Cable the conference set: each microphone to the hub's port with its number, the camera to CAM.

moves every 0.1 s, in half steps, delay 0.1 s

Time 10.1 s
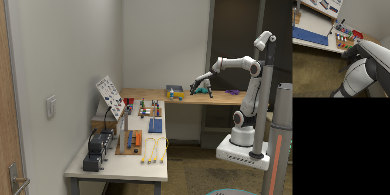C515 R610627760500600500414500552136t521485675i530648677m506649678r482650673l460647646e674559650

hold
Ri499500500m500498500
Ri497500500m500473498r500485502l500497502
Ri494500500m501437479r501441491l502469509
Ri493500499m502422446r502416458l509424494
Rm503444439r503429424l511413455
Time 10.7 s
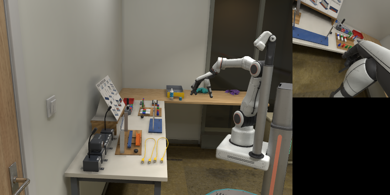C515 R610627760500600500414500552119t521485675i525648677m506601667r483609671l461627653e674559650

Rm502476456r501467433l506445432
Rm501495483r501494464l502484451
Rm500498491l501501481
Ri499501500m500500493r501500498l501501494
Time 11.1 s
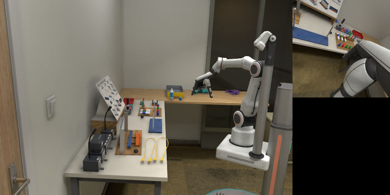C515 R610626760500600500414500552097t521484675i522643678m509562612r485557595l469554590e674559650

R497500508497500500500t500506501i499496500r501500499l501501495
R489500521493502498500t500511501i500490500l500501496
R476502543488506495500t500513501i500488500
R464504562482510495500t500513500i500489500
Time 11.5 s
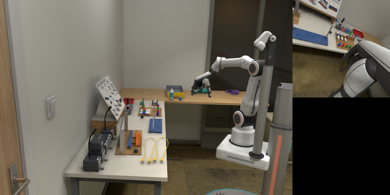C515 R609626763501600497415502553084t522493676i521635678m509562605r486557594l470555585e673558653

R457504568480518496500t500513500i500488500
R454504560483526496500t500513500i500488500
R458502543487532498500t500513500i500489500
R462500529493536501500t500512500i500488500
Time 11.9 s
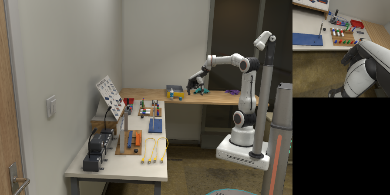C515 R599627776503598481424514564061t522509677i521620678m509562605r486557594l470555585e666556674

R468498515497536503500t500511500i500488500
R470496505501538504500t500510500i500488500
R472496501503538506500t500510500i500488500
R475496499501538507500t500509500i500495500
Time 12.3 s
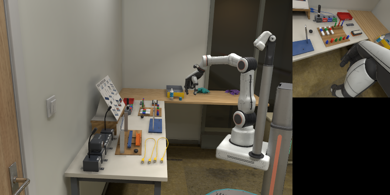C515 R592627779495597478445516582040t522523677i522606678m509562605r486557594l470555585e664557678

R476498497501536507500t500510500i500494500
R476498497503536506500t500501500i500495499r500500499
R478498496503536506500t500508498i501486497m500500497r500501497l501501497
R478498496502536509500t500503500i500499500m500500501r499500500l501500500
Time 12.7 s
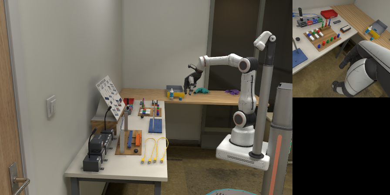C515 R586627779485597481469514594028t522531677i522598678m509562605r486557594l470555585e665556675

R476498494504536510500t500507499i500496499m500500499r500500499l500500499
R478500493505534512500t501513498i501490498m500500497r500500497l500500497
R479498495505534512500t500499500i500501500m500500501r500500501l500500501
R479498495506534513500i499507501
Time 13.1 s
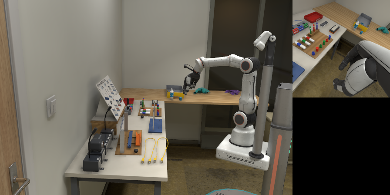C515 R580627779473596489494510599012t522542675i523589676m509561602r486557591l470556582e667556672

R476500494506534513500t499492502i498510502l500500502
R478502493506534513500
R478500493509534513500
R479500492509534513500l501500500
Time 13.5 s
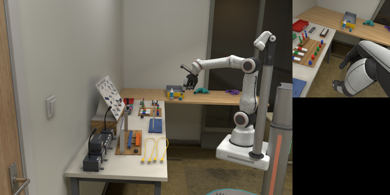C515 R574627779463593503520505598024t521534677i521599678m509561605r486557594l469556584e668556670

R481500493509532513500
R481502493509528510500
R482500495508524509500
R487498498507516507500
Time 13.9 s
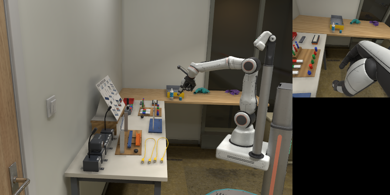C515 R569627778457588519541501591024t521534677i521599678m509561605r486557594l470556585e668556671

R494500500504508504500
R499500499
hold
hold
hold
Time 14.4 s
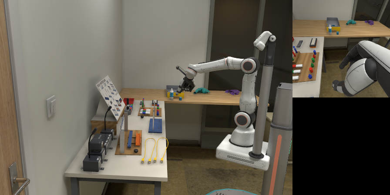C515 R568627778456587523546500589024t521534677i521599678m509561605r486557594l470556585e667556672

hold
R503498500
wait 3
B503501504
B510505516
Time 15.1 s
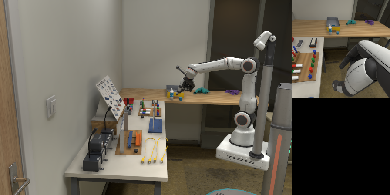C515 R568627778456587523546500589024t521534677i521599678m509561605r486557594l470556585e667556671

R500500500 B520510531
B529515545
B536518555
B540521563
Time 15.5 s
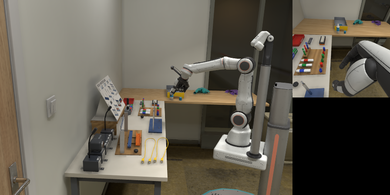C515 R550627769453586519538500593024t521534677i521599678m509561605r486557594l470556585e658556671

B543523569
B545525572
B543523568
B539521563
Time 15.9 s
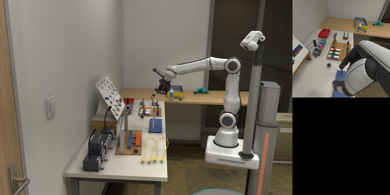C515 R510627740451587509518500598024t521534677i521599678m509561605r486557594l470556585e635556666

B534518555
B527514542
R506498500499500501500 B518508528
B508503513
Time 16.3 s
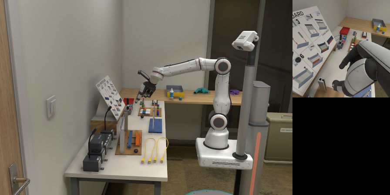C515 R482627711451587502502499600024t521534677i521599678m509561605r486557594l470556585e618556659

hold
R503498503
hold
hold
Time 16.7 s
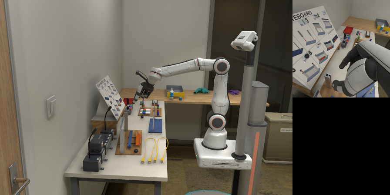C515 R480627707450587500500500600024t521534677i521599678m509561605r486557594l470556585e616556658

hold
hold
R501512501t500498500i500502500
R498526504
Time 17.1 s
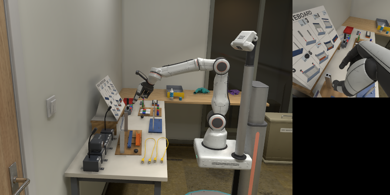C515 R479627707450587500500500600024t521534677i521599678m509561605r486557594l470556585e616556658

R498548507t500498500i500502500
R497564508
R495580510
R495588512
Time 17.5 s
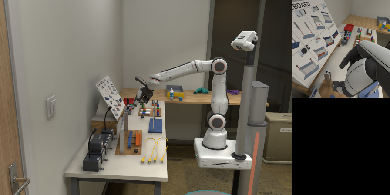C515 R478639709450587500500500600027t521532677i522601678m509561605r486557594l470556585e613556659

R495592512
R495592512500498500500
R495586512
R497576511
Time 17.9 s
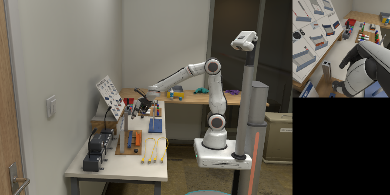C515 R477659711451587499499500600027t521532677i522601678m509561605r486557594l470556585e604557661

R498560507
R497546505
R490530504
R486518502
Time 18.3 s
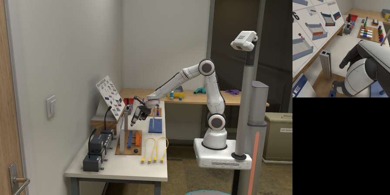C515 R475672713450587499498500600027t521532677i522601678m509561605r486557594l470556585e595559663

R482512500
R482512500
R483514502
R483514502
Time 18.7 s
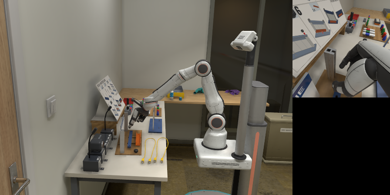C515 R471676713451587499499500600027t521532677i522601678m509561605r486557594l470556585e589561664

R480512502
R482510500
R482508500
R482506500
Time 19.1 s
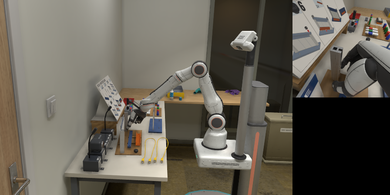C515 R467678714450587499499500600027t521532677i522601678m509561605r486557594l470556585e584563665

hold
hold
R503498500
hold
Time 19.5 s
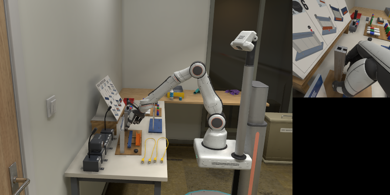C515 R465679714450587499499500600027t521532677i522601678m509561605r486557594l470556585e582564665

Rt500504500i500498500
Rt500506500i500495500
hold
Rt500505500i500495500
Rt500504500i500495500
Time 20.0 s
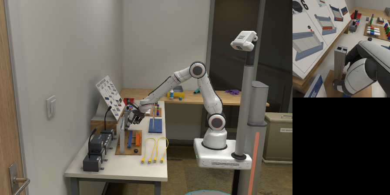C515 R464679714450587499499500600020t521537677i522597678m509561605r486557594l470556585e582564665

Rt500504500i500495500
Rt500504500i500495500
Rt500504500i500495500
Rt500504500i500495500
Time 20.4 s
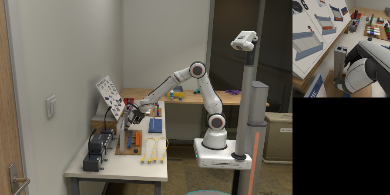C515 R464679714450587499499500600013t522542677i522592678m509561605r486557594l470556585e582564665

Rt500504500i500494500
Rt500505500i500494500
Ri500494500
Rt500503499i501496499
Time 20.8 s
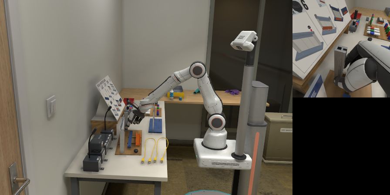C515 R464679714450587499499500600006t522546677i522586679m509561605r486557594l470556585e582564665

Rt501511496i502488496m500500497r500501497l500500498
Rt501520493i503481492m500499495r500500496l501500496
Rt502523492i503479492r500500496
Rm500500495r500500496l501501496
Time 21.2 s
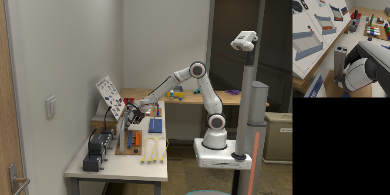C515 R464679714450587499499500600003t522547676i523583678m509561603r486557591l470556583e582564665

Rm500500495r500500496l501501496
Rr500501496
Ri504479492m500500496r500501496l500501497
Rm500500496r500501496l500501497
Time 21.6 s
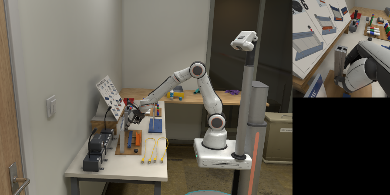C515 R464679714450587499499500600003t521548676i522583678m509561597r486557586l470557578e582564665

hold
Rm500500496r500501496l500501497
R504498499
R507498499t503522493m500501497r499502498l500501498
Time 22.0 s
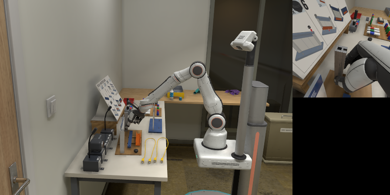C515 R464679714450587499499500600003t521548676i523583678m509561593r486558582l470558574e582564665

R513498499
R517498501m500502498r499502499
R518498500
R518498500
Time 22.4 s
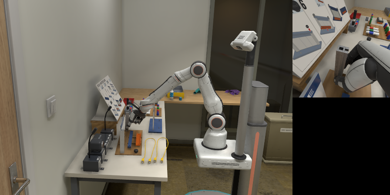C515 R466679714450587499499500600003t522548676i523583678m509563590r486560580l469559573e583563665

R518498500
R518498500
R518498500
R518498500
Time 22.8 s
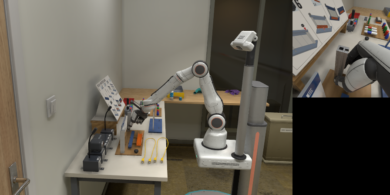C515 R470679713450587499499500600004t522548676i523583678m509564589r486560580l469559573e586562665

R518498500
R518498500
R514498501
R510498499
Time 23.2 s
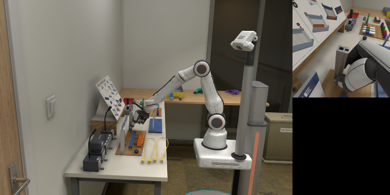C515 R473679713450587499499500600004t522548676i523583678m509564589r486560580l469559573e588561664

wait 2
R503498500
hold
Rt502517495i502484495
Rt500506499i500495499
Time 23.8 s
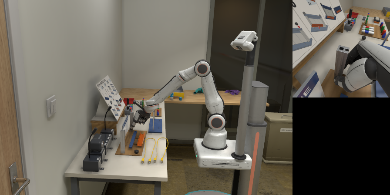C515 R474679713450587499499500600004t522548676i523583678m509564589r486560580l469559573e589561664

Rt500499500i500501500
hold
Rt500498499i500501499
Rt500498500i500502500
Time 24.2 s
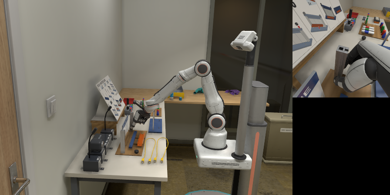C515 R474679713450587499499500600007t522546677i523585678m509564589r486560580l469559573e589561664

Rt500494500i499506500m500499502r500499502l500499502
Rt500489500i499512500m500500503r500498506l501498505
Rt499488500i498513500m500498510r500498505l500498504
Rm500499506r500498510l501498508
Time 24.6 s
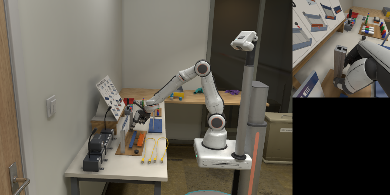C515 R475679713450587499499500600015t522540676i523591678m509563591r486559582l469558575e589561664

Rm500499511r500499507
Rr500499506l501499506
Rm499500507r500500503
hold
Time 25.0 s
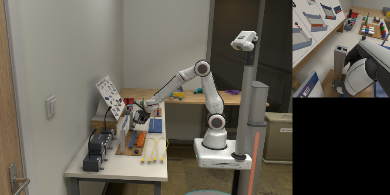C515 R474679713450587499499500600027t521532676i521601678m509561603r486557592l469556583e589561664

hold
Rl501500501
hold
hold
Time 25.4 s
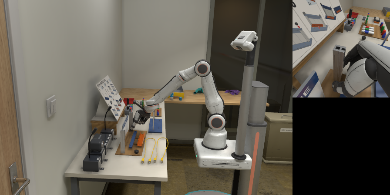C515 R474679713450587499499500600028t521532676i521601678m509561605r486557593l470555584e589561664

R501496501
R504490502500500497500
R508482500500500492500
R513478499499500487500
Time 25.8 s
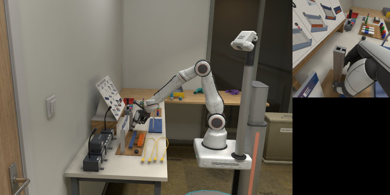C515 R475679713451587499499500600028t521532676i521601678m509561605r486557594l470555585e590561664

R513476499499500484500
R513472499499500484500
R513474499498500483500
R511472501498500486500
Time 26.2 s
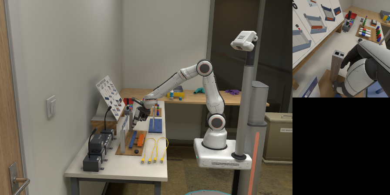C515 R478674713461592499499500600028t521532676i521601678m509561605r486557594l470555585e592560663

R513470502498498486500
R515452502498496489500
R519434497499496493500
R524430470
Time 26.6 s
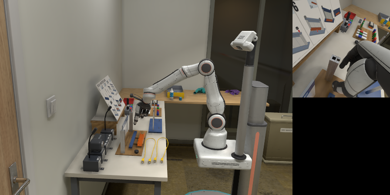C515 R481666713470595497498502600028t521532676i521601678m509561605r486557594l470555585e596559663

R524436440500502500500
R516452416501504504500
R505468404501502507500
R498482397500502508500
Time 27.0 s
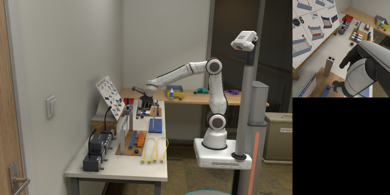C515 R485653702470595498499501600028t521532676i521601678m509561605r486557594l470555585e606557660

R493490396500504508500
R490500396500504508500
R489506395498504510500
R489512397498502510500
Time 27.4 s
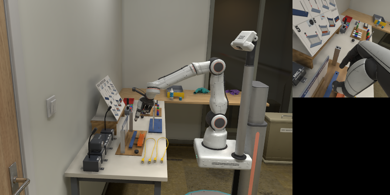C515 R484650680464593500502500600028t521532676i521601678m509561605r486557594l470555585e607557657

R490518396500502508500
R493528399500502508500
R493534402500502508500
R493542402500502508500
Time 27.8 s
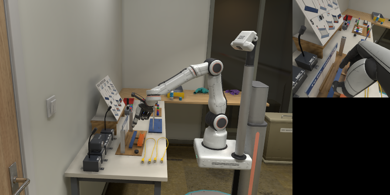C515 R481654658458591502505500600028t521532676i521601678m509561605r486557594l470555585e601558653

R492546405498502507500
R494548409498502507500
R496548412498502507500
R497544428
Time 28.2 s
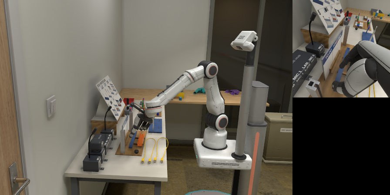C515 R479663637453588504507499600028t521532676i521601678m509561605r486557594l470555585e591561644

R496536445498500504500
R492526467
R488520487
R483516496
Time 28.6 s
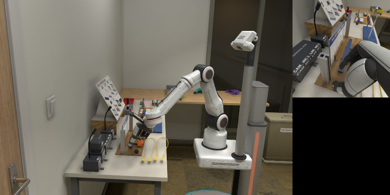C515 R478672624450587505509499600028t521532676i521601678m509561605r486557594l470555585e584565636

R482516500
R481514503
R480514505
R480514505
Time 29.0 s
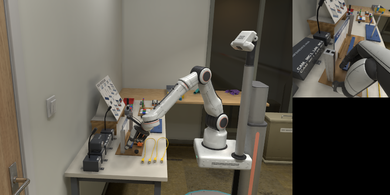C515 R473675623450587504508500600028t521532676i521601678m509561605r486557594l470555585e580568635

R479512503
R480510502
R483506502
R489502502
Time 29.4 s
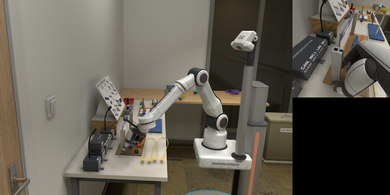C515 R468679624450587504508500600028t521532676i521601678m509561605r486557594l470555585e576570633

hold
hold
hold
hold
hold
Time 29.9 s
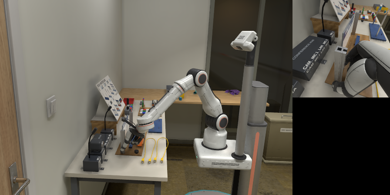C515 R467679624450587504508500600028t521532676i521601678m509561605r486557594l470555585e575571633

R503496503
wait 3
R503500500t500504500i500494500
R503500497
R503502497t500504500i500494500
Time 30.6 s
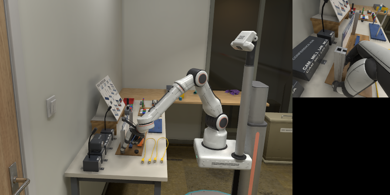C515 R467679624450587504508500600027t521533676i521600678m509561605r486557594l470555585e575571633

R501502499t500503500i500494499
R501502499t500503500i500494499
Rt500503500i500494500
R503500500t500504500
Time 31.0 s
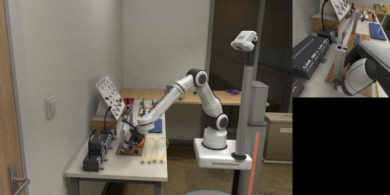C515 R467680623450587504508500600018t522537676i522593678m509561605r486557594l470555585e574571633

Rt500504500i500496500
Rt500504500i501494500
Rt500504500
R506498500t500504500i501495500
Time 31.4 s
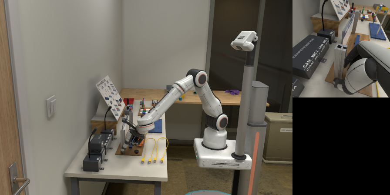C515 R467680623450587504508500600011t522542676i522588678m509562605r486557594l470555585e574571632

R508498500t500504500i500500499
R514498501t499504500i499501499
R517498501t500504500
R520496501t500503499i500496499
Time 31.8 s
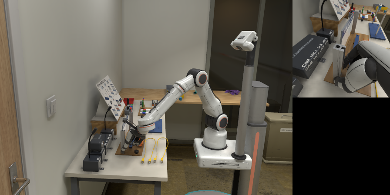C515 R469680623450587504508500600006t522546677i523586678m508562606r486557594l470555585e575571633

R520496501t501510497i502487497m500500496r500500497l500501497
R520498501t501518494i503479493r500500496l501500496
R520498501i502483494m500500495r500500496l501501496
R520498501t501506498i501494498m500500495r500500496l501501496
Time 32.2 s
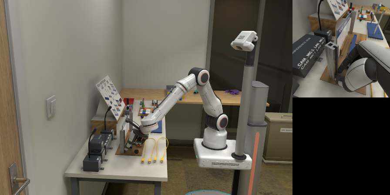C515 R472680622450586504508500600000t522555674i524575675m509562602r486557591l470556582e578569633

R520498501t501508497i501492497r500500496l501501496
R520498501t499492503i498509504m500500506r500500505l500499505
R520498501t499496503i499506503
R520498501t499497503i499504503m500500506
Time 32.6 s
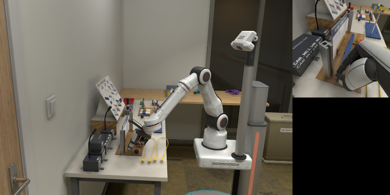C515 R477680622450586504508500600000t522556674i524575675m509562600r486557588l470556579e580568634

R517498501t500503501i500498501
Rt500505500i500496500
Rt500506500i501494500
R501500501t500502499i500497499
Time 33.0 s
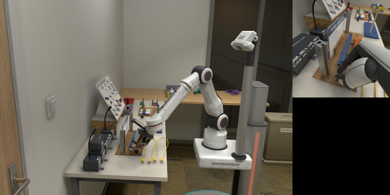C515 R480680622450586504508500600000t521555677i523578678m509562605r486557594l470555585e582567634

Rt501510497i502488496m500500497r500500497l500500497
R501498501t502515495i503485494
R500496500500504500500t501505498i501495498
R499496499500508500500t500486500i499515501m500500501r500500501l501500501
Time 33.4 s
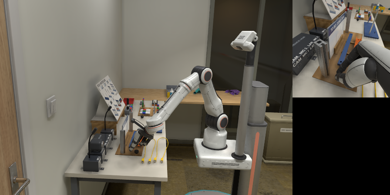C515 R479680622450587504508500600000t522558676i524574678m509562603r486557592l470556583e582567634

R496496496499512499500t500475501i498523501m500500503r500500503l501500502
R495496494499516499500t499474501i497526500
R495496494499518499500t499484500i498516500l500500501
R495496494499516499500
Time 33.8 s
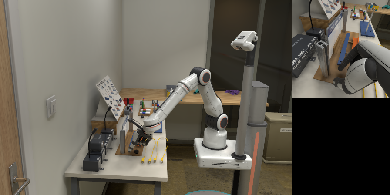C515 R479679621451587508517500599020t522537677i522595679m509562605r486557594l470555584e579569632

R495496494500516500500t500499500
R495496494500518500500
R495496494499518499500
R492496494499516499500
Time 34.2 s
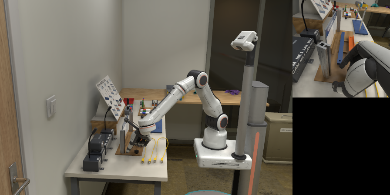C515 R477679620454587514530500595029t521531677i521601678m509562606r486557594l470555584e574573629

R493496495499516499500
R493496495499516499500
R492496497500514500500
R490500501500510500500
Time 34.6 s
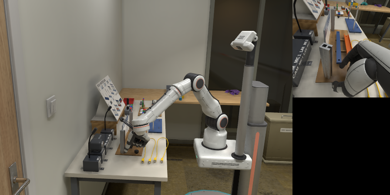C515 R476678618457588519542500591029t521531677i521601678m509562606r486557594l470555584e569577626

R487502506
R484502512
R484502512
R482502510
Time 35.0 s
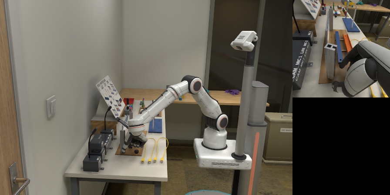C515 R473679619458588521546500589029t521531677i521601678m509562606r486557594l470555584e566580625

R484502509
R485502511
R487500509
R488500508
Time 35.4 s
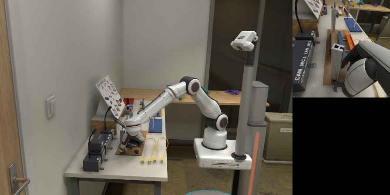C515 R469680621458588521546500589029t521531677i521601678m509562606r486557594l470555584e563582626

R491500508
R493500507
hold
hold
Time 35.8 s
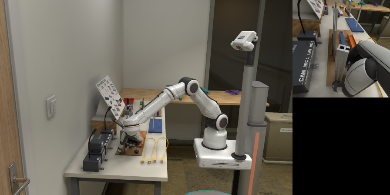C515 R466680623458588521546500589029t521531677i521601678m509562606r486557594l470555584e562583626

hold
Rt500506500i500494500
hold
Rt500506500i500494500
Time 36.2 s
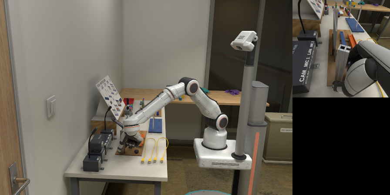C515 R466680623458588521546500589025t521534677i521599679m509562606r486557594l470555584e562583626

Rt500505500i500494500
Rt500505500i500494500
Rt500505500i500493500
Rt500505500i500493500
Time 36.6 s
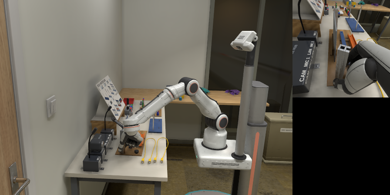C515 R466680623458588521546500589014t521541677i522592679m509562606r486557594l470555584e562583626

Rt500505500i500493500
Rt500505500i501493500
Rt500505500i501493500
Rt500501500i501497499
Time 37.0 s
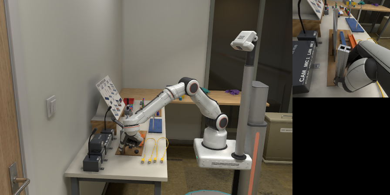C515 R466680623458588521546500589006t521546677i522585679m509562606r486557594l470555584e562583626

R501498501t501508497i502489496m500500498r500500498l500500499
Rt502517494i503481493m500499495r500500496l501500496
Rt502523492i504475491r500500496l501501496
Rm500500495r500500496l501501496
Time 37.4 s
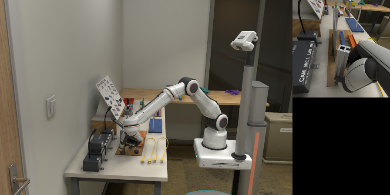C515 R466680623458588521546500589003t521547676i523583679m509562602r486557591l470556582e562583626

Rm500500495r500500496l501501496
Rt503522493r500500496
Rm500500496r500501496l500501497
Rm500500496r500501496l500501497
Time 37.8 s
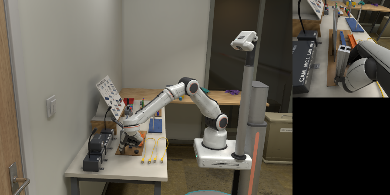C515 R466680623458588521546500589003t521548676i523583679m509562597r486557586l470557577e562583626

hold
R504496502500498500500t504522493m500500496r499501496l500501497
R507496502500496500500
R513496502500490500500i503477491m500501496r499501497l500501498
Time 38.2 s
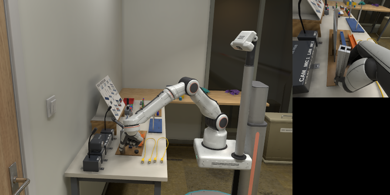C515 R466680623458588521545500589003t521548676i523582679m509562592r486558582l470558574e562583626

R515498502500486500500r500502498l500501499
R521498503500484500500
R522498504500482500500
R522496504500482500500m500501499r499502499
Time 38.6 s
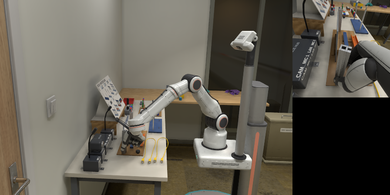C515 R469680623456588516535500594004t522547676i522582678m509563590r486560580l469559572e566579627

R522496504500482500500
R523496501499482499500
R523498501499482499500
R521498503500482500500
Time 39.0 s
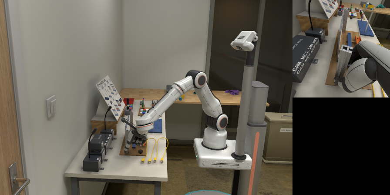C515 R473680622454588510521500598004t522547676i522582678m509564589r485561579l469560572e573573631

R522496504500482500500
R522496504500482500500
R520498504500484500500
R518498502500486500500
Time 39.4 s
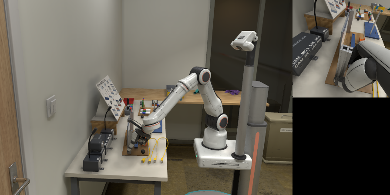C515 R477680622453588503507500600004t522547676i522582678m509564589r485561579l469560572e579568634

R515498502500488500500
R510498502
hold
hold
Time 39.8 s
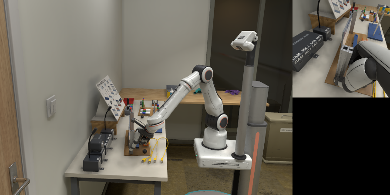C515 R479680622452588500501500600004t522547676i522582678m509564589r485561579l469560572e583566636

Rt502517495i503483494
Rt501506498i501494498
Rt500499500i500501500
Rt500499500i500501500
Rt500498500i500502500
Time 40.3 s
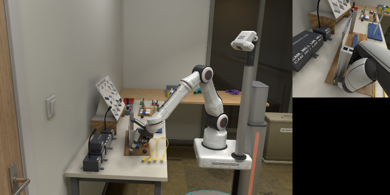C515 R479680622453588500501500600007t522545677i522584679m509564589r485561579l469560572e583566636

Rt500498500i500502500
Rt500495500i499507500m500499502r500499502l500499502
Rt499490500i498512499m500500503l500500504
Rt499490500i499512499m500498510r500497508l500498505
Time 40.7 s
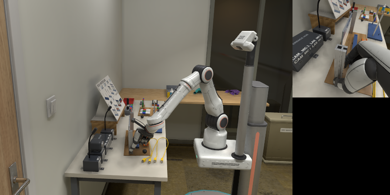C515 R480680622453588500501500600013t522542677i522588679m509563590r485560580l468559573e583566636

Rt499494500m500499506r500498505l502497508
Rm500499510r501496506
Rm500500508r500499507l501500504
Rl500500503
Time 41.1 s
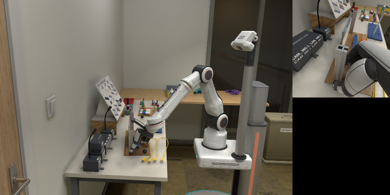C515 R479680622453588500501500600025t521534677i521599678m509562600r486557588l470556582e583566636

Rr500501505
R504496502m499500502
R513492502l501499501
R523486498
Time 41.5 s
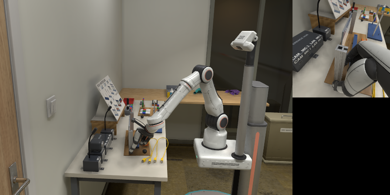C515 R480680622453588500501500600025t521534677i522599678m509562605r486557594l469556584e583566636

R530480497
R534480499499498499500
R535484503499492496500
R537488505500484492500
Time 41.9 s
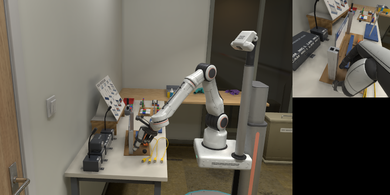C515 R486676622453588499499501600025t521534677i522599678m509561606r486557594l470555585e588563638

R531490499499478487500
R525492491498472483500
R518494487498470480500
R515494484500470479500
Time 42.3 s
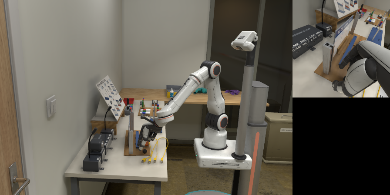C515 R493675620464593491481502598025t521534677i522599678m509561606r486557594l470555585e596560644

R512494481503472479500
R511494479503472479500
R508496479503472476500
R508496479504472478500
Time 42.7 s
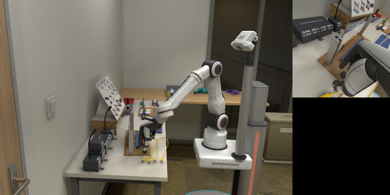C515 R497675615482597487461505592025t521534677i522599678m509561606r486557594l470555585e599559646

R508498479507472478500
R510498481507472478500
R508498479507472481500
R507498481508472482500
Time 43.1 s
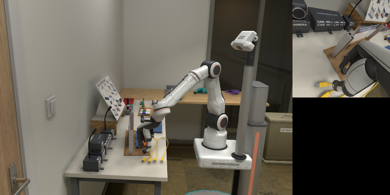C515 R499674610501600490443509582025t521534677i522599678m509561606r486557594l470555585e597560645

R502500482510470481500
R498498483509470484500
R494498487508472488500
R492498491506474489500
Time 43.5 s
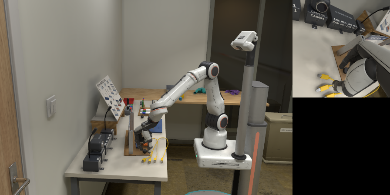C515 R500674606516599500428512568025t521534677i522599678m509561606r486557594l470555585e593561642

R493498495505480490500
R496498498503486495500
hold
R501498501
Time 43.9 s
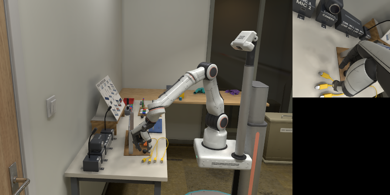C515 R499674605522597506420514558025t521534677i522599678m509561606r486557594l470555585e591562640

hold
hold
R500500500500498500500t500503500i499498500
R499502499t500509500i500493500
R497504497499496499500t500512500i500489500
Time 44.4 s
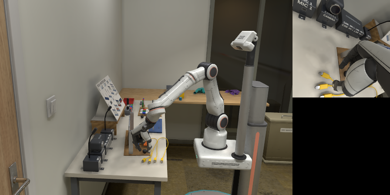C515 R499675605521597506419514557023t521535677i521598678m509561606r486557594l470555585e591562640

R497506497t500512500i501488500
R497508497499496499500t500501500i500499500
R496508496499494499500t500505499i500496499m500500497r500500497l500501498
R496506496497494500500t500502500i500496500m500501500r499500500l501500500
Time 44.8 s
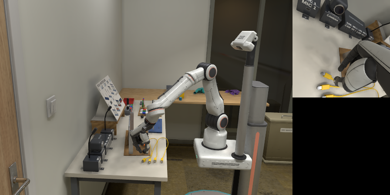C515 R498676604523597506418516555008t521546677i522589678m509562606r486557594l470555585e589563640

R497506497497496500500t500503499i500497499m500500499r500500499l501500500
R497506497499496499500t501503499i501496499m500500496r500501497l500500497
R496506496499494499500t500499500i500501500m500500501r500500501l500500501
R497506494499494499500t500502500i500499500m500499500r499500500l500500501
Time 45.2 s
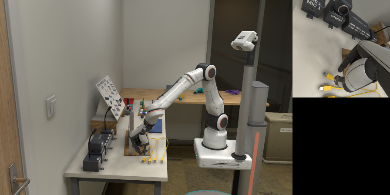C515 R497678603523597506416517551002t522550676i523583677m509562603r486557591l470556582e588563639

R497508494499494499500t500503500i500498500m500500497r500501498l500501498
R497508494m500500495r500500496l501501496
R497508497497496500500t499499501i499502501m500500502r500500502l500500501
R497508497497496500500t500499500i499502500r500499503
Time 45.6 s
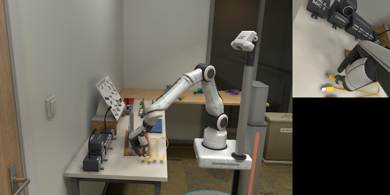C515 R496680601524597507414518548000t522552676i523581677m509562600r486557590l470557581e587564638

R499510499497496497500t500503499i500499499m500500501r500501500l501500500
R500512500499498496500t500499500i500500501m500500502r500500501l501500501
R501514501497500494500i500500501
R504512502496500493500t500496501m500500502
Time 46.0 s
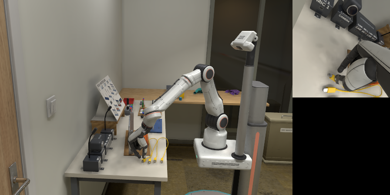C515 R495682601527596506413521546000t521552676i523583678m509561604r486557592l470556583e585565637

R508514500495500491500i499500500
R513514499493500490500t501497501
R514512501494500487500i500501500
R514508498495500488500t502498501
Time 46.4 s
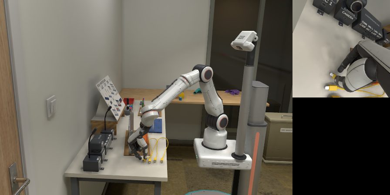C515 R497684600534594501415530544002t520550676i522584678m509562605r486557594l470556584e583565638

R516510497496500493500
R516508497501500501500
R519506497505500512500
R522506494509500519500t501502500
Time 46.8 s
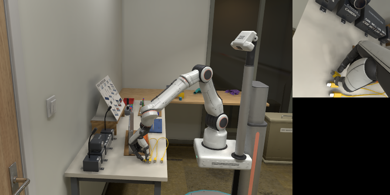C515 R499684599536593501416532544004t521546677i523583678m509562606r486557594l470556584e583566638

R523508493512502522500t501503500i499502501
R523508493516500526500
R523508493515500529500
R522508494514500525500t501502499
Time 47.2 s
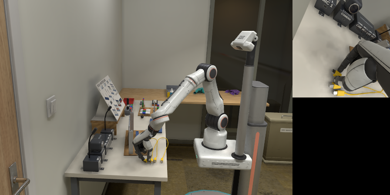C515 R502685597517598510412511546004t522548677i522585678m509562606r486557594l470556584e589563637

R516508497510500518500t500502499
R507506499505500509500
R504504502
Ri500498500
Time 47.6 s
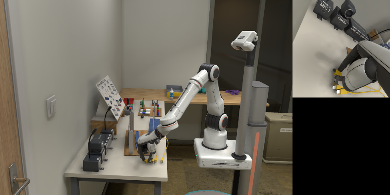C515 R503685596506599516411498546003t522550676i522586679m509562606r486557594l470556584e592563635

Ri500497499
hold
Rt500503499i501494498m500500499
Rt500504499i501492498m500500496r500500496l500500497
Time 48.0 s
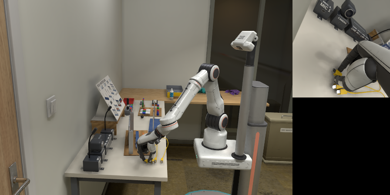C515 R503685596506599516411498546002t522550676i522585679m509562606r486557594l470556584e592563635

Rm500499495l500500496
Rm500500495r500500496
R503500503i501494499m500500495r500500496l501501496
R503492503
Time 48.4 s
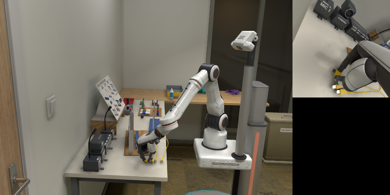C515 R503685596506599516411498546002t522550676i522584678m509562600r486557589l470556581e592563635

R503482503m500500496r500501496l501501497
R503474503i500496499m500500496l500501498
R503472503t500504499m500500498r499502498
R501474501r499501500
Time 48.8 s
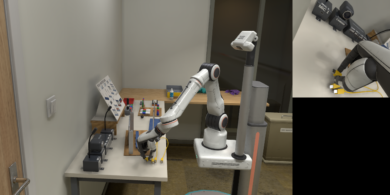C515 R503681597506599516411498546002t522549677i522583679m509562595r486558585l470558577e593562636

R501482501m500500501l500499501
R500490503t501505499
hold
hold
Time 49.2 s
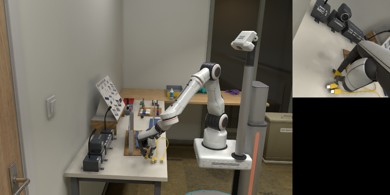C515 R503678597506599516411498546002t522549677i522584679m509562596r486558585l469557577e595562637

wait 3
R500500500
hold
hold
R500498503
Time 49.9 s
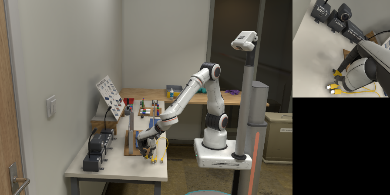C515 R503679597506599516411498546002t522549677i522584679m509562596r486558586l469557578e594562637

hold
Rt501506498i501495498m500500501
R493496493500502500500t501510497i501491497m500500499r500501499
R482492483500506500500t501513496i502488496m500501497r500501497l501501498
R466490468501510501500m500500496r500501496l501501497
R453490456501512501500t501515496i502486496m500500496r500501496l501501497
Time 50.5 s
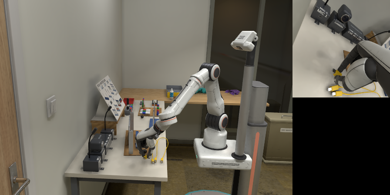C515 R501678595507599516412498548002t522550676i522583678m509563595r486559585l469557577e592563635

R441494446501514501500t502517495i503483495m500501496r500501497l500501497
R429498442500518500500t502520493i503481493r500502498
R421502448499520501500t503522492i504478492m500501498r500502498l500501499
R414502461500522503500t503525491i504476490
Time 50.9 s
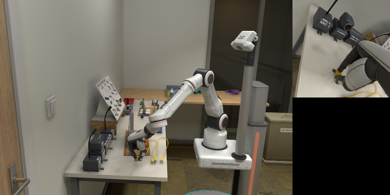C515 R488677583508598516419498558001t522551676i522583679m509564590r486560580l469559573e580572624

R414498494498522504500t503527490i505473489
R418494528498522504500m500500499l501500499
R432488561498522504500
R449488581498520504500
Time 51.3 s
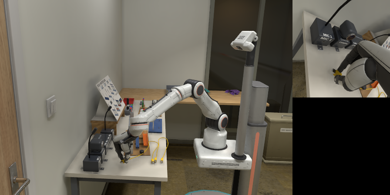C515 R470677581510598514430497571001t522551676i523583678m510564590r486561580l469559573e566585616

R461486591498518504500t503525491i503476491
R469486595498516504500t503521493i503480493
R476486596501516504500t502518494i502483494r499500499l500501500
R482484600501518504500t502515495i502485495
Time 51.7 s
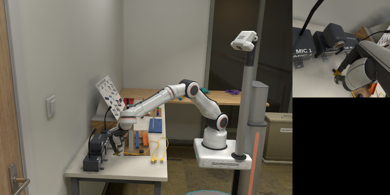C515 R460675600510599512441497580001t522551676i523583679m510564589r486561579l469559572e561585623

R486484598501520501500t502518494i502483494
R488488597503522500500t502515495i502485495
R486492596504524499500t502514496i502487496
R485496597506526497500t502517495i502484495
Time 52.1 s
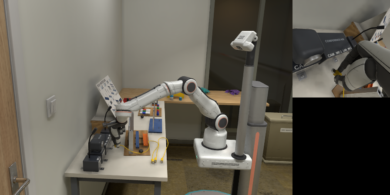C515 R456672621510599510454496589002t522551676i522583679m510564589r485561579l468560572e559583631

R486498598506528495500t502514496i502487496
R490502600507530493500t502517494i503484494
R495504602507528493500t501514495i502486495
R498504599506528495500t501517494i503484494
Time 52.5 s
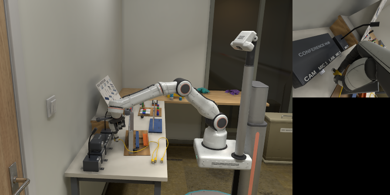C515 R454672642516598511474494596002t523551676i522583679m510564589r485561579l468560572e552587637

R499502600506528497500t500516495i502484495
R498502599504526499500
R498500591503522503500t501519494i503481494
R497498581503518506500t500513496i502486496
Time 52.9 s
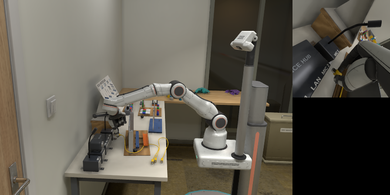C515 R453673664521597510494491599001t523551676i522583679m510564589r485561579l468560572e546592645

R498498558503512503500
R497498538503508503500t500512497i502487496
R498498518
Rt501512496
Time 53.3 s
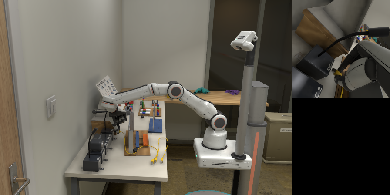C515 R452673677519598509505490599002t523551676i522584679m510564589r485561579l468560572e544594650

R501498501
hold
hold
R503506500501498501500
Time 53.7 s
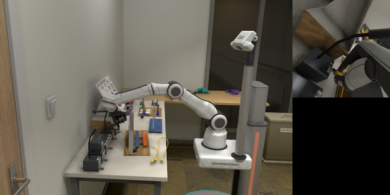C515 R452673678519598509505490599002t523551676i522584679m510564589r485561579l468560572e544594651

R503516497501494501500
R503524497501490501500
R502522496503490503500t500514496i502486495
R497514497
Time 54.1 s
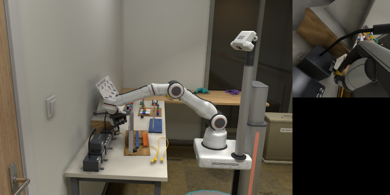C515 R452676678518598511501489599002t523551676i522584679m510564589r485561579l468560572e545593650

R492504500t500513496i502487496
R491500502
R494498503
hold
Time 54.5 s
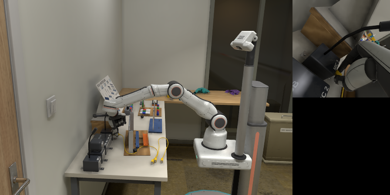C515 R450678677517598512499488599002t522551676i522583679m510564589r485561579l468560572e544594650

R499496501499498501500t501512496
hold
Rt501513496i502485495
Rt502517495i503482494
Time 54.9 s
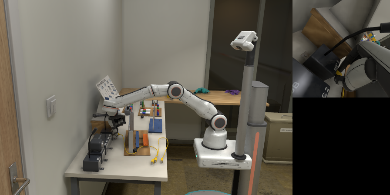C515 R450678677516598512498489599002t522551676i522584679m510564589r485561579l468560572e544594650

R497498500t503520493i504479492
R494498500t503523492i504476491
R492498500t503525491i505474490
R490498498t503526490i505473489
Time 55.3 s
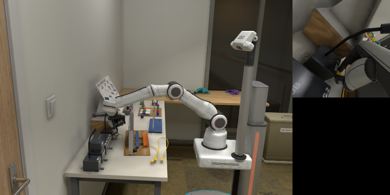C515 R449678677516598512498489599001t522551676i522583678m510564589r485561579l468560572e544595650

R490500498
R489498497i504472489
hold
R492498497
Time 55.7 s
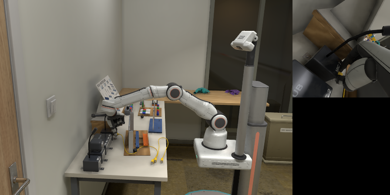C515 R448678677517598511499489599000t520553675i522584679m510564589r485561579l468560572e543597650

hold
hold
R500498500t502514496i503483495
R504498502t500501500i500498500
R504498502t500499500i500501500
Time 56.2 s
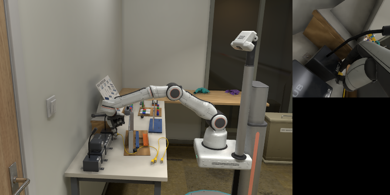C515 R448678677517598512499488599001t520552676i522584679m510564589r485561579l468560572e543596650

R504498502500500500500t500499500i500501500
R508500500497502497500t500498499i500502499
R513502502496504496500t500498499i500502499
R520504504495508494500t500494500i499505499m500500503r500499502l500499502
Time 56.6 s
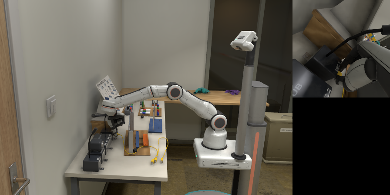C515 R449679677517598511499489599004t520550676i522587679m510564589r485561579l468560572e543596650

R524506506493508493500t500493501i499504500m500498509r500497509l501496505
R521506505493508493500t501496501i500502500m499499506r500498506l501498505
R517504504495506494500i500499500m499499509r501496506l502498508
R510502502496504496500m499501506r501497505
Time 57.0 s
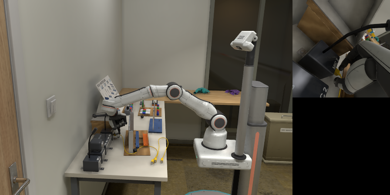C515 R453680678522597506504493600012t520544676i521591678m510562596r485558585l469557576e543596651

Rl500500504
Rm500500503r500500503l500500503
Rm500500503r500501502
Rt500502501i500496500m500499504r499501503l501499503
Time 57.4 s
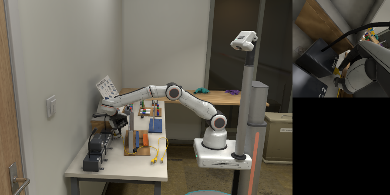C515 R454680678524597504506495600011t521544676i522590678m509563602r486556591l469556583e542597652

Rt500504500i500494500
Rt500504500i500494500
Rt501506500i501494500r500501501
Rt500504500i501494500
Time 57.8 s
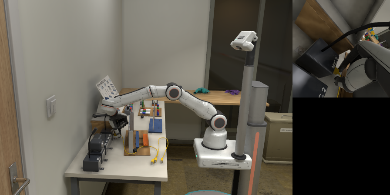C515 R454681678524597504506495600004t521547677i522584678m509562605r486556593l470556585e542597652

Rt500504500i501494500
Rt500505500i501494500
Ri501494500
Rt500505500
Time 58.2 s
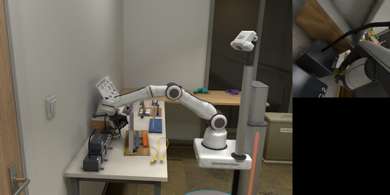C515 R454681678524597504506495600000t521553677i523578679m509562605r486557594l470556585e542597652

Rt500507498i501491497m500500499r500500499l500500499
Rt501519494i503479493m500500496r500500496l500500496
Rt503529489i505470488m500499495l501500496
Rt503530489i506468487m500500495r500500496l501501496
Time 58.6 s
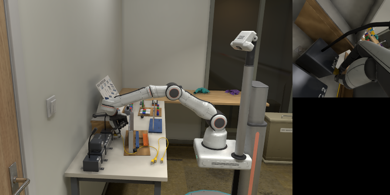C515 R454681678524597504506495600000t521554677i523576679m509562603r486557591l470556583e542597652

R501498501t503530488m500500495r500500496l501501496
Rt503530488m500500496r500500496
Rm500500496r500501496l501501497
Rm500500496r500501496l500501497
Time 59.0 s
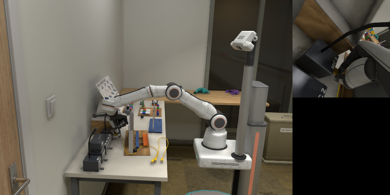C515 R454680678524597503506495600000t521554677i523575679m509562597r486557587l470557578e542597652

hold
Rm500500496r500501496l500501497
R499498499m500501496l500501497
R496496496
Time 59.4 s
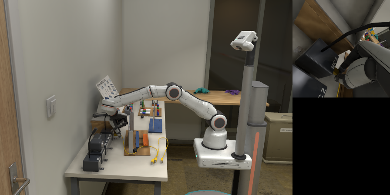C515 R454680678524597503506495600000t521554677i523575679m509562592r486558582l469558575e542597652

R490496495m500502498r499502498l500501498
R485496495
R480496496
R479494495
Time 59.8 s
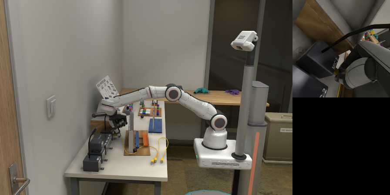C515 R453680678525597503507495600000t521555677i523576679m509564590r486560580l469559572e541599652

R481494493
R479492495501496501500m500500499r500502499
R479492495
hold
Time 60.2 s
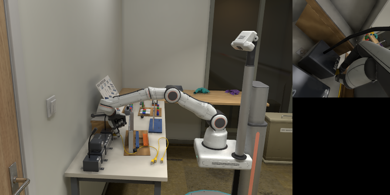C515 R452680677525597503508495600000t519556677i523577679m509564589r486561579l469559572e540601652

R489494497
R496494498
R503496500
R508498500
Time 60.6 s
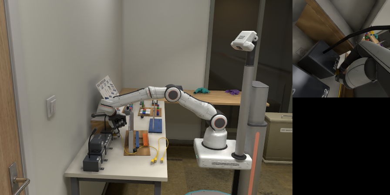C515 R453680677524597503507495600000t520556677i523577679m509564589r486561579l469559572e540600652

R508498500
hold
hold
Rt503529489
Rt502520493i503481493m500500503r500499502l501499502
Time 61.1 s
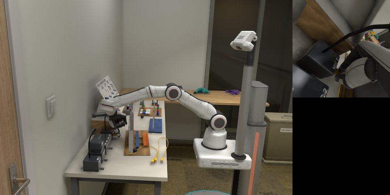C515 R453680678524597504506495600000t521555677i523576679m509564589r486561579l469559572e542597652

Rt501503498i500501499m500498510r500498505l501498507
Rt500491499i498513500m500499510r500496511l502496509
Rt500488500i498515500m500499512r500498507l501497509
Rt499487500i498514499
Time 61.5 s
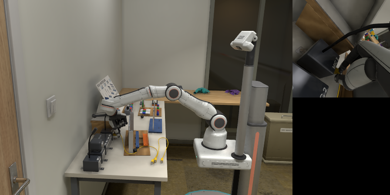C515 R454680677524597504506495600000t522552676i522582679m509563598r486558587l470556580e542597652

Rt500494501i500504499m500499505r500500503
Rt500499500l500500502
Rt500502500r500500503
R503498500m500500501r500500503
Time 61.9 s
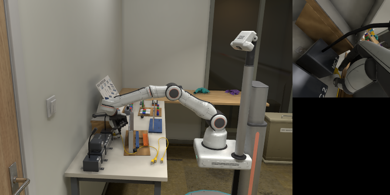C515 R454680678524597504505495600011t521543676i522589678m509562605r486558591l469555584e542597652

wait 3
Rt500493500i499507500
Rt500490500i499510500
hold
Ri500504500
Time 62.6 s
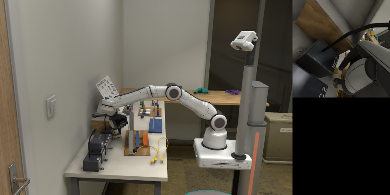C515 R454680677524597504505495600018t521539676i522594678m509562606r486558594l469555585e542597652

hold
hold
R501492499
R500480494
R501472489
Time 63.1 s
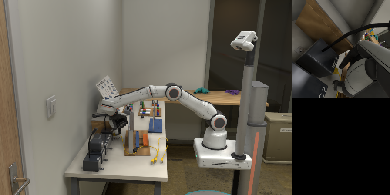C515 R454680677524597504505495600024t521535676i522598678m509562606r486558594l469555585e542597652

R501470480500498500500
R499470463501496499500
R496468439503492497500
R497466419504486496500r500499500
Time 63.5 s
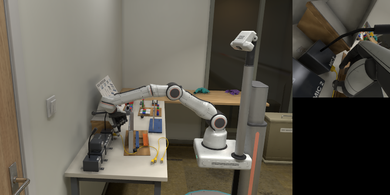C515 R453674672524597505504494600024t521535676i522598678m509562606r486558594l469555585e543597649

R503460414504482499500
R512450414501478499500
R524440422499474501500
R535434431496470501500
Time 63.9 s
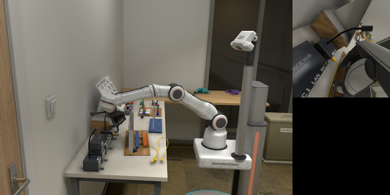C515 R453665654525596511491491599024t521534676i522598678m509562606r486557594l469555585e545595641

R547426442493468504500
R555428453491466502500
R563430462489464502500
R568444465489466502500
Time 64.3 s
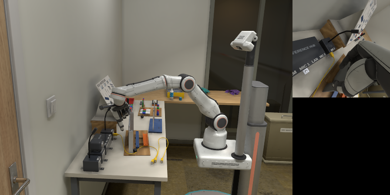C515 R462650641520597513467494594024t521534676i522598678m509562606r486557594l469555585e562578639

R574456466491466502500
R580474463490466501500
R583496466490466501500
R583516466490466498500
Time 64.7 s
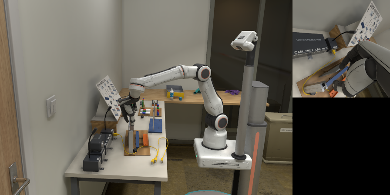C515 R478641632515598511443500582024t521534676i522598678m509562606r486557594l469555585e584564644

R581528465490466498500
R571538463490466498500
R563544459492466497500
R552550456490466495500
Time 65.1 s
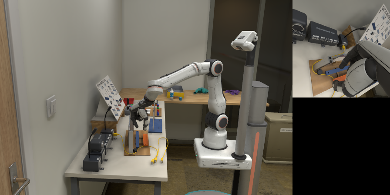C515 R495647624513599508423505563024t521534676i522598678m509562606r486557594l469555585e603558651

R541554455490464495500
R531558456492464497500
R524562455493464495500
R517560456493466495500
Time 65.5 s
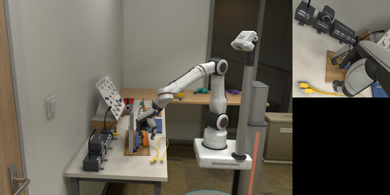C515 R504660614513599507409510540024t521534676i522598678m509562606r486557594l469555585e609557653

R512558460495470497500
R510546469496476498500
R507532478496482498500
R503516489496490498500
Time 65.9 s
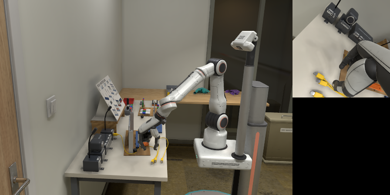C515 R507672604515599508402513517024t521534676i522598678m509562606r486557594l469555585e606557651

R500506497
R499500501499500501500
hold
hold
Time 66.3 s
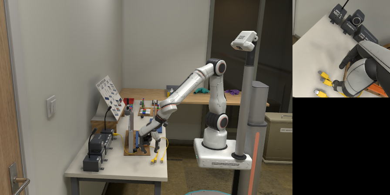C515 R508675603515599507402514512024t521534676i522598678m509562606r486557594l469555585e606557651

R502502493500502506500
R505508482502506511500
R509514468502508517500
R511518461503510521500
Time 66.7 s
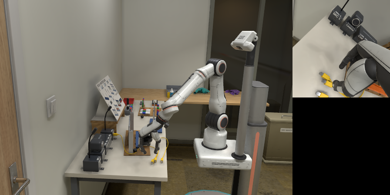C515 R508676600511599508402510514024t521534676i522598678m509562606r486557594l469555585e606557650

R511520461503510521500
R509520468502510520500
R505522482501508513500
R503522495501504507500
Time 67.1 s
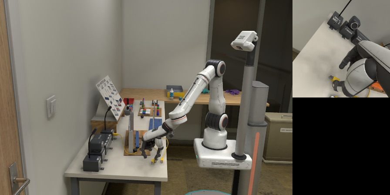C515 R509680592496599510403494522024t521534676i522598678m509562606r486557594l469555585e603558645

R501520501501504504500
R498516504500506503500
R493510507499506501500
R488502508500506500500
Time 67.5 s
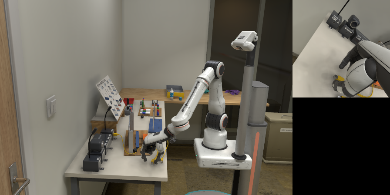C515 R509684592492599511404490526024t521534676i522598678m509562606r486557594l469555585e601559641

R487502509501508501500
R485502511501510501500
R485502511500510500500
R485502511501508501500
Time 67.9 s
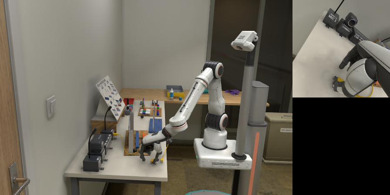C515 R506685593493599511406490532026t521533676i522598678m509562606r486557594l469555585e599560639

R487502512501508504500t501502500
R487502512501510504500
R487500512501510501500t501503501
R490496509501510501500
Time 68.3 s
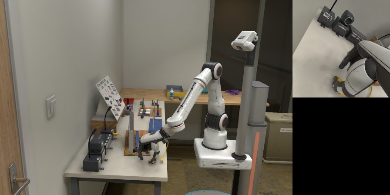C515 R503684595493599512408489538026t521533676i522598678m509562606r486557594l469555585e597561638

R497486508501512501500
R504476504501512501500
R514470504501512501500t500499499
R522470507501512501500
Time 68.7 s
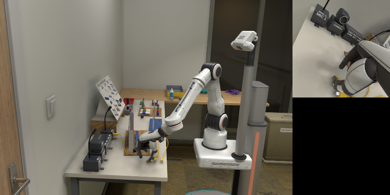C515 R502682596493599513412488546023t522536677i522598678m509562606r486557594l469555585e596561637

R531472510501512501500
R536476513501512501500t500499500
R530480513501510501500
R521486511500508500500
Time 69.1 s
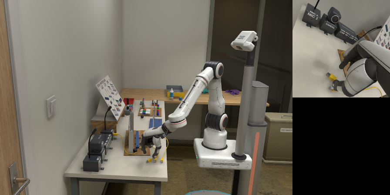C515 R508676598493599514417486553024t521535676i522598678m509562606r486557594l469555585e600560640

R511492506
R505498503501502499500
R501500501
hold
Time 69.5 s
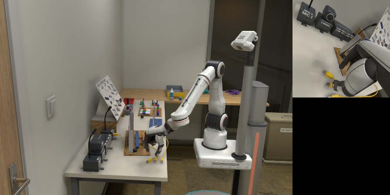C515 R511674599493599515419486557024t521534676i522598678m509562606r486557594l469555585e602559641

Rt500503500i500498500
R498500504497500497500t500508500i500493500
R496502504495500494500t500512500i500489500
R491504505492500488500t500511500i500489500
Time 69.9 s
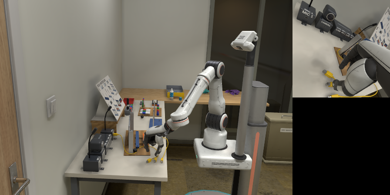C515 R511675600494599514419487557020t521537677i522596678m509562606r486557594l469555585e601559641

R488508505489500485500t500501500i500498500m500500499
R487508506489500485500t500504499i500496499m500500496r500501497l501501497
R488506505491500487500t500502500i500497500m499500500r500501500l501500500
R488506505489502485500t500502500i500498500m499500500
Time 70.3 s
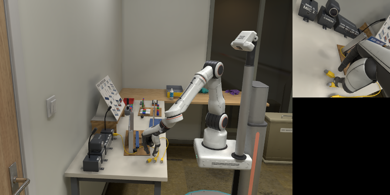C515 R509676600504600508418499557008t521545676i522588678m509562605r486557593l470555584e600559642

R488508505489502485500t500503499i500497499m500500497r500500498l500500498
R487508506489500485500t500499500i500501500m500500501r500500501l500500501
R490510507489500485500t500503500i500498500m500499500r499500500l500500499
R488508505488500487500t500503500i500498500m500500497r499501497l500501498
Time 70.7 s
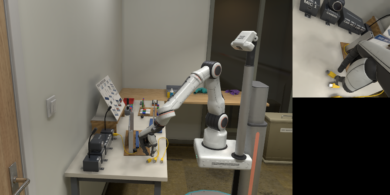C515 R507678600516599500419513557002t522549676i522583677m509562603r486557592l470556583e596560642

R488508505488500487500m500500495r500500496l501501496
R488508505491502487500t500499500i500501500m500500502r500500502l500500502
R490510507491502487500i500502501m500500503r500500503l500500503
R490510507489500488500m500500503r500500503
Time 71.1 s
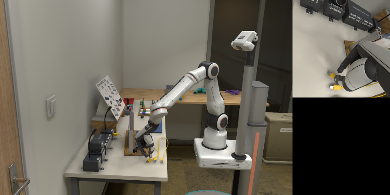C515 R505681601526596492422526556000t522551676i523581677m509562601r486557590l470556581e592561642

R493510507492500491500m500500502r500500501l501500501
R497512503495500494500l501499501
R501514501
R506510500499500499500
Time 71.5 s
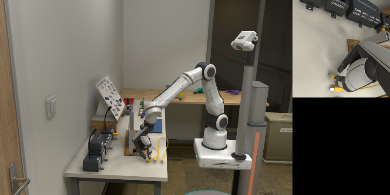C515 R503683601534593487424535554002t522549676i523584678m509562605r486557593l470556584e588563642

R509506498
R513508496t500500501i499501500
R516506494499500499500
R517506492
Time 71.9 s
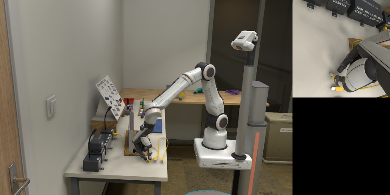C515 R504684600534593486424536554001t521550676i523583678m509562606r486557594l470555585e588563642

R517508492501500501500
R517508492507500507500
R517508492511500515500
R519508491515500519500
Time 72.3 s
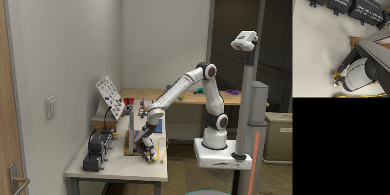C515 R506684598533594487423534554004t521547677i522583678m509562606r486557594l470555585e590562641

R522508491516500521500
R523508490519500524500t501502499
R520508490520500525500t501503499i500502501
R516508491517500522500
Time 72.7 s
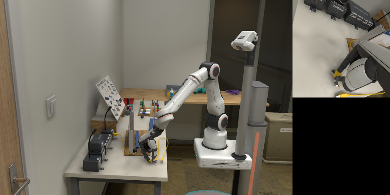C515 R509685597517599498420515558004t521548677i522584678m509562606r486557594l470555585e594561639

R513508494513500518500
hold
R504504502501500501500i500498500
hold
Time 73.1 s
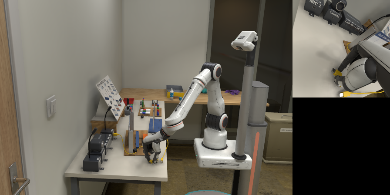C515 R510685595503600508419498558003t522549677i522586679m509562606r486557594l470555585e595562636

Ri500497499
hold
Rt500503499i501493498m500500499r500500499l500500499
Rt500505499i501492498m500500496r500500496l500500496
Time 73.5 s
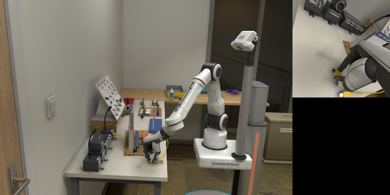C515 R510685595503600508419498558002t522550676i522585679m509562606r486557594l470555585e596562636

Rm500499495l501500496
Rm500500495r500500496l501501496
R503500503m500500495r500500496l501501496
R503492503
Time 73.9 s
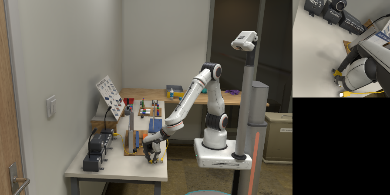C515 R510685595504600508419498558001t522550677i522584678m509561601r486557590l470556581e595562636

R503482503m500500496r500501496l500501497
R501472501i501495499m500500496
R500472500
R500474500r499502498l500501499
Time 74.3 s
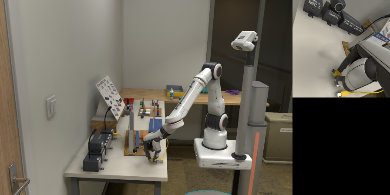C515 R511682596504600508419498558002t521549677i522583678m509562596r486558585l470557577e597561638

R501482501
hold
hold
hold
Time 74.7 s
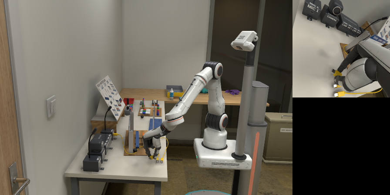C515 R511679596504600508419498558002t521549677i523583679m509562595r486559583l469558576e598560639

R487496501500502500500t501512496i501489496r500500501l501499501
R470494497500506500500t502521493i503480493l501500500
R448494496501510499500t504528489i505473489m500501498r500501498l501500499
R431494495501514499500m500501497r500501497l500501497
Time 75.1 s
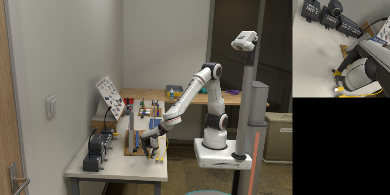C515 R506678595504600508421499561001t521550676i522582678m509562595r486559584l469558576e596561638

R415498498503516500500m500501496r500501496
R404500500501518501500i503473489m500501497r500501497l500501498
R401500506501518501500m500501498
R400498512501518501500
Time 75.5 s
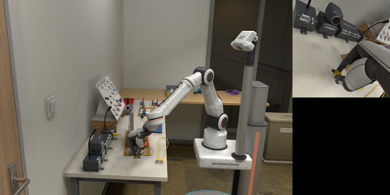C515 R487678594507599509429498570001t522551676i525583679m509564590r486560580l469559573e583568630

R404498522501518501500
R406498533500518503500
R420496548500518503500
R433492563498520504500
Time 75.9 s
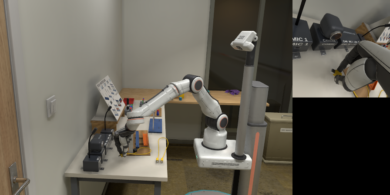C515 R466677600508599509440498580001t522551676i524583679m509564590r486561580l469559573e568579625

R455490578498522504500
R473490589500524506500
R481490595501528504500
R484490593504532502500
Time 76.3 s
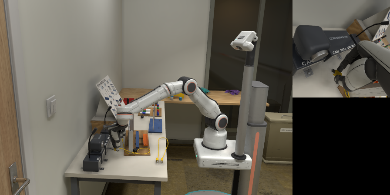C515 R456676617508600506455498589001t522551676i524583679m509564590r486561580l469559573e560583630

R484492590506534497500t505527490m500500499l500500499
R487492584507534496500
R491494586509536498500
R494494580507534499500
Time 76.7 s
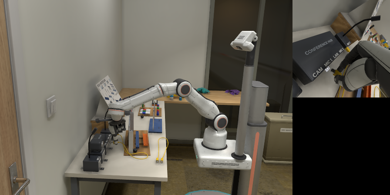C515 R453674637511599507480495598001t522551676i524583679m509564589r486561580l468559572e553587635

R494494578506532500500
R495494569505528503500
R496496552504522504500
R495496534503514503500
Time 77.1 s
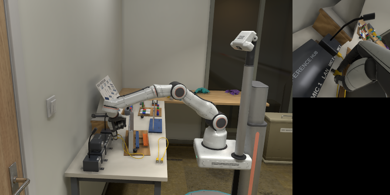C515 R452673653511599508503492600001t522551676i524583679m509564589r486561580l468559572e547593640

R498498518
hold
hold
hold
hold
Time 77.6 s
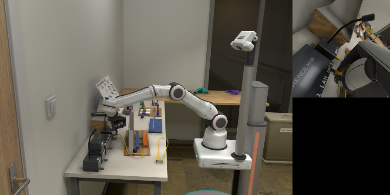C515 R451673656511599508507491599001t522551676i524583679m509564589r486561580l468559572e546594642

R503508500503502500500
R504518499504502502500t506527490l501500500
R506524497504502502500
R503520497504502502500
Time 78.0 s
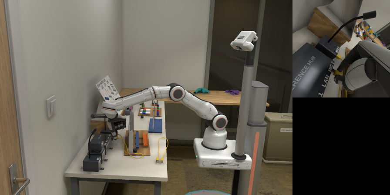C515 R451676656510599510508489599001t523551676i524583679m509564589r486561580l469559572e545595641

R497514500504502502500
R493504501
R491498502
R494498503
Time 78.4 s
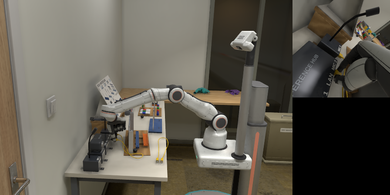C515 R450679655510599512510487599001t524551676i524583679m509564589r486561580l469559572e544598640

R494498503
hold
hold
R500496503
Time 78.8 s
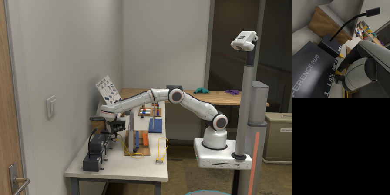C515 R450679655510599512510487599001t523551676i524583678m509564589r486561580l469559572e543599640

R503496503
R507496502
R510494502
R511486501
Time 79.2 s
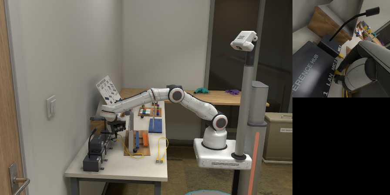C515 R451679655510599512510487599001t524551676i524583678m509564589r486561580l469559572e544598640

R508480500
R506476500
R503474503
R503478503
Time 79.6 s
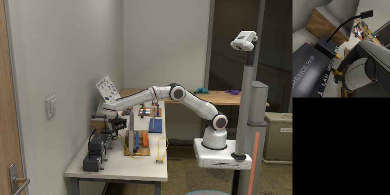C515 R452675655510599512509487599001t524551676i524583678m509564589r486561580l469559572e545595640

R501486501
R501492501
R501496501
hold
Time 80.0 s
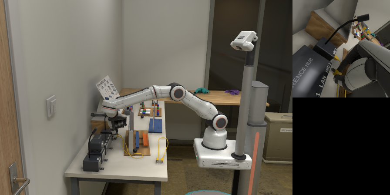C515 R452672655510599512509487599001t524551676i524583678m509564589r486561580l469559572e546595640

hold
R503510503499496499500
R503520503497492497500
R503526503496490498500
R501526501496490498500
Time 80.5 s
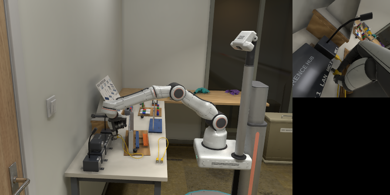C515 R452675655511599512506487599001t524551676i524583678m509564589r486561580l469559572e546594640

R496516501497492500500
R491506502
R491498502
R493498501
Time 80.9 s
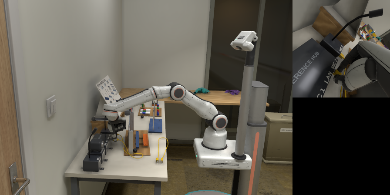C515 R451679655511599511501489599001t524551676i524583678m509564589r486561580l469559572e546594641

R496498501
hold
hold
R499498501
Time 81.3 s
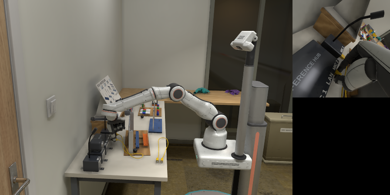C515 R449679656511599511501489599001t524551676i524583678m509564589r486561580l469559572e545596641

R494498500
R492498500
R490498501
R490498501
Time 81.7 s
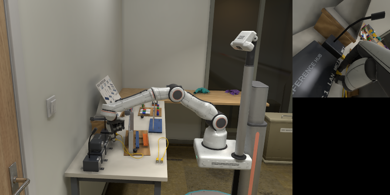C515 R448679655511599511501489599001t524551676i524583679m509564589r486561580l469559572e544597641

R490498498
R492498500
hold
hold
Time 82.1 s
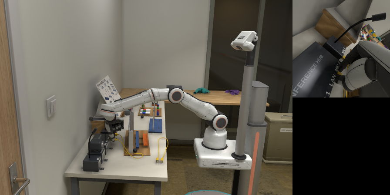C515 R447679655511599511501489599001t523552676i524583679m509564589r486561580l469559572e543599640

hold
R500498500t502513496i501486496
R504498502t499500500i500499500
Rt500499500i500501500
R504498502t500499500i501501500
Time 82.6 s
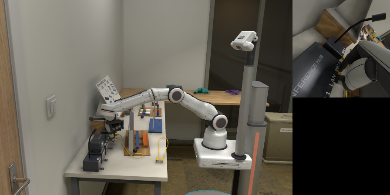C515 R447679655511599511501489599002t523551676i523584679m509564589r486561580l469559572e543598640

R510500502497502500500t500498499i500501499
R517502504t500498500i500502500
R524504506494504500500t499494500i498505499m500497504r500500504l501498504
R527504506493506501500t499494501m500499505r500499506
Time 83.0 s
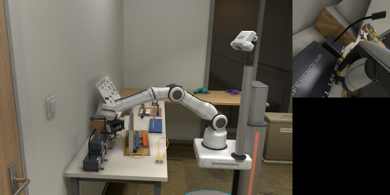C515 R449679656511599509502490600005t523548676i523586679m509564589r486561580l469559572e544596641

R524502506494504500500t499496500i499502499m500498510r500495507l501497508
R520500504496502498500t499499500m500500506r500497508l500499505
R510500502497502500500m500497507r499500505
Ri499499500m500499505r500501505l500500502
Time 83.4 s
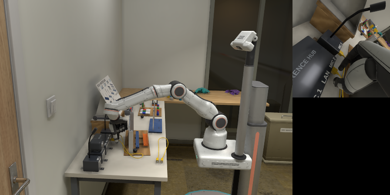C515 R454680656511599505504495600011t522543676i522590678m509562598r486557588l469556579e547592642

Rr500500503l501500502
Rm499501503l501500502
Rt500502500i500498500m499502503r500500502l501499503
Rt500504500i501495500r500500501
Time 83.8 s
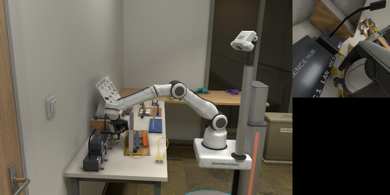C515 R454680656511599504505495600010t521543676i521590678m509560603r486557593l469556582e547592643

Rm500501502
Rt500503500i501495500
Rt500503500i500495500
Rt500503500
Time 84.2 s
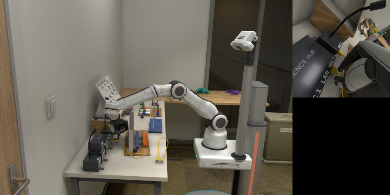C515 R454680656511599504505495600004t522548676i523585678m509562605r486557594l470555584e547592643

Rt500503500i500495500
Rt500503500i501495500
Rt500503500i501495500
Rt500504500i501495500
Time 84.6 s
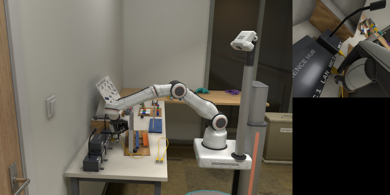C515 R454680656511599504505495600000t522551676i523579678m509562605r486557594l470555584e547592643

Ri500496500
Rt499504500
Rt500505500i500499499
Rt500504499i501494498
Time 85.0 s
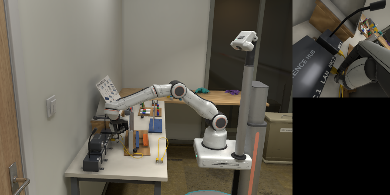C515 R454680656511599504505495600000t522553677i523576679m509562605r486557594l470555584e547592643

Rt501511497i502486496m500500496r500500497l500501498
Rt501512496i503483495r500500496l501501496
Rm500500495r500500496
Rt501517495i503483494m500500495r500500496l501501496
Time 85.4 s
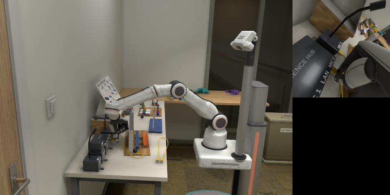C515 R454680656511599504505495600000t522554677i523574679m509562602r486557591l470556581e547592643

R503498500t501517494i503482493r500500496l501501497
Rt501518494m500500496r500500496l501501497
Ri503481493m500500496r500501496l500501497
R501498501m500500496r500501496l500501497
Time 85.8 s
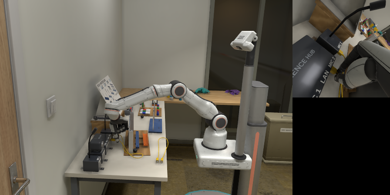C515 R454680656511599504505495600000t522555677i524574679m509562596r486557586l470557577e547591643

Rm500500496r500501496l500501497
R499498501m500500496r499501496l500501497
R494496503m500501497r499501497
R490496501t501519493i504480492m500501497r499502498l500501498
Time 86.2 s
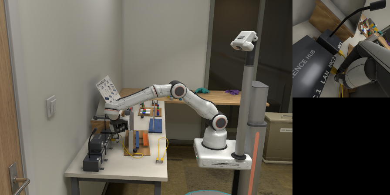C515 R454680656511599504505495600000t522554677i523574679m509562591r486558581l469559573e547592643

R486496502t501522492i504477491m500502498
R482494500t502525491i505474490r500502499
R479494500t504527490i505471488
R479494500t505528489i506468486
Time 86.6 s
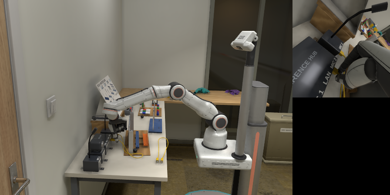C515 R452680656512599504506495600000t518555676i523576679m509564589r486560580l469559572e546594642

R479494497t507528489
R477494499
R480492499
R487494501
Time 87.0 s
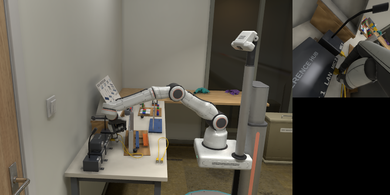C515 R452680656512599504507495600000t516557676i523577679m509564589r486561580l469559572e544596642

R497494503
R503494503
R508496503
R508496503
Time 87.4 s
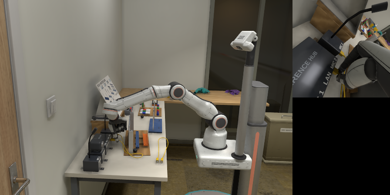C515 R452680656511599504506495600000t517557676i523575679m509564589r486561580l469559572e546594643

hold
R504496502
hold
Ri505469487
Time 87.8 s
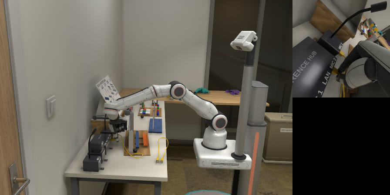C515 R453680656511599504505495600000t517557676i524575679m509564589r486561580l469559572e547592643

Rt506515494i503482493m500499504r500499502l501499502
Rt504493500i499505499m500497510r500499505l501497508
Rt503479501i497520500m500499509r500499509l501498508
Rt503476501i497523500m500498511r500498507l501498509
Rt501482500i497522499m500498506r500499503
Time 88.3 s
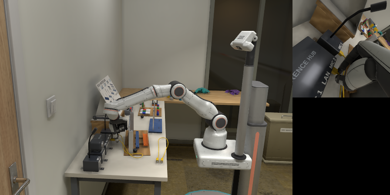C515 R453680656511599504505495600000t520550676i523579678m509562597r486559585l469557578e547592643

Rt500494499i499509499m500499505r500500503l501499504
Rt500501500m500501503r500500503
hold
Rr500499502
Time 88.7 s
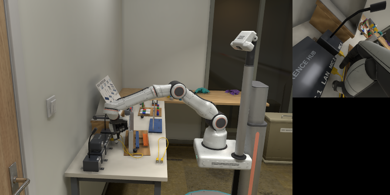C515 R453680656511599504505495600026t521533676i521600678m509561604r486558591l470556584e547592643

R501496501r500499502
R499486501
R497474503
R497464503
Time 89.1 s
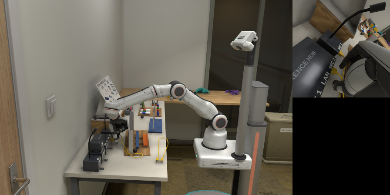C515 R453679656511599504505495600025t521534677i521600678m509561605r486557593l470556584e547592643

R497460503500498500500
R491456508501490501500
R491450516501482501500
R504448526501474504500
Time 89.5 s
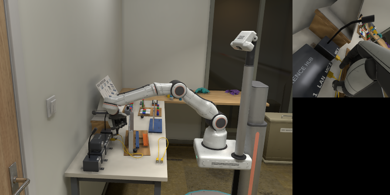C515 R451671657510599505502495600025t521534677i521600678m509561605r486557593l470556584e548590643

R520446531501468510500
R532448539499466514500
R534454544495466515500
R528458553492468515500
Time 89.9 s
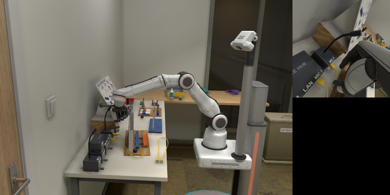C515 R454660663503600507480493598025t521534677i521600678m509561605r486557593l470556584e562576648

R524458557492470515500
R519460561492470515500
R514460563491468514500
R512462564489468512500
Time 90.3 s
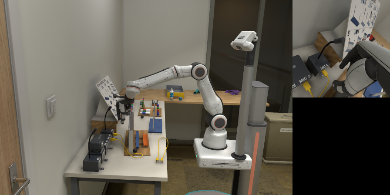C515 R458651675491600501457495590025t521534677i521600678m509561605r486557593l470556584e582563656

R513464566488470514500
R516470563488470514500
R519474563488470514500
R520480555489476512500
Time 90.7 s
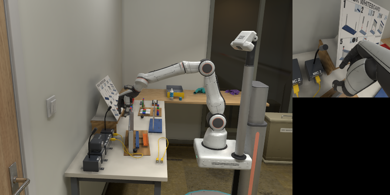C515 R460644688483598489437498577025t521534677i521600678m509561605r486557593l470556584e595559661

R517484549490480509500
R516490542493482507500
R516492539493484507500
R518494538493484507500
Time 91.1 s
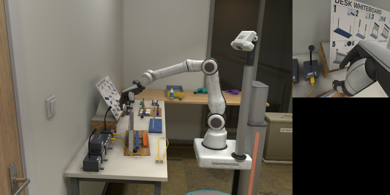C515 R463641698480596479424498565025t521534677i521600678m509561605r486557593l470556584e601558663

R518496535491484505500
R518496535491484505500
R518496538491482505500
R519496542488480505500
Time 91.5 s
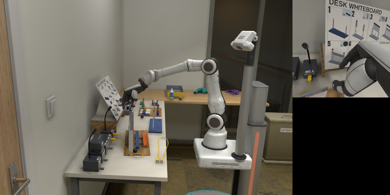C515 R467640705479593471417498556025t521534677i521600678m509561605r486557593l470556584e601558666

R522496548487478506500
R523494549487478506500
R523494549487476506500
R519496539490480504500
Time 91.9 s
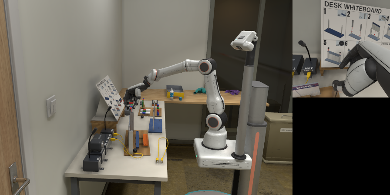C515 R471639715480589460409498542025t521534677i521600678m509561605r486557593l470556584e597559672

R513498526493488501500
R508498512496494501500
hold
hold
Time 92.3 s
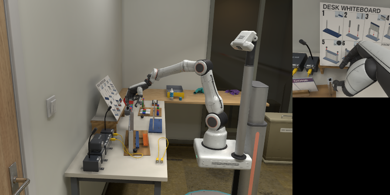C515 R474638721483587453405498532025t521534677i521600678m509561605r486557593l470556584e594562679

hold
hold
hold
R502498496
hold
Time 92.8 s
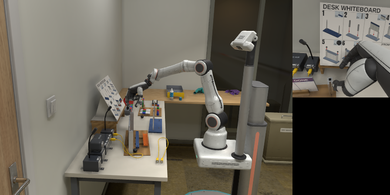C515 R474638721483586453405498532025t521534677i521600678m509561605r486557593l470556584e594562679

hold
hold
B500498500
B500491500
B501480500
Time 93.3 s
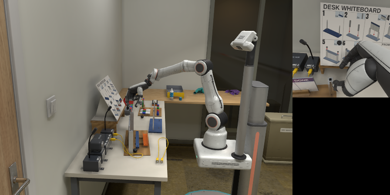C515 R474638720483587453405498532025t521534677i521600678m509561605r486557593l470556584e594562679

B502469500
B502461500
B502453499
B502447499
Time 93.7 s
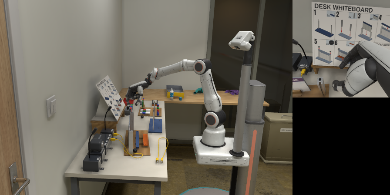C515 R474638733483587453405498532025t521534677i521600678m509561605r486557593l470556584e594562691

B502440500
B503437500
B503434499
B503432499
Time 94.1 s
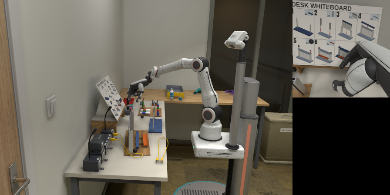C515 R475638758483587453405498532025t521534677i521600678m509561605r486557593l470556584e595562717

B503432500
B503436500
B503439500
B502444499
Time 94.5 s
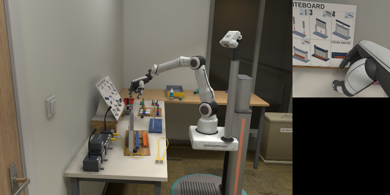C515 R476638788483586453405498532025t521534677i521600678m509561605r486557593l470556584e595562746

B502451499
B502460500
B502468500
B501477500
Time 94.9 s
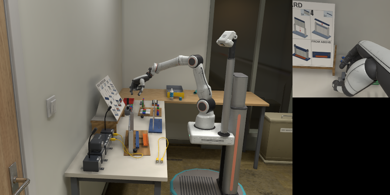C515 R477638810482586453405498532025t521534677i521600678m509561605r486557593l470556584e596562768

B500487500
hold
hold
hold
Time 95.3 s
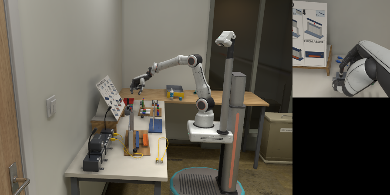C515 R477638817483586453405498532025t521534677i521600678m509561605r486557593l470556584e596562775

hold
hold
hold
hold
R489502497t500504500i500496500
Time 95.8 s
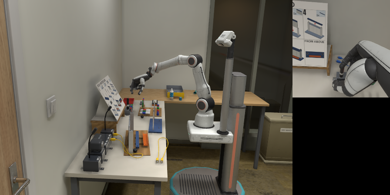C515 R477638817482586453405498532025t521534677i521600678m509561605r486557593l470556584e596562774

R472506496
R449512492t500504500
R433514491500500497500i500499500
R417520488t501509498i501492499m500500497r500500498l500500498
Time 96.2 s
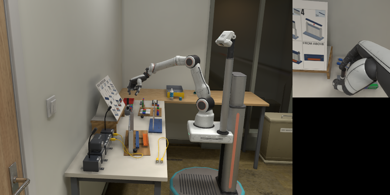C515 R469640816483586453405499532019t521538677i521596678m509561605r486557593l470556584e592563776

R407524489500502500500t500501500i500501500m499500500r500500501l500500501
R405532494500502500500t500506499i500494499m500500499r500500499l500500499
R411536499t499496501i499501501m500500502r500500502l500500501
R417548510501502501500
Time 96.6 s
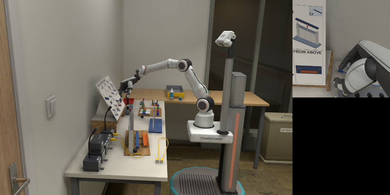C515 R449647814486587452405502532012t522543676i522593677m509561604r486557593l470556584e577572782

R424558517501502501500
R436572525500500503500t500498500
R450578528
R466576531
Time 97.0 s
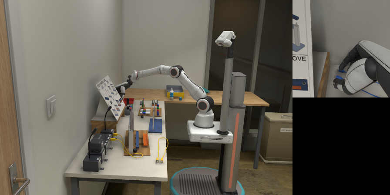C515 R433661818487587452405503531017t521539677i521594678m509561605r486557594l470556585e563586789

R476570527503500506500
R486552521
R494534514
R498514507500502503500
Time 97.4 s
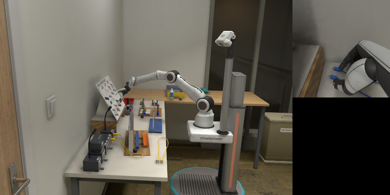C515 R428674823486587452405501530017t521539676i521594678m509561605r486557594l470556585e556598795

hold
hold
hold
hold
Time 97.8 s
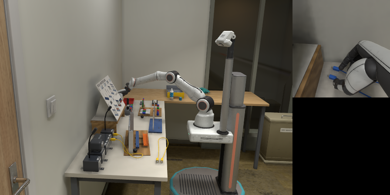C515 R428676824485587452405500531017t521539676i521594678m509561605r486557594l470556585e555599795

R499502493t500503500i500496500
R498508486t500502500i500496499r499500499
R494516478501502501500t501506499i501493498m500501497r499501497l500500498
R494520476t500499500i500499500m500501500r499500500l501500500
R497522481t500503500i500497500m500500499r500500499l501500499
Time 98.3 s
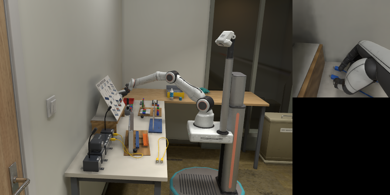C515 R427678822484587453405500531012t521542676i522590677m509561605r486557593l470556584e555598794

R499520490t500505499i500494499m500500496r500501496l501501497
R502520496t500501500i499500500m499500501r500500501l500500501
R503518497r500500502
R501516499i499504501l500500502
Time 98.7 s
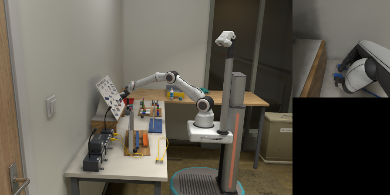C515 R426683819484587453405500531006t522546676i522585677m509562602r486558591l470556582e554599793

R501510499l500500501
R501504499i500501500
R501504499
hold
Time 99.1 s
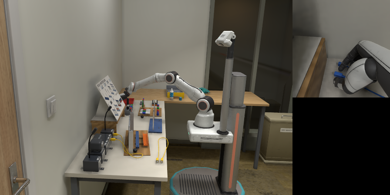C515 R426685819484587453405499531010t522544676i522589678m509562605r486557594l469556585e554600793

Rt499500501i501500500m499500500l501500500
Rt499501500i501498500
Rt499504500i500496500
Rt499505500m501500500
Ri499496500
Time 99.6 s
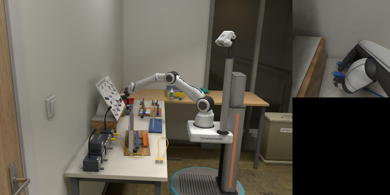C515 R426685819484587453405500531009t522544677i523587678m508562605r486557594l470556585e554600794

Rt499505500i500496500
Rt499506499i500496500
Rt499506499i501495500
Rt498506499i500495500
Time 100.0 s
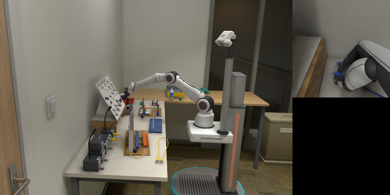C515 R426685819484587453405500531002t523549677i523582678m509562605r486557594l470556585e554600794

Ri500495500
Rt498503499i500497499l500500499
Rt499508497i501493497m500500497r500500497l500500497
Rt500512496i502489496m500499495r500500496l501500496
Rt500513496i502489496r500500496l501501496
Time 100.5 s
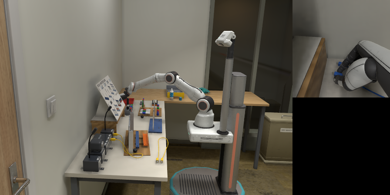C515 R426685819484587453405500532000t523550677i523580678m509562605r486557593l470556584e554600794

Ri502489496m500500495r500500496l501501496
Rm500500495r500500496l501501496
Rr500501496
Rm500500496r500501496l500501497
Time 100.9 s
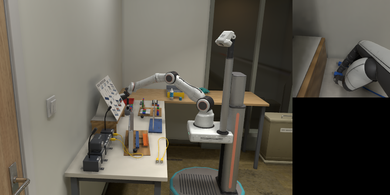C515 R426685819484587453405500531000t523551676i523579678m509562598r486557587l470557579e554600794

Rm500500496r500501496l500501497
R501502499
R503492500m500500496r500501497l500501497
R503482503
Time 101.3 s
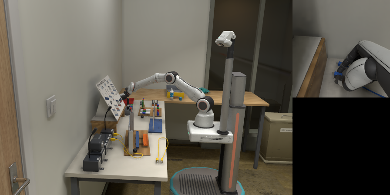C515 R426685819484587453405500531000t523551676i523579678m509562593r486558583l470558575e554600794

R504470504t500511497i501491497m500501497r499502498l500501498
R504466504t500507498i501495498m500502498r499502498
R503468503t499505499i500496499m500501499r499502499
R503474503m500500501r500501501l501499501
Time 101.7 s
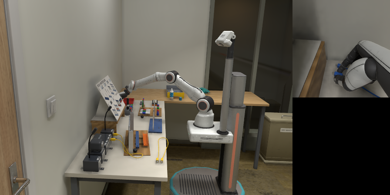C515 R426681820484587453405499532000t523551676i523579678m509563590r486560580l469559573e555598793

R501484501t500505499m500500502l501499502
R503492500i501494498m500500502
hold
R501498499
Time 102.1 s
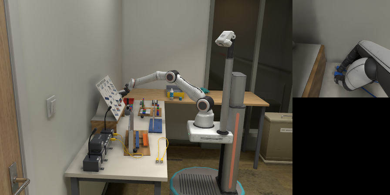C515 R426677820484587453405500532000t522551677i523580678m509563591r486560581l469558574e555597793

R501496499t501507498i501493498
R503490500t501508498i501492498m500500499
R504478502500500503500m500500498r500500499l500501499
R505464506501502507500r500501498
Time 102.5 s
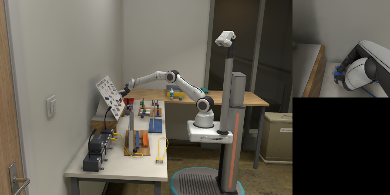C515 R427676821484587453405500531000t522551677i523580678m509563592r486561582l469558574e555597793

R507450510502502509500t501508498
R509434513504502510500
R511422515505502512500
R510412518504502513500
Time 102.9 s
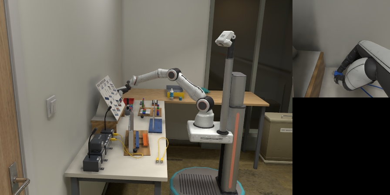C515 R427666823478586454406493533000t522551677i523580678m509563590r486561580l469559573e559592792

R510410518504502513500
R510408520505502514500
R512402522505502514500m500501499l500500499
R512404522505502514500
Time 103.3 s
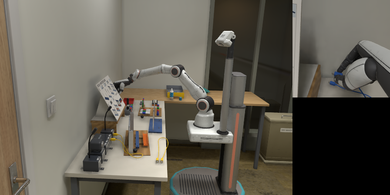C515 R429647827468585458408482534000t522551677i523580678m509563590r486561580l469559573e566584790

R510400520505502514500
R512402519505502514500l501500500
R510402518505502514500
R508398515505502514500
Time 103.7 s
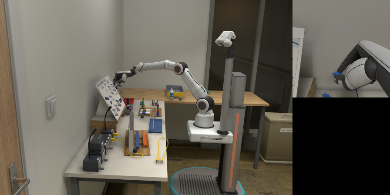C515 R430626832459583462411471535000t522551677i523580678m509564589r486561580l468559572e571579789

R507400510506502516500
R505398509505502517500
R504398507505502517500
R504398504505502517500
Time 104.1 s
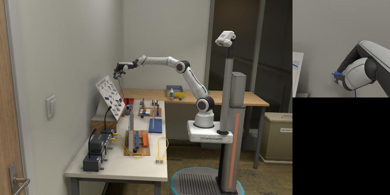C515 R431604835449579466415460534000t522551677i523580678m509564589r486561580l469559572e575576788

R504396502505502517500i501492497
R504398502503502519500
R506400500505502520500t502509497i502491497
R506398500505502520500t502511496i502489496
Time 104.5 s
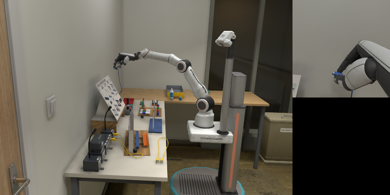C515 R431582836439573470421448534000t522551677i523580678m509564589r486561580l469559572e577574787

R507398496505502520500t502513496i502487496
R510400496503502519500t501515496i502485495
R512400495503502519500t501517495i502484494
R516402494503502519500t502518494i503482493
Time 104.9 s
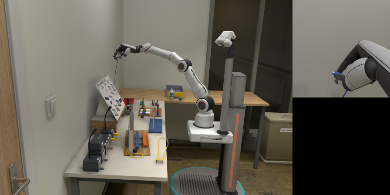C515 R432559836429565473430437533000t523551676i523579678m509564589r486561580l469559572e578574787

R519404491502502517500
R523406490502502517500
R523412490501502516500
R522424491501502513500
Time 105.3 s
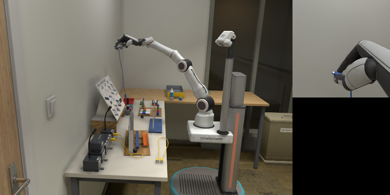C515 R435538835421556475439428532000t523552676i523579678m509564589r486561580l469559572e579573787

R517440492501502510500
R513456494500502508500
R510470496
R507482496500500503500
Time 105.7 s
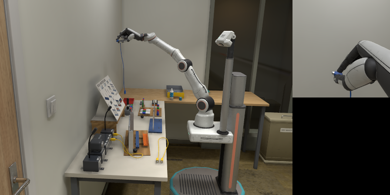C515 R439524834417550477445423533000t523552676i523579678m509564589r486561580l469559572e579573787

hold
Rt501515495i503485494r499500499
Rt500509497i501491497m500500499
Rt500508498i501492498
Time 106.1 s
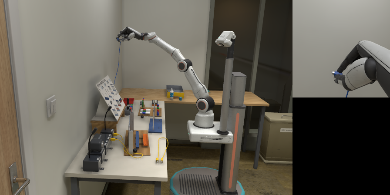C515 R439522833416549477445423533000t523552676i523579678m509564589r486561580l469559572e579573787

hold
R503498500501500501500
hold
hold
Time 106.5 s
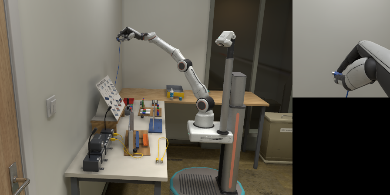C515 R439522833416549477446422532000t523551677i523580679m510564588r485561579l469559572e579573787

hold
hold
hold
hold
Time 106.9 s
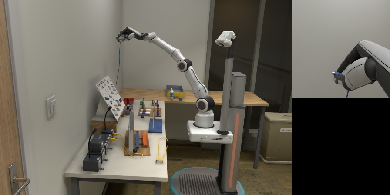C515 R439522834416549477446422532000t523551677i523580679m510564588r485561579l469559572e579573787

hold
hold
hold
hold
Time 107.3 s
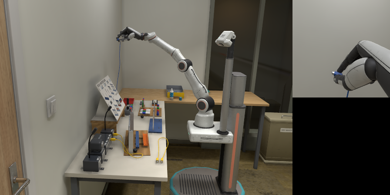C515 R439522834416549477446422532000t523551677i523580679m510564588r485561579l469559572e579573787

hold
hold
hold
hold
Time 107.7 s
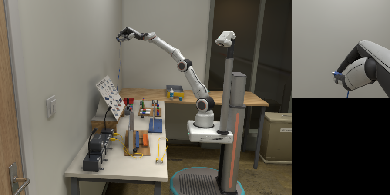C515 R439522834416549477446422532000t523551677i523580679m510564588r485561579l469559572e579573787

hold
hold
hold
hold
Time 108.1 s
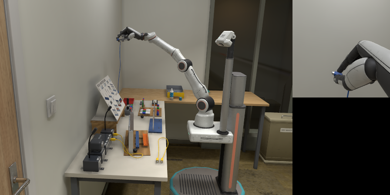C515 R439522834416549477446422532000t523551677i523580679m510564588r485561579l469559572e579573787

hold
hold
hold
hold
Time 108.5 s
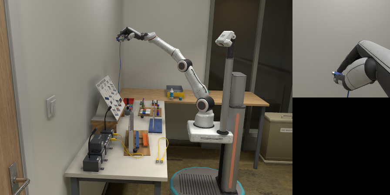C515 R439522834416549477446422532000t523551677i523580679m510564588r485561579l469559572e579573787

hold
hold
hold
hold
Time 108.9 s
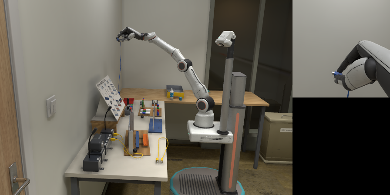C515 R439522834416549477446422532000t523551677i523580679m510564588r485561579l469559572e579573787

hold
hold
hold
hold
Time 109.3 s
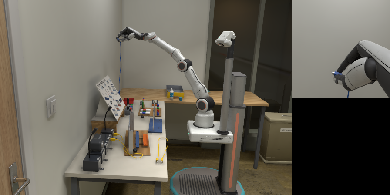C515 R439522834416549477446422532000t523551677i523580679m510564588r485561579l469559572e579573787

hold
hold
hold
hold
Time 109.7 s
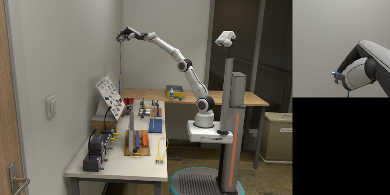C515 R439522834416549477446422532000t523551677i523580679m510564588r485561579l469559572e579573787

hold
hold
hold
hold
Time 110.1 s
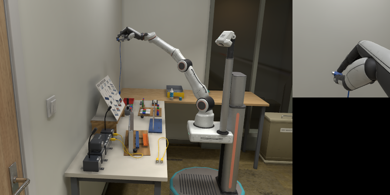C515 R439522834416549477446422532000t523551677i523580679m510564588r485561579l469559572e579573787

hold
hold
hold
hold
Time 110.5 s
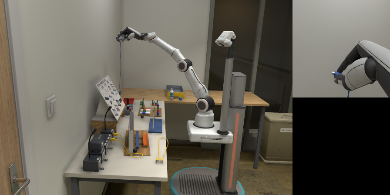C515 R439522834416549477446422532000t523551677i523580679m510564588r485561579l469559572e579573787

hold
hold
hold
hold
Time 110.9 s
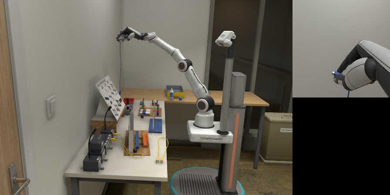C515 R439522834416549477446422532000t523551677i523580679m510564588r485561579l469559572e579573787

hold
hold
hold
hold
R510496496
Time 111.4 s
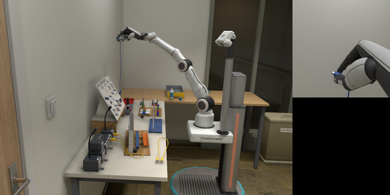C515 R439522834416549477446422532000t523551677i523580679m510564588r485561579l469559572e579573787

R516494494499498499500
R523488493
R529488493497498497500t500508498i501491497m500500501
R536488489499496496500
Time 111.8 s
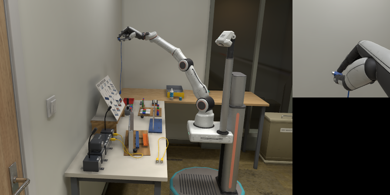C515 R442521833416549476445423532000t523551677i523580679m510564588r485561579l469559572e581572786

R542488487497494494500i502490496
R548486481497494494500t501511497i502489496
R551486476497492494500t501513496i502487495
R557484468496490493500t501515495i502486495
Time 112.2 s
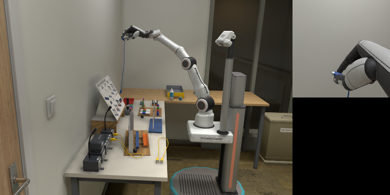C515 R451519829419551471441426532000t523551677i523579678m510564589r485561579l469559572e586568784

R560486462496490490500t501517494i502484494
R565484455498490489500t501519494i503482493
R567486448498488489500
R565488441498486489500
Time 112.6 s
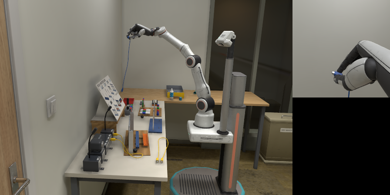C515 R464517820425555464435430530000t523551677i523579678m510564589r485561579l469559572e594563778

R564488437498486489500
R558488429498486489500
R552492423501484489500
R543494416501484489500
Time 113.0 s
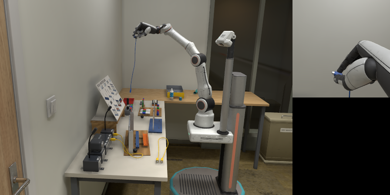C515 R477515806432560457427436525000t523551677i523579678m510564589r485561579l469559572e603559771

R537496410501484489500
R532496407502484490500
R529496404503484492500
R525496402503484492500
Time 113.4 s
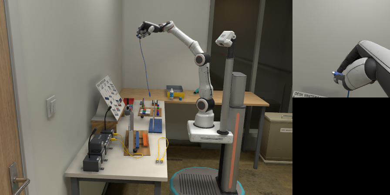C515 R485514785442564450421441516000t523551677i523579678m510564589r485561579l469559572e609557763

R521496403503484492500
R514498402503484495500
R511498399503484495500
R507498397503486495500
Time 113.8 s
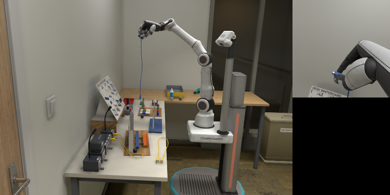C515 R490515763451568445417444505000t523551677i523579678m510564589r485561579l469559572e614556758

R504498397503486497500
R503498398503486497500
R501498397503488497500
R498498397501488499500
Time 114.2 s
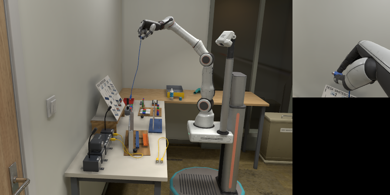C515 R491515741459571443415447495000t523551677i523579678m510564589r485561579l469559572e616556755

R498498397501488499500
R497500401501488499500
R497498404500490500500
R496498412500492500500
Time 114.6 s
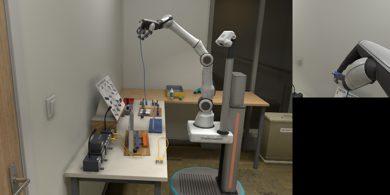C515 R490515718465573441415449487000t523551677i523579678m510564589r485561579l469559572e615556755

R496498418500492500500
R495500426500492500500
R495500435500494500500
R497498443500494500500
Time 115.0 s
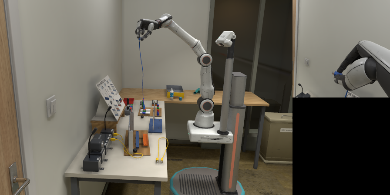C515 R490515701469574440416450481000t523551677i523579678m510564589r485561579l469559572e611557754

R497500452t502516494i503484494
R498498462499496501500t502518494i503482493
R500498467499496501500t502515495i503485495
R500498479t501514496i502487495
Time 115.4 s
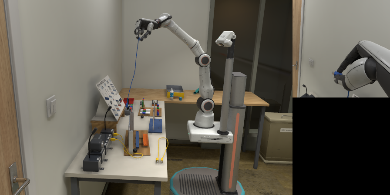C515 R489515690471574439416450478000t523551677i523579678m510564589r485561579l469559572e607557752

R502498485500498500500t500508498i501493498m500500499
R502498493
hold
R501498501499500501500i501492497
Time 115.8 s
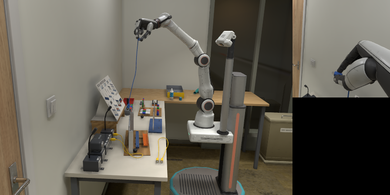C515 R489516687472574439416450477000t523551677i523579678m510564589r485561579l469559572e606557751

hold
R503498503
hold
hold
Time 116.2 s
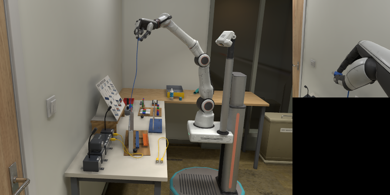C515 R489515687472574439417450478000t523551677i523579678m510564588r485561579l469559572e606557752

R501498504
R503498506
hold
hold
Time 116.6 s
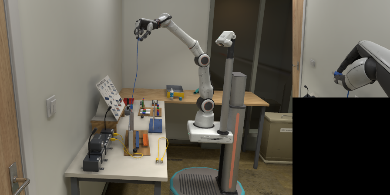C515 R489515687472574439416450478000t523551677i523579678m510564588r485561579l469559572e606557752

hold
hold
hold
hold
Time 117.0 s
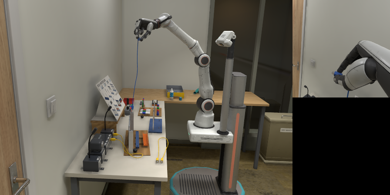C515 R489515687472574439416450478000t523551677i523579678m510564588r485561579l469559572e606557752

hold
B500505500
B500513500
B499524500
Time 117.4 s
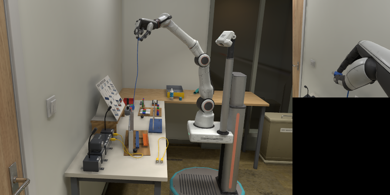C515 R489515687472574439417450478000t523551677i523579678m510564588r485561579l469559572e606557751

B499533500
B499542500
B499551501
B499557501
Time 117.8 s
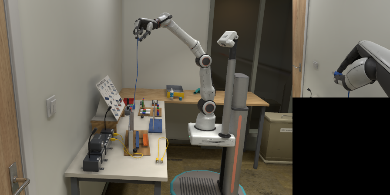C515 R488515671472574439417450478000t523551677i523579678m510564588r485561579l469559572e606557737

B499561500
B499565500
B498566501
B498567501
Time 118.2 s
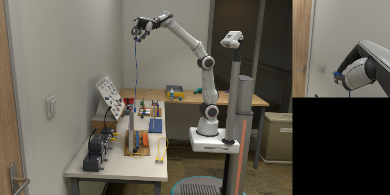C515 R487515642472574439417450477000t523551677i523579678m510564588r485561579l469559572e604557711

R503498503 B499567500
B499564500
B499559501
B498553501
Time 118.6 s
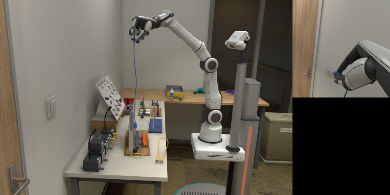C515 R485516613472574439417450477000t523551677i523579678m510564588r485561579l469559572e603557682

B499546500
B499538500
B500529500
B500519500
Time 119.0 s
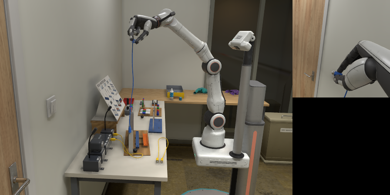C515 R485515594472574439417450477000t523551677i523579678m510564588r485561579l469559572e602557661

Rt501509497 B500510500
hold
hold
hold
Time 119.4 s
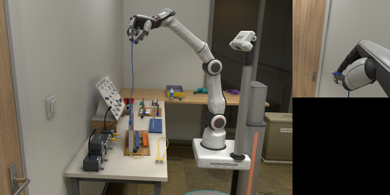C515 R484515591472574439417450477000t523551676i523579678m510564588r485561579l469559572e602557656

hold
hold
hold
hold
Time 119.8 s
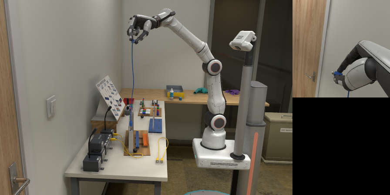C515 R484515591472574439417450477000t523551676i523579678m510564588r485561579l469559572e602557656

hold
hold
hold
hold
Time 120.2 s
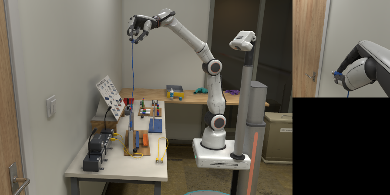C515 R484515591472574439417450477000t523551676i523579678m510564588r485561579l469559572e602557656

hold
hold
hold
hold
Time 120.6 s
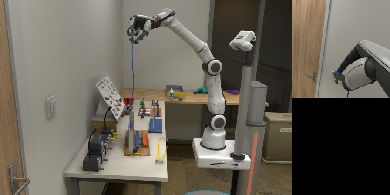C515 R484515591472574439417450477000t523551676i523579678m510564588r485561579l469559572e602557656

hold
hold
hold
hold
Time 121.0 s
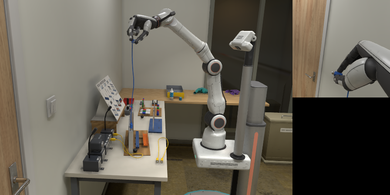C515 R484515591472574439417450477000t523551676i523579678m510564588r485561579l469559572e602557656

hold
hold
hold
hold
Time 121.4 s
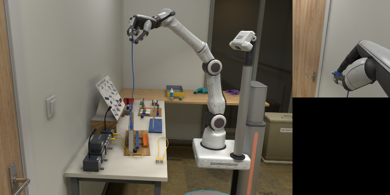C515 R484515591472574439417450477000t523551676i523579678m510564588r485561579l469559572e602557656

hold
hold
hold
hold
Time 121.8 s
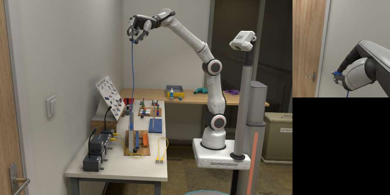C515 R484515591472574439417450477000t523551676i523579678m510564588r485561579l469559572e602557656

hold
hold
hold
hold
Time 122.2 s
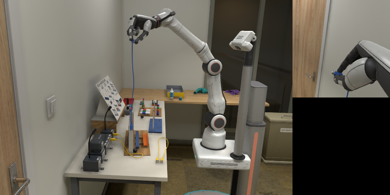C515 R484515591472574439417450477000t523551676i523579678m510564588r485561579l469559572e602557656

hold
hold
hold
hold
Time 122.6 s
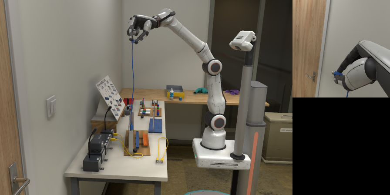C515 R484515591472574439417450477000t523551676i523579678m510564588r485561579l469559572e602557656

hold
hold
hold
hold
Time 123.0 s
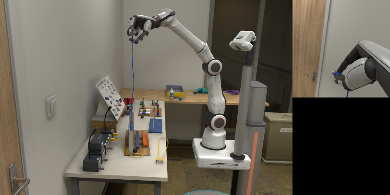C515 R484515591472574439417450477000t523551676i523579678m510564588r485561579l469559572e602557656

hold
hold
hold
hold
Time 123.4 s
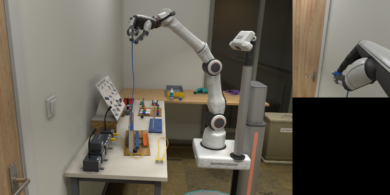C515 R484515591472574439417450477000t523551676i523579678m510564588r485561579l469559572e602557656

hold
hold
hold
hold
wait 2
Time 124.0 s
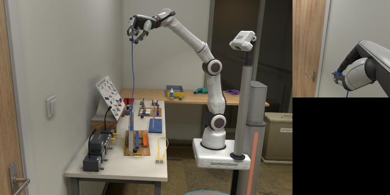C515 R484515591472574439417450477000t523551676i523579678m510564588r485561579l469559572e602557656

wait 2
R496504501501500499500
R490512498500500497500
R479522495500500494500
R471530491502498493500
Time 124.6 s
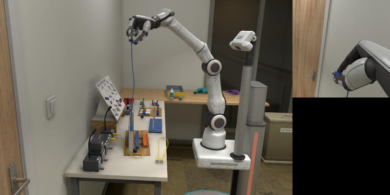C515 R483517590473575439416451477000t523551676i523579678m510564588r485561579l469559572e601557655

R460540488505498490500
R453548486503498489500
R450554486505498488500
R450554486505498488500
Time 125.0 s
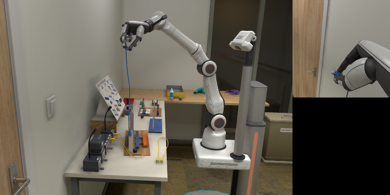C515 R475526588479578441413458475000t523551676i523579678m510564588r485561579l469559572e592559654

R450552486505498488500
R455552489503500489500
R461550492503500489500
R468546494503500489500
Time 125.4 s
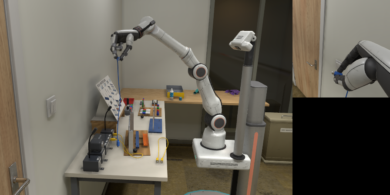C515 R464538584488582444410467472000t523551676i523579678m510564588r485561579l469559572e578564651

R475544499503500489500
R484540501503500492500
R497536503502500493500
R507532502502500493500i501491497
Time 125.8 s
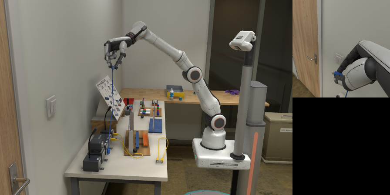C515 R458549583495584446407476471000t523551676i523579678m510564588r485561579l469559572e571568649

R515530502503500495500i501492498
R524530503502500496500i501491497
R531528502m500500501
R537524502501500499500t501511497i502489496
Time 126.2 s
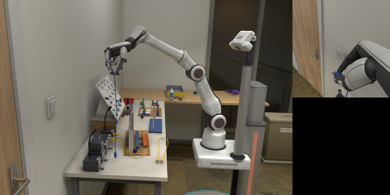C515 R460557583499585447406480471000t523551676i523580678m510564588r485561579l469559572e577565650

R540528499503500497500t501513496i502488496
R540530499t501511497i501490497
R541532501501502499500t501509497i501491497m499500500
R544534501502504496500
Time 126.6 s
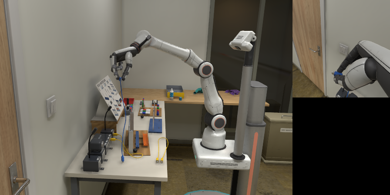C515 R468563583500585447406482471000t523551676i523579678m510564589r485561579l469559572e589560652

R545536500502506496500t501509498
R544538498503506497500t501511497i502489496
R547540498501506499500t501513496i502488496
R545542500500506497500t501515495i502486495
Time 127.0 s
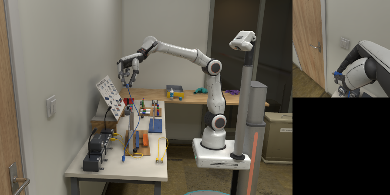C515 R477572582499585448405484475000t523551677i523579678m509564589r485561579l469559572e602557655

R544544498502506496500t501509497i501492497m500500499
R541544498502508496500t501508498
R538544498502510496500
R536544498502512496500i501492498
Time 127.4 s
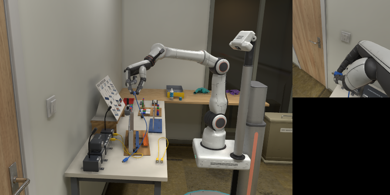C515 R486582581498585448403486480000t523551676i523580678m509564589r485561579l469559572e614556658

R528538499503512497500t501510497i502490497
R521532500503510497500t501512496i502488496
R514522501502506496500t501514496i502486495m500500501
R510514502500504497500t501516495i502485494
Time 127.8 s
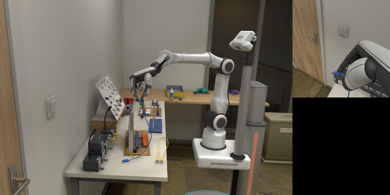C515 R492591581496586449401488489000t523551676i523579678m509564588r485561579l469559572e621557661

R506506500t501510497i502490497
Rt501508498i501492498
hold
hold
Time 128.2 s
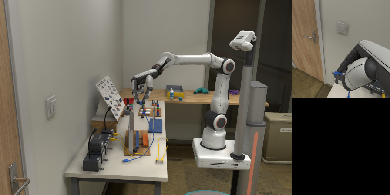C515 R494593580496586449401489491000t523551676i523580678m509564589r485561579l469559572e622557661

hold
hold
hold
hold
R501508501501506499500
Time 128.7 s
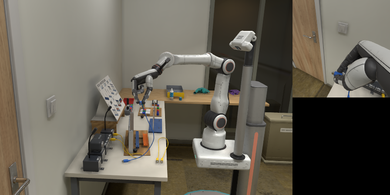C515 R494593580496586449401490491000t523551677i523580679m509564589r485561579l469559572e622557661

R503518500501512499500
R506530495501522499500t501509497i502491496
R506542492500530497500t500508498i501492497
R506546489500532497500t501510497i502490496
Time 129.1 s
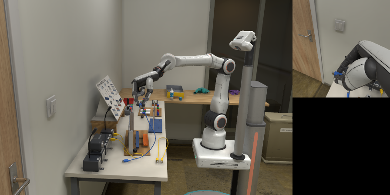C515 R494597580492586450400491500000t523551677i523579678m509564589r485561579l469559572e623557662

R506550486500534497500t501512496i502488496
R506550486500534497500t501514496i502486496
R505552488500536497500t501516495i502485495
R502552490500536497500t502517494i503483493
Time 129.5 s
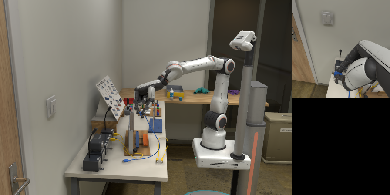C515 R494608577482586453403493525000t523551676i523579678m509564589r485561579l469559572e622557664

R499550490500536497500t501518494i503482493
R496552490500536497500
R492552491499536499500
R489550494497536497500
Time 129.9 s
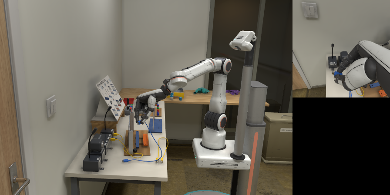C515 R493620575471587459414495550000t523552676i523579678m509564589r485561579l469559572e616556659

R489550494497536497500
R489550494499536499500
R489552494500536497500
R486552494500536497500
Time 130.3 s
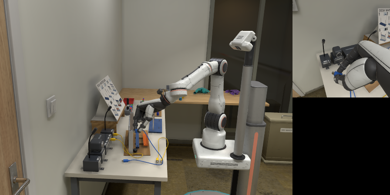C515 R490631573462586467431498572000t523552676i523579678m509564589r485561579l469559572e607557650

R482554495499534499500
R476560494499534499500
R470566497499534499500
R466566498500536500500
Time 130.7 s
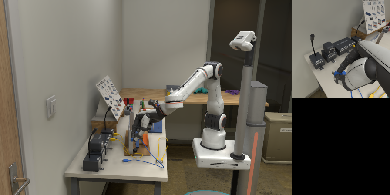C515 R486643572456587477453499588000t523552676i523579678m509564589r485561579l469559572e596561636

R465568500500536500500
R465566500500532500500
R462562502500528500500
R460558506500524497500
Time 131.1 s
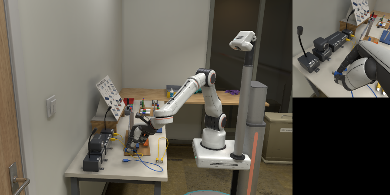C515 R478658572452587489478499597000t523552676i523579678m509564589r485561579l469559572e583570622

R459552508500518497500
R458548511500516497500
R460548512500514494500
R463546509499512496500
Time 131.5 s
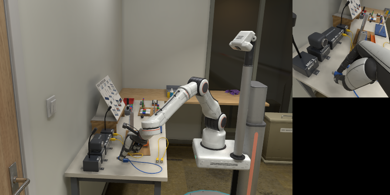C515 R468671574453588498494499600000t523552676i523579678m509564589r485561579l469559572e571581613

R468540507499508499500
R478534506500504500500
R487528504
R491520502t502515495i503485494m500500499
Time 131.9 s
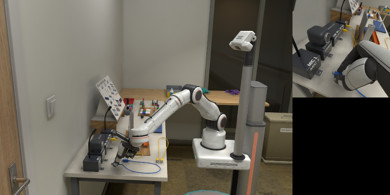C515 R461681576456590502501499600000t523552676i523579678m509564589r485561579l469559572e564591609

R494516503t501509498i502490497
R499512501t501507498i501492498
R501506501
hold
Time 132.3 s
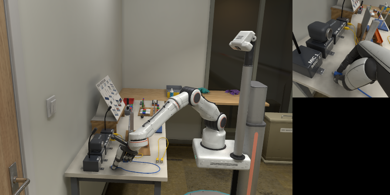C515 R459685576455589501501499600000t523551677i523580678m509565589r485561579l469559572e562593608

hold
Rt500506498i501494498
Rt500502499i500498499
Rt500499500i500501500l500500501
Rt500499500i500501500l500500501
Rt500498500i500502500l501500500
Rt500497500i500503500l501500500
Rt500494500i499507500m500499502r500499502l501499501
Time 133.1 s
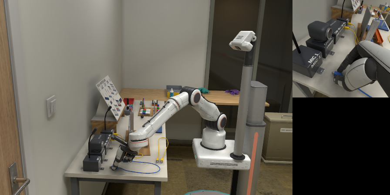C515 R459685576455589501501499600002t524550676i523581678m509564589r485561579l468559573e562593608

Rt498487500i498512499m500498509l500500504
Rt497480500i498516500m500499506r501497508l501499505
Rt497474500i499519500m500499510r500498505l502496506
Rt498477499i500512500m500501506r501496506l501497507
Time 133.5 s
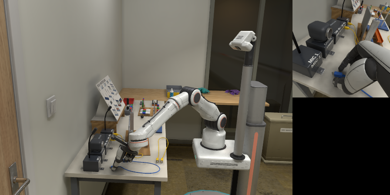C515 R459685576455589501501499600017t523539676i521593678m509563595r486559583l468559576e562593608

Rt498483499r500497505l500500504
Rm500500503l500501504
Rt498496500m500500503r500500503
Rt499500500r500501502
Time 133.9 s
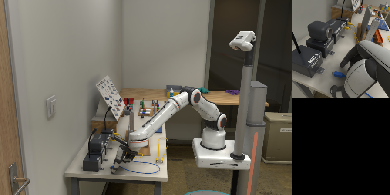C515 R459685576455589501501499600046t521517675i521605678m509563602r486555590l469557582e562593608

Rt499503501m500499502r500501502l501499501
Rt499505501r500501502l501499501
Rt499507501m500499501r500501502
Rt499508500
Rt499508500
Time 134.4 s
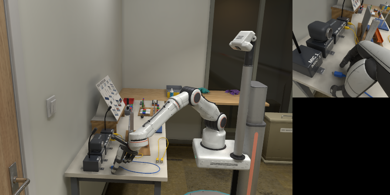C515 R459685575455589501501500600042t521520676i521605678m509562605r486557594l470555585e562593609

R503500503501502499500t499508500
Rt499507500
R500500503500500500500
Rt499504500
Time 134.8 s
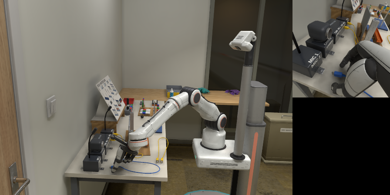C515 R460685575456590501501500600035t521527677i521605678m509562605r486557594l470555585e562593608

Rt499503500
R503500503
hold
R503496503t499501500
R503488503
R501478501t499499500
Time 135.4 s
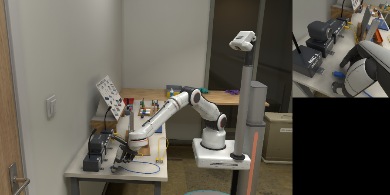C515 R460685576456590501501500600033t521529677i521605678m509562605r486557594l470555585e562593609

R503470503501500499500t501499500
R510468508503500495500
R515472514505500490500
R522476521506500486500
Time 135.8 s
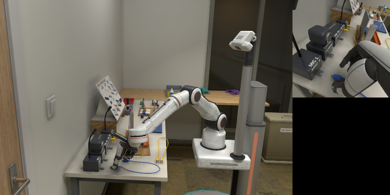C515 R460680576457590502501498600033t521529677i521605678m509562605r486557594l470555585e563591609

R528482528508500482500
R530484530510500478500
R531482531510498478500
R530482530510498478500
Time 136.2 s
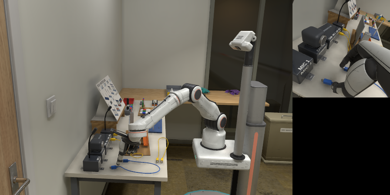C515 R466676582470595507500493600033t521529677i521605678m509562605r486557594l470555585e563589611

R528484528510500481500
R523490522508500485500
R516492515506500489500
R508494509
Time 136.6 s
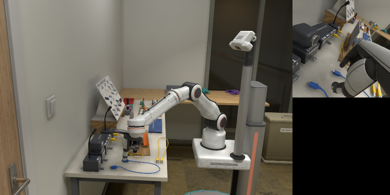C515 R473673588483598512497487599033t521529677i521605678m509562605r486557594l470555585e564587613

R504498504
hold
hold
hold
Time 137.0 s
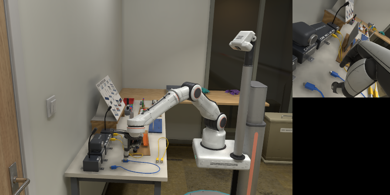C515 R474673589486598514497485599033t521529677i521605678m509562605r486557594l470555585e563588613

Rt500495501i500506502
Rt500482502i499520502
Rt500467501i500534500
Rt500464498i500534497
Rt500473496i501521497
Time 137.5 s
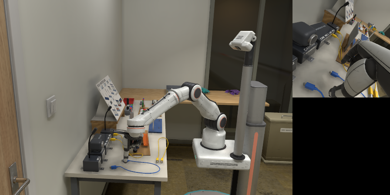C515 R474673589486598514497485599072t521504679i521633680m509562605r486557594l470555585e563588613

Ri500510497
Ri500503499
hold
hold
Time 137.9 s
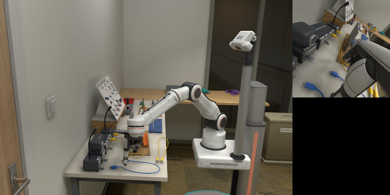C515 R474673589486598514497485599098t521485675i521646677m509562605r486557594l470555585e563588613

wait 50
Rt500510502i500496502
R503500503t500516502i500490502
R504502504t500517501i500490501
Rt500512500i500489500
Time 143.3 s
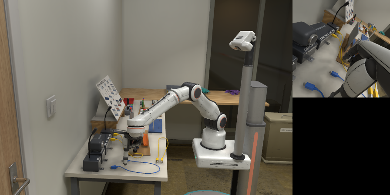C515 R474673589486598514497485599088t521493677i521642678m509562605r486557594l470555585e563588613

R505500503t500510500i500489500
R505500503t500512500i500488500
R504500504t500513500i500488500
R504500504t500511500i500489500
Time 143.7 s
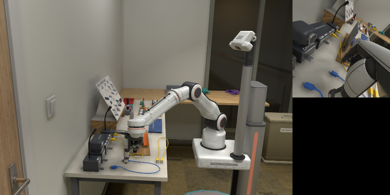C515 R475674589486598514497485599064t521509677i521627678m509562605r486557594l470555585e564587614

R504500504t500508497i500488498
R504500504t500508491i500488490
R504502504t501509484i501488483
R505504506i502489482
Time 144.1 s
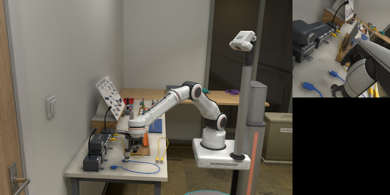C515 R475674590486598514497486599042t522522674i521611675m509562605r486557594l470555585e564587614

R508504506t500503492i501497491
R508504506t501506492i501496495
R507502505
R505504506
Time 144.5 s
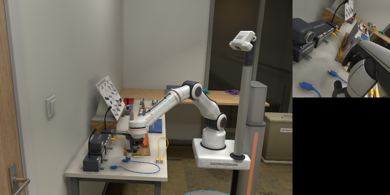C515 R476676591486598514497485599030t522530659i523601658m509562605r486557594l470555585e565586614

R505504506
R507504507
R508502506
R507502505
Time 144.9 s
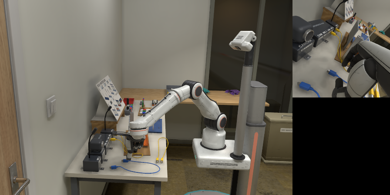C515 R477677592486598514497485599025t523534654i524599656m509562605r486557594l470555585e565585615

R505502506
R505502506
R504502504
R505502503499500499500
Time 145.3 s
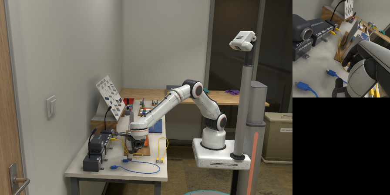C515 R478678592485598514497486599025t523534654i524599656m509562605r486557594l470555585e566584615

R505502503
R504500504
R504500504
R504500504
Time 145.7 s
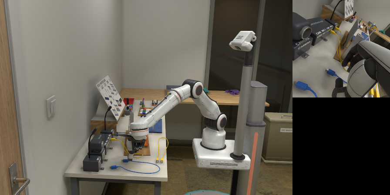C515 R479679593486598513497486599025t523534654i524599656m509562605r486557594l470555585e566584615

R504500504
R503502503
R503502503
R505500503
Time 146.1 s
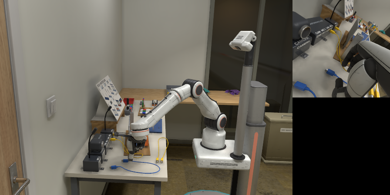C515 R479679593486598513497486599025t523534654i524599656m509562605r486557594l470555585e566584616

hold
hold
hold
R500500503t501502500i501494500
R499502501501500501500t501508500i501489500
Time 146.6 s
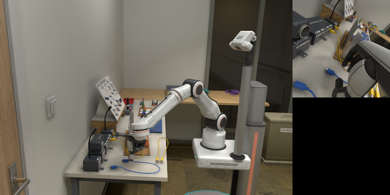C515 R479680593486598513497486599025t523534654i524599656m509562605r486557594l470555585e566584616

R496504501503500500500t501509500i501488500
R497504500503498500500t500511500i500495500
R496506501504498502500i500495500
R496506501t500499500i500499500
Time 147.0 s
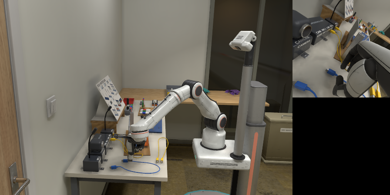C515 R478681594486598515496484599010t524543654i525588657m509562605r486557594l470555585e565585615

R494506500504500502500t500495500i501496499m500500499r500501498l500500498
R494504500t500498500i500498500m499500501r499500500l501500500
R497506500503498500500t500505500l500500501
R496506501504498502500t500504499i500498499m499500500r499500500l500500501
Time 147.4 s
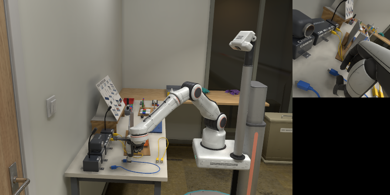C515 R477683593485597518496481598009t524543654i525585656m509562604r486557593l470556584e564587613

R496506501504500502500t500503500i500500499m500500501r501500500
R496506501503500500500i500499499m500501500r501500500
R496506501503498500500t500502499i500498499m500500497r500501497l501500497
R496504501504498502500m500499495r500500496l501501496
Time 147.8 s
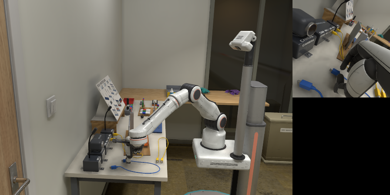C515 R476684593485597520496479598005t524547654i525585656m509561605r486557594l470555585e562590612

R497506500t500501501i500500501m500500501r500500501l500500501
R497508500503500500500t500500501
R499510501i500502501l500500502
R501510501l501500501
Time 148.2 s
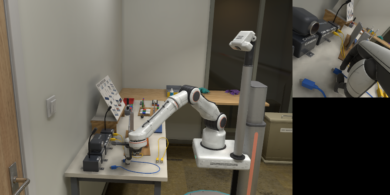C515 R474686593484596523495476597003t524548655i526584657m509561604r486557593l470555584e561592610

R501508504
R503508506
R502504509
R502504511
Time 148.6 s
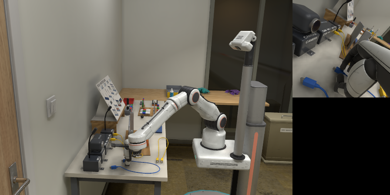C515 R474688594484596523495476597003t524548654i526584656m509562605r486557594l470555585e561593610

R501506516497500500500i499501501
R501508516494500500500i499502502
R502508517492500500500i498503503
R502512517487500498500
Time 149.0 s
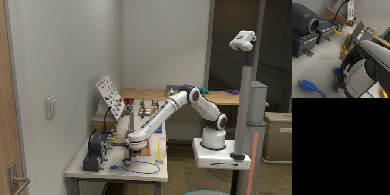C515 R474688596484596522495477597002t524548654i526582654m509562605r486557594l470555585e561591612

R502514517479500497500i499503504
R501512516475500499500
R502502514476500497500i500499500
R501500510482500498500
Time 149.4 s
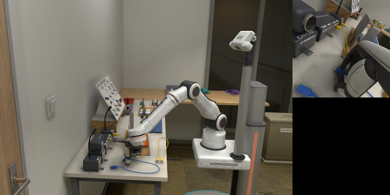C515 R474691598485599508495491599004t524549654i525587658m509562605r486557594l470555585e563585618

R501500504489500499500i500499499
hold
Rt500501500
Ri500499500
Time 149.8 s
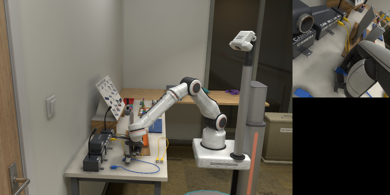C515 R474691599486599499495500600004t524548654i525585657m509562605r486557594l470555585e564582621

hold
Rt501503499i501497499m500500498r500500497l500500498
Ri501496498m500500495r500500496l500500496
Rr500500496l501500496
Rt500503499m500500495r500500496l501501496
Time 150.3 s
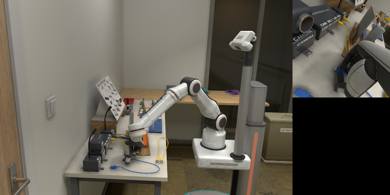C515 R474691599486599499495500600003t525549654i526584656m509562602r486557591l470556582e564582621

Rm500500496r500500496l501501496
Rm500500496r500500496
R501494501m500500496r499501496l500501497
R503490503m500500496r499501496l500501497
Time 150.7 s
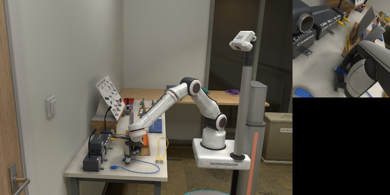C515 R474691599486599499495500600002t524549654i526584656m509562597r487557586l470557578e564582621

R501484501
R501480501m500501497r500502498l500501498
R501476501
R501476501
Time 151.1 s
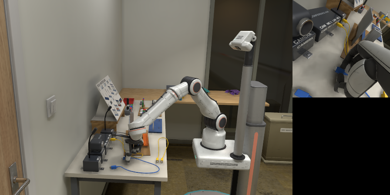C515 R474688599486599499495500600003t524549654i526584656m509563592r486559583l469558575e564581622

R501478501r499501499
R501480501
hold
hold
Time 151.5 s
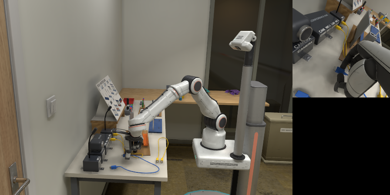C515 R474684599486599499495500600003t524549654i526584656m509563592r485560582l469558574e566580623

hold
R494492503t501507497i501493497m500500501r500500501l501500501
R486486505499502499500t502514494i502487494
R476480506499504499500t502518491i503483491m500501500r500501499l501500500
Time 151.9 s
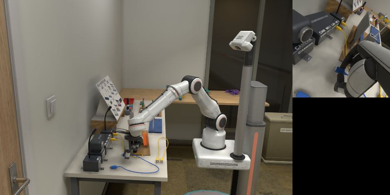C515 R473683599486599499495500600002t524550654i526584656m509563592r485559582l469558575e565580623

R468478507497504497500t502517492i503483491m500501498r500501498l500500498
R461474513496504498500t502513495i503486493m500501497r500501497l500501497
R455470519496504498500t502510497i502488495r500501497
R451470523495506497500t502511496i502488494m500500498
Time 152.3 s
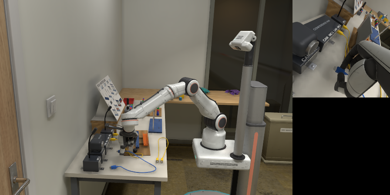C515 R465678601488599498498502600001t524551653i526583656m509564590r486560580l469559573e561583623

R449474527493506495500t502509496i502489495
R454484536493506495500t502511495i503487493
R462492545493506498500t502513494i503486492
R472498549493504501500t502515493i503484491
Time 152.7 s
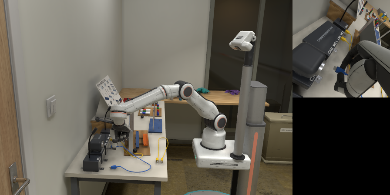C515 R455674607492599494503507600001t525551653i526584656m509564589r486561579l469559572e554588625

R480504550491504502500t502517492i503482490
R489510545491506502500
R495512539493504504500t502515494i502484492
R500510533496502504500t502513495i501486493
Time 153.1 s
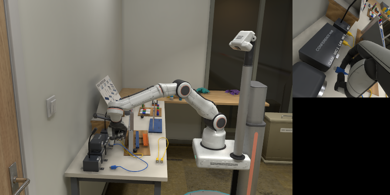C515 R450676617491599488507513599001t524552653i527583656m509564589r486561579l469559572e552588631

R502506523497502503500t502514494i502485492
R502504514499502501500t503513494i503486492
Rt502509497i502490495m500501499r500501499l500501499
Rt502506498i502492496
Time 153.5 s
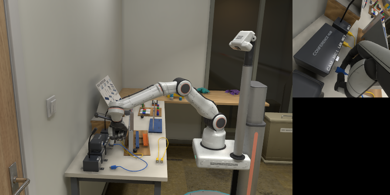C515 R450678621489598486508515599001t524551653i525583656m509564589r486561579l469559572e553586634

Rt501506498
Ri501492496m500499501l501499501
hold
R501502501501500501500
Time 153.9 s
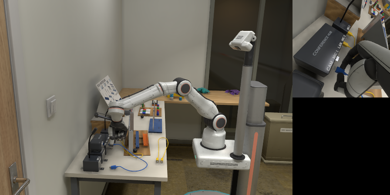C515 R450678621489598486508515599002t525551654i526583656m509564588r486562579l468560571e553585634

R503510500506500500500
R503518497510500499500
R501526499514500501500
R500524500514500501500
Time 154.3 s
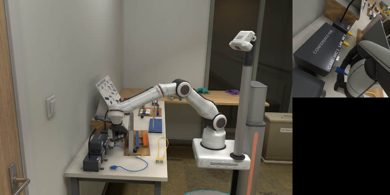C515 R450681621489599491508510599002t525550654i525583656m509564589r486562579l469559572e552587632

R499516501510500499500
R496508501506500500500
R493502501
R493498501
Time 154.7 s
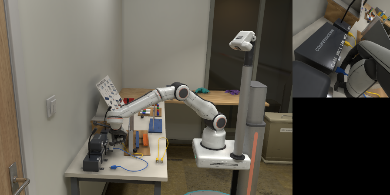C515 R449685621489599498507503600002t525550654i525583656m509564589r486562579l469559572e549591630

R494498503
R496498504
Rt502509497i502490495r499500500
Rt502511496i502488494
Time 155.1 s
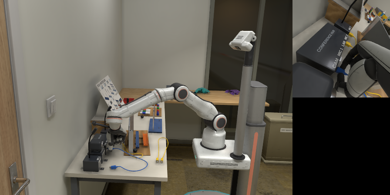C515 R448684621489599498508503600002t524551654i525584656m509564589r486562579l469559572e549593629

Rt503513495i503486493
Rt503514494i503485492
R497498500t503517492i504482490
R492498500
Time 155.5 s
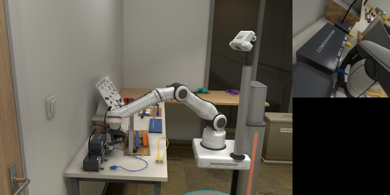C515 R448685621489599498508503600001t524551654i526583656m509564589r485561579l469559572e549593629

R489498499i503481490
R487498498t503516493
R487496498
hold
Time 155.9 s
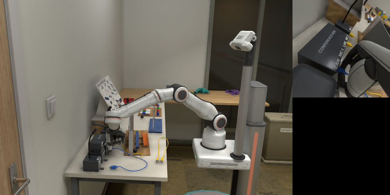C515 R447685621489599498508503600000t523552653i525584657m509564589r485561579l469559572e548594629

hold
hold
R493498498
R490498498
hold
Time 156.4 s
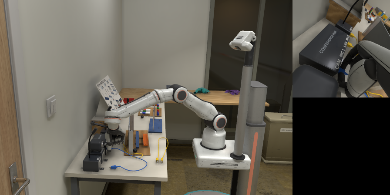C515 R446685621489599498508503600000t523552653i525584657m509564589r485561579l469559572e547595629

hold
R496496498
R499496499
R501496499
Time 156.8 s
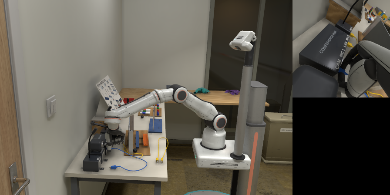C515 R446685621489599498508503600000t523552654i525584657m509564589r485561579l469559572e547595629

R504496499
Rt503517492i504481490
hold
R503496500
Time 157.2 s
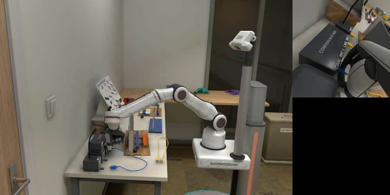C515 R446685621489599498508503600000t524552654i526584657m509564589r485561579l469559572e547594629

hold
Rt501513494i501485493
Rt500504498i500495498
Rt500499500i500501500l500500501
Rt500499500l500500501
Rt500498500i500501500l501500500
Rt500498500i500501500l501500500
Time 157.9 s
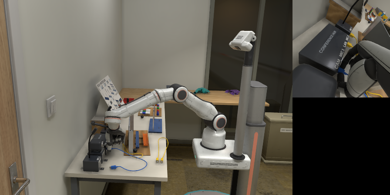C515 R447684621489599498508503600003t524550654i527587658m509564589r485561579l468559572e548594629

Rt500493501i500505499m500499503r500499502l501499501
Rt499488502i498511499m500499508r500500505l500499502
Rt499486500i497513498m500497510r500499506l501497508
Ri497508500m500498510r501495507l501498505
Ri499502500m500500508r501497508l502498507
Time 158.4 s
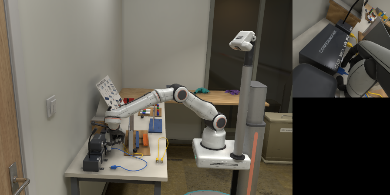C515 R447684621489599498507503600019t524539655i525597656m509562596r485561584l468558575e548594629

R501498501m500501506l501499506
Rr500501505l501499504
Rr500500503l500500502
Rl501500501
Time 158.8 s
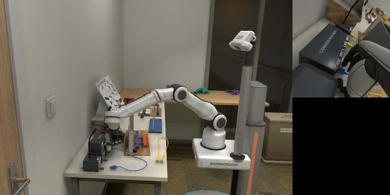C515 R446684621489599498507503600025t523534654i524599656m509562605r486558592l470555584e548594629

R504486502
R507474502
R510466502
R511464498
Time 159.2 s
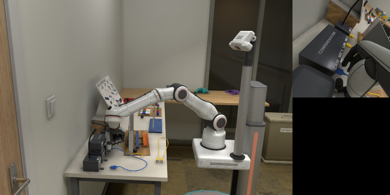C515 R447682621489599498507503600025t523534654i524599656m509562605r486557594l470555584e548593629

R512464481
R512468460500498500500
R518478436500496506500
R526486421498498513500
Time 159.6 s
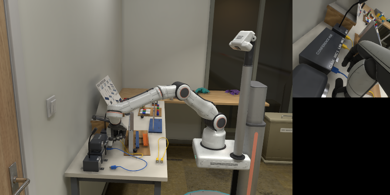C515 R449675616489599497507503600025t523534654i524599656m509562605r486557594l470555584e551591628

R534496413495502521500
R541508414493504525500
R547518418493504525500
R548520419493504525500
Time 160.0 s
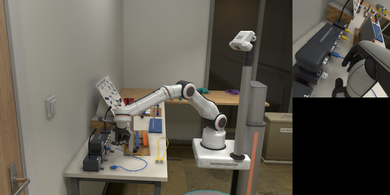C515 R455674597475597495507507600025t523534654i524599656m509562605r486557594l470555584e558587622

R545520427493504522500
R540516437492504518500
R529512455495502512500
R520508471497502508500
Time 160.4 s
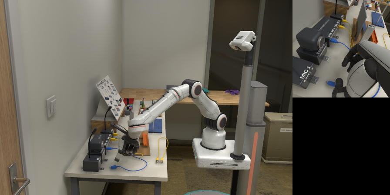C515 R463679581458591492508512599025t523534654i524599656m509562605r486557594l470555584e565584616

R511502488
hold
hold
R501498501
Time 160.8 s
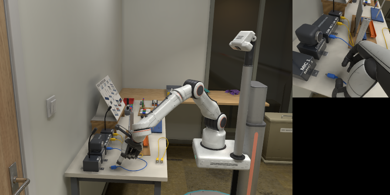C515 R465680577455589492509514599025t523534654i524599656m509562605r486557594l470555584e567584614

Rt501504501i500497500
R500500503t501509500i501492500
R498502504497498500500t501512500i501488500
R496504504t500510500i501489500
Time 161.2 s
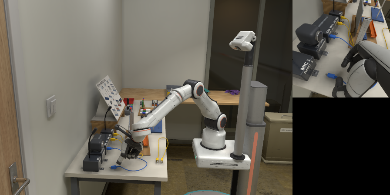C515 R465680577455589491509514599016t524540655i524594657m509562605r486557594l470555584e567584614

R493504504496498501500i500495500
R493504504494498500500t500501500i500499500
R493504507t500495499i500497499m500500499r499500499l500500499
R493504504496498501500t500497500i500498500m500500501r499500500l500500501
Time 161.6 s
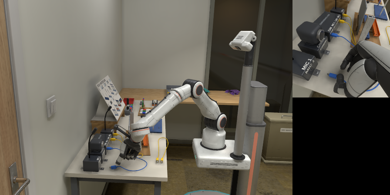C515 R463681577455589488507517598006t524547655i525587657m509562605r486557594l470555584e566584615

R493506504496498501500t500499500i500499500
R493506504496498501500t500504499i500498499m500500499r500500499l500500499
R493506504494498500500t500503500i500499500m500501500r501500500l501500500
R494506505t500502500i500498500
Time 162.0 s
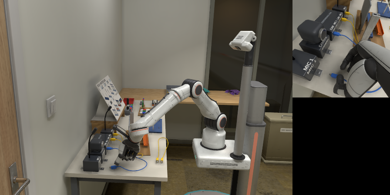C515 R461683577455588484506520598005t524546654i525585656m509561604r486557593l470555584e565584616

R494504505497498500500t500502500i500498499m500500497r500500497l500501497
R494504505496498501500t500501501i500500499m499500501r499500500l500500501
R494506505496498501500t500501500i500499500m499500501l500500501
R496506504497498500500t500501500i500501501r500500502
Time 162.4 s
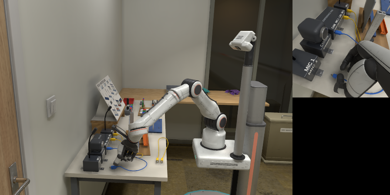C515 R459685578455588481505523597003t524548655i526583656m509562604r486557592l470556584e565584617

R496506501497498500500t500501500m500500501
R497508503497500500500
R500510503
R503510500
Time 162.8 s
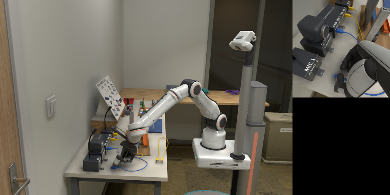C515 R458687578456587480504525597002t524549654i526584657m509562605r486557594l470555585e564584618

R503508497
R502508493
R502508490
R502510487503500500500t498497503
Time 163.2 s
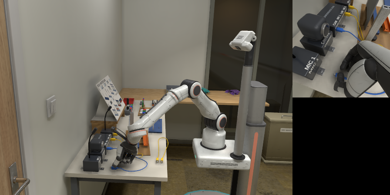C515 R458688577455587479504525597000t526552652i526584657m509562605r486557594l470555585e563585617

R502512487507500499500
R504514486510500499500t497495504
R502516485516500499500t497494505
R502518485520500498500t496493505
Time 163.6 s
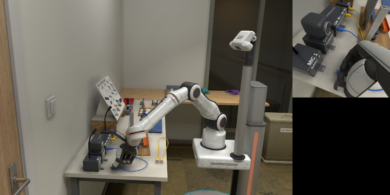C515 R458688574455588484504520598000t526552652i526584657m509562605r486557594l470555585e562588614

R502522487523500498500t496495504
R499508490523498501500t499500500
R502506493518500500500
R502506496511500501500t500501500
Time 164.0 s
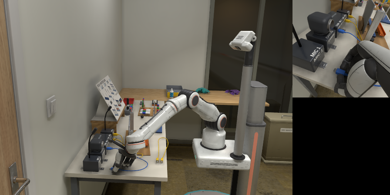C515 R458691572457590498504504600004t523547655i526584657m509562605r486557594l470555585e560597607

hold
hold
hold
Rt501502499i500497498m500500498r500500498l500500498
Rt501503498i500496498m500499495r500500496l501500496
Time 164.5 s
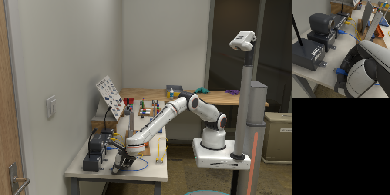C515 R458691572456590501504501600003t524549655i526585657m509562605r486557594l470555585e559600605

Rt501503499r500500496
Rm500500495r500500496l501501496
Rm500500495r500500496l501501496
Rr500500496
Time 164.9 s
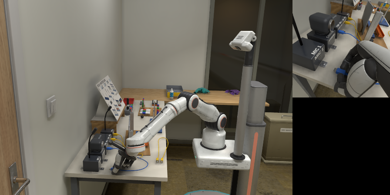C515 R458691572456590501504501600002t524549654i525584656m509561600r486557589l470556580e559600605

R503498503m500500496r500501496l500501497
R503494503m500500496r500501496l500501497
R501486501m500501497
R501480501t500502499i500499500m500502499r499502499
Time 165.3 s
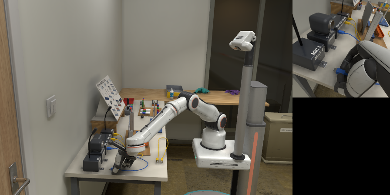C515 R458691572457590501504501600002t524549654i525584656m509561595r486558584l470557576e559600605

R503476503m500501501r499501501l500500501
R503476503m500500502l500500502
R501476501m500500502r500500502
R501480501
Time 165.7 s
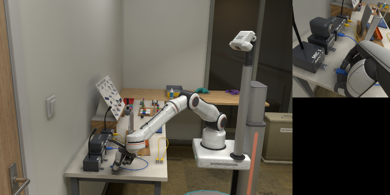C515 R458687572457590501504501600003t524549654i525584657m509562594r486559584l469558576e560598606

R501486501
hold
hold
hold
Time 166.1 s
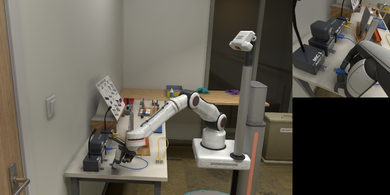C515 R458684572457590501504501600003t524549654i525584657m509563595r486559585l469558577e560597606

R498496510501500501500t500504498i501496498m500500501l501500501
R495494521503500500500t500507497i501493497m500500499r500501499l501500499
R490490533506500500500t501508497i502492496m500501497r500501497l501501498
R486488542507498502500t501508497i501492497m500500496r500501496l500501497
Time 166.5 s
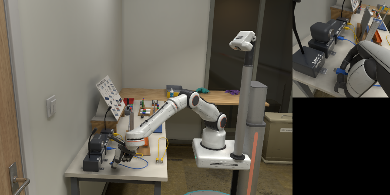C515 R457684575456590503504499600002t523549654i526583656m509562595r486559585l470558577e560597607

R483486550507498502500m500501496r499501496l500501497
R481484557510498502500t501509497i501492497m500501497
R480486561511498503500r499502498l500501498
R480486558511498503500t502510496i502491496m500500499
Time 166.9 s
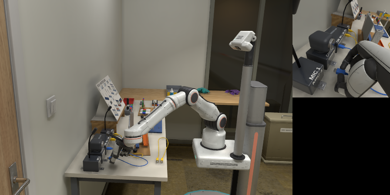C515 R453681586455589508502492600002t523550654i526583656m509564590r485560581l469559573e559594611

R480486553510498502500t503512495i502489495m500500499
R482488543508500500500t503514494i502487494r500500499
R485490535507500502500t503516493i503486493
R492494524t503515493i503487493
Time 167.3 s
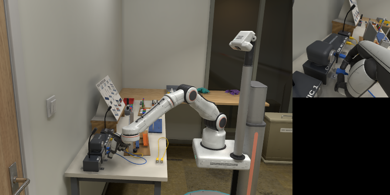C515 R448679597454588513501486599002t523550654i526582656m509564589r485561580l469560572e558592615

R498494513t502513494i502489494
R501496504501500501500t502508496i500493497m500500499r500501499l500500499
Ri500494497
R501498501l501500500
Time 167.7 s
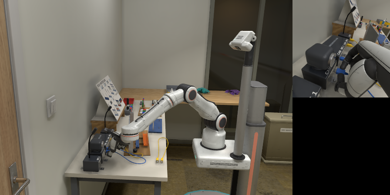C515 R447678599454588514500485599002t523550654i526582656m509564589r486561579l468560572e558591616

hold
hold
hold
R501496501
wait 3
R504508502497502500500
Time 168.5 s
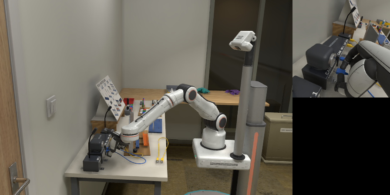C515 R447678599454587514501484599002t523550654i526583656m509564588r486562579l469560572e558591616

R504520502494506500500
R501528501494508500500
R500526500494506500500
R497518503497504500500t502510496i501491497m500500501
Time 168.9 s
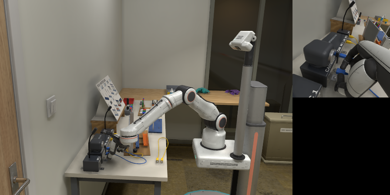C515 R447683599454588513505488599002t523550654i526583656m509564588r486562579l469560572e556593615

R491504502t502509496i501492497
R491498502t502508496i501493497
R494498503
hold
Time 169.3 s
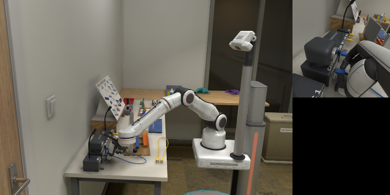C515 R446685599455588513506488599002t523550654i526583656m509564589r486562579l469560572e555596615

Rt502510496i501491496
Rt503512495i502490495
Rt503514494i502488494
R499496501t504517492i503486493
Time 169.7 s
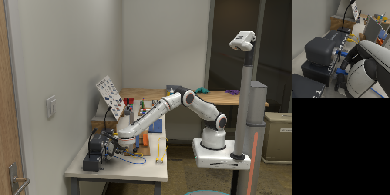C515 R445685599455588513506488599002t523550654i526582656m509564589r486562579l469560572e554596615

R494496500t504519491i503484492
R492496500
R489498499i503483492
R486498499
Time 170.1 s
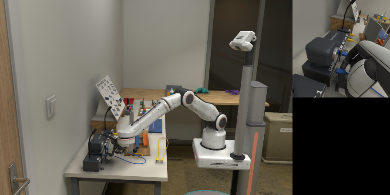C515 R445685599455588513506489599001t522551654i526583655m509564589r486562579l469560572e554597615

hold
R489496499
hold
hold
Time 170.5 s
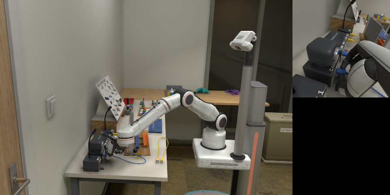C515 R444684599455588513507489599001t522551653i526583656m509564589r486562579l469560572e553597614

R499498501t503513494i502486494
R504498502t501505498i501495498
R504498502t499500500i500501500
R504498502t500499500
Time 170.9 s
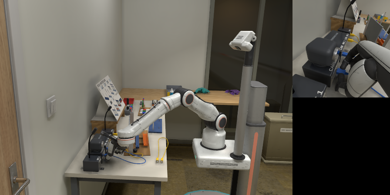C515 R445685599454588513506489599002t522550654i526583656m509564589r486562579l469560572e554596615

R508498500497500500500t500498500i500502500
R514500501494500500500t500498500i500502500
R521500503494498500500t500495500i499505499m500499502r500499502l500499502
R522502504493498498500t501495500i499504500m500499508l501496504
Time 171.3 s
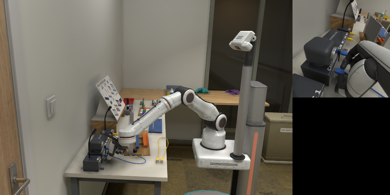C515 R446685599454588511506491599006t522548654i525586656m509564589r486562579l469560572e555595615

R520500504t502496500m500497511r500498506l500498506
R517502504496500498500m500498511r500497510l502497505
Rm500500508l501499507
Rm500500503r500500505
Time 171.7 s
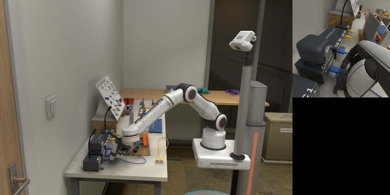C515 R450686599455589507505495600011t524543654i525590656m509561601r486558588l469556578e558590617

Rm500501503r500500503l500501504
Rr500500503l501500503
Rt500503500i500498500r500499503
Rt500505501i500496501r500499502
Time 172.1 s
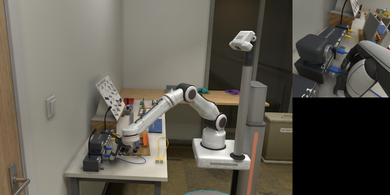C515 R450686599455589507505495600011t524543654i525590656m509562605r486558593l470556584e558590617

Ri500495500
Rt500503500i500495500
Rt501503500i501494500
Rt500502500
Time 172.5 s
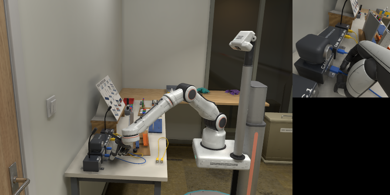C515 R450686599455589507505495600004t524548655i525585657m509562605r486557594l470555584e558590617

Rt500503500i501495500
Rt500503500i501494500
Rt500504500
Rt500504500i500494500
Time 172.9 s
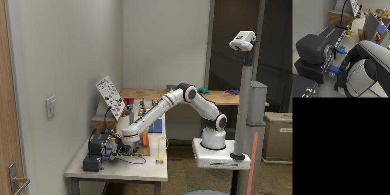C515 R450686599455589507505495600000t524551655i526578657m509562605r486557594l470555584e558590617

Rt500502499i500496498r500500499
Rt501507496i501492495m500500497r500500496l500501497
Rt502512494i503488493m500499495l501500496
Rt501508497i502491496r500500496l501501496
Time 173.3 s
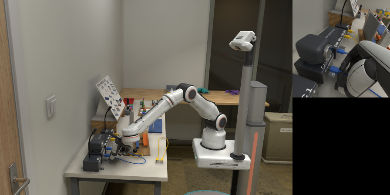C515 R450686599455589507505495600000t524553654i526576657m509562603r486557592l470556583e558590617

Rt501508497i502491496m500500495r500500496l501501496
Rt501510496i501489495m500500495r500500496
Rt501512494i501488493r500501496l500501497
Rt501513494i502486492m500500496r500501496l500501497
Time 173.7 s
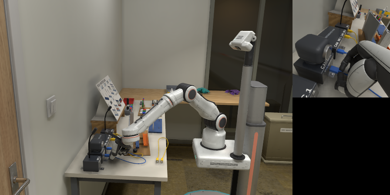C515 R450686599455589507505495600000t525554655i527576657m509561597r486557587l470557578e558590617

Rt502515493i503485491m500500496r500501496l500501497
Rt502516492i503484490m500500496r499501496l500501497
Rm500501496r499501497l500501497
R496494498i501483490r499501497
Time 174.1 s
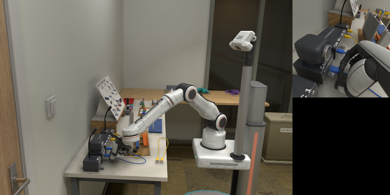C515 R450686599455589507506495600000t525555654i529576657m509561592r486559582l469558574e558590617

R493494498m500502498r500502498l500501498
R487494498
R486496499
R480496499
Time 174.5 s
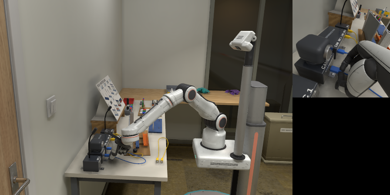C515 R450686599455589507506495600000t524555654i526576657m509563589r486560580l469559572e557591617

R477494499
R482496498
R478494496
hold
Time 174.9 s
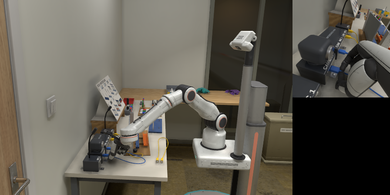C515 R449686599455589508507495600000t523555654i526576657m509564589r486560580l469559572e556592617

hold
R487494498
R496496501
R503496503
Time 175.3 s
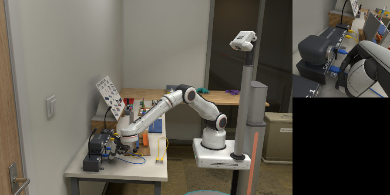C515 R449686599455589508506495600000t523555654i526576657m509564589r486560580l469559572e556592617

R508496503
R508496503
hold
hold
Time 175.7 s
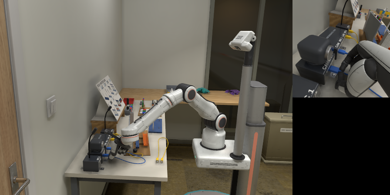C515 R449686599455589507505495600000t524555654i526576657m509564589r486560580l469559572e557591617

hold
Rt502512494i503487492m500500501l501500501
Rt500498500i500503499m500497505r500499502l501500504
Rt498482504i497519503m499501510r500497509l501497509
Rt496477505i495526504m499499514r500498508l501497507
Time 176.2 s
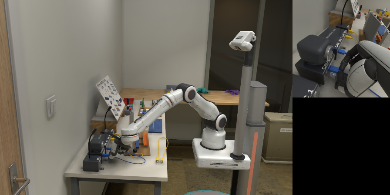C515 R449686599455589507505495600000t525554654i528576657m509563591r486560580l469559573e557591617

Rt497477504i495524503m500499510
Rt500488502i498512501m500499506r500500503l500500502
Rt500496500r500500503l500500502
Rr500500503l500500502
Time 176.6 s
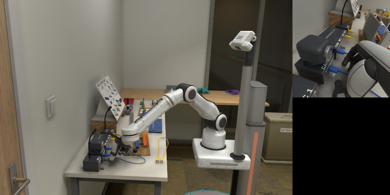C515 R450685599455589507505495600031t522529659i522603661m509561605r486558588l469556580e558590617

Rr500500503l500500502
Rr500500503l501500502
R501492501
R501480501r500499501l501499501
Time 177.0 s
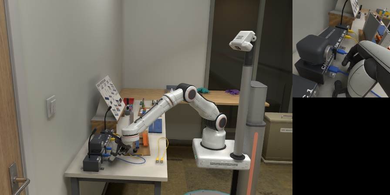C515 R450686599455589507505495600032t522529659i523604661m509562605r486558592l469556583e558590617

R504468502l500499501
R507462502
R517458501
R531454499
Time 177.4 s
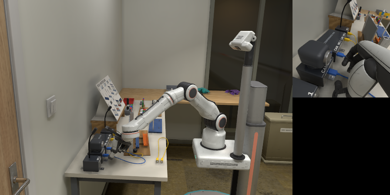C515 R450680599455589507505495600032t522529659i523604661m509562605r486557594l470555584e559588618

R534456499
R528466502
R518480502500500500500
hold
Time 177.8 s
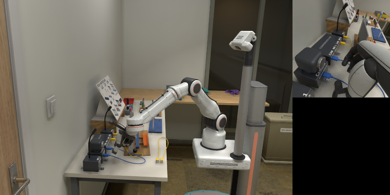C515 R456671599455589507505495600032t522529659i523604661m509562605r486557594l469555585e565582620

hold
R501498501
hold
Rt501499501i500502502
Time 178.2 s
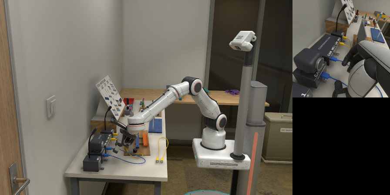C515 R457671599455589507505495600032t522529659i523604661m509562605r486557594l469555585e565581620

Rt501493509i498511511
Rt502476517i498527517
Rt501465515i499537512
Rt497468507i501531503
Rt501479501
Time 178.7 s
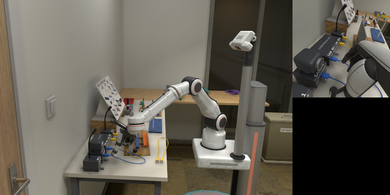C515 R457671599455589507505495600069t524506675i520632678m509562605r486557594l469555585e565581620

Rt500491499i501505499
Rt500495499
hold
hold
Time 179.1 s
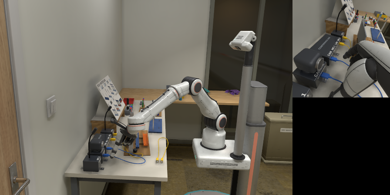C515 R457671599455589507505495600100t522484675i522649676m509562605r486557594l469555585e565581620

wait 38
R506498500499496499500t500504501i500489502
R510498499499492499500t500509501i500484502
R516496499499488499500t500511501i500483501
R519498497499486496500t499513500i499487500
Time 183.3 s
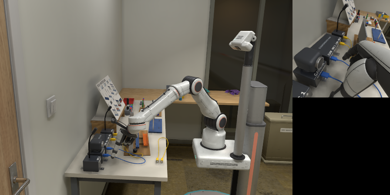C515 R458671599455589505502495600090t522488676i522638678m509562605r486557594l469555585e567580621

R521498497499482496500t499512500i499488500
R524500497497478494500t499513500i500487500
R526498496499478493500t500513500i500488500
R527496494499476493500t500512500i500488500
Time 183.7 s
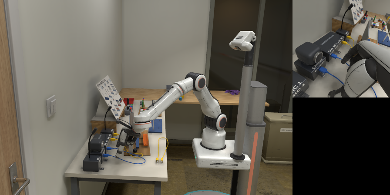C515 R462671597458591498488496599066t521504676i521621678m509562605r486557594l469555585e572575625

R529498496499474490500t500511500i500488500
R530498497499476490500t500511500i500488500
R527498497500476492500t500510500i500488500
R529498496500476492500t500510500i500488500
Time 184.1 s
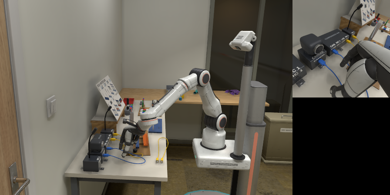C515 R468671595465593491470498595043t521519677i521606678m509562605r486557594l469555585e578569629

R530498497501476489500t500510500i500495500
R528498499501476489500t500510500i500495500
R528498502501476489500t500511500i500497500
R530498503502476490500t500501500i500496500
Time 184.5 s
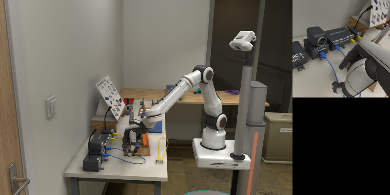C515 R475672594474596486452500588026t521531677i521597678m509562605r486557594l469555585e584565634

R531498504502476490500t501508498i501487497m500500497r500501497l501500498
R532500506502476490500t500503500i499499500m500500501r500501500l501500500
R532500509502476490500t500505499i500496499m500501500
R532498509503476489500t501511498i501492498m500500497r500500498l500501498
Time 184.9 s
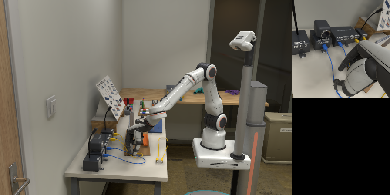C515 R482672594484597484437503577014t522539676i522587677m509561603r486557592l470555583e589562638

R532498509505476490500t500498500i500502500m500500501r500500501l500500501
R532500512505476490500t500498501i499506501l500500501
R532500512505476490500i499509502m499500503
R530498513505476490500
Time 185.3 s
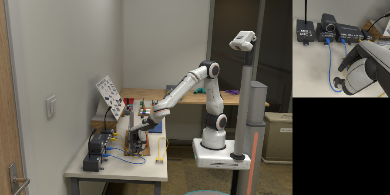C515 R489672596495599485424506564013t522541676i522589677m509562605r486557593l470556584e594560643

R533500513505476490500
R530500513505476493500
R530500513505476493500
R533500513506476492500i500501500
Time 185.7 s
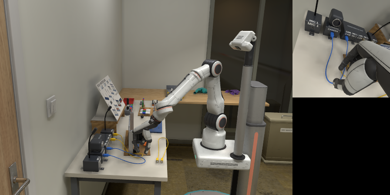C515 R496673598503599489413508549016t521540676i522592678m508562606r486557594l470556585e599558647

R533500513506476495500m499500500
R533500513506476495500
R533502513506476495500
R533502513504476496500i501500500m499500500
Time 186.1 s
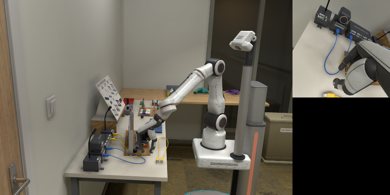C515 R504673601509599495406510533016t521540676i523593678m508562606r486557594l470556585e605557651

R533504513504476496500
R530504513504476496500m499500500
R526506511502480496500i501501500
R525506510502484496500
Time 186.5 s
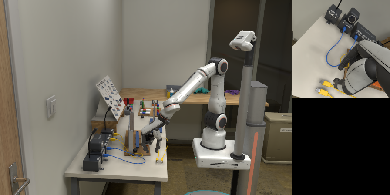C515 R511674604512599501402512515016t521540676i524592678m507562606r486557594l470556585e610556655

R519506510503488497500i501501500
R512504505501490499500
R508502503m499500500
hold
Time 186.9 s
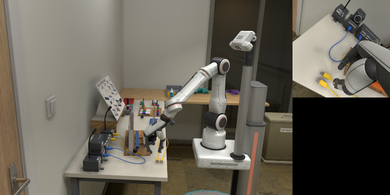C515 R515676605514599505401513505016t521540676i525593678m507562606r486557594l470556585e613556657

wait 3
Ri501500500
R499500501
Rm499500500
hold
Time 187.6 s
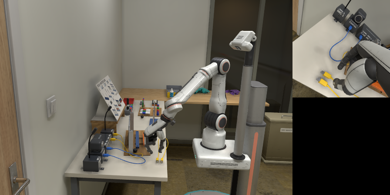C515 R516676606514599504401514505016t521540676i526593678m506562606r486557594l470556585e613556657

hold
R501502499t500504500i499499500
R502504496500498497500i499493500
R503506495500498494500t500504500i500492500
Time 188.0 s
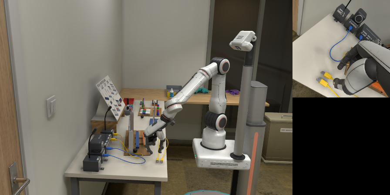C515 R516676605514599504401514505014t522542676i526592678m505562606r486557594l470556585e613556657

R503506492t500503500m499500500
R503508492499500496500t500503500
R505508493499500496500t499503500
R505506493500500494500t499503500i500499500
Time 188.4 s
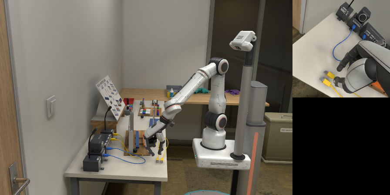C515 R516678603518598505402518504006t522546676i527585678m504562606r486558594l470556585e610556655

R503506492500500494500t500502499i501498499m499500499r500500499l500500499
R502508493499500496500t500501500i501500500m499500500r500499500l501500500
R503508495499500496500t500501500i501500500m499500499
R503510495t501503500i501498500m499500496r500500497l500500497
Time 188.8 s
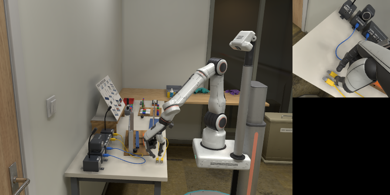C515 R517680601522598505402521504003t521548676i528583678m504562605r486557594l470556585e608557653

R503512497m499499495r500500496l500500496
R501514501t500500501i500502500m499500501r500500501l500500501
R500514503t500501500i500502500m499500503r500500502l500500502
R496512501t500503499i500499499m499500499r500501499l500501499
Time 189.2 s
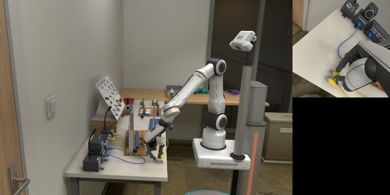C515 R517683600522597505403522504001t522550676i529582677m503562603r486557592l470555583e606557652

R490508501t500501500i500503501m499500501r500500501l500500501
R483504502t500505499i501500500m499500499r500500499l500500499
R479504503500500500500m499500496r500501496l501500497
R477506504t501508498m499499495r500500496
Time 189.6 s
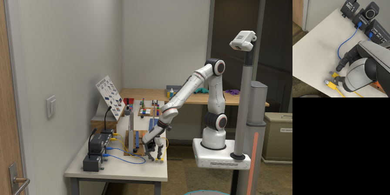C515 R515684600523597504403523504003t521548677i530583677m502562604r486557593l470556583e604557651

R479504503m499499495r500500496l501501496
R481504503m499500496r500500496l500501497
R481502503m500500496l500501497
R490494504r500501497
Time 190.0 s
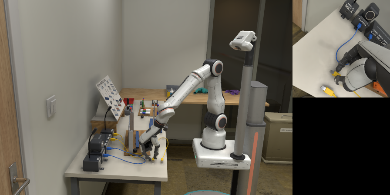C515 R510684601523597504403523504000t521550676i530582677m502561598r486558586l470557578e601558649

R498484504m500501497
R501474510500500506500l500500499
R501470516499500511500t501500500i498500500m501501498r500501499
R502474520501500513500i497500500m502501499
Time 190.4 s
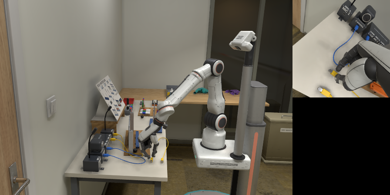C515 R509680602520598504402520504000t521554675i530583677m502562595r486559584l469557576e602557650

R503480519501500510500i496499500m503500499
R501488510500500506500
Ri498499499m502500500
Rt499495501i500502501m500498508r500499506l500499505
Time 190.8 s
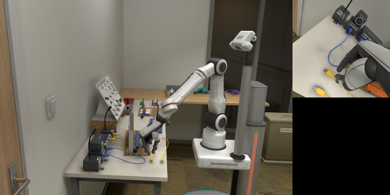C515 R509677605514599504401514504000t522554675i526582677m505562594r486559584l469557576e608557654

R501500501i500502501
R501500501i500500501m499500508r500499506l500499505
R499502499i500500501m500501503
R496506496500502497500m500500503r500500503l501500502
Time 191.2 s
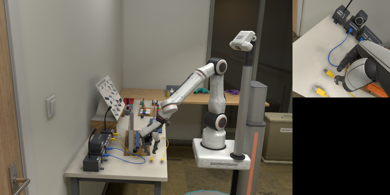C515 R509677605514599504401514504001t521550676i526584678m505561602r486558590l469556581e608557654

R490510492500504494500m500501503r500500503l501500502
R488514489500506494500i500500499r500499502l501500502
R489514488499506496500r500499502
R491514490499506496500l501499501
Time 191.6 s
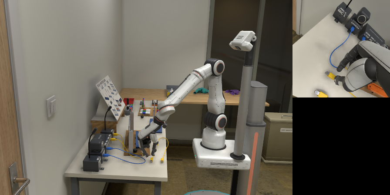C515 R507680602518598504402518507002t521549676i526584678m505562605r486558593l470556584e603557651

R493514495500504494500
R497514500500502494500
R501512501499500496500
R503510500497500494500
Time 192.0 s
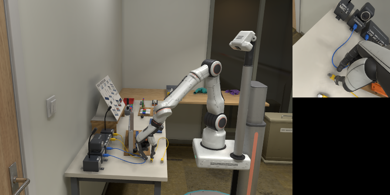C515 R506683601522597504403522510003t521549676i526584678m505562606r486557594l470555585e598558648

R507510502499500490500
R510508502499500487500
R513508502499500487500t501498501
R514508504499500487500m499500500
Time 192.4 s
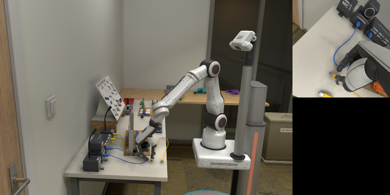C515 R507684601530595503405529509001t520551676i526584678m505562606r486557594l470555585e596559647

R515508502499500490500t502497502
R517510501t502498501i501500500
R517508501501500507500
R520506501501500516500i500502501
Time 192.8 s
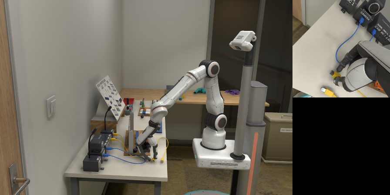C515 R510684600534594502406534509005t521546678i527582677m505562606r486557594l470555585e595559646

R523506501502500523500
R523506501504500526500t501502499i498503501
R525508501504500529500t501503499i498503501
R525508501503500530500i497502501m499499500
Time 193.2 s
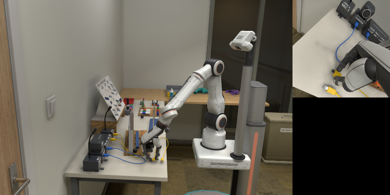C515 R513685600517598504402516510004t522547677i527584678m505562606r486557594l470555585e602557649

R521510503503500527500i497502501m500499500
R514508501503500519500t500502500i496500500
R510508502502500509500i496500500m501500500
Ri495499500
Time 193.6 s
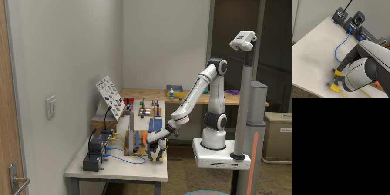C515 R515685600498600506401498510003t522549677i524586679m505561606r486557594l470555585e608557652

Ri495499499
R501506504t499501500i495499499m500501500
Rt499502500i499495499m502500499
Rt500506499i502491498m502500496r500500497l500501498
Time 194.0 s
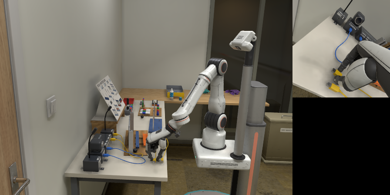C515 R515685600499600506401498510003t522549677i522585679m507562606r486557594l470555585e608557652

Ri501491498m502499495r500500496l501500496
Rt500506498m501500495r500500496l501500496
R501504504i501492498m501500495r500500496l501501496
R501498504m500500496r500500496l500501497
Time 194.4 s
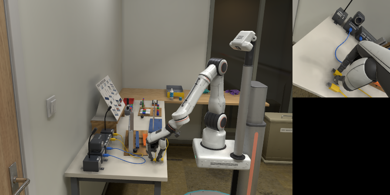C515 R515685600499600506401498510002t522549677i522583679m509562600r486557590l470555581e608557652

R503488503m500500496r500500496l500501497
R503478503m500500496r499501497l500501497
R501472501
R501472501i501494498r499502498
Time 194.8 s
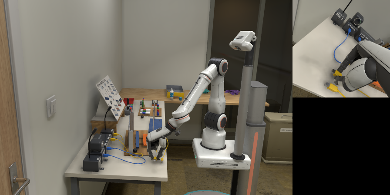C515 R515682600499600506401498510002t522548677i522582679m509562595r486557586l470557577e609556653

R500478500
R499486501
hold
hold
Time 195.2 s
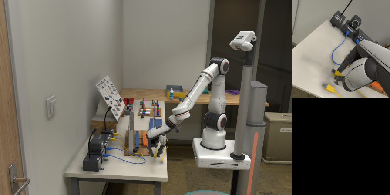C515 R515679600499600506401498510002t521548677i522582679m509562595r486559584l470558576e612556655

R501500501
Rt501510498i501492498
R490496498500504500500t502518495i502485495
R478494493500510500500t503526491i504476491m500501499r500501498l500501499
R465494488500516500500t504527490i505474490m500501497r500501497l500501498
R454494485500522500500i505474490m500501496r500501497l500501497
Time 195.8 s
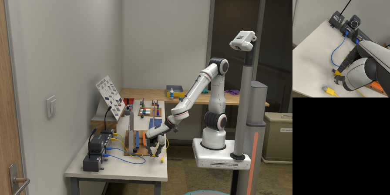C515 R513678599499600506401498514001t521550677i522582679m509562594r486559584l469558576e610556654

R443496484503526500500m500501496r500501497
R436498482503530500500r500502498
R431500484501530501500i503473489
R430500488501530501500
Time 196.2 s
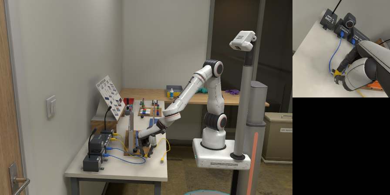C515 R501677595501600507406499533001t522551676i525583679m509564590r486560580l469559573e598559643

R425500495501532501500
R426500502501532501500
R424498509501532501500
R424496514501530501500
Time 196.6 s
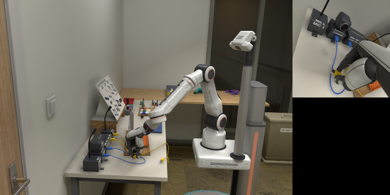C515 R484678594503600507416499555001t522551676i526582679m509564590r486561580l469559573e584565633

R424494523501532501500t505525491m500500499r499500499l500501499
R428492527501532501500
R434486538499532501500
R445482547499530501500
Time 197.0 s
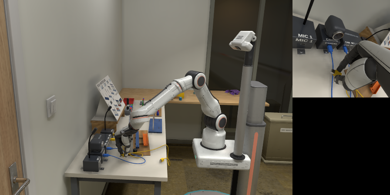C515 R468677598506600507432499573001t522551676i526582679m509564589r485561580l468560572e570575627

R459482553500530503500t506526491
R470486556500530506500
R478488560500532506500
R484490560503532503500
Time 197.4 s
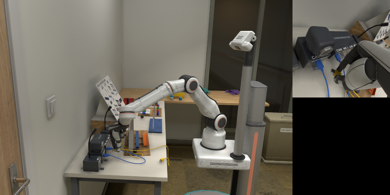C515 R458673609506600504452499587001t523551677i526582679m509564589r485561579l468560572e561580629

R488492559504532502500
R490496555504530502500
R489498550506530500500
R488502546507530499500
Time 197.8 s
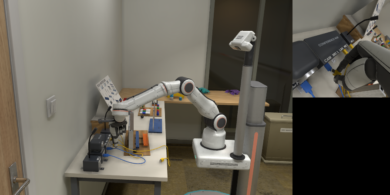C515 R455672621505600504474497596001t523551677i526582679m509564589r485561579l468560572e556584631

R485504540507526499500
R485504535506524497500t506526491i501474490
R489504526506518497500
R492504521504512499500
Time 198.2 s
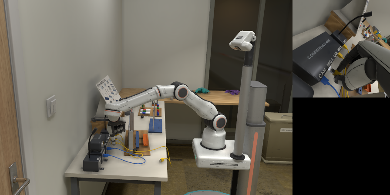C515 R451673630507599507495493600001t523551677i525582679m509564589r485561579l468560572e548593631

hold
hold
hold
R501498501
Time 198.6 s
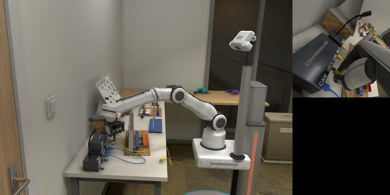C515 R450673633508599509500491600001t526551677i522582679m509564589r485561579l468560572e545596631

hold
R501502501500496500500t502526490
R504508502500486500500
R506514500500478500500
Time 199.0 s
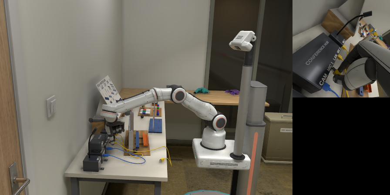C515 R450674633508599509497491600001t526551677i522582679m509564589r485561579l468560572e545596631

R506518500500474500500
R500516500500476500500t501526490
R496508501500486503500
R491500502
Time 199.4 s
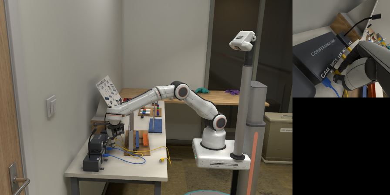C515 R450678633507599511480491598001t526551677i522583679m509564589r485561579l468560572e549590632

R491498502500500500500
R494498503
hold
Rt501525491
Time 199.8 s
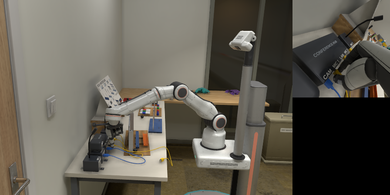C515 R448678633507599511480491597001t525551677i522583679m509564589r485561579l468560572e549591632

hold
hold
R496498501
R493498501
R492498500
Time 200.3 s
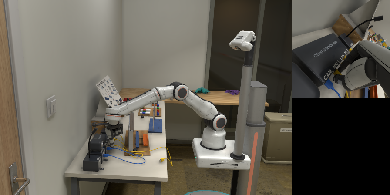C515 R448678633507599511480491597001t525551677i522583679m509564589r485561579l468560572e548592632

R492498500t500525491
R490498498
R490498498
hold
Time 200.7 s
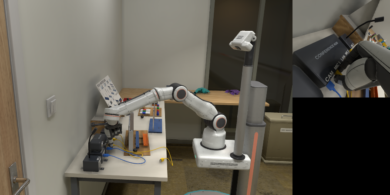C515 R447678633507599511480491598001t523551676i522584679m509564589r485561579l468560572e547594632

hold
R499498501t501519494i504479493
R503498503t500506498i501493498
Rt500499500i500501500
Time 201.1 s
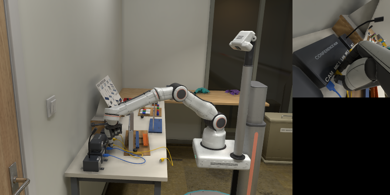C515 R447678633507599511480490598001t523551677i522584679m509564589r485561579l468560572e547594632

R503498500499500501500i500501500
R508500500499506501500t500498500i500502500
R514502504496514501500t500498500i500502500
R520504504496524501500t499494500i499506499m500499502r500499502l500499502
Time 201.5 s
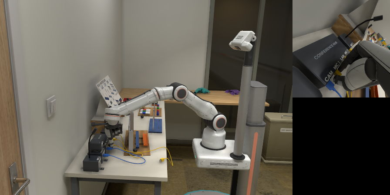C515 R448678633506599510483491598005t524549677i522586680m509564589r485561579l468560572e548593632

R522504504494528503500i499505499m500500503l502496504
R521506503496524501500t498497500i499502499m500498510r500497509l502495506
R517502504497520503500m500499506r500498506l501499505
R511500503i500498500m499499510l501500504
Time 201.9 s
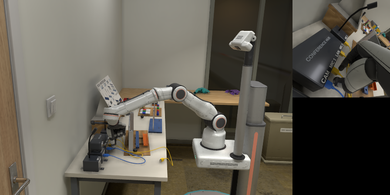C515 R451680633506600506502494600011t522544677i521591679m510562595r486558585l469555577e546594632

R507498502499504499500m499500507r500500503l501500502
Rm499500507l501500502
Rr500500503l500500502
Rt500503500i501495500m500500502r500499505l500500505
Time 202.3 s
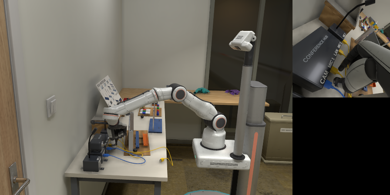C515 R452680633506600505505495600010t521544677i522590679m509562604r486558589l469556580e546594632

Rt500505500i501493500
Rt500505500i501493500l501500503
Rt500505500i501493500m500500501
Rt500505500i501493500
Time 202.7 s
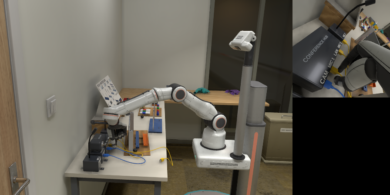C515 R452680633506600505505495600002t522549677i523583679m509562605r486557594l469556585e546594632

Rt500505500i501493500
Rt499505500i500494499
Rt500502500i500497499
Rt501511497i502487496m500500498r500501498l500500498
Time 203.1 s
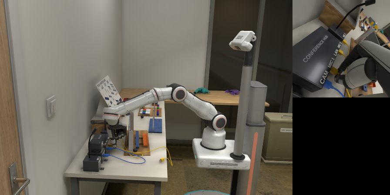C515 R452680633506600505505495600000t521553677i523577679m509562606r486557594l470556585e546594632

Rt502521492i504477491m500499495r500500496l501500496
Rt503528489i506469487r500500496
Rt503528489m500500495r500500496l501501496
Rm500500495r500500496l501501496
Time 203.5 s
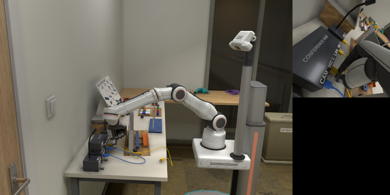C515 R453680633506600505505495600000t522554677i523575679m509561601r486557590l470556581e546594632

Rr500501496
Rm500500496r500501496l501501497
Rm500500496r500501496l500501497
hold
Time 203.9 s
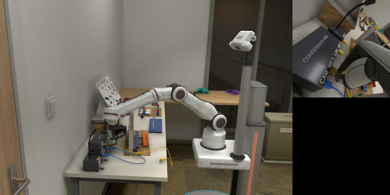C515 R453680633506600505505495600000t522554677i523575679m509561596r486558585l470557577e546594632

R499498499m500500496r500501496l500501497
R497498497
R492498497m500501497r499502498l500501498
R486496496
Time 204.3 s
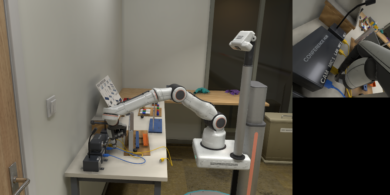C515 R452680632506600505506495600000t521555677i523575679m509561591r486558581l469558573e546595632

R482496498m500502498r499502499l500501499
R480494499
R479494497
R478494496
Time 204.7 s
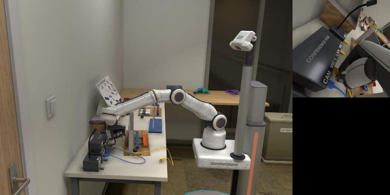C515 R451680632507600505506495600000t519557676i523577679m509563589r485560580l469560572e544598632

R479494497
hold
R489494499
R497494500
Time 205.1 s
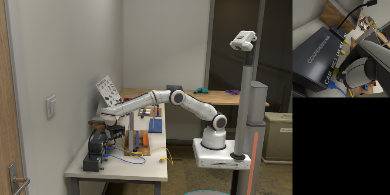C515 R450681632507600505507495600000t518558675i523579680m509564589r485560580l469560572e543599632

R504494502
R510496502
R510496502
hold
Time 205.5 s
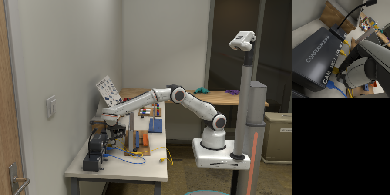C515 R451681632506600505506495600000t520558676i523577679m509563589r485560580l469560572e545596632

hold
hold
Rt503522491i505472488m500500501l501499501
Rt502508496i502488495m500499507r500499505l500500503
Rt501493500i499505499m500498514r500497511l502496507
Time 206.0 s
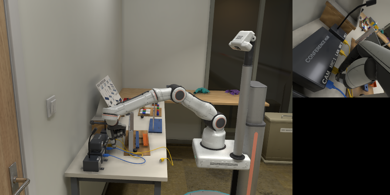C515 R451680632506600505505495600000t520557676i523577679m509563589r485560580l469559573e545595632

Rt500488501i497515501m500500511r500499508l501498506
Rt500487501i498513499m500500509r500499504
R503496500t500492501i499509499m500500503r500500503l500499502
Rt500498500i500501499m500500502r500500503l500500502
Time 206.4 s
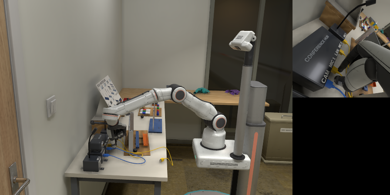C515 R452680632506600505505495600007t521547676i522588679m509563603r486558589l470557579e546595632

Ri500499500m500500501r500500503l500500502
Rr500500503l501500502
Rr500499502l501500502
R501492501
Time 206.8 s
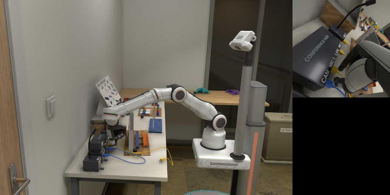C515 R452680632506600505505495600009t521544676i522588678m509562605r486558593l470556582e546595632

R501482501l500499502
R501470501
R500464503
R503460495500496500500
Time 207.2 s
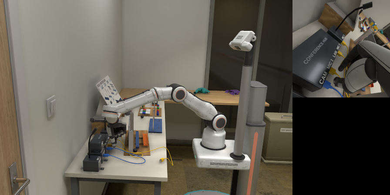C515 R452676632506600505505495600009t521544676i522588678m509562605r486557594l469555584e546594632

R507460478503488500500
R516454458503482500500
R527448446503474500500
R542444438504470502500
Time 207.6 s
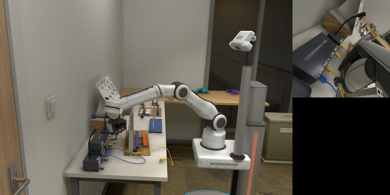C515 R454667626505600507495494600009t521545676i522588678m509562605r486557594l469555584e549591631

R553448436505468503500
R563460438505468506500
R574470442504468507500
R583484449503468506500
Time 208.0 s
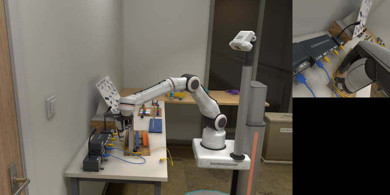C515 R465657612500599512471489595009t521545676i522588678m509562605r486557594l469555584e564578628

R590498460500468506500
R594510472500470506500
R597518485498472507500
R597524494497474505500
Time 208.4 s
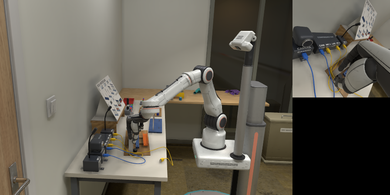C515 R484658603491599512450485585009t521545676i522588678m509562605r486557594l469555584e583566632

R596530502497474503500
R595532504497474500500
R595534506497474500500
R595534506496474501500
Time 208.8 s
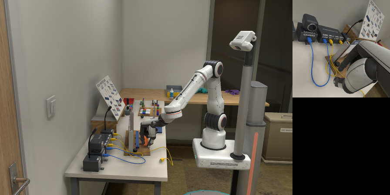C515 R504665603486599508434485574009t521545676i522588678m509562605r486557594l469555584e599559642

R592534506496476498500
R586532506496476498500
R575528505499480499500
R559522506499484499500
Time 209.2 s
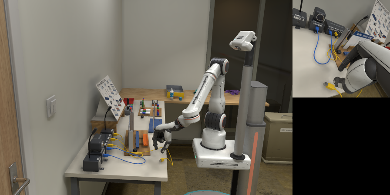C515 R524672603483599502422485560009t521545676i522588678m509562605r486557594l469555584e612556654

R541516504499488499500
R524508503
R510502502500498497500
hold
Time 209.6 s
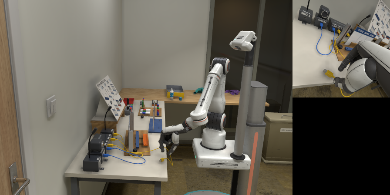C515 R532675603482598501417485554009t521545676i522588678m509562605r486557594l469555584e616556660

hold
R499502499500500500500t500504500i500496500
R497506494503500503500
R498510491503500506500t500501500i500499500
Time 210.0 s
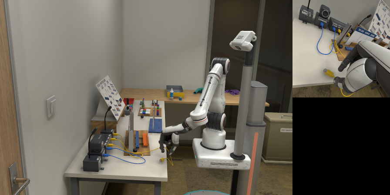C515 R532676603483599501417485554006t521546676i522586678m509562605r486557594l469555584e616556660

R498514489504500507500t500503499i500497499m500500499r500500498l501501499
R498514486505500509500t500501500i500499500m499500500r501500500l501500500
R498514486505502509500i500498500m500500499r500500499
R498516489504502507500t500502499i500497499m500500496r500501497l500500497
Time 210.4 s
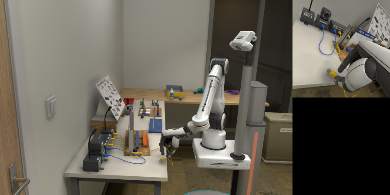C515 R531679600477597505418478554003t521549676i522584678m509562605r486557593l470555584e612556653

R498516491505500506500t500504499i500496499r500500496l501500496
R497516494t500500501i500501500m500500501r500500501l500500501
R499516499500500503500t500502500i500499500m500499500r499500500l500500501
R498514504m500500497r499501497l500501498
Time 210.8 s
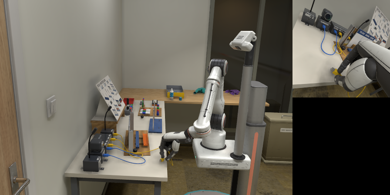C515 R530683598474596508420474553000t521551676i523581677m509562603r486557592l470555583e609557646

R497510505500500500500t500499500i500502501m500500502r500500502l500500501
R493512507501500499500i500503501r500500503
R490512509i499505502m500500503r500500503
R488514511i499506502m500500501r500500501
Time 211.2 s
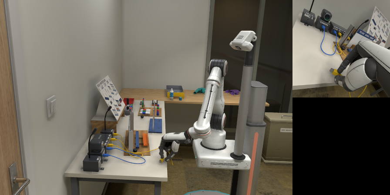C515 R529683599472596508420472554000t521550676i523581677m509562605r486557593l469555584e608557645

R488512511i499503501
R488510514496500493500
R485510513491500487500
R485506513488500481500i500497499
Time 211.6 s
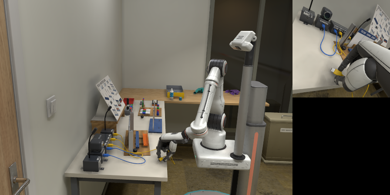C515 R526685601475597507419476554003t521550676i522588679m509562605r486557593l469555584e607558645

R485504513488500481500t500499501
R485506513488500481500t500499501i501497500
R485506513488500481500i500497500
R487508512489500485500i500498500
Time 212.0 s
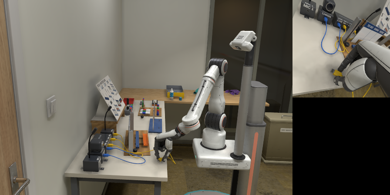C515 R524685602490599497417493555005t521547677i522585679m509562605r486557593l469555584e609557651

R491506511493500490500
Rt500503499
R498504504500502500500t500504499
Ri500502500
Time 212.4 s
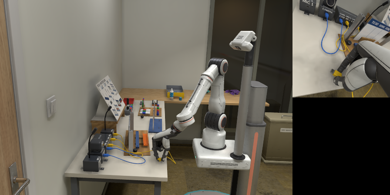C515 R523686603496600493417501555004t521547677i522583678m509562605r486557593l469555584e609557653

R500504503500500500500t500504499
hold
Rt500504498
Rt500505499i499500500
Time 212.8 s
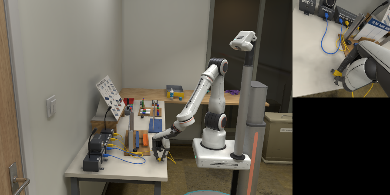C515 R523686603496600492417501556003t521548677i523583678m509562605r486557593l469555584e609557652

Rt500507498i500496499m500500497r500500498l501501498
Rm500499495r500500496l501501496
Rr500500496
R503502503m500500495r500500496l501501496
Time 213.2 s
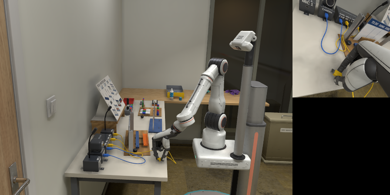C515 R522686603496600492417501556002t521549677i522583678m509562602r486557591l470556581e609557652

R503494503m500500495r500500496l500501497
R501486504
R500476503t501505499m500500496r500501497l500501497
R500472500
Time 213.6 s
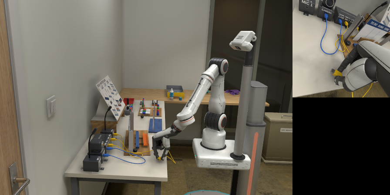C515 R523684604496600493417501556002t521549676i522583678m509562597r486557586l470557578e610556653

R500474500
R500478503r499502499
R500486503
hold
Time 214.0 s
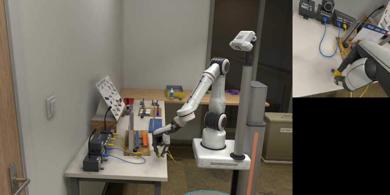C515 R523679603496600492417501556002t521549677i522583678m509562595r486559584l469558576e613556656

hold
R493500501500504500500t501508498i501493498
R483498502500510500500t502515496i503486495
R470496500501516499500t503523492i504478491m500501499r500500499
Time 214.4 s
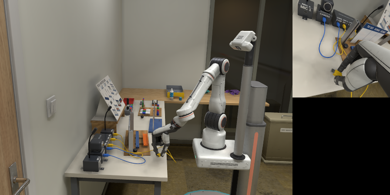C515 R521679603496600493418501557002t521549677i522583678m509562595r486559584l469558576e612556656

R459494499501522499500t503525492i504476491m500501497r500501497l500501498
R453494502503524500500t503525491m500501496l500501497
R452492503503526500500r500501497
R452492500503526500500m500501497r500501498
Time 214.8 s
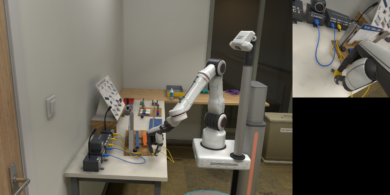C515 R512677604496600495429501570001t521550676i523582678m510563591r486560582l469559574e605557649

R456494499503524500500t503524492r500501498
R467496500501518499500
R479496500501512499500
R491496502
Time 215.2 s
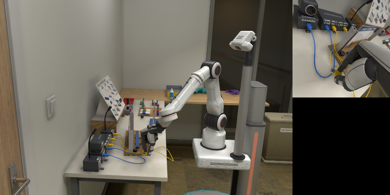C515 R504676603497600497441501581001t521550676i523582678m510564589r486561580l469559573e596560641

R497498503
R500498503500500503500
hold
hold
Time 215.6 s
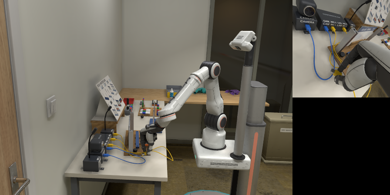C515 R503676603496600497442500582001t521550676i523582678m510564589r486561580l469559573e595560640

B500501500
B500508500
B500522500
R501500499 B501538500
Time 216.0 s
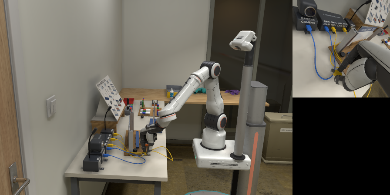C515 R503676602496600497442500582001t521550676i523582678m510564589r486561580l469559573e595560639

B501549500
B501554500
B500554499
B500548499
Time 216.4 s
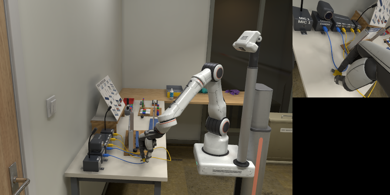C515 R501676579496600497442500582001t521550676i523582678m510564589r486561580l469559573e593560620

B501537500
B501523500
hold
hold
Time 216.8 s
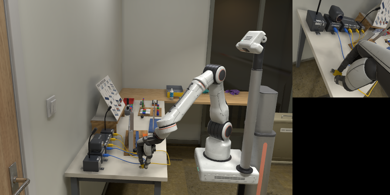C515 R499676565496600498442499582001t521550676i523582678m510564589r486561580l469559573e592560603

hold
hold
hold
hold
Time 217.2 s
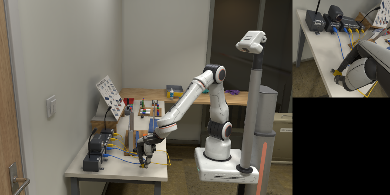C515 R500676566496600497442500582001t521550676i523582678m510564589r486561580l469559573e592560603

hold
R490498504500504500500
R477496504500510500500
R461496508500514500500
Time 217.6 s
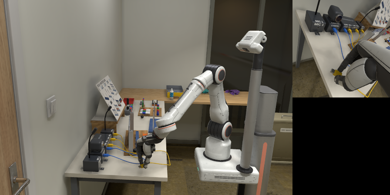C515 R498676566496600498444500583001t521550676i523582678m510564589r486561580l469559573e591560602

R450496510500520500500
R438494512501524499500
R427492512501528499500
R426494513501528501500
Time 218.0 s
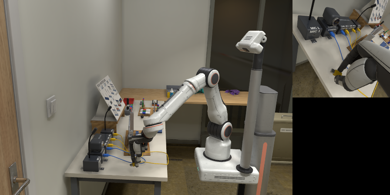C515 R486675568497600499458500591001t521550676i523582678m510564589r486561580l469559573e582564598

R423494513501530501500
R421492514501530501500
R421494514500528500500
R424494514500528500500
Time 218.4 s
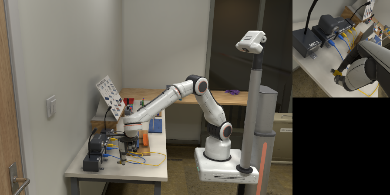C515 R469674571497600501480499598001t521550676i523582678m510564589r486561580l469559573e567574592

R426492513501528501500
R434492511501526501500
R444494510500522500500
R459496508500514500500
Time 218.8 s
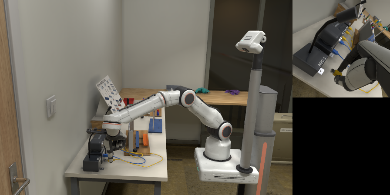C515 R453673574498600502501498600001t521550676i523582678m510564589r486561580l469559573e551589588

R471496507500510503500
R487496504
hold
hold
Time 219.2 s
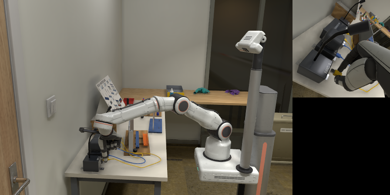C515 R448672575498600502508498600001t521550676i523582678m510564589r486561580l469559573e543599587

Rt504523492i504476490l500500499
R501498501500500500500
hold
hold
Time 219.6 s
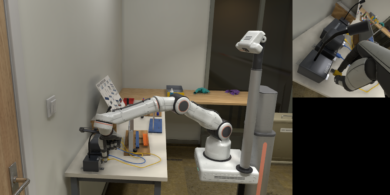C515 R448672574498600502507498600002t521550676i523582678m510564589r486561579l468559572e544599587

R504508502
R506518500500498503500
R506526500501496504500
R503526500501496504500
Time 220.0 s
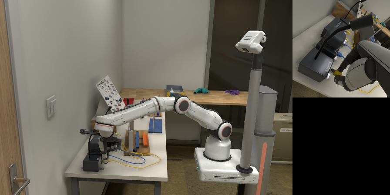C515 R448675574497600502506498600002t522550677i523582678m510564589r486561579l468559572e544598586

R497518503
R493506504
R491498502
R493498501
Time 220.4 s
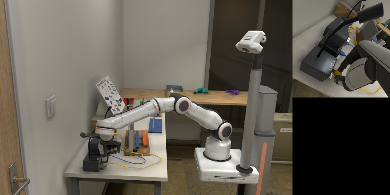C515 R447679575495600503505497600002t522550676i523582678m510564589r486561579l468559572e544598586

hold
hold
hold
R497496503
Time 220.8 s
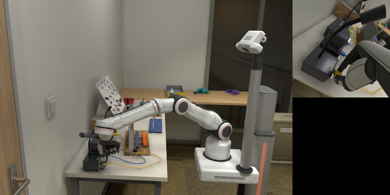C515 R446679574495600503505498600001t521550676i523582678m510564589r486561579l468559572e543600586

R493496501
R490498501
R489498499
R489498499
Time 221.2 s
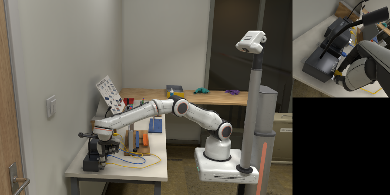C515 R445679574496600503505498600001t521551676i522582678m510564589r486561579l468559572e542601586

R490496501
R492498500
hold
hold
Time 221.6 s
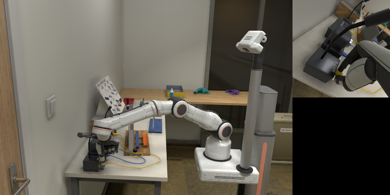C515 R444679574496600503506498600001t520551676i522583678m510564589r486561579l468559572e541603586

hold
R499496501t503511497i502487496
R505496503t500499500i500499500
Ri500501500
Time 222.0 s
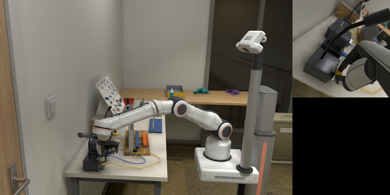C515 R444679574496600503506498600002t520551676i522583678m510564589r486561579l468559572e541603586

R506498500t500499500i500502500
R508500500t500499500i500502500
R513500502501500501500t500498500i500502500
R518500502503500500500t500494500i499505500m500497504r500500504l501498505
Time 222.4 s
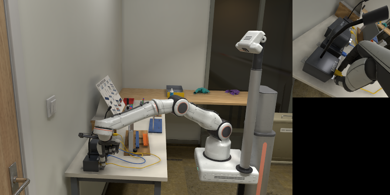C515 R445679574495600503505498600005t520549676i522586678m510564589r486561579l468559572e542601586

R523502501503500500500i499504500m500499505r500499506l501498504
R521504503503500500500t501496500i499502500m499498511r500495507l501498508
R515502502503500500500t501499500m499501507r500497508l501499505
R508500503m499500504r500500505
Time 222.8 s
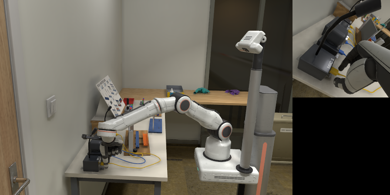C515 R449680574495600505505495600011t521543676i521590678m509562597r486557586l469556578e545597586

Rm500500503r500501505l500500502
Rm500500503r500500503l500500502
Rm500500503l500500502
Ri500499500m499500503r500499502l501500502
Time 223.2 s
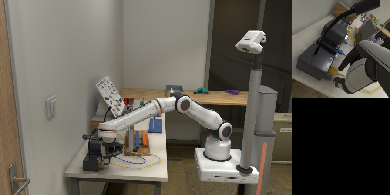C515 R450680575495600505505495600011t521543676i521590678m509562601r486557592l469556582e545597586

Ri501499500m499500503l501500502
Rm499500503
R504496502l501499501
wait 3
R501498501t501502500i501496500m499500501
Rt500505500i501494500
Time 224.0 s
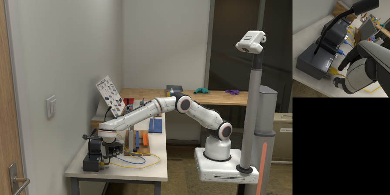C515 R450680575495600505505495600011t521543676i523590678m508562605r486557594l470555584e545596586

Ri501494500
Rt500504500i501494499
Rt500504500i501494500
Rt500504500i500495500
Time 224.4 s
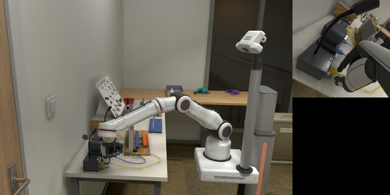C515 R450680575495600505505495600003t521548676i524583678m507562606r486557594l470555584e545597586

Rt500504500i500496500
Rt500504500i500494500
Rt500504500i500498500m501500500
Rt500504499i500495498
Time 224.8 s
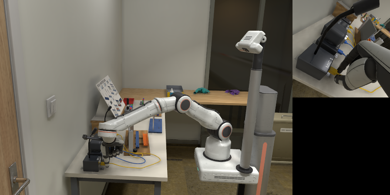C515 R450680575495600505505495600000t521552677i524578679m507562606r486557594l470555584e545597586

Rt501513496i502486495m501500496r500501497l500501497
Rt502520493i503479492r500500496l501500496
Rt501513496i501485495m501500495r500500496l501501496
R501498501500500500500t501514495i501484494m501500495r500500496l501501496
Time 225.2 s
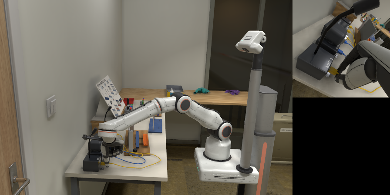C515 R450680575495600505505495600000t522554676i525576679m508562603r486557591l470556582e545597586

Rt501517494i502482493r500500496
Rt501513496i502486495m500500496r500500496l500501497
Rm500500496r499501496l500501497
Rm500500496r499501496l500501497
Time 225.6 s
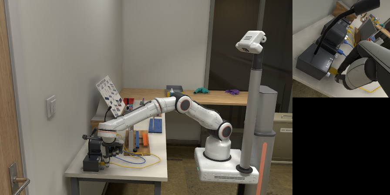C515 R450680575495600506505495600000t521554676i523576678m509562597r486557587l470557578e545597586

Rt502513496m500500496r500501496l500501497
R499496501m500500496r500501496l500501497
R496496501
R492496500m500501497r499502498
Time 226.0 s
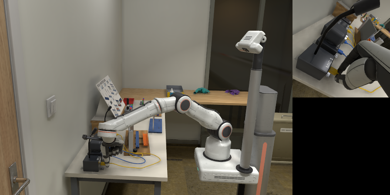C515 R450680574495600506505495600000t521554676i523576679m509562592r486558582l470558574e545597586

R487496501t502516495i503483494m500502498
R484496501t503518494i504480493r499502499
R480494499t504521493i504477491r500502499
R480496499t504523492i505474490
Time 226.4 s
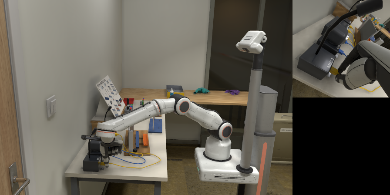C515 R449680574496600506506495600000t520555676i523577679m509564589r486559580l469559573e544599585

R482496500t504525491i505470488
Rt504525490i503468486
Rt501525490
R487498504i503467486
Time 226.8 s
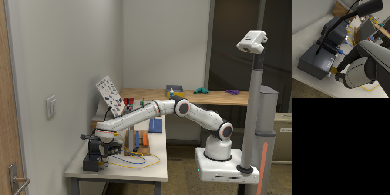C515 R448680574497600506507495600000t521558676i526579680m509564589r486561580l469559573e543602585

R498498507
R507498507
R512498508
hold
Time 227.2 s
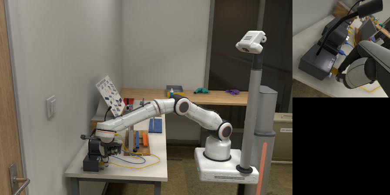C515 R448680574495600506506495600000t519558676i523578679m509564589r486561580l469559573e544599585

R508498503
hold
hold
Ri505469487
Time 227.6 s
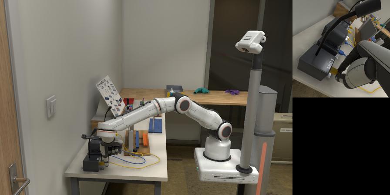C515 R449680574495600505505495600000t520557676i523578679m509564589r486561580l469559573e545597586

Rt503517493i503479491m500500503r500499502l501499502
Rt501500498i500497497m500497506r500498505l501499505
Rt501489500i498514500m500499510r500497511l501497510
R507498502t500488501i498514500m500499507r500498507
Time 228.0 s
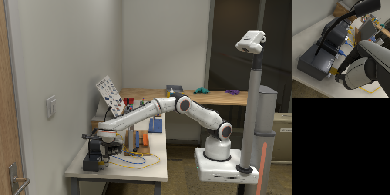C515 R449680575495600505505495600000t521555675i523578678m509562594r486559583l470558576e545597586

Rt499487502i498513500
Rt500495501i500503500m500500503r500500503l500500503
Rt500499500i500499500m500500503
Ri500498500m499500503r500500503
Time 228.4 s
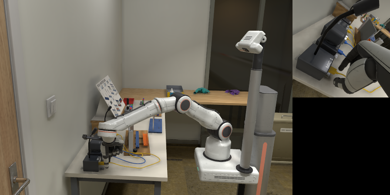C515 R450680575495600506505495600012t521543677i522591678m509562601r486557591l470556583e545597586

Rt500501500m499500503r500500502
Rm500500503r500500502
hold
Rm500500502
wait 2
Rt500495500i499505500
Rt500489500i499510500
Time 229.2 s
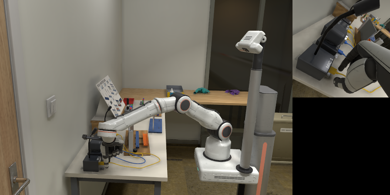C515 R450680575495600506505495600010t521544677i522589678m509562606r486557594l470556584e545597586

Rt500489500i500511500
Ri500508500
hold
hold
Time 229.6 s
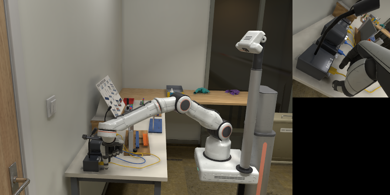C515 R450680575495600506505495600026t521533677i522600678m509562606r486557594l470556584e545597586

hold
hold
R501492501
R501480501
R504470502
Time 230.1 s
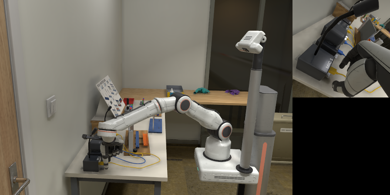C515 R449679575495600506505495600028t521532677i522601678m509562606r486557594l470556584e545597586

R510468505
R523474514501498504500
R544484528502498509500
R560490537502498511500
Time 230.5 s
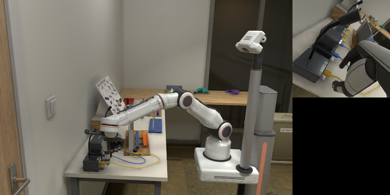C515 R453674577493600506504494600028t521532677i522601678m509562606r486557594l470556584e548592587

R571494546501498513500
R575494551501496516500
R581496554503496519500
R585496558502498520500
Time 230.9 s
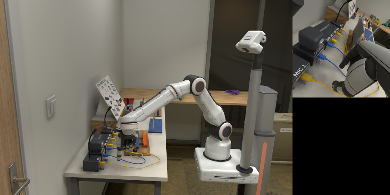C515 R467672586481598506502494600028t521532677i522601678m509562606r486557594l470556584e564574595

R587498564500498521500
R584496567499496520500
R581498570499496520500
R571498576496496520500
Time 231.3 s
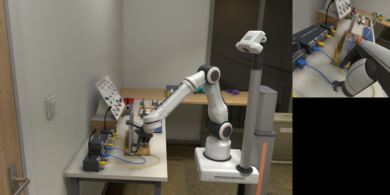C515 R484672599464593504500495600028t521532677i522601678m509562606r486557594l470556584e585562605

R548500586493496517500
R525500588495496512500
R509500573498498510500
R499502550498498507500
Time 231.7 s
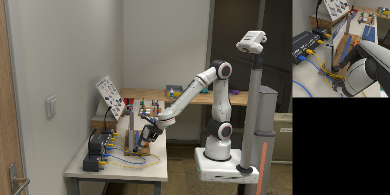C515 R492672617452588498496500600028t521532677i522601678m509562606r486557594l470556584e603557617

R489506526
R482512510
R479516503
R479516503
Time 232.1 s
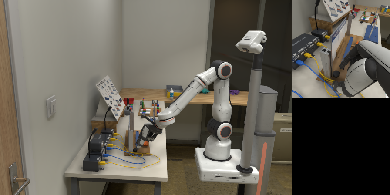C515 R489674622450587497495501600028t521532677i522601678m509562606r486557594l470556584e604557618

R480514502
R480514502
R480514502
R480512502
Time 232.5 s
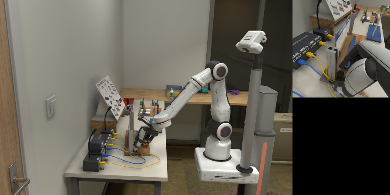C515 R485678622451587498495500600028t521532677i522601678m509562606r486557594l470556584e598557616

R480508502
R483506502
R490502501
R499500501
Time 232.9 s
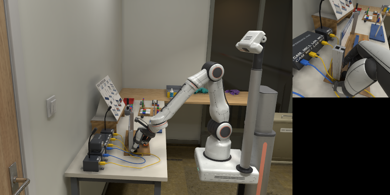C515 R480679622450587498495500600028t521532677i522601678m509562606r486557594l470556584e592558614

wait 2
Rt500505500i500496500
Rt500507500i500494500
hold
Rt500505500i499494500
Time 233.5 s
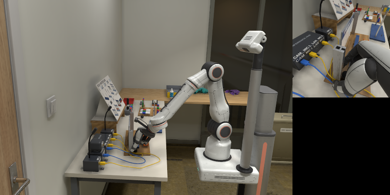C515 R480679622450587498495500600022t521536677i522598678m509562606r486557594l470556584e592559614

Rt500505500i500494500
Rt500505500i500494500
Rt500505500i500493500
Rt500505500i500494500
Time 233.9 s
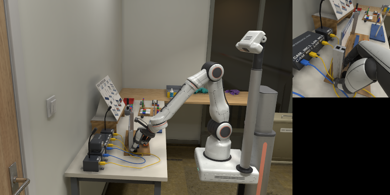C515 R480679622450587498495500600012t521543677i522591678m509562606r486557594l470556584e592559614

Rt500505500i501493500
Rt500505500i501493500
Rt500502499i500497499
Rt501510497i502489496m500500497r500500498l501500498
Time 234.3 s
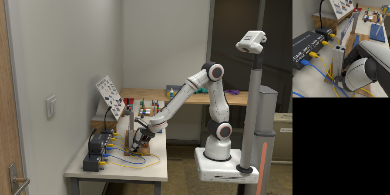C515 R480679622450587498495500600005t521547677i522585679m509562606r486557594l470556584e592559614

Rt502519494i503482493m500499495r500500496l501500496
Rt502524492i504478492r500500496
Rt502523492m500500495r500500496l501501496
Rt502523492i503478492m500500495r500500496l501501496
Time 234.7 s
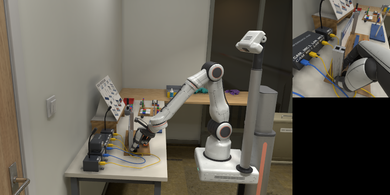C515 R480680622450587498495500600003t521548677i523583678m509561602r486557590l470556581e592559614

Rr500500496
Rt503522493m500500496r500501496l500501497
Rm500500496r499501496l500501497
hold
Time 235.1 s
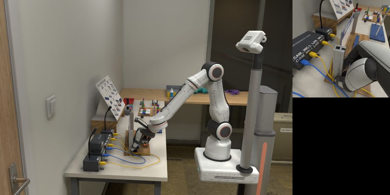C515 R480680622450587498495500600003t521548676i522583678m509562597r486557586l470557577e592559614

Rm500500496r499501496l500501497
hold
Rt504522493m500501496r500502498l500501498
R499498501
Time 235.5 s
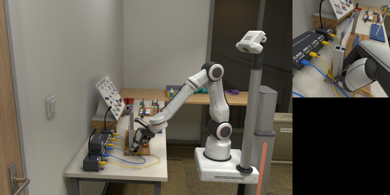C515 R480680622450587498495500600003t521548676i522583678m509562592r486558581l469559573e592559614

R494498503m500502498r500502499
R489498502
R484498501
R482498500
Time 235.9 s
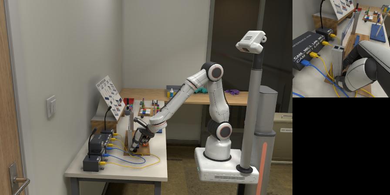C515 R479679622450587498495500600004t521548676i522583678m509564589r486560580l469559573e591559614

R483500502
R484500503
R484498503
R486500502
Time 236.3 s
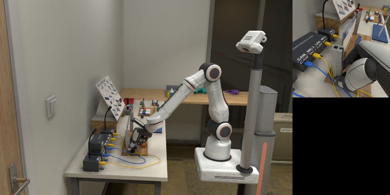C515 R475679622451587498495500600004t521548676i522583678m509564589r486560580l469559573e588560614

R491500502
hold
hold
Rt504521493i504479492r499501499
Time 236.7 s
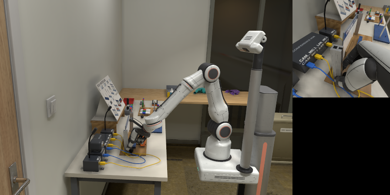C515 R473679623451587498495500600004t521548676i522583678m509564589r486560580l469559573e587560613

Rt502510497i502490497r500501499
R503500500t500499500i500501500r500499500
Rr500499500
Rt500499500i499502500
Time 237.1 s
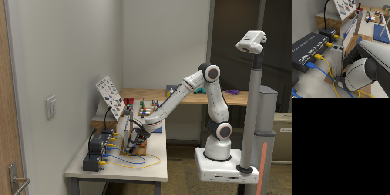C515 R474679623450587498495500600006t521547677i523585678m509564589r486560580l469559572e587560613

Rt500498500i499501500
Rt500497500i499503500
Rt500491500i499510499m500501504r500499502l500499502
R503498500t500487500i499514499m500498509r500498509l501497507
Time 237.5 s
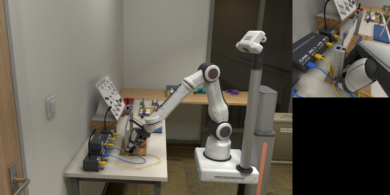C515 R474680623450587498495500600010t521544677i522587678m509564589r486560580l469559572e587560613

R507494502t501485500i500516500m500495509r500500507l501498505
R511490501t500490500m499498509r500499505l502497505
R518486500m499502505r500500503l501498504
R524480500t500499500m500501506l501498504
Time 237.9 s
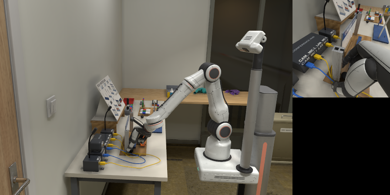C515 R475678622450587498495500600032t521529677i522604678m509561600r486558588l470556579e588560614

R531472502m500500503r500500503
R535468500r500500503l500500502
R539462495m500500501r500500503
R539454489l500501502
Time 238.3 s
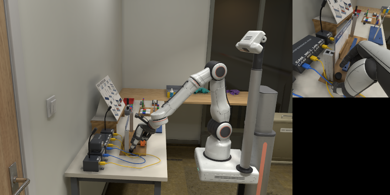C515 R482672622450587498495500600033t521528677i522605678m509562604r486558592l470554583e597558616

R541444482r500499502
R542438475
R544432471
R543432470
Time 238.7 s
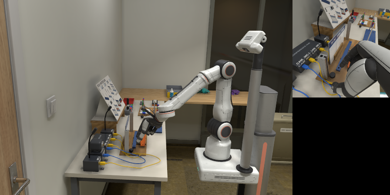C515 R491660618450586498495500600033t521528677i522605678m509562605r486557594l470555584e610556620

R541432468
R540436470
R530450476
R518466484
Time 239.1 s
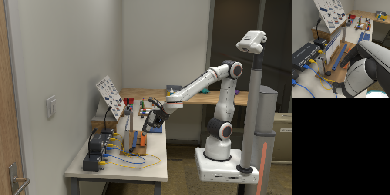C515 R500646611450586498495500600033t521528677i522605678m509562605r486557594l470555585e621557626

R509482492
hold
hold
hold
hold
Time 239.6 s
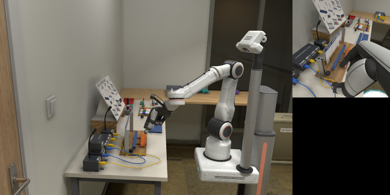C515 R502643609450587498495500600033t521528677i522605678m509562605r486557594l470555585e624557627

hold
R500500500
hold
R499500501
hold
R501500501
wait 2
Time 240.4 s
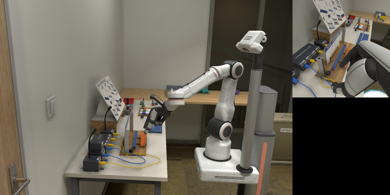C515 R501643609450587498495500600033t521528677i522605678m509562605r486557594l470555585e623557627

hold
hold
hold
hold
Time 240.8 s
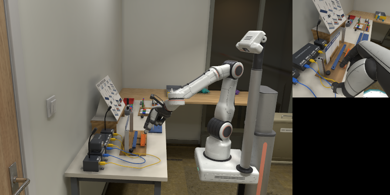C515 R501643609450587498495500600033t521528677i522605678m509562605r486557594l470555585e623557627

hold
hold
hold
hold
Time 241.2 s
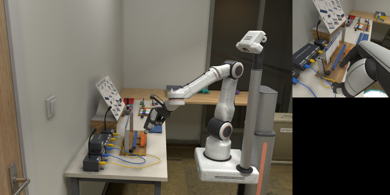C515 R501643609450587498495500600033t521528677i522605678m509562605r486557594l470555585e623557627

done
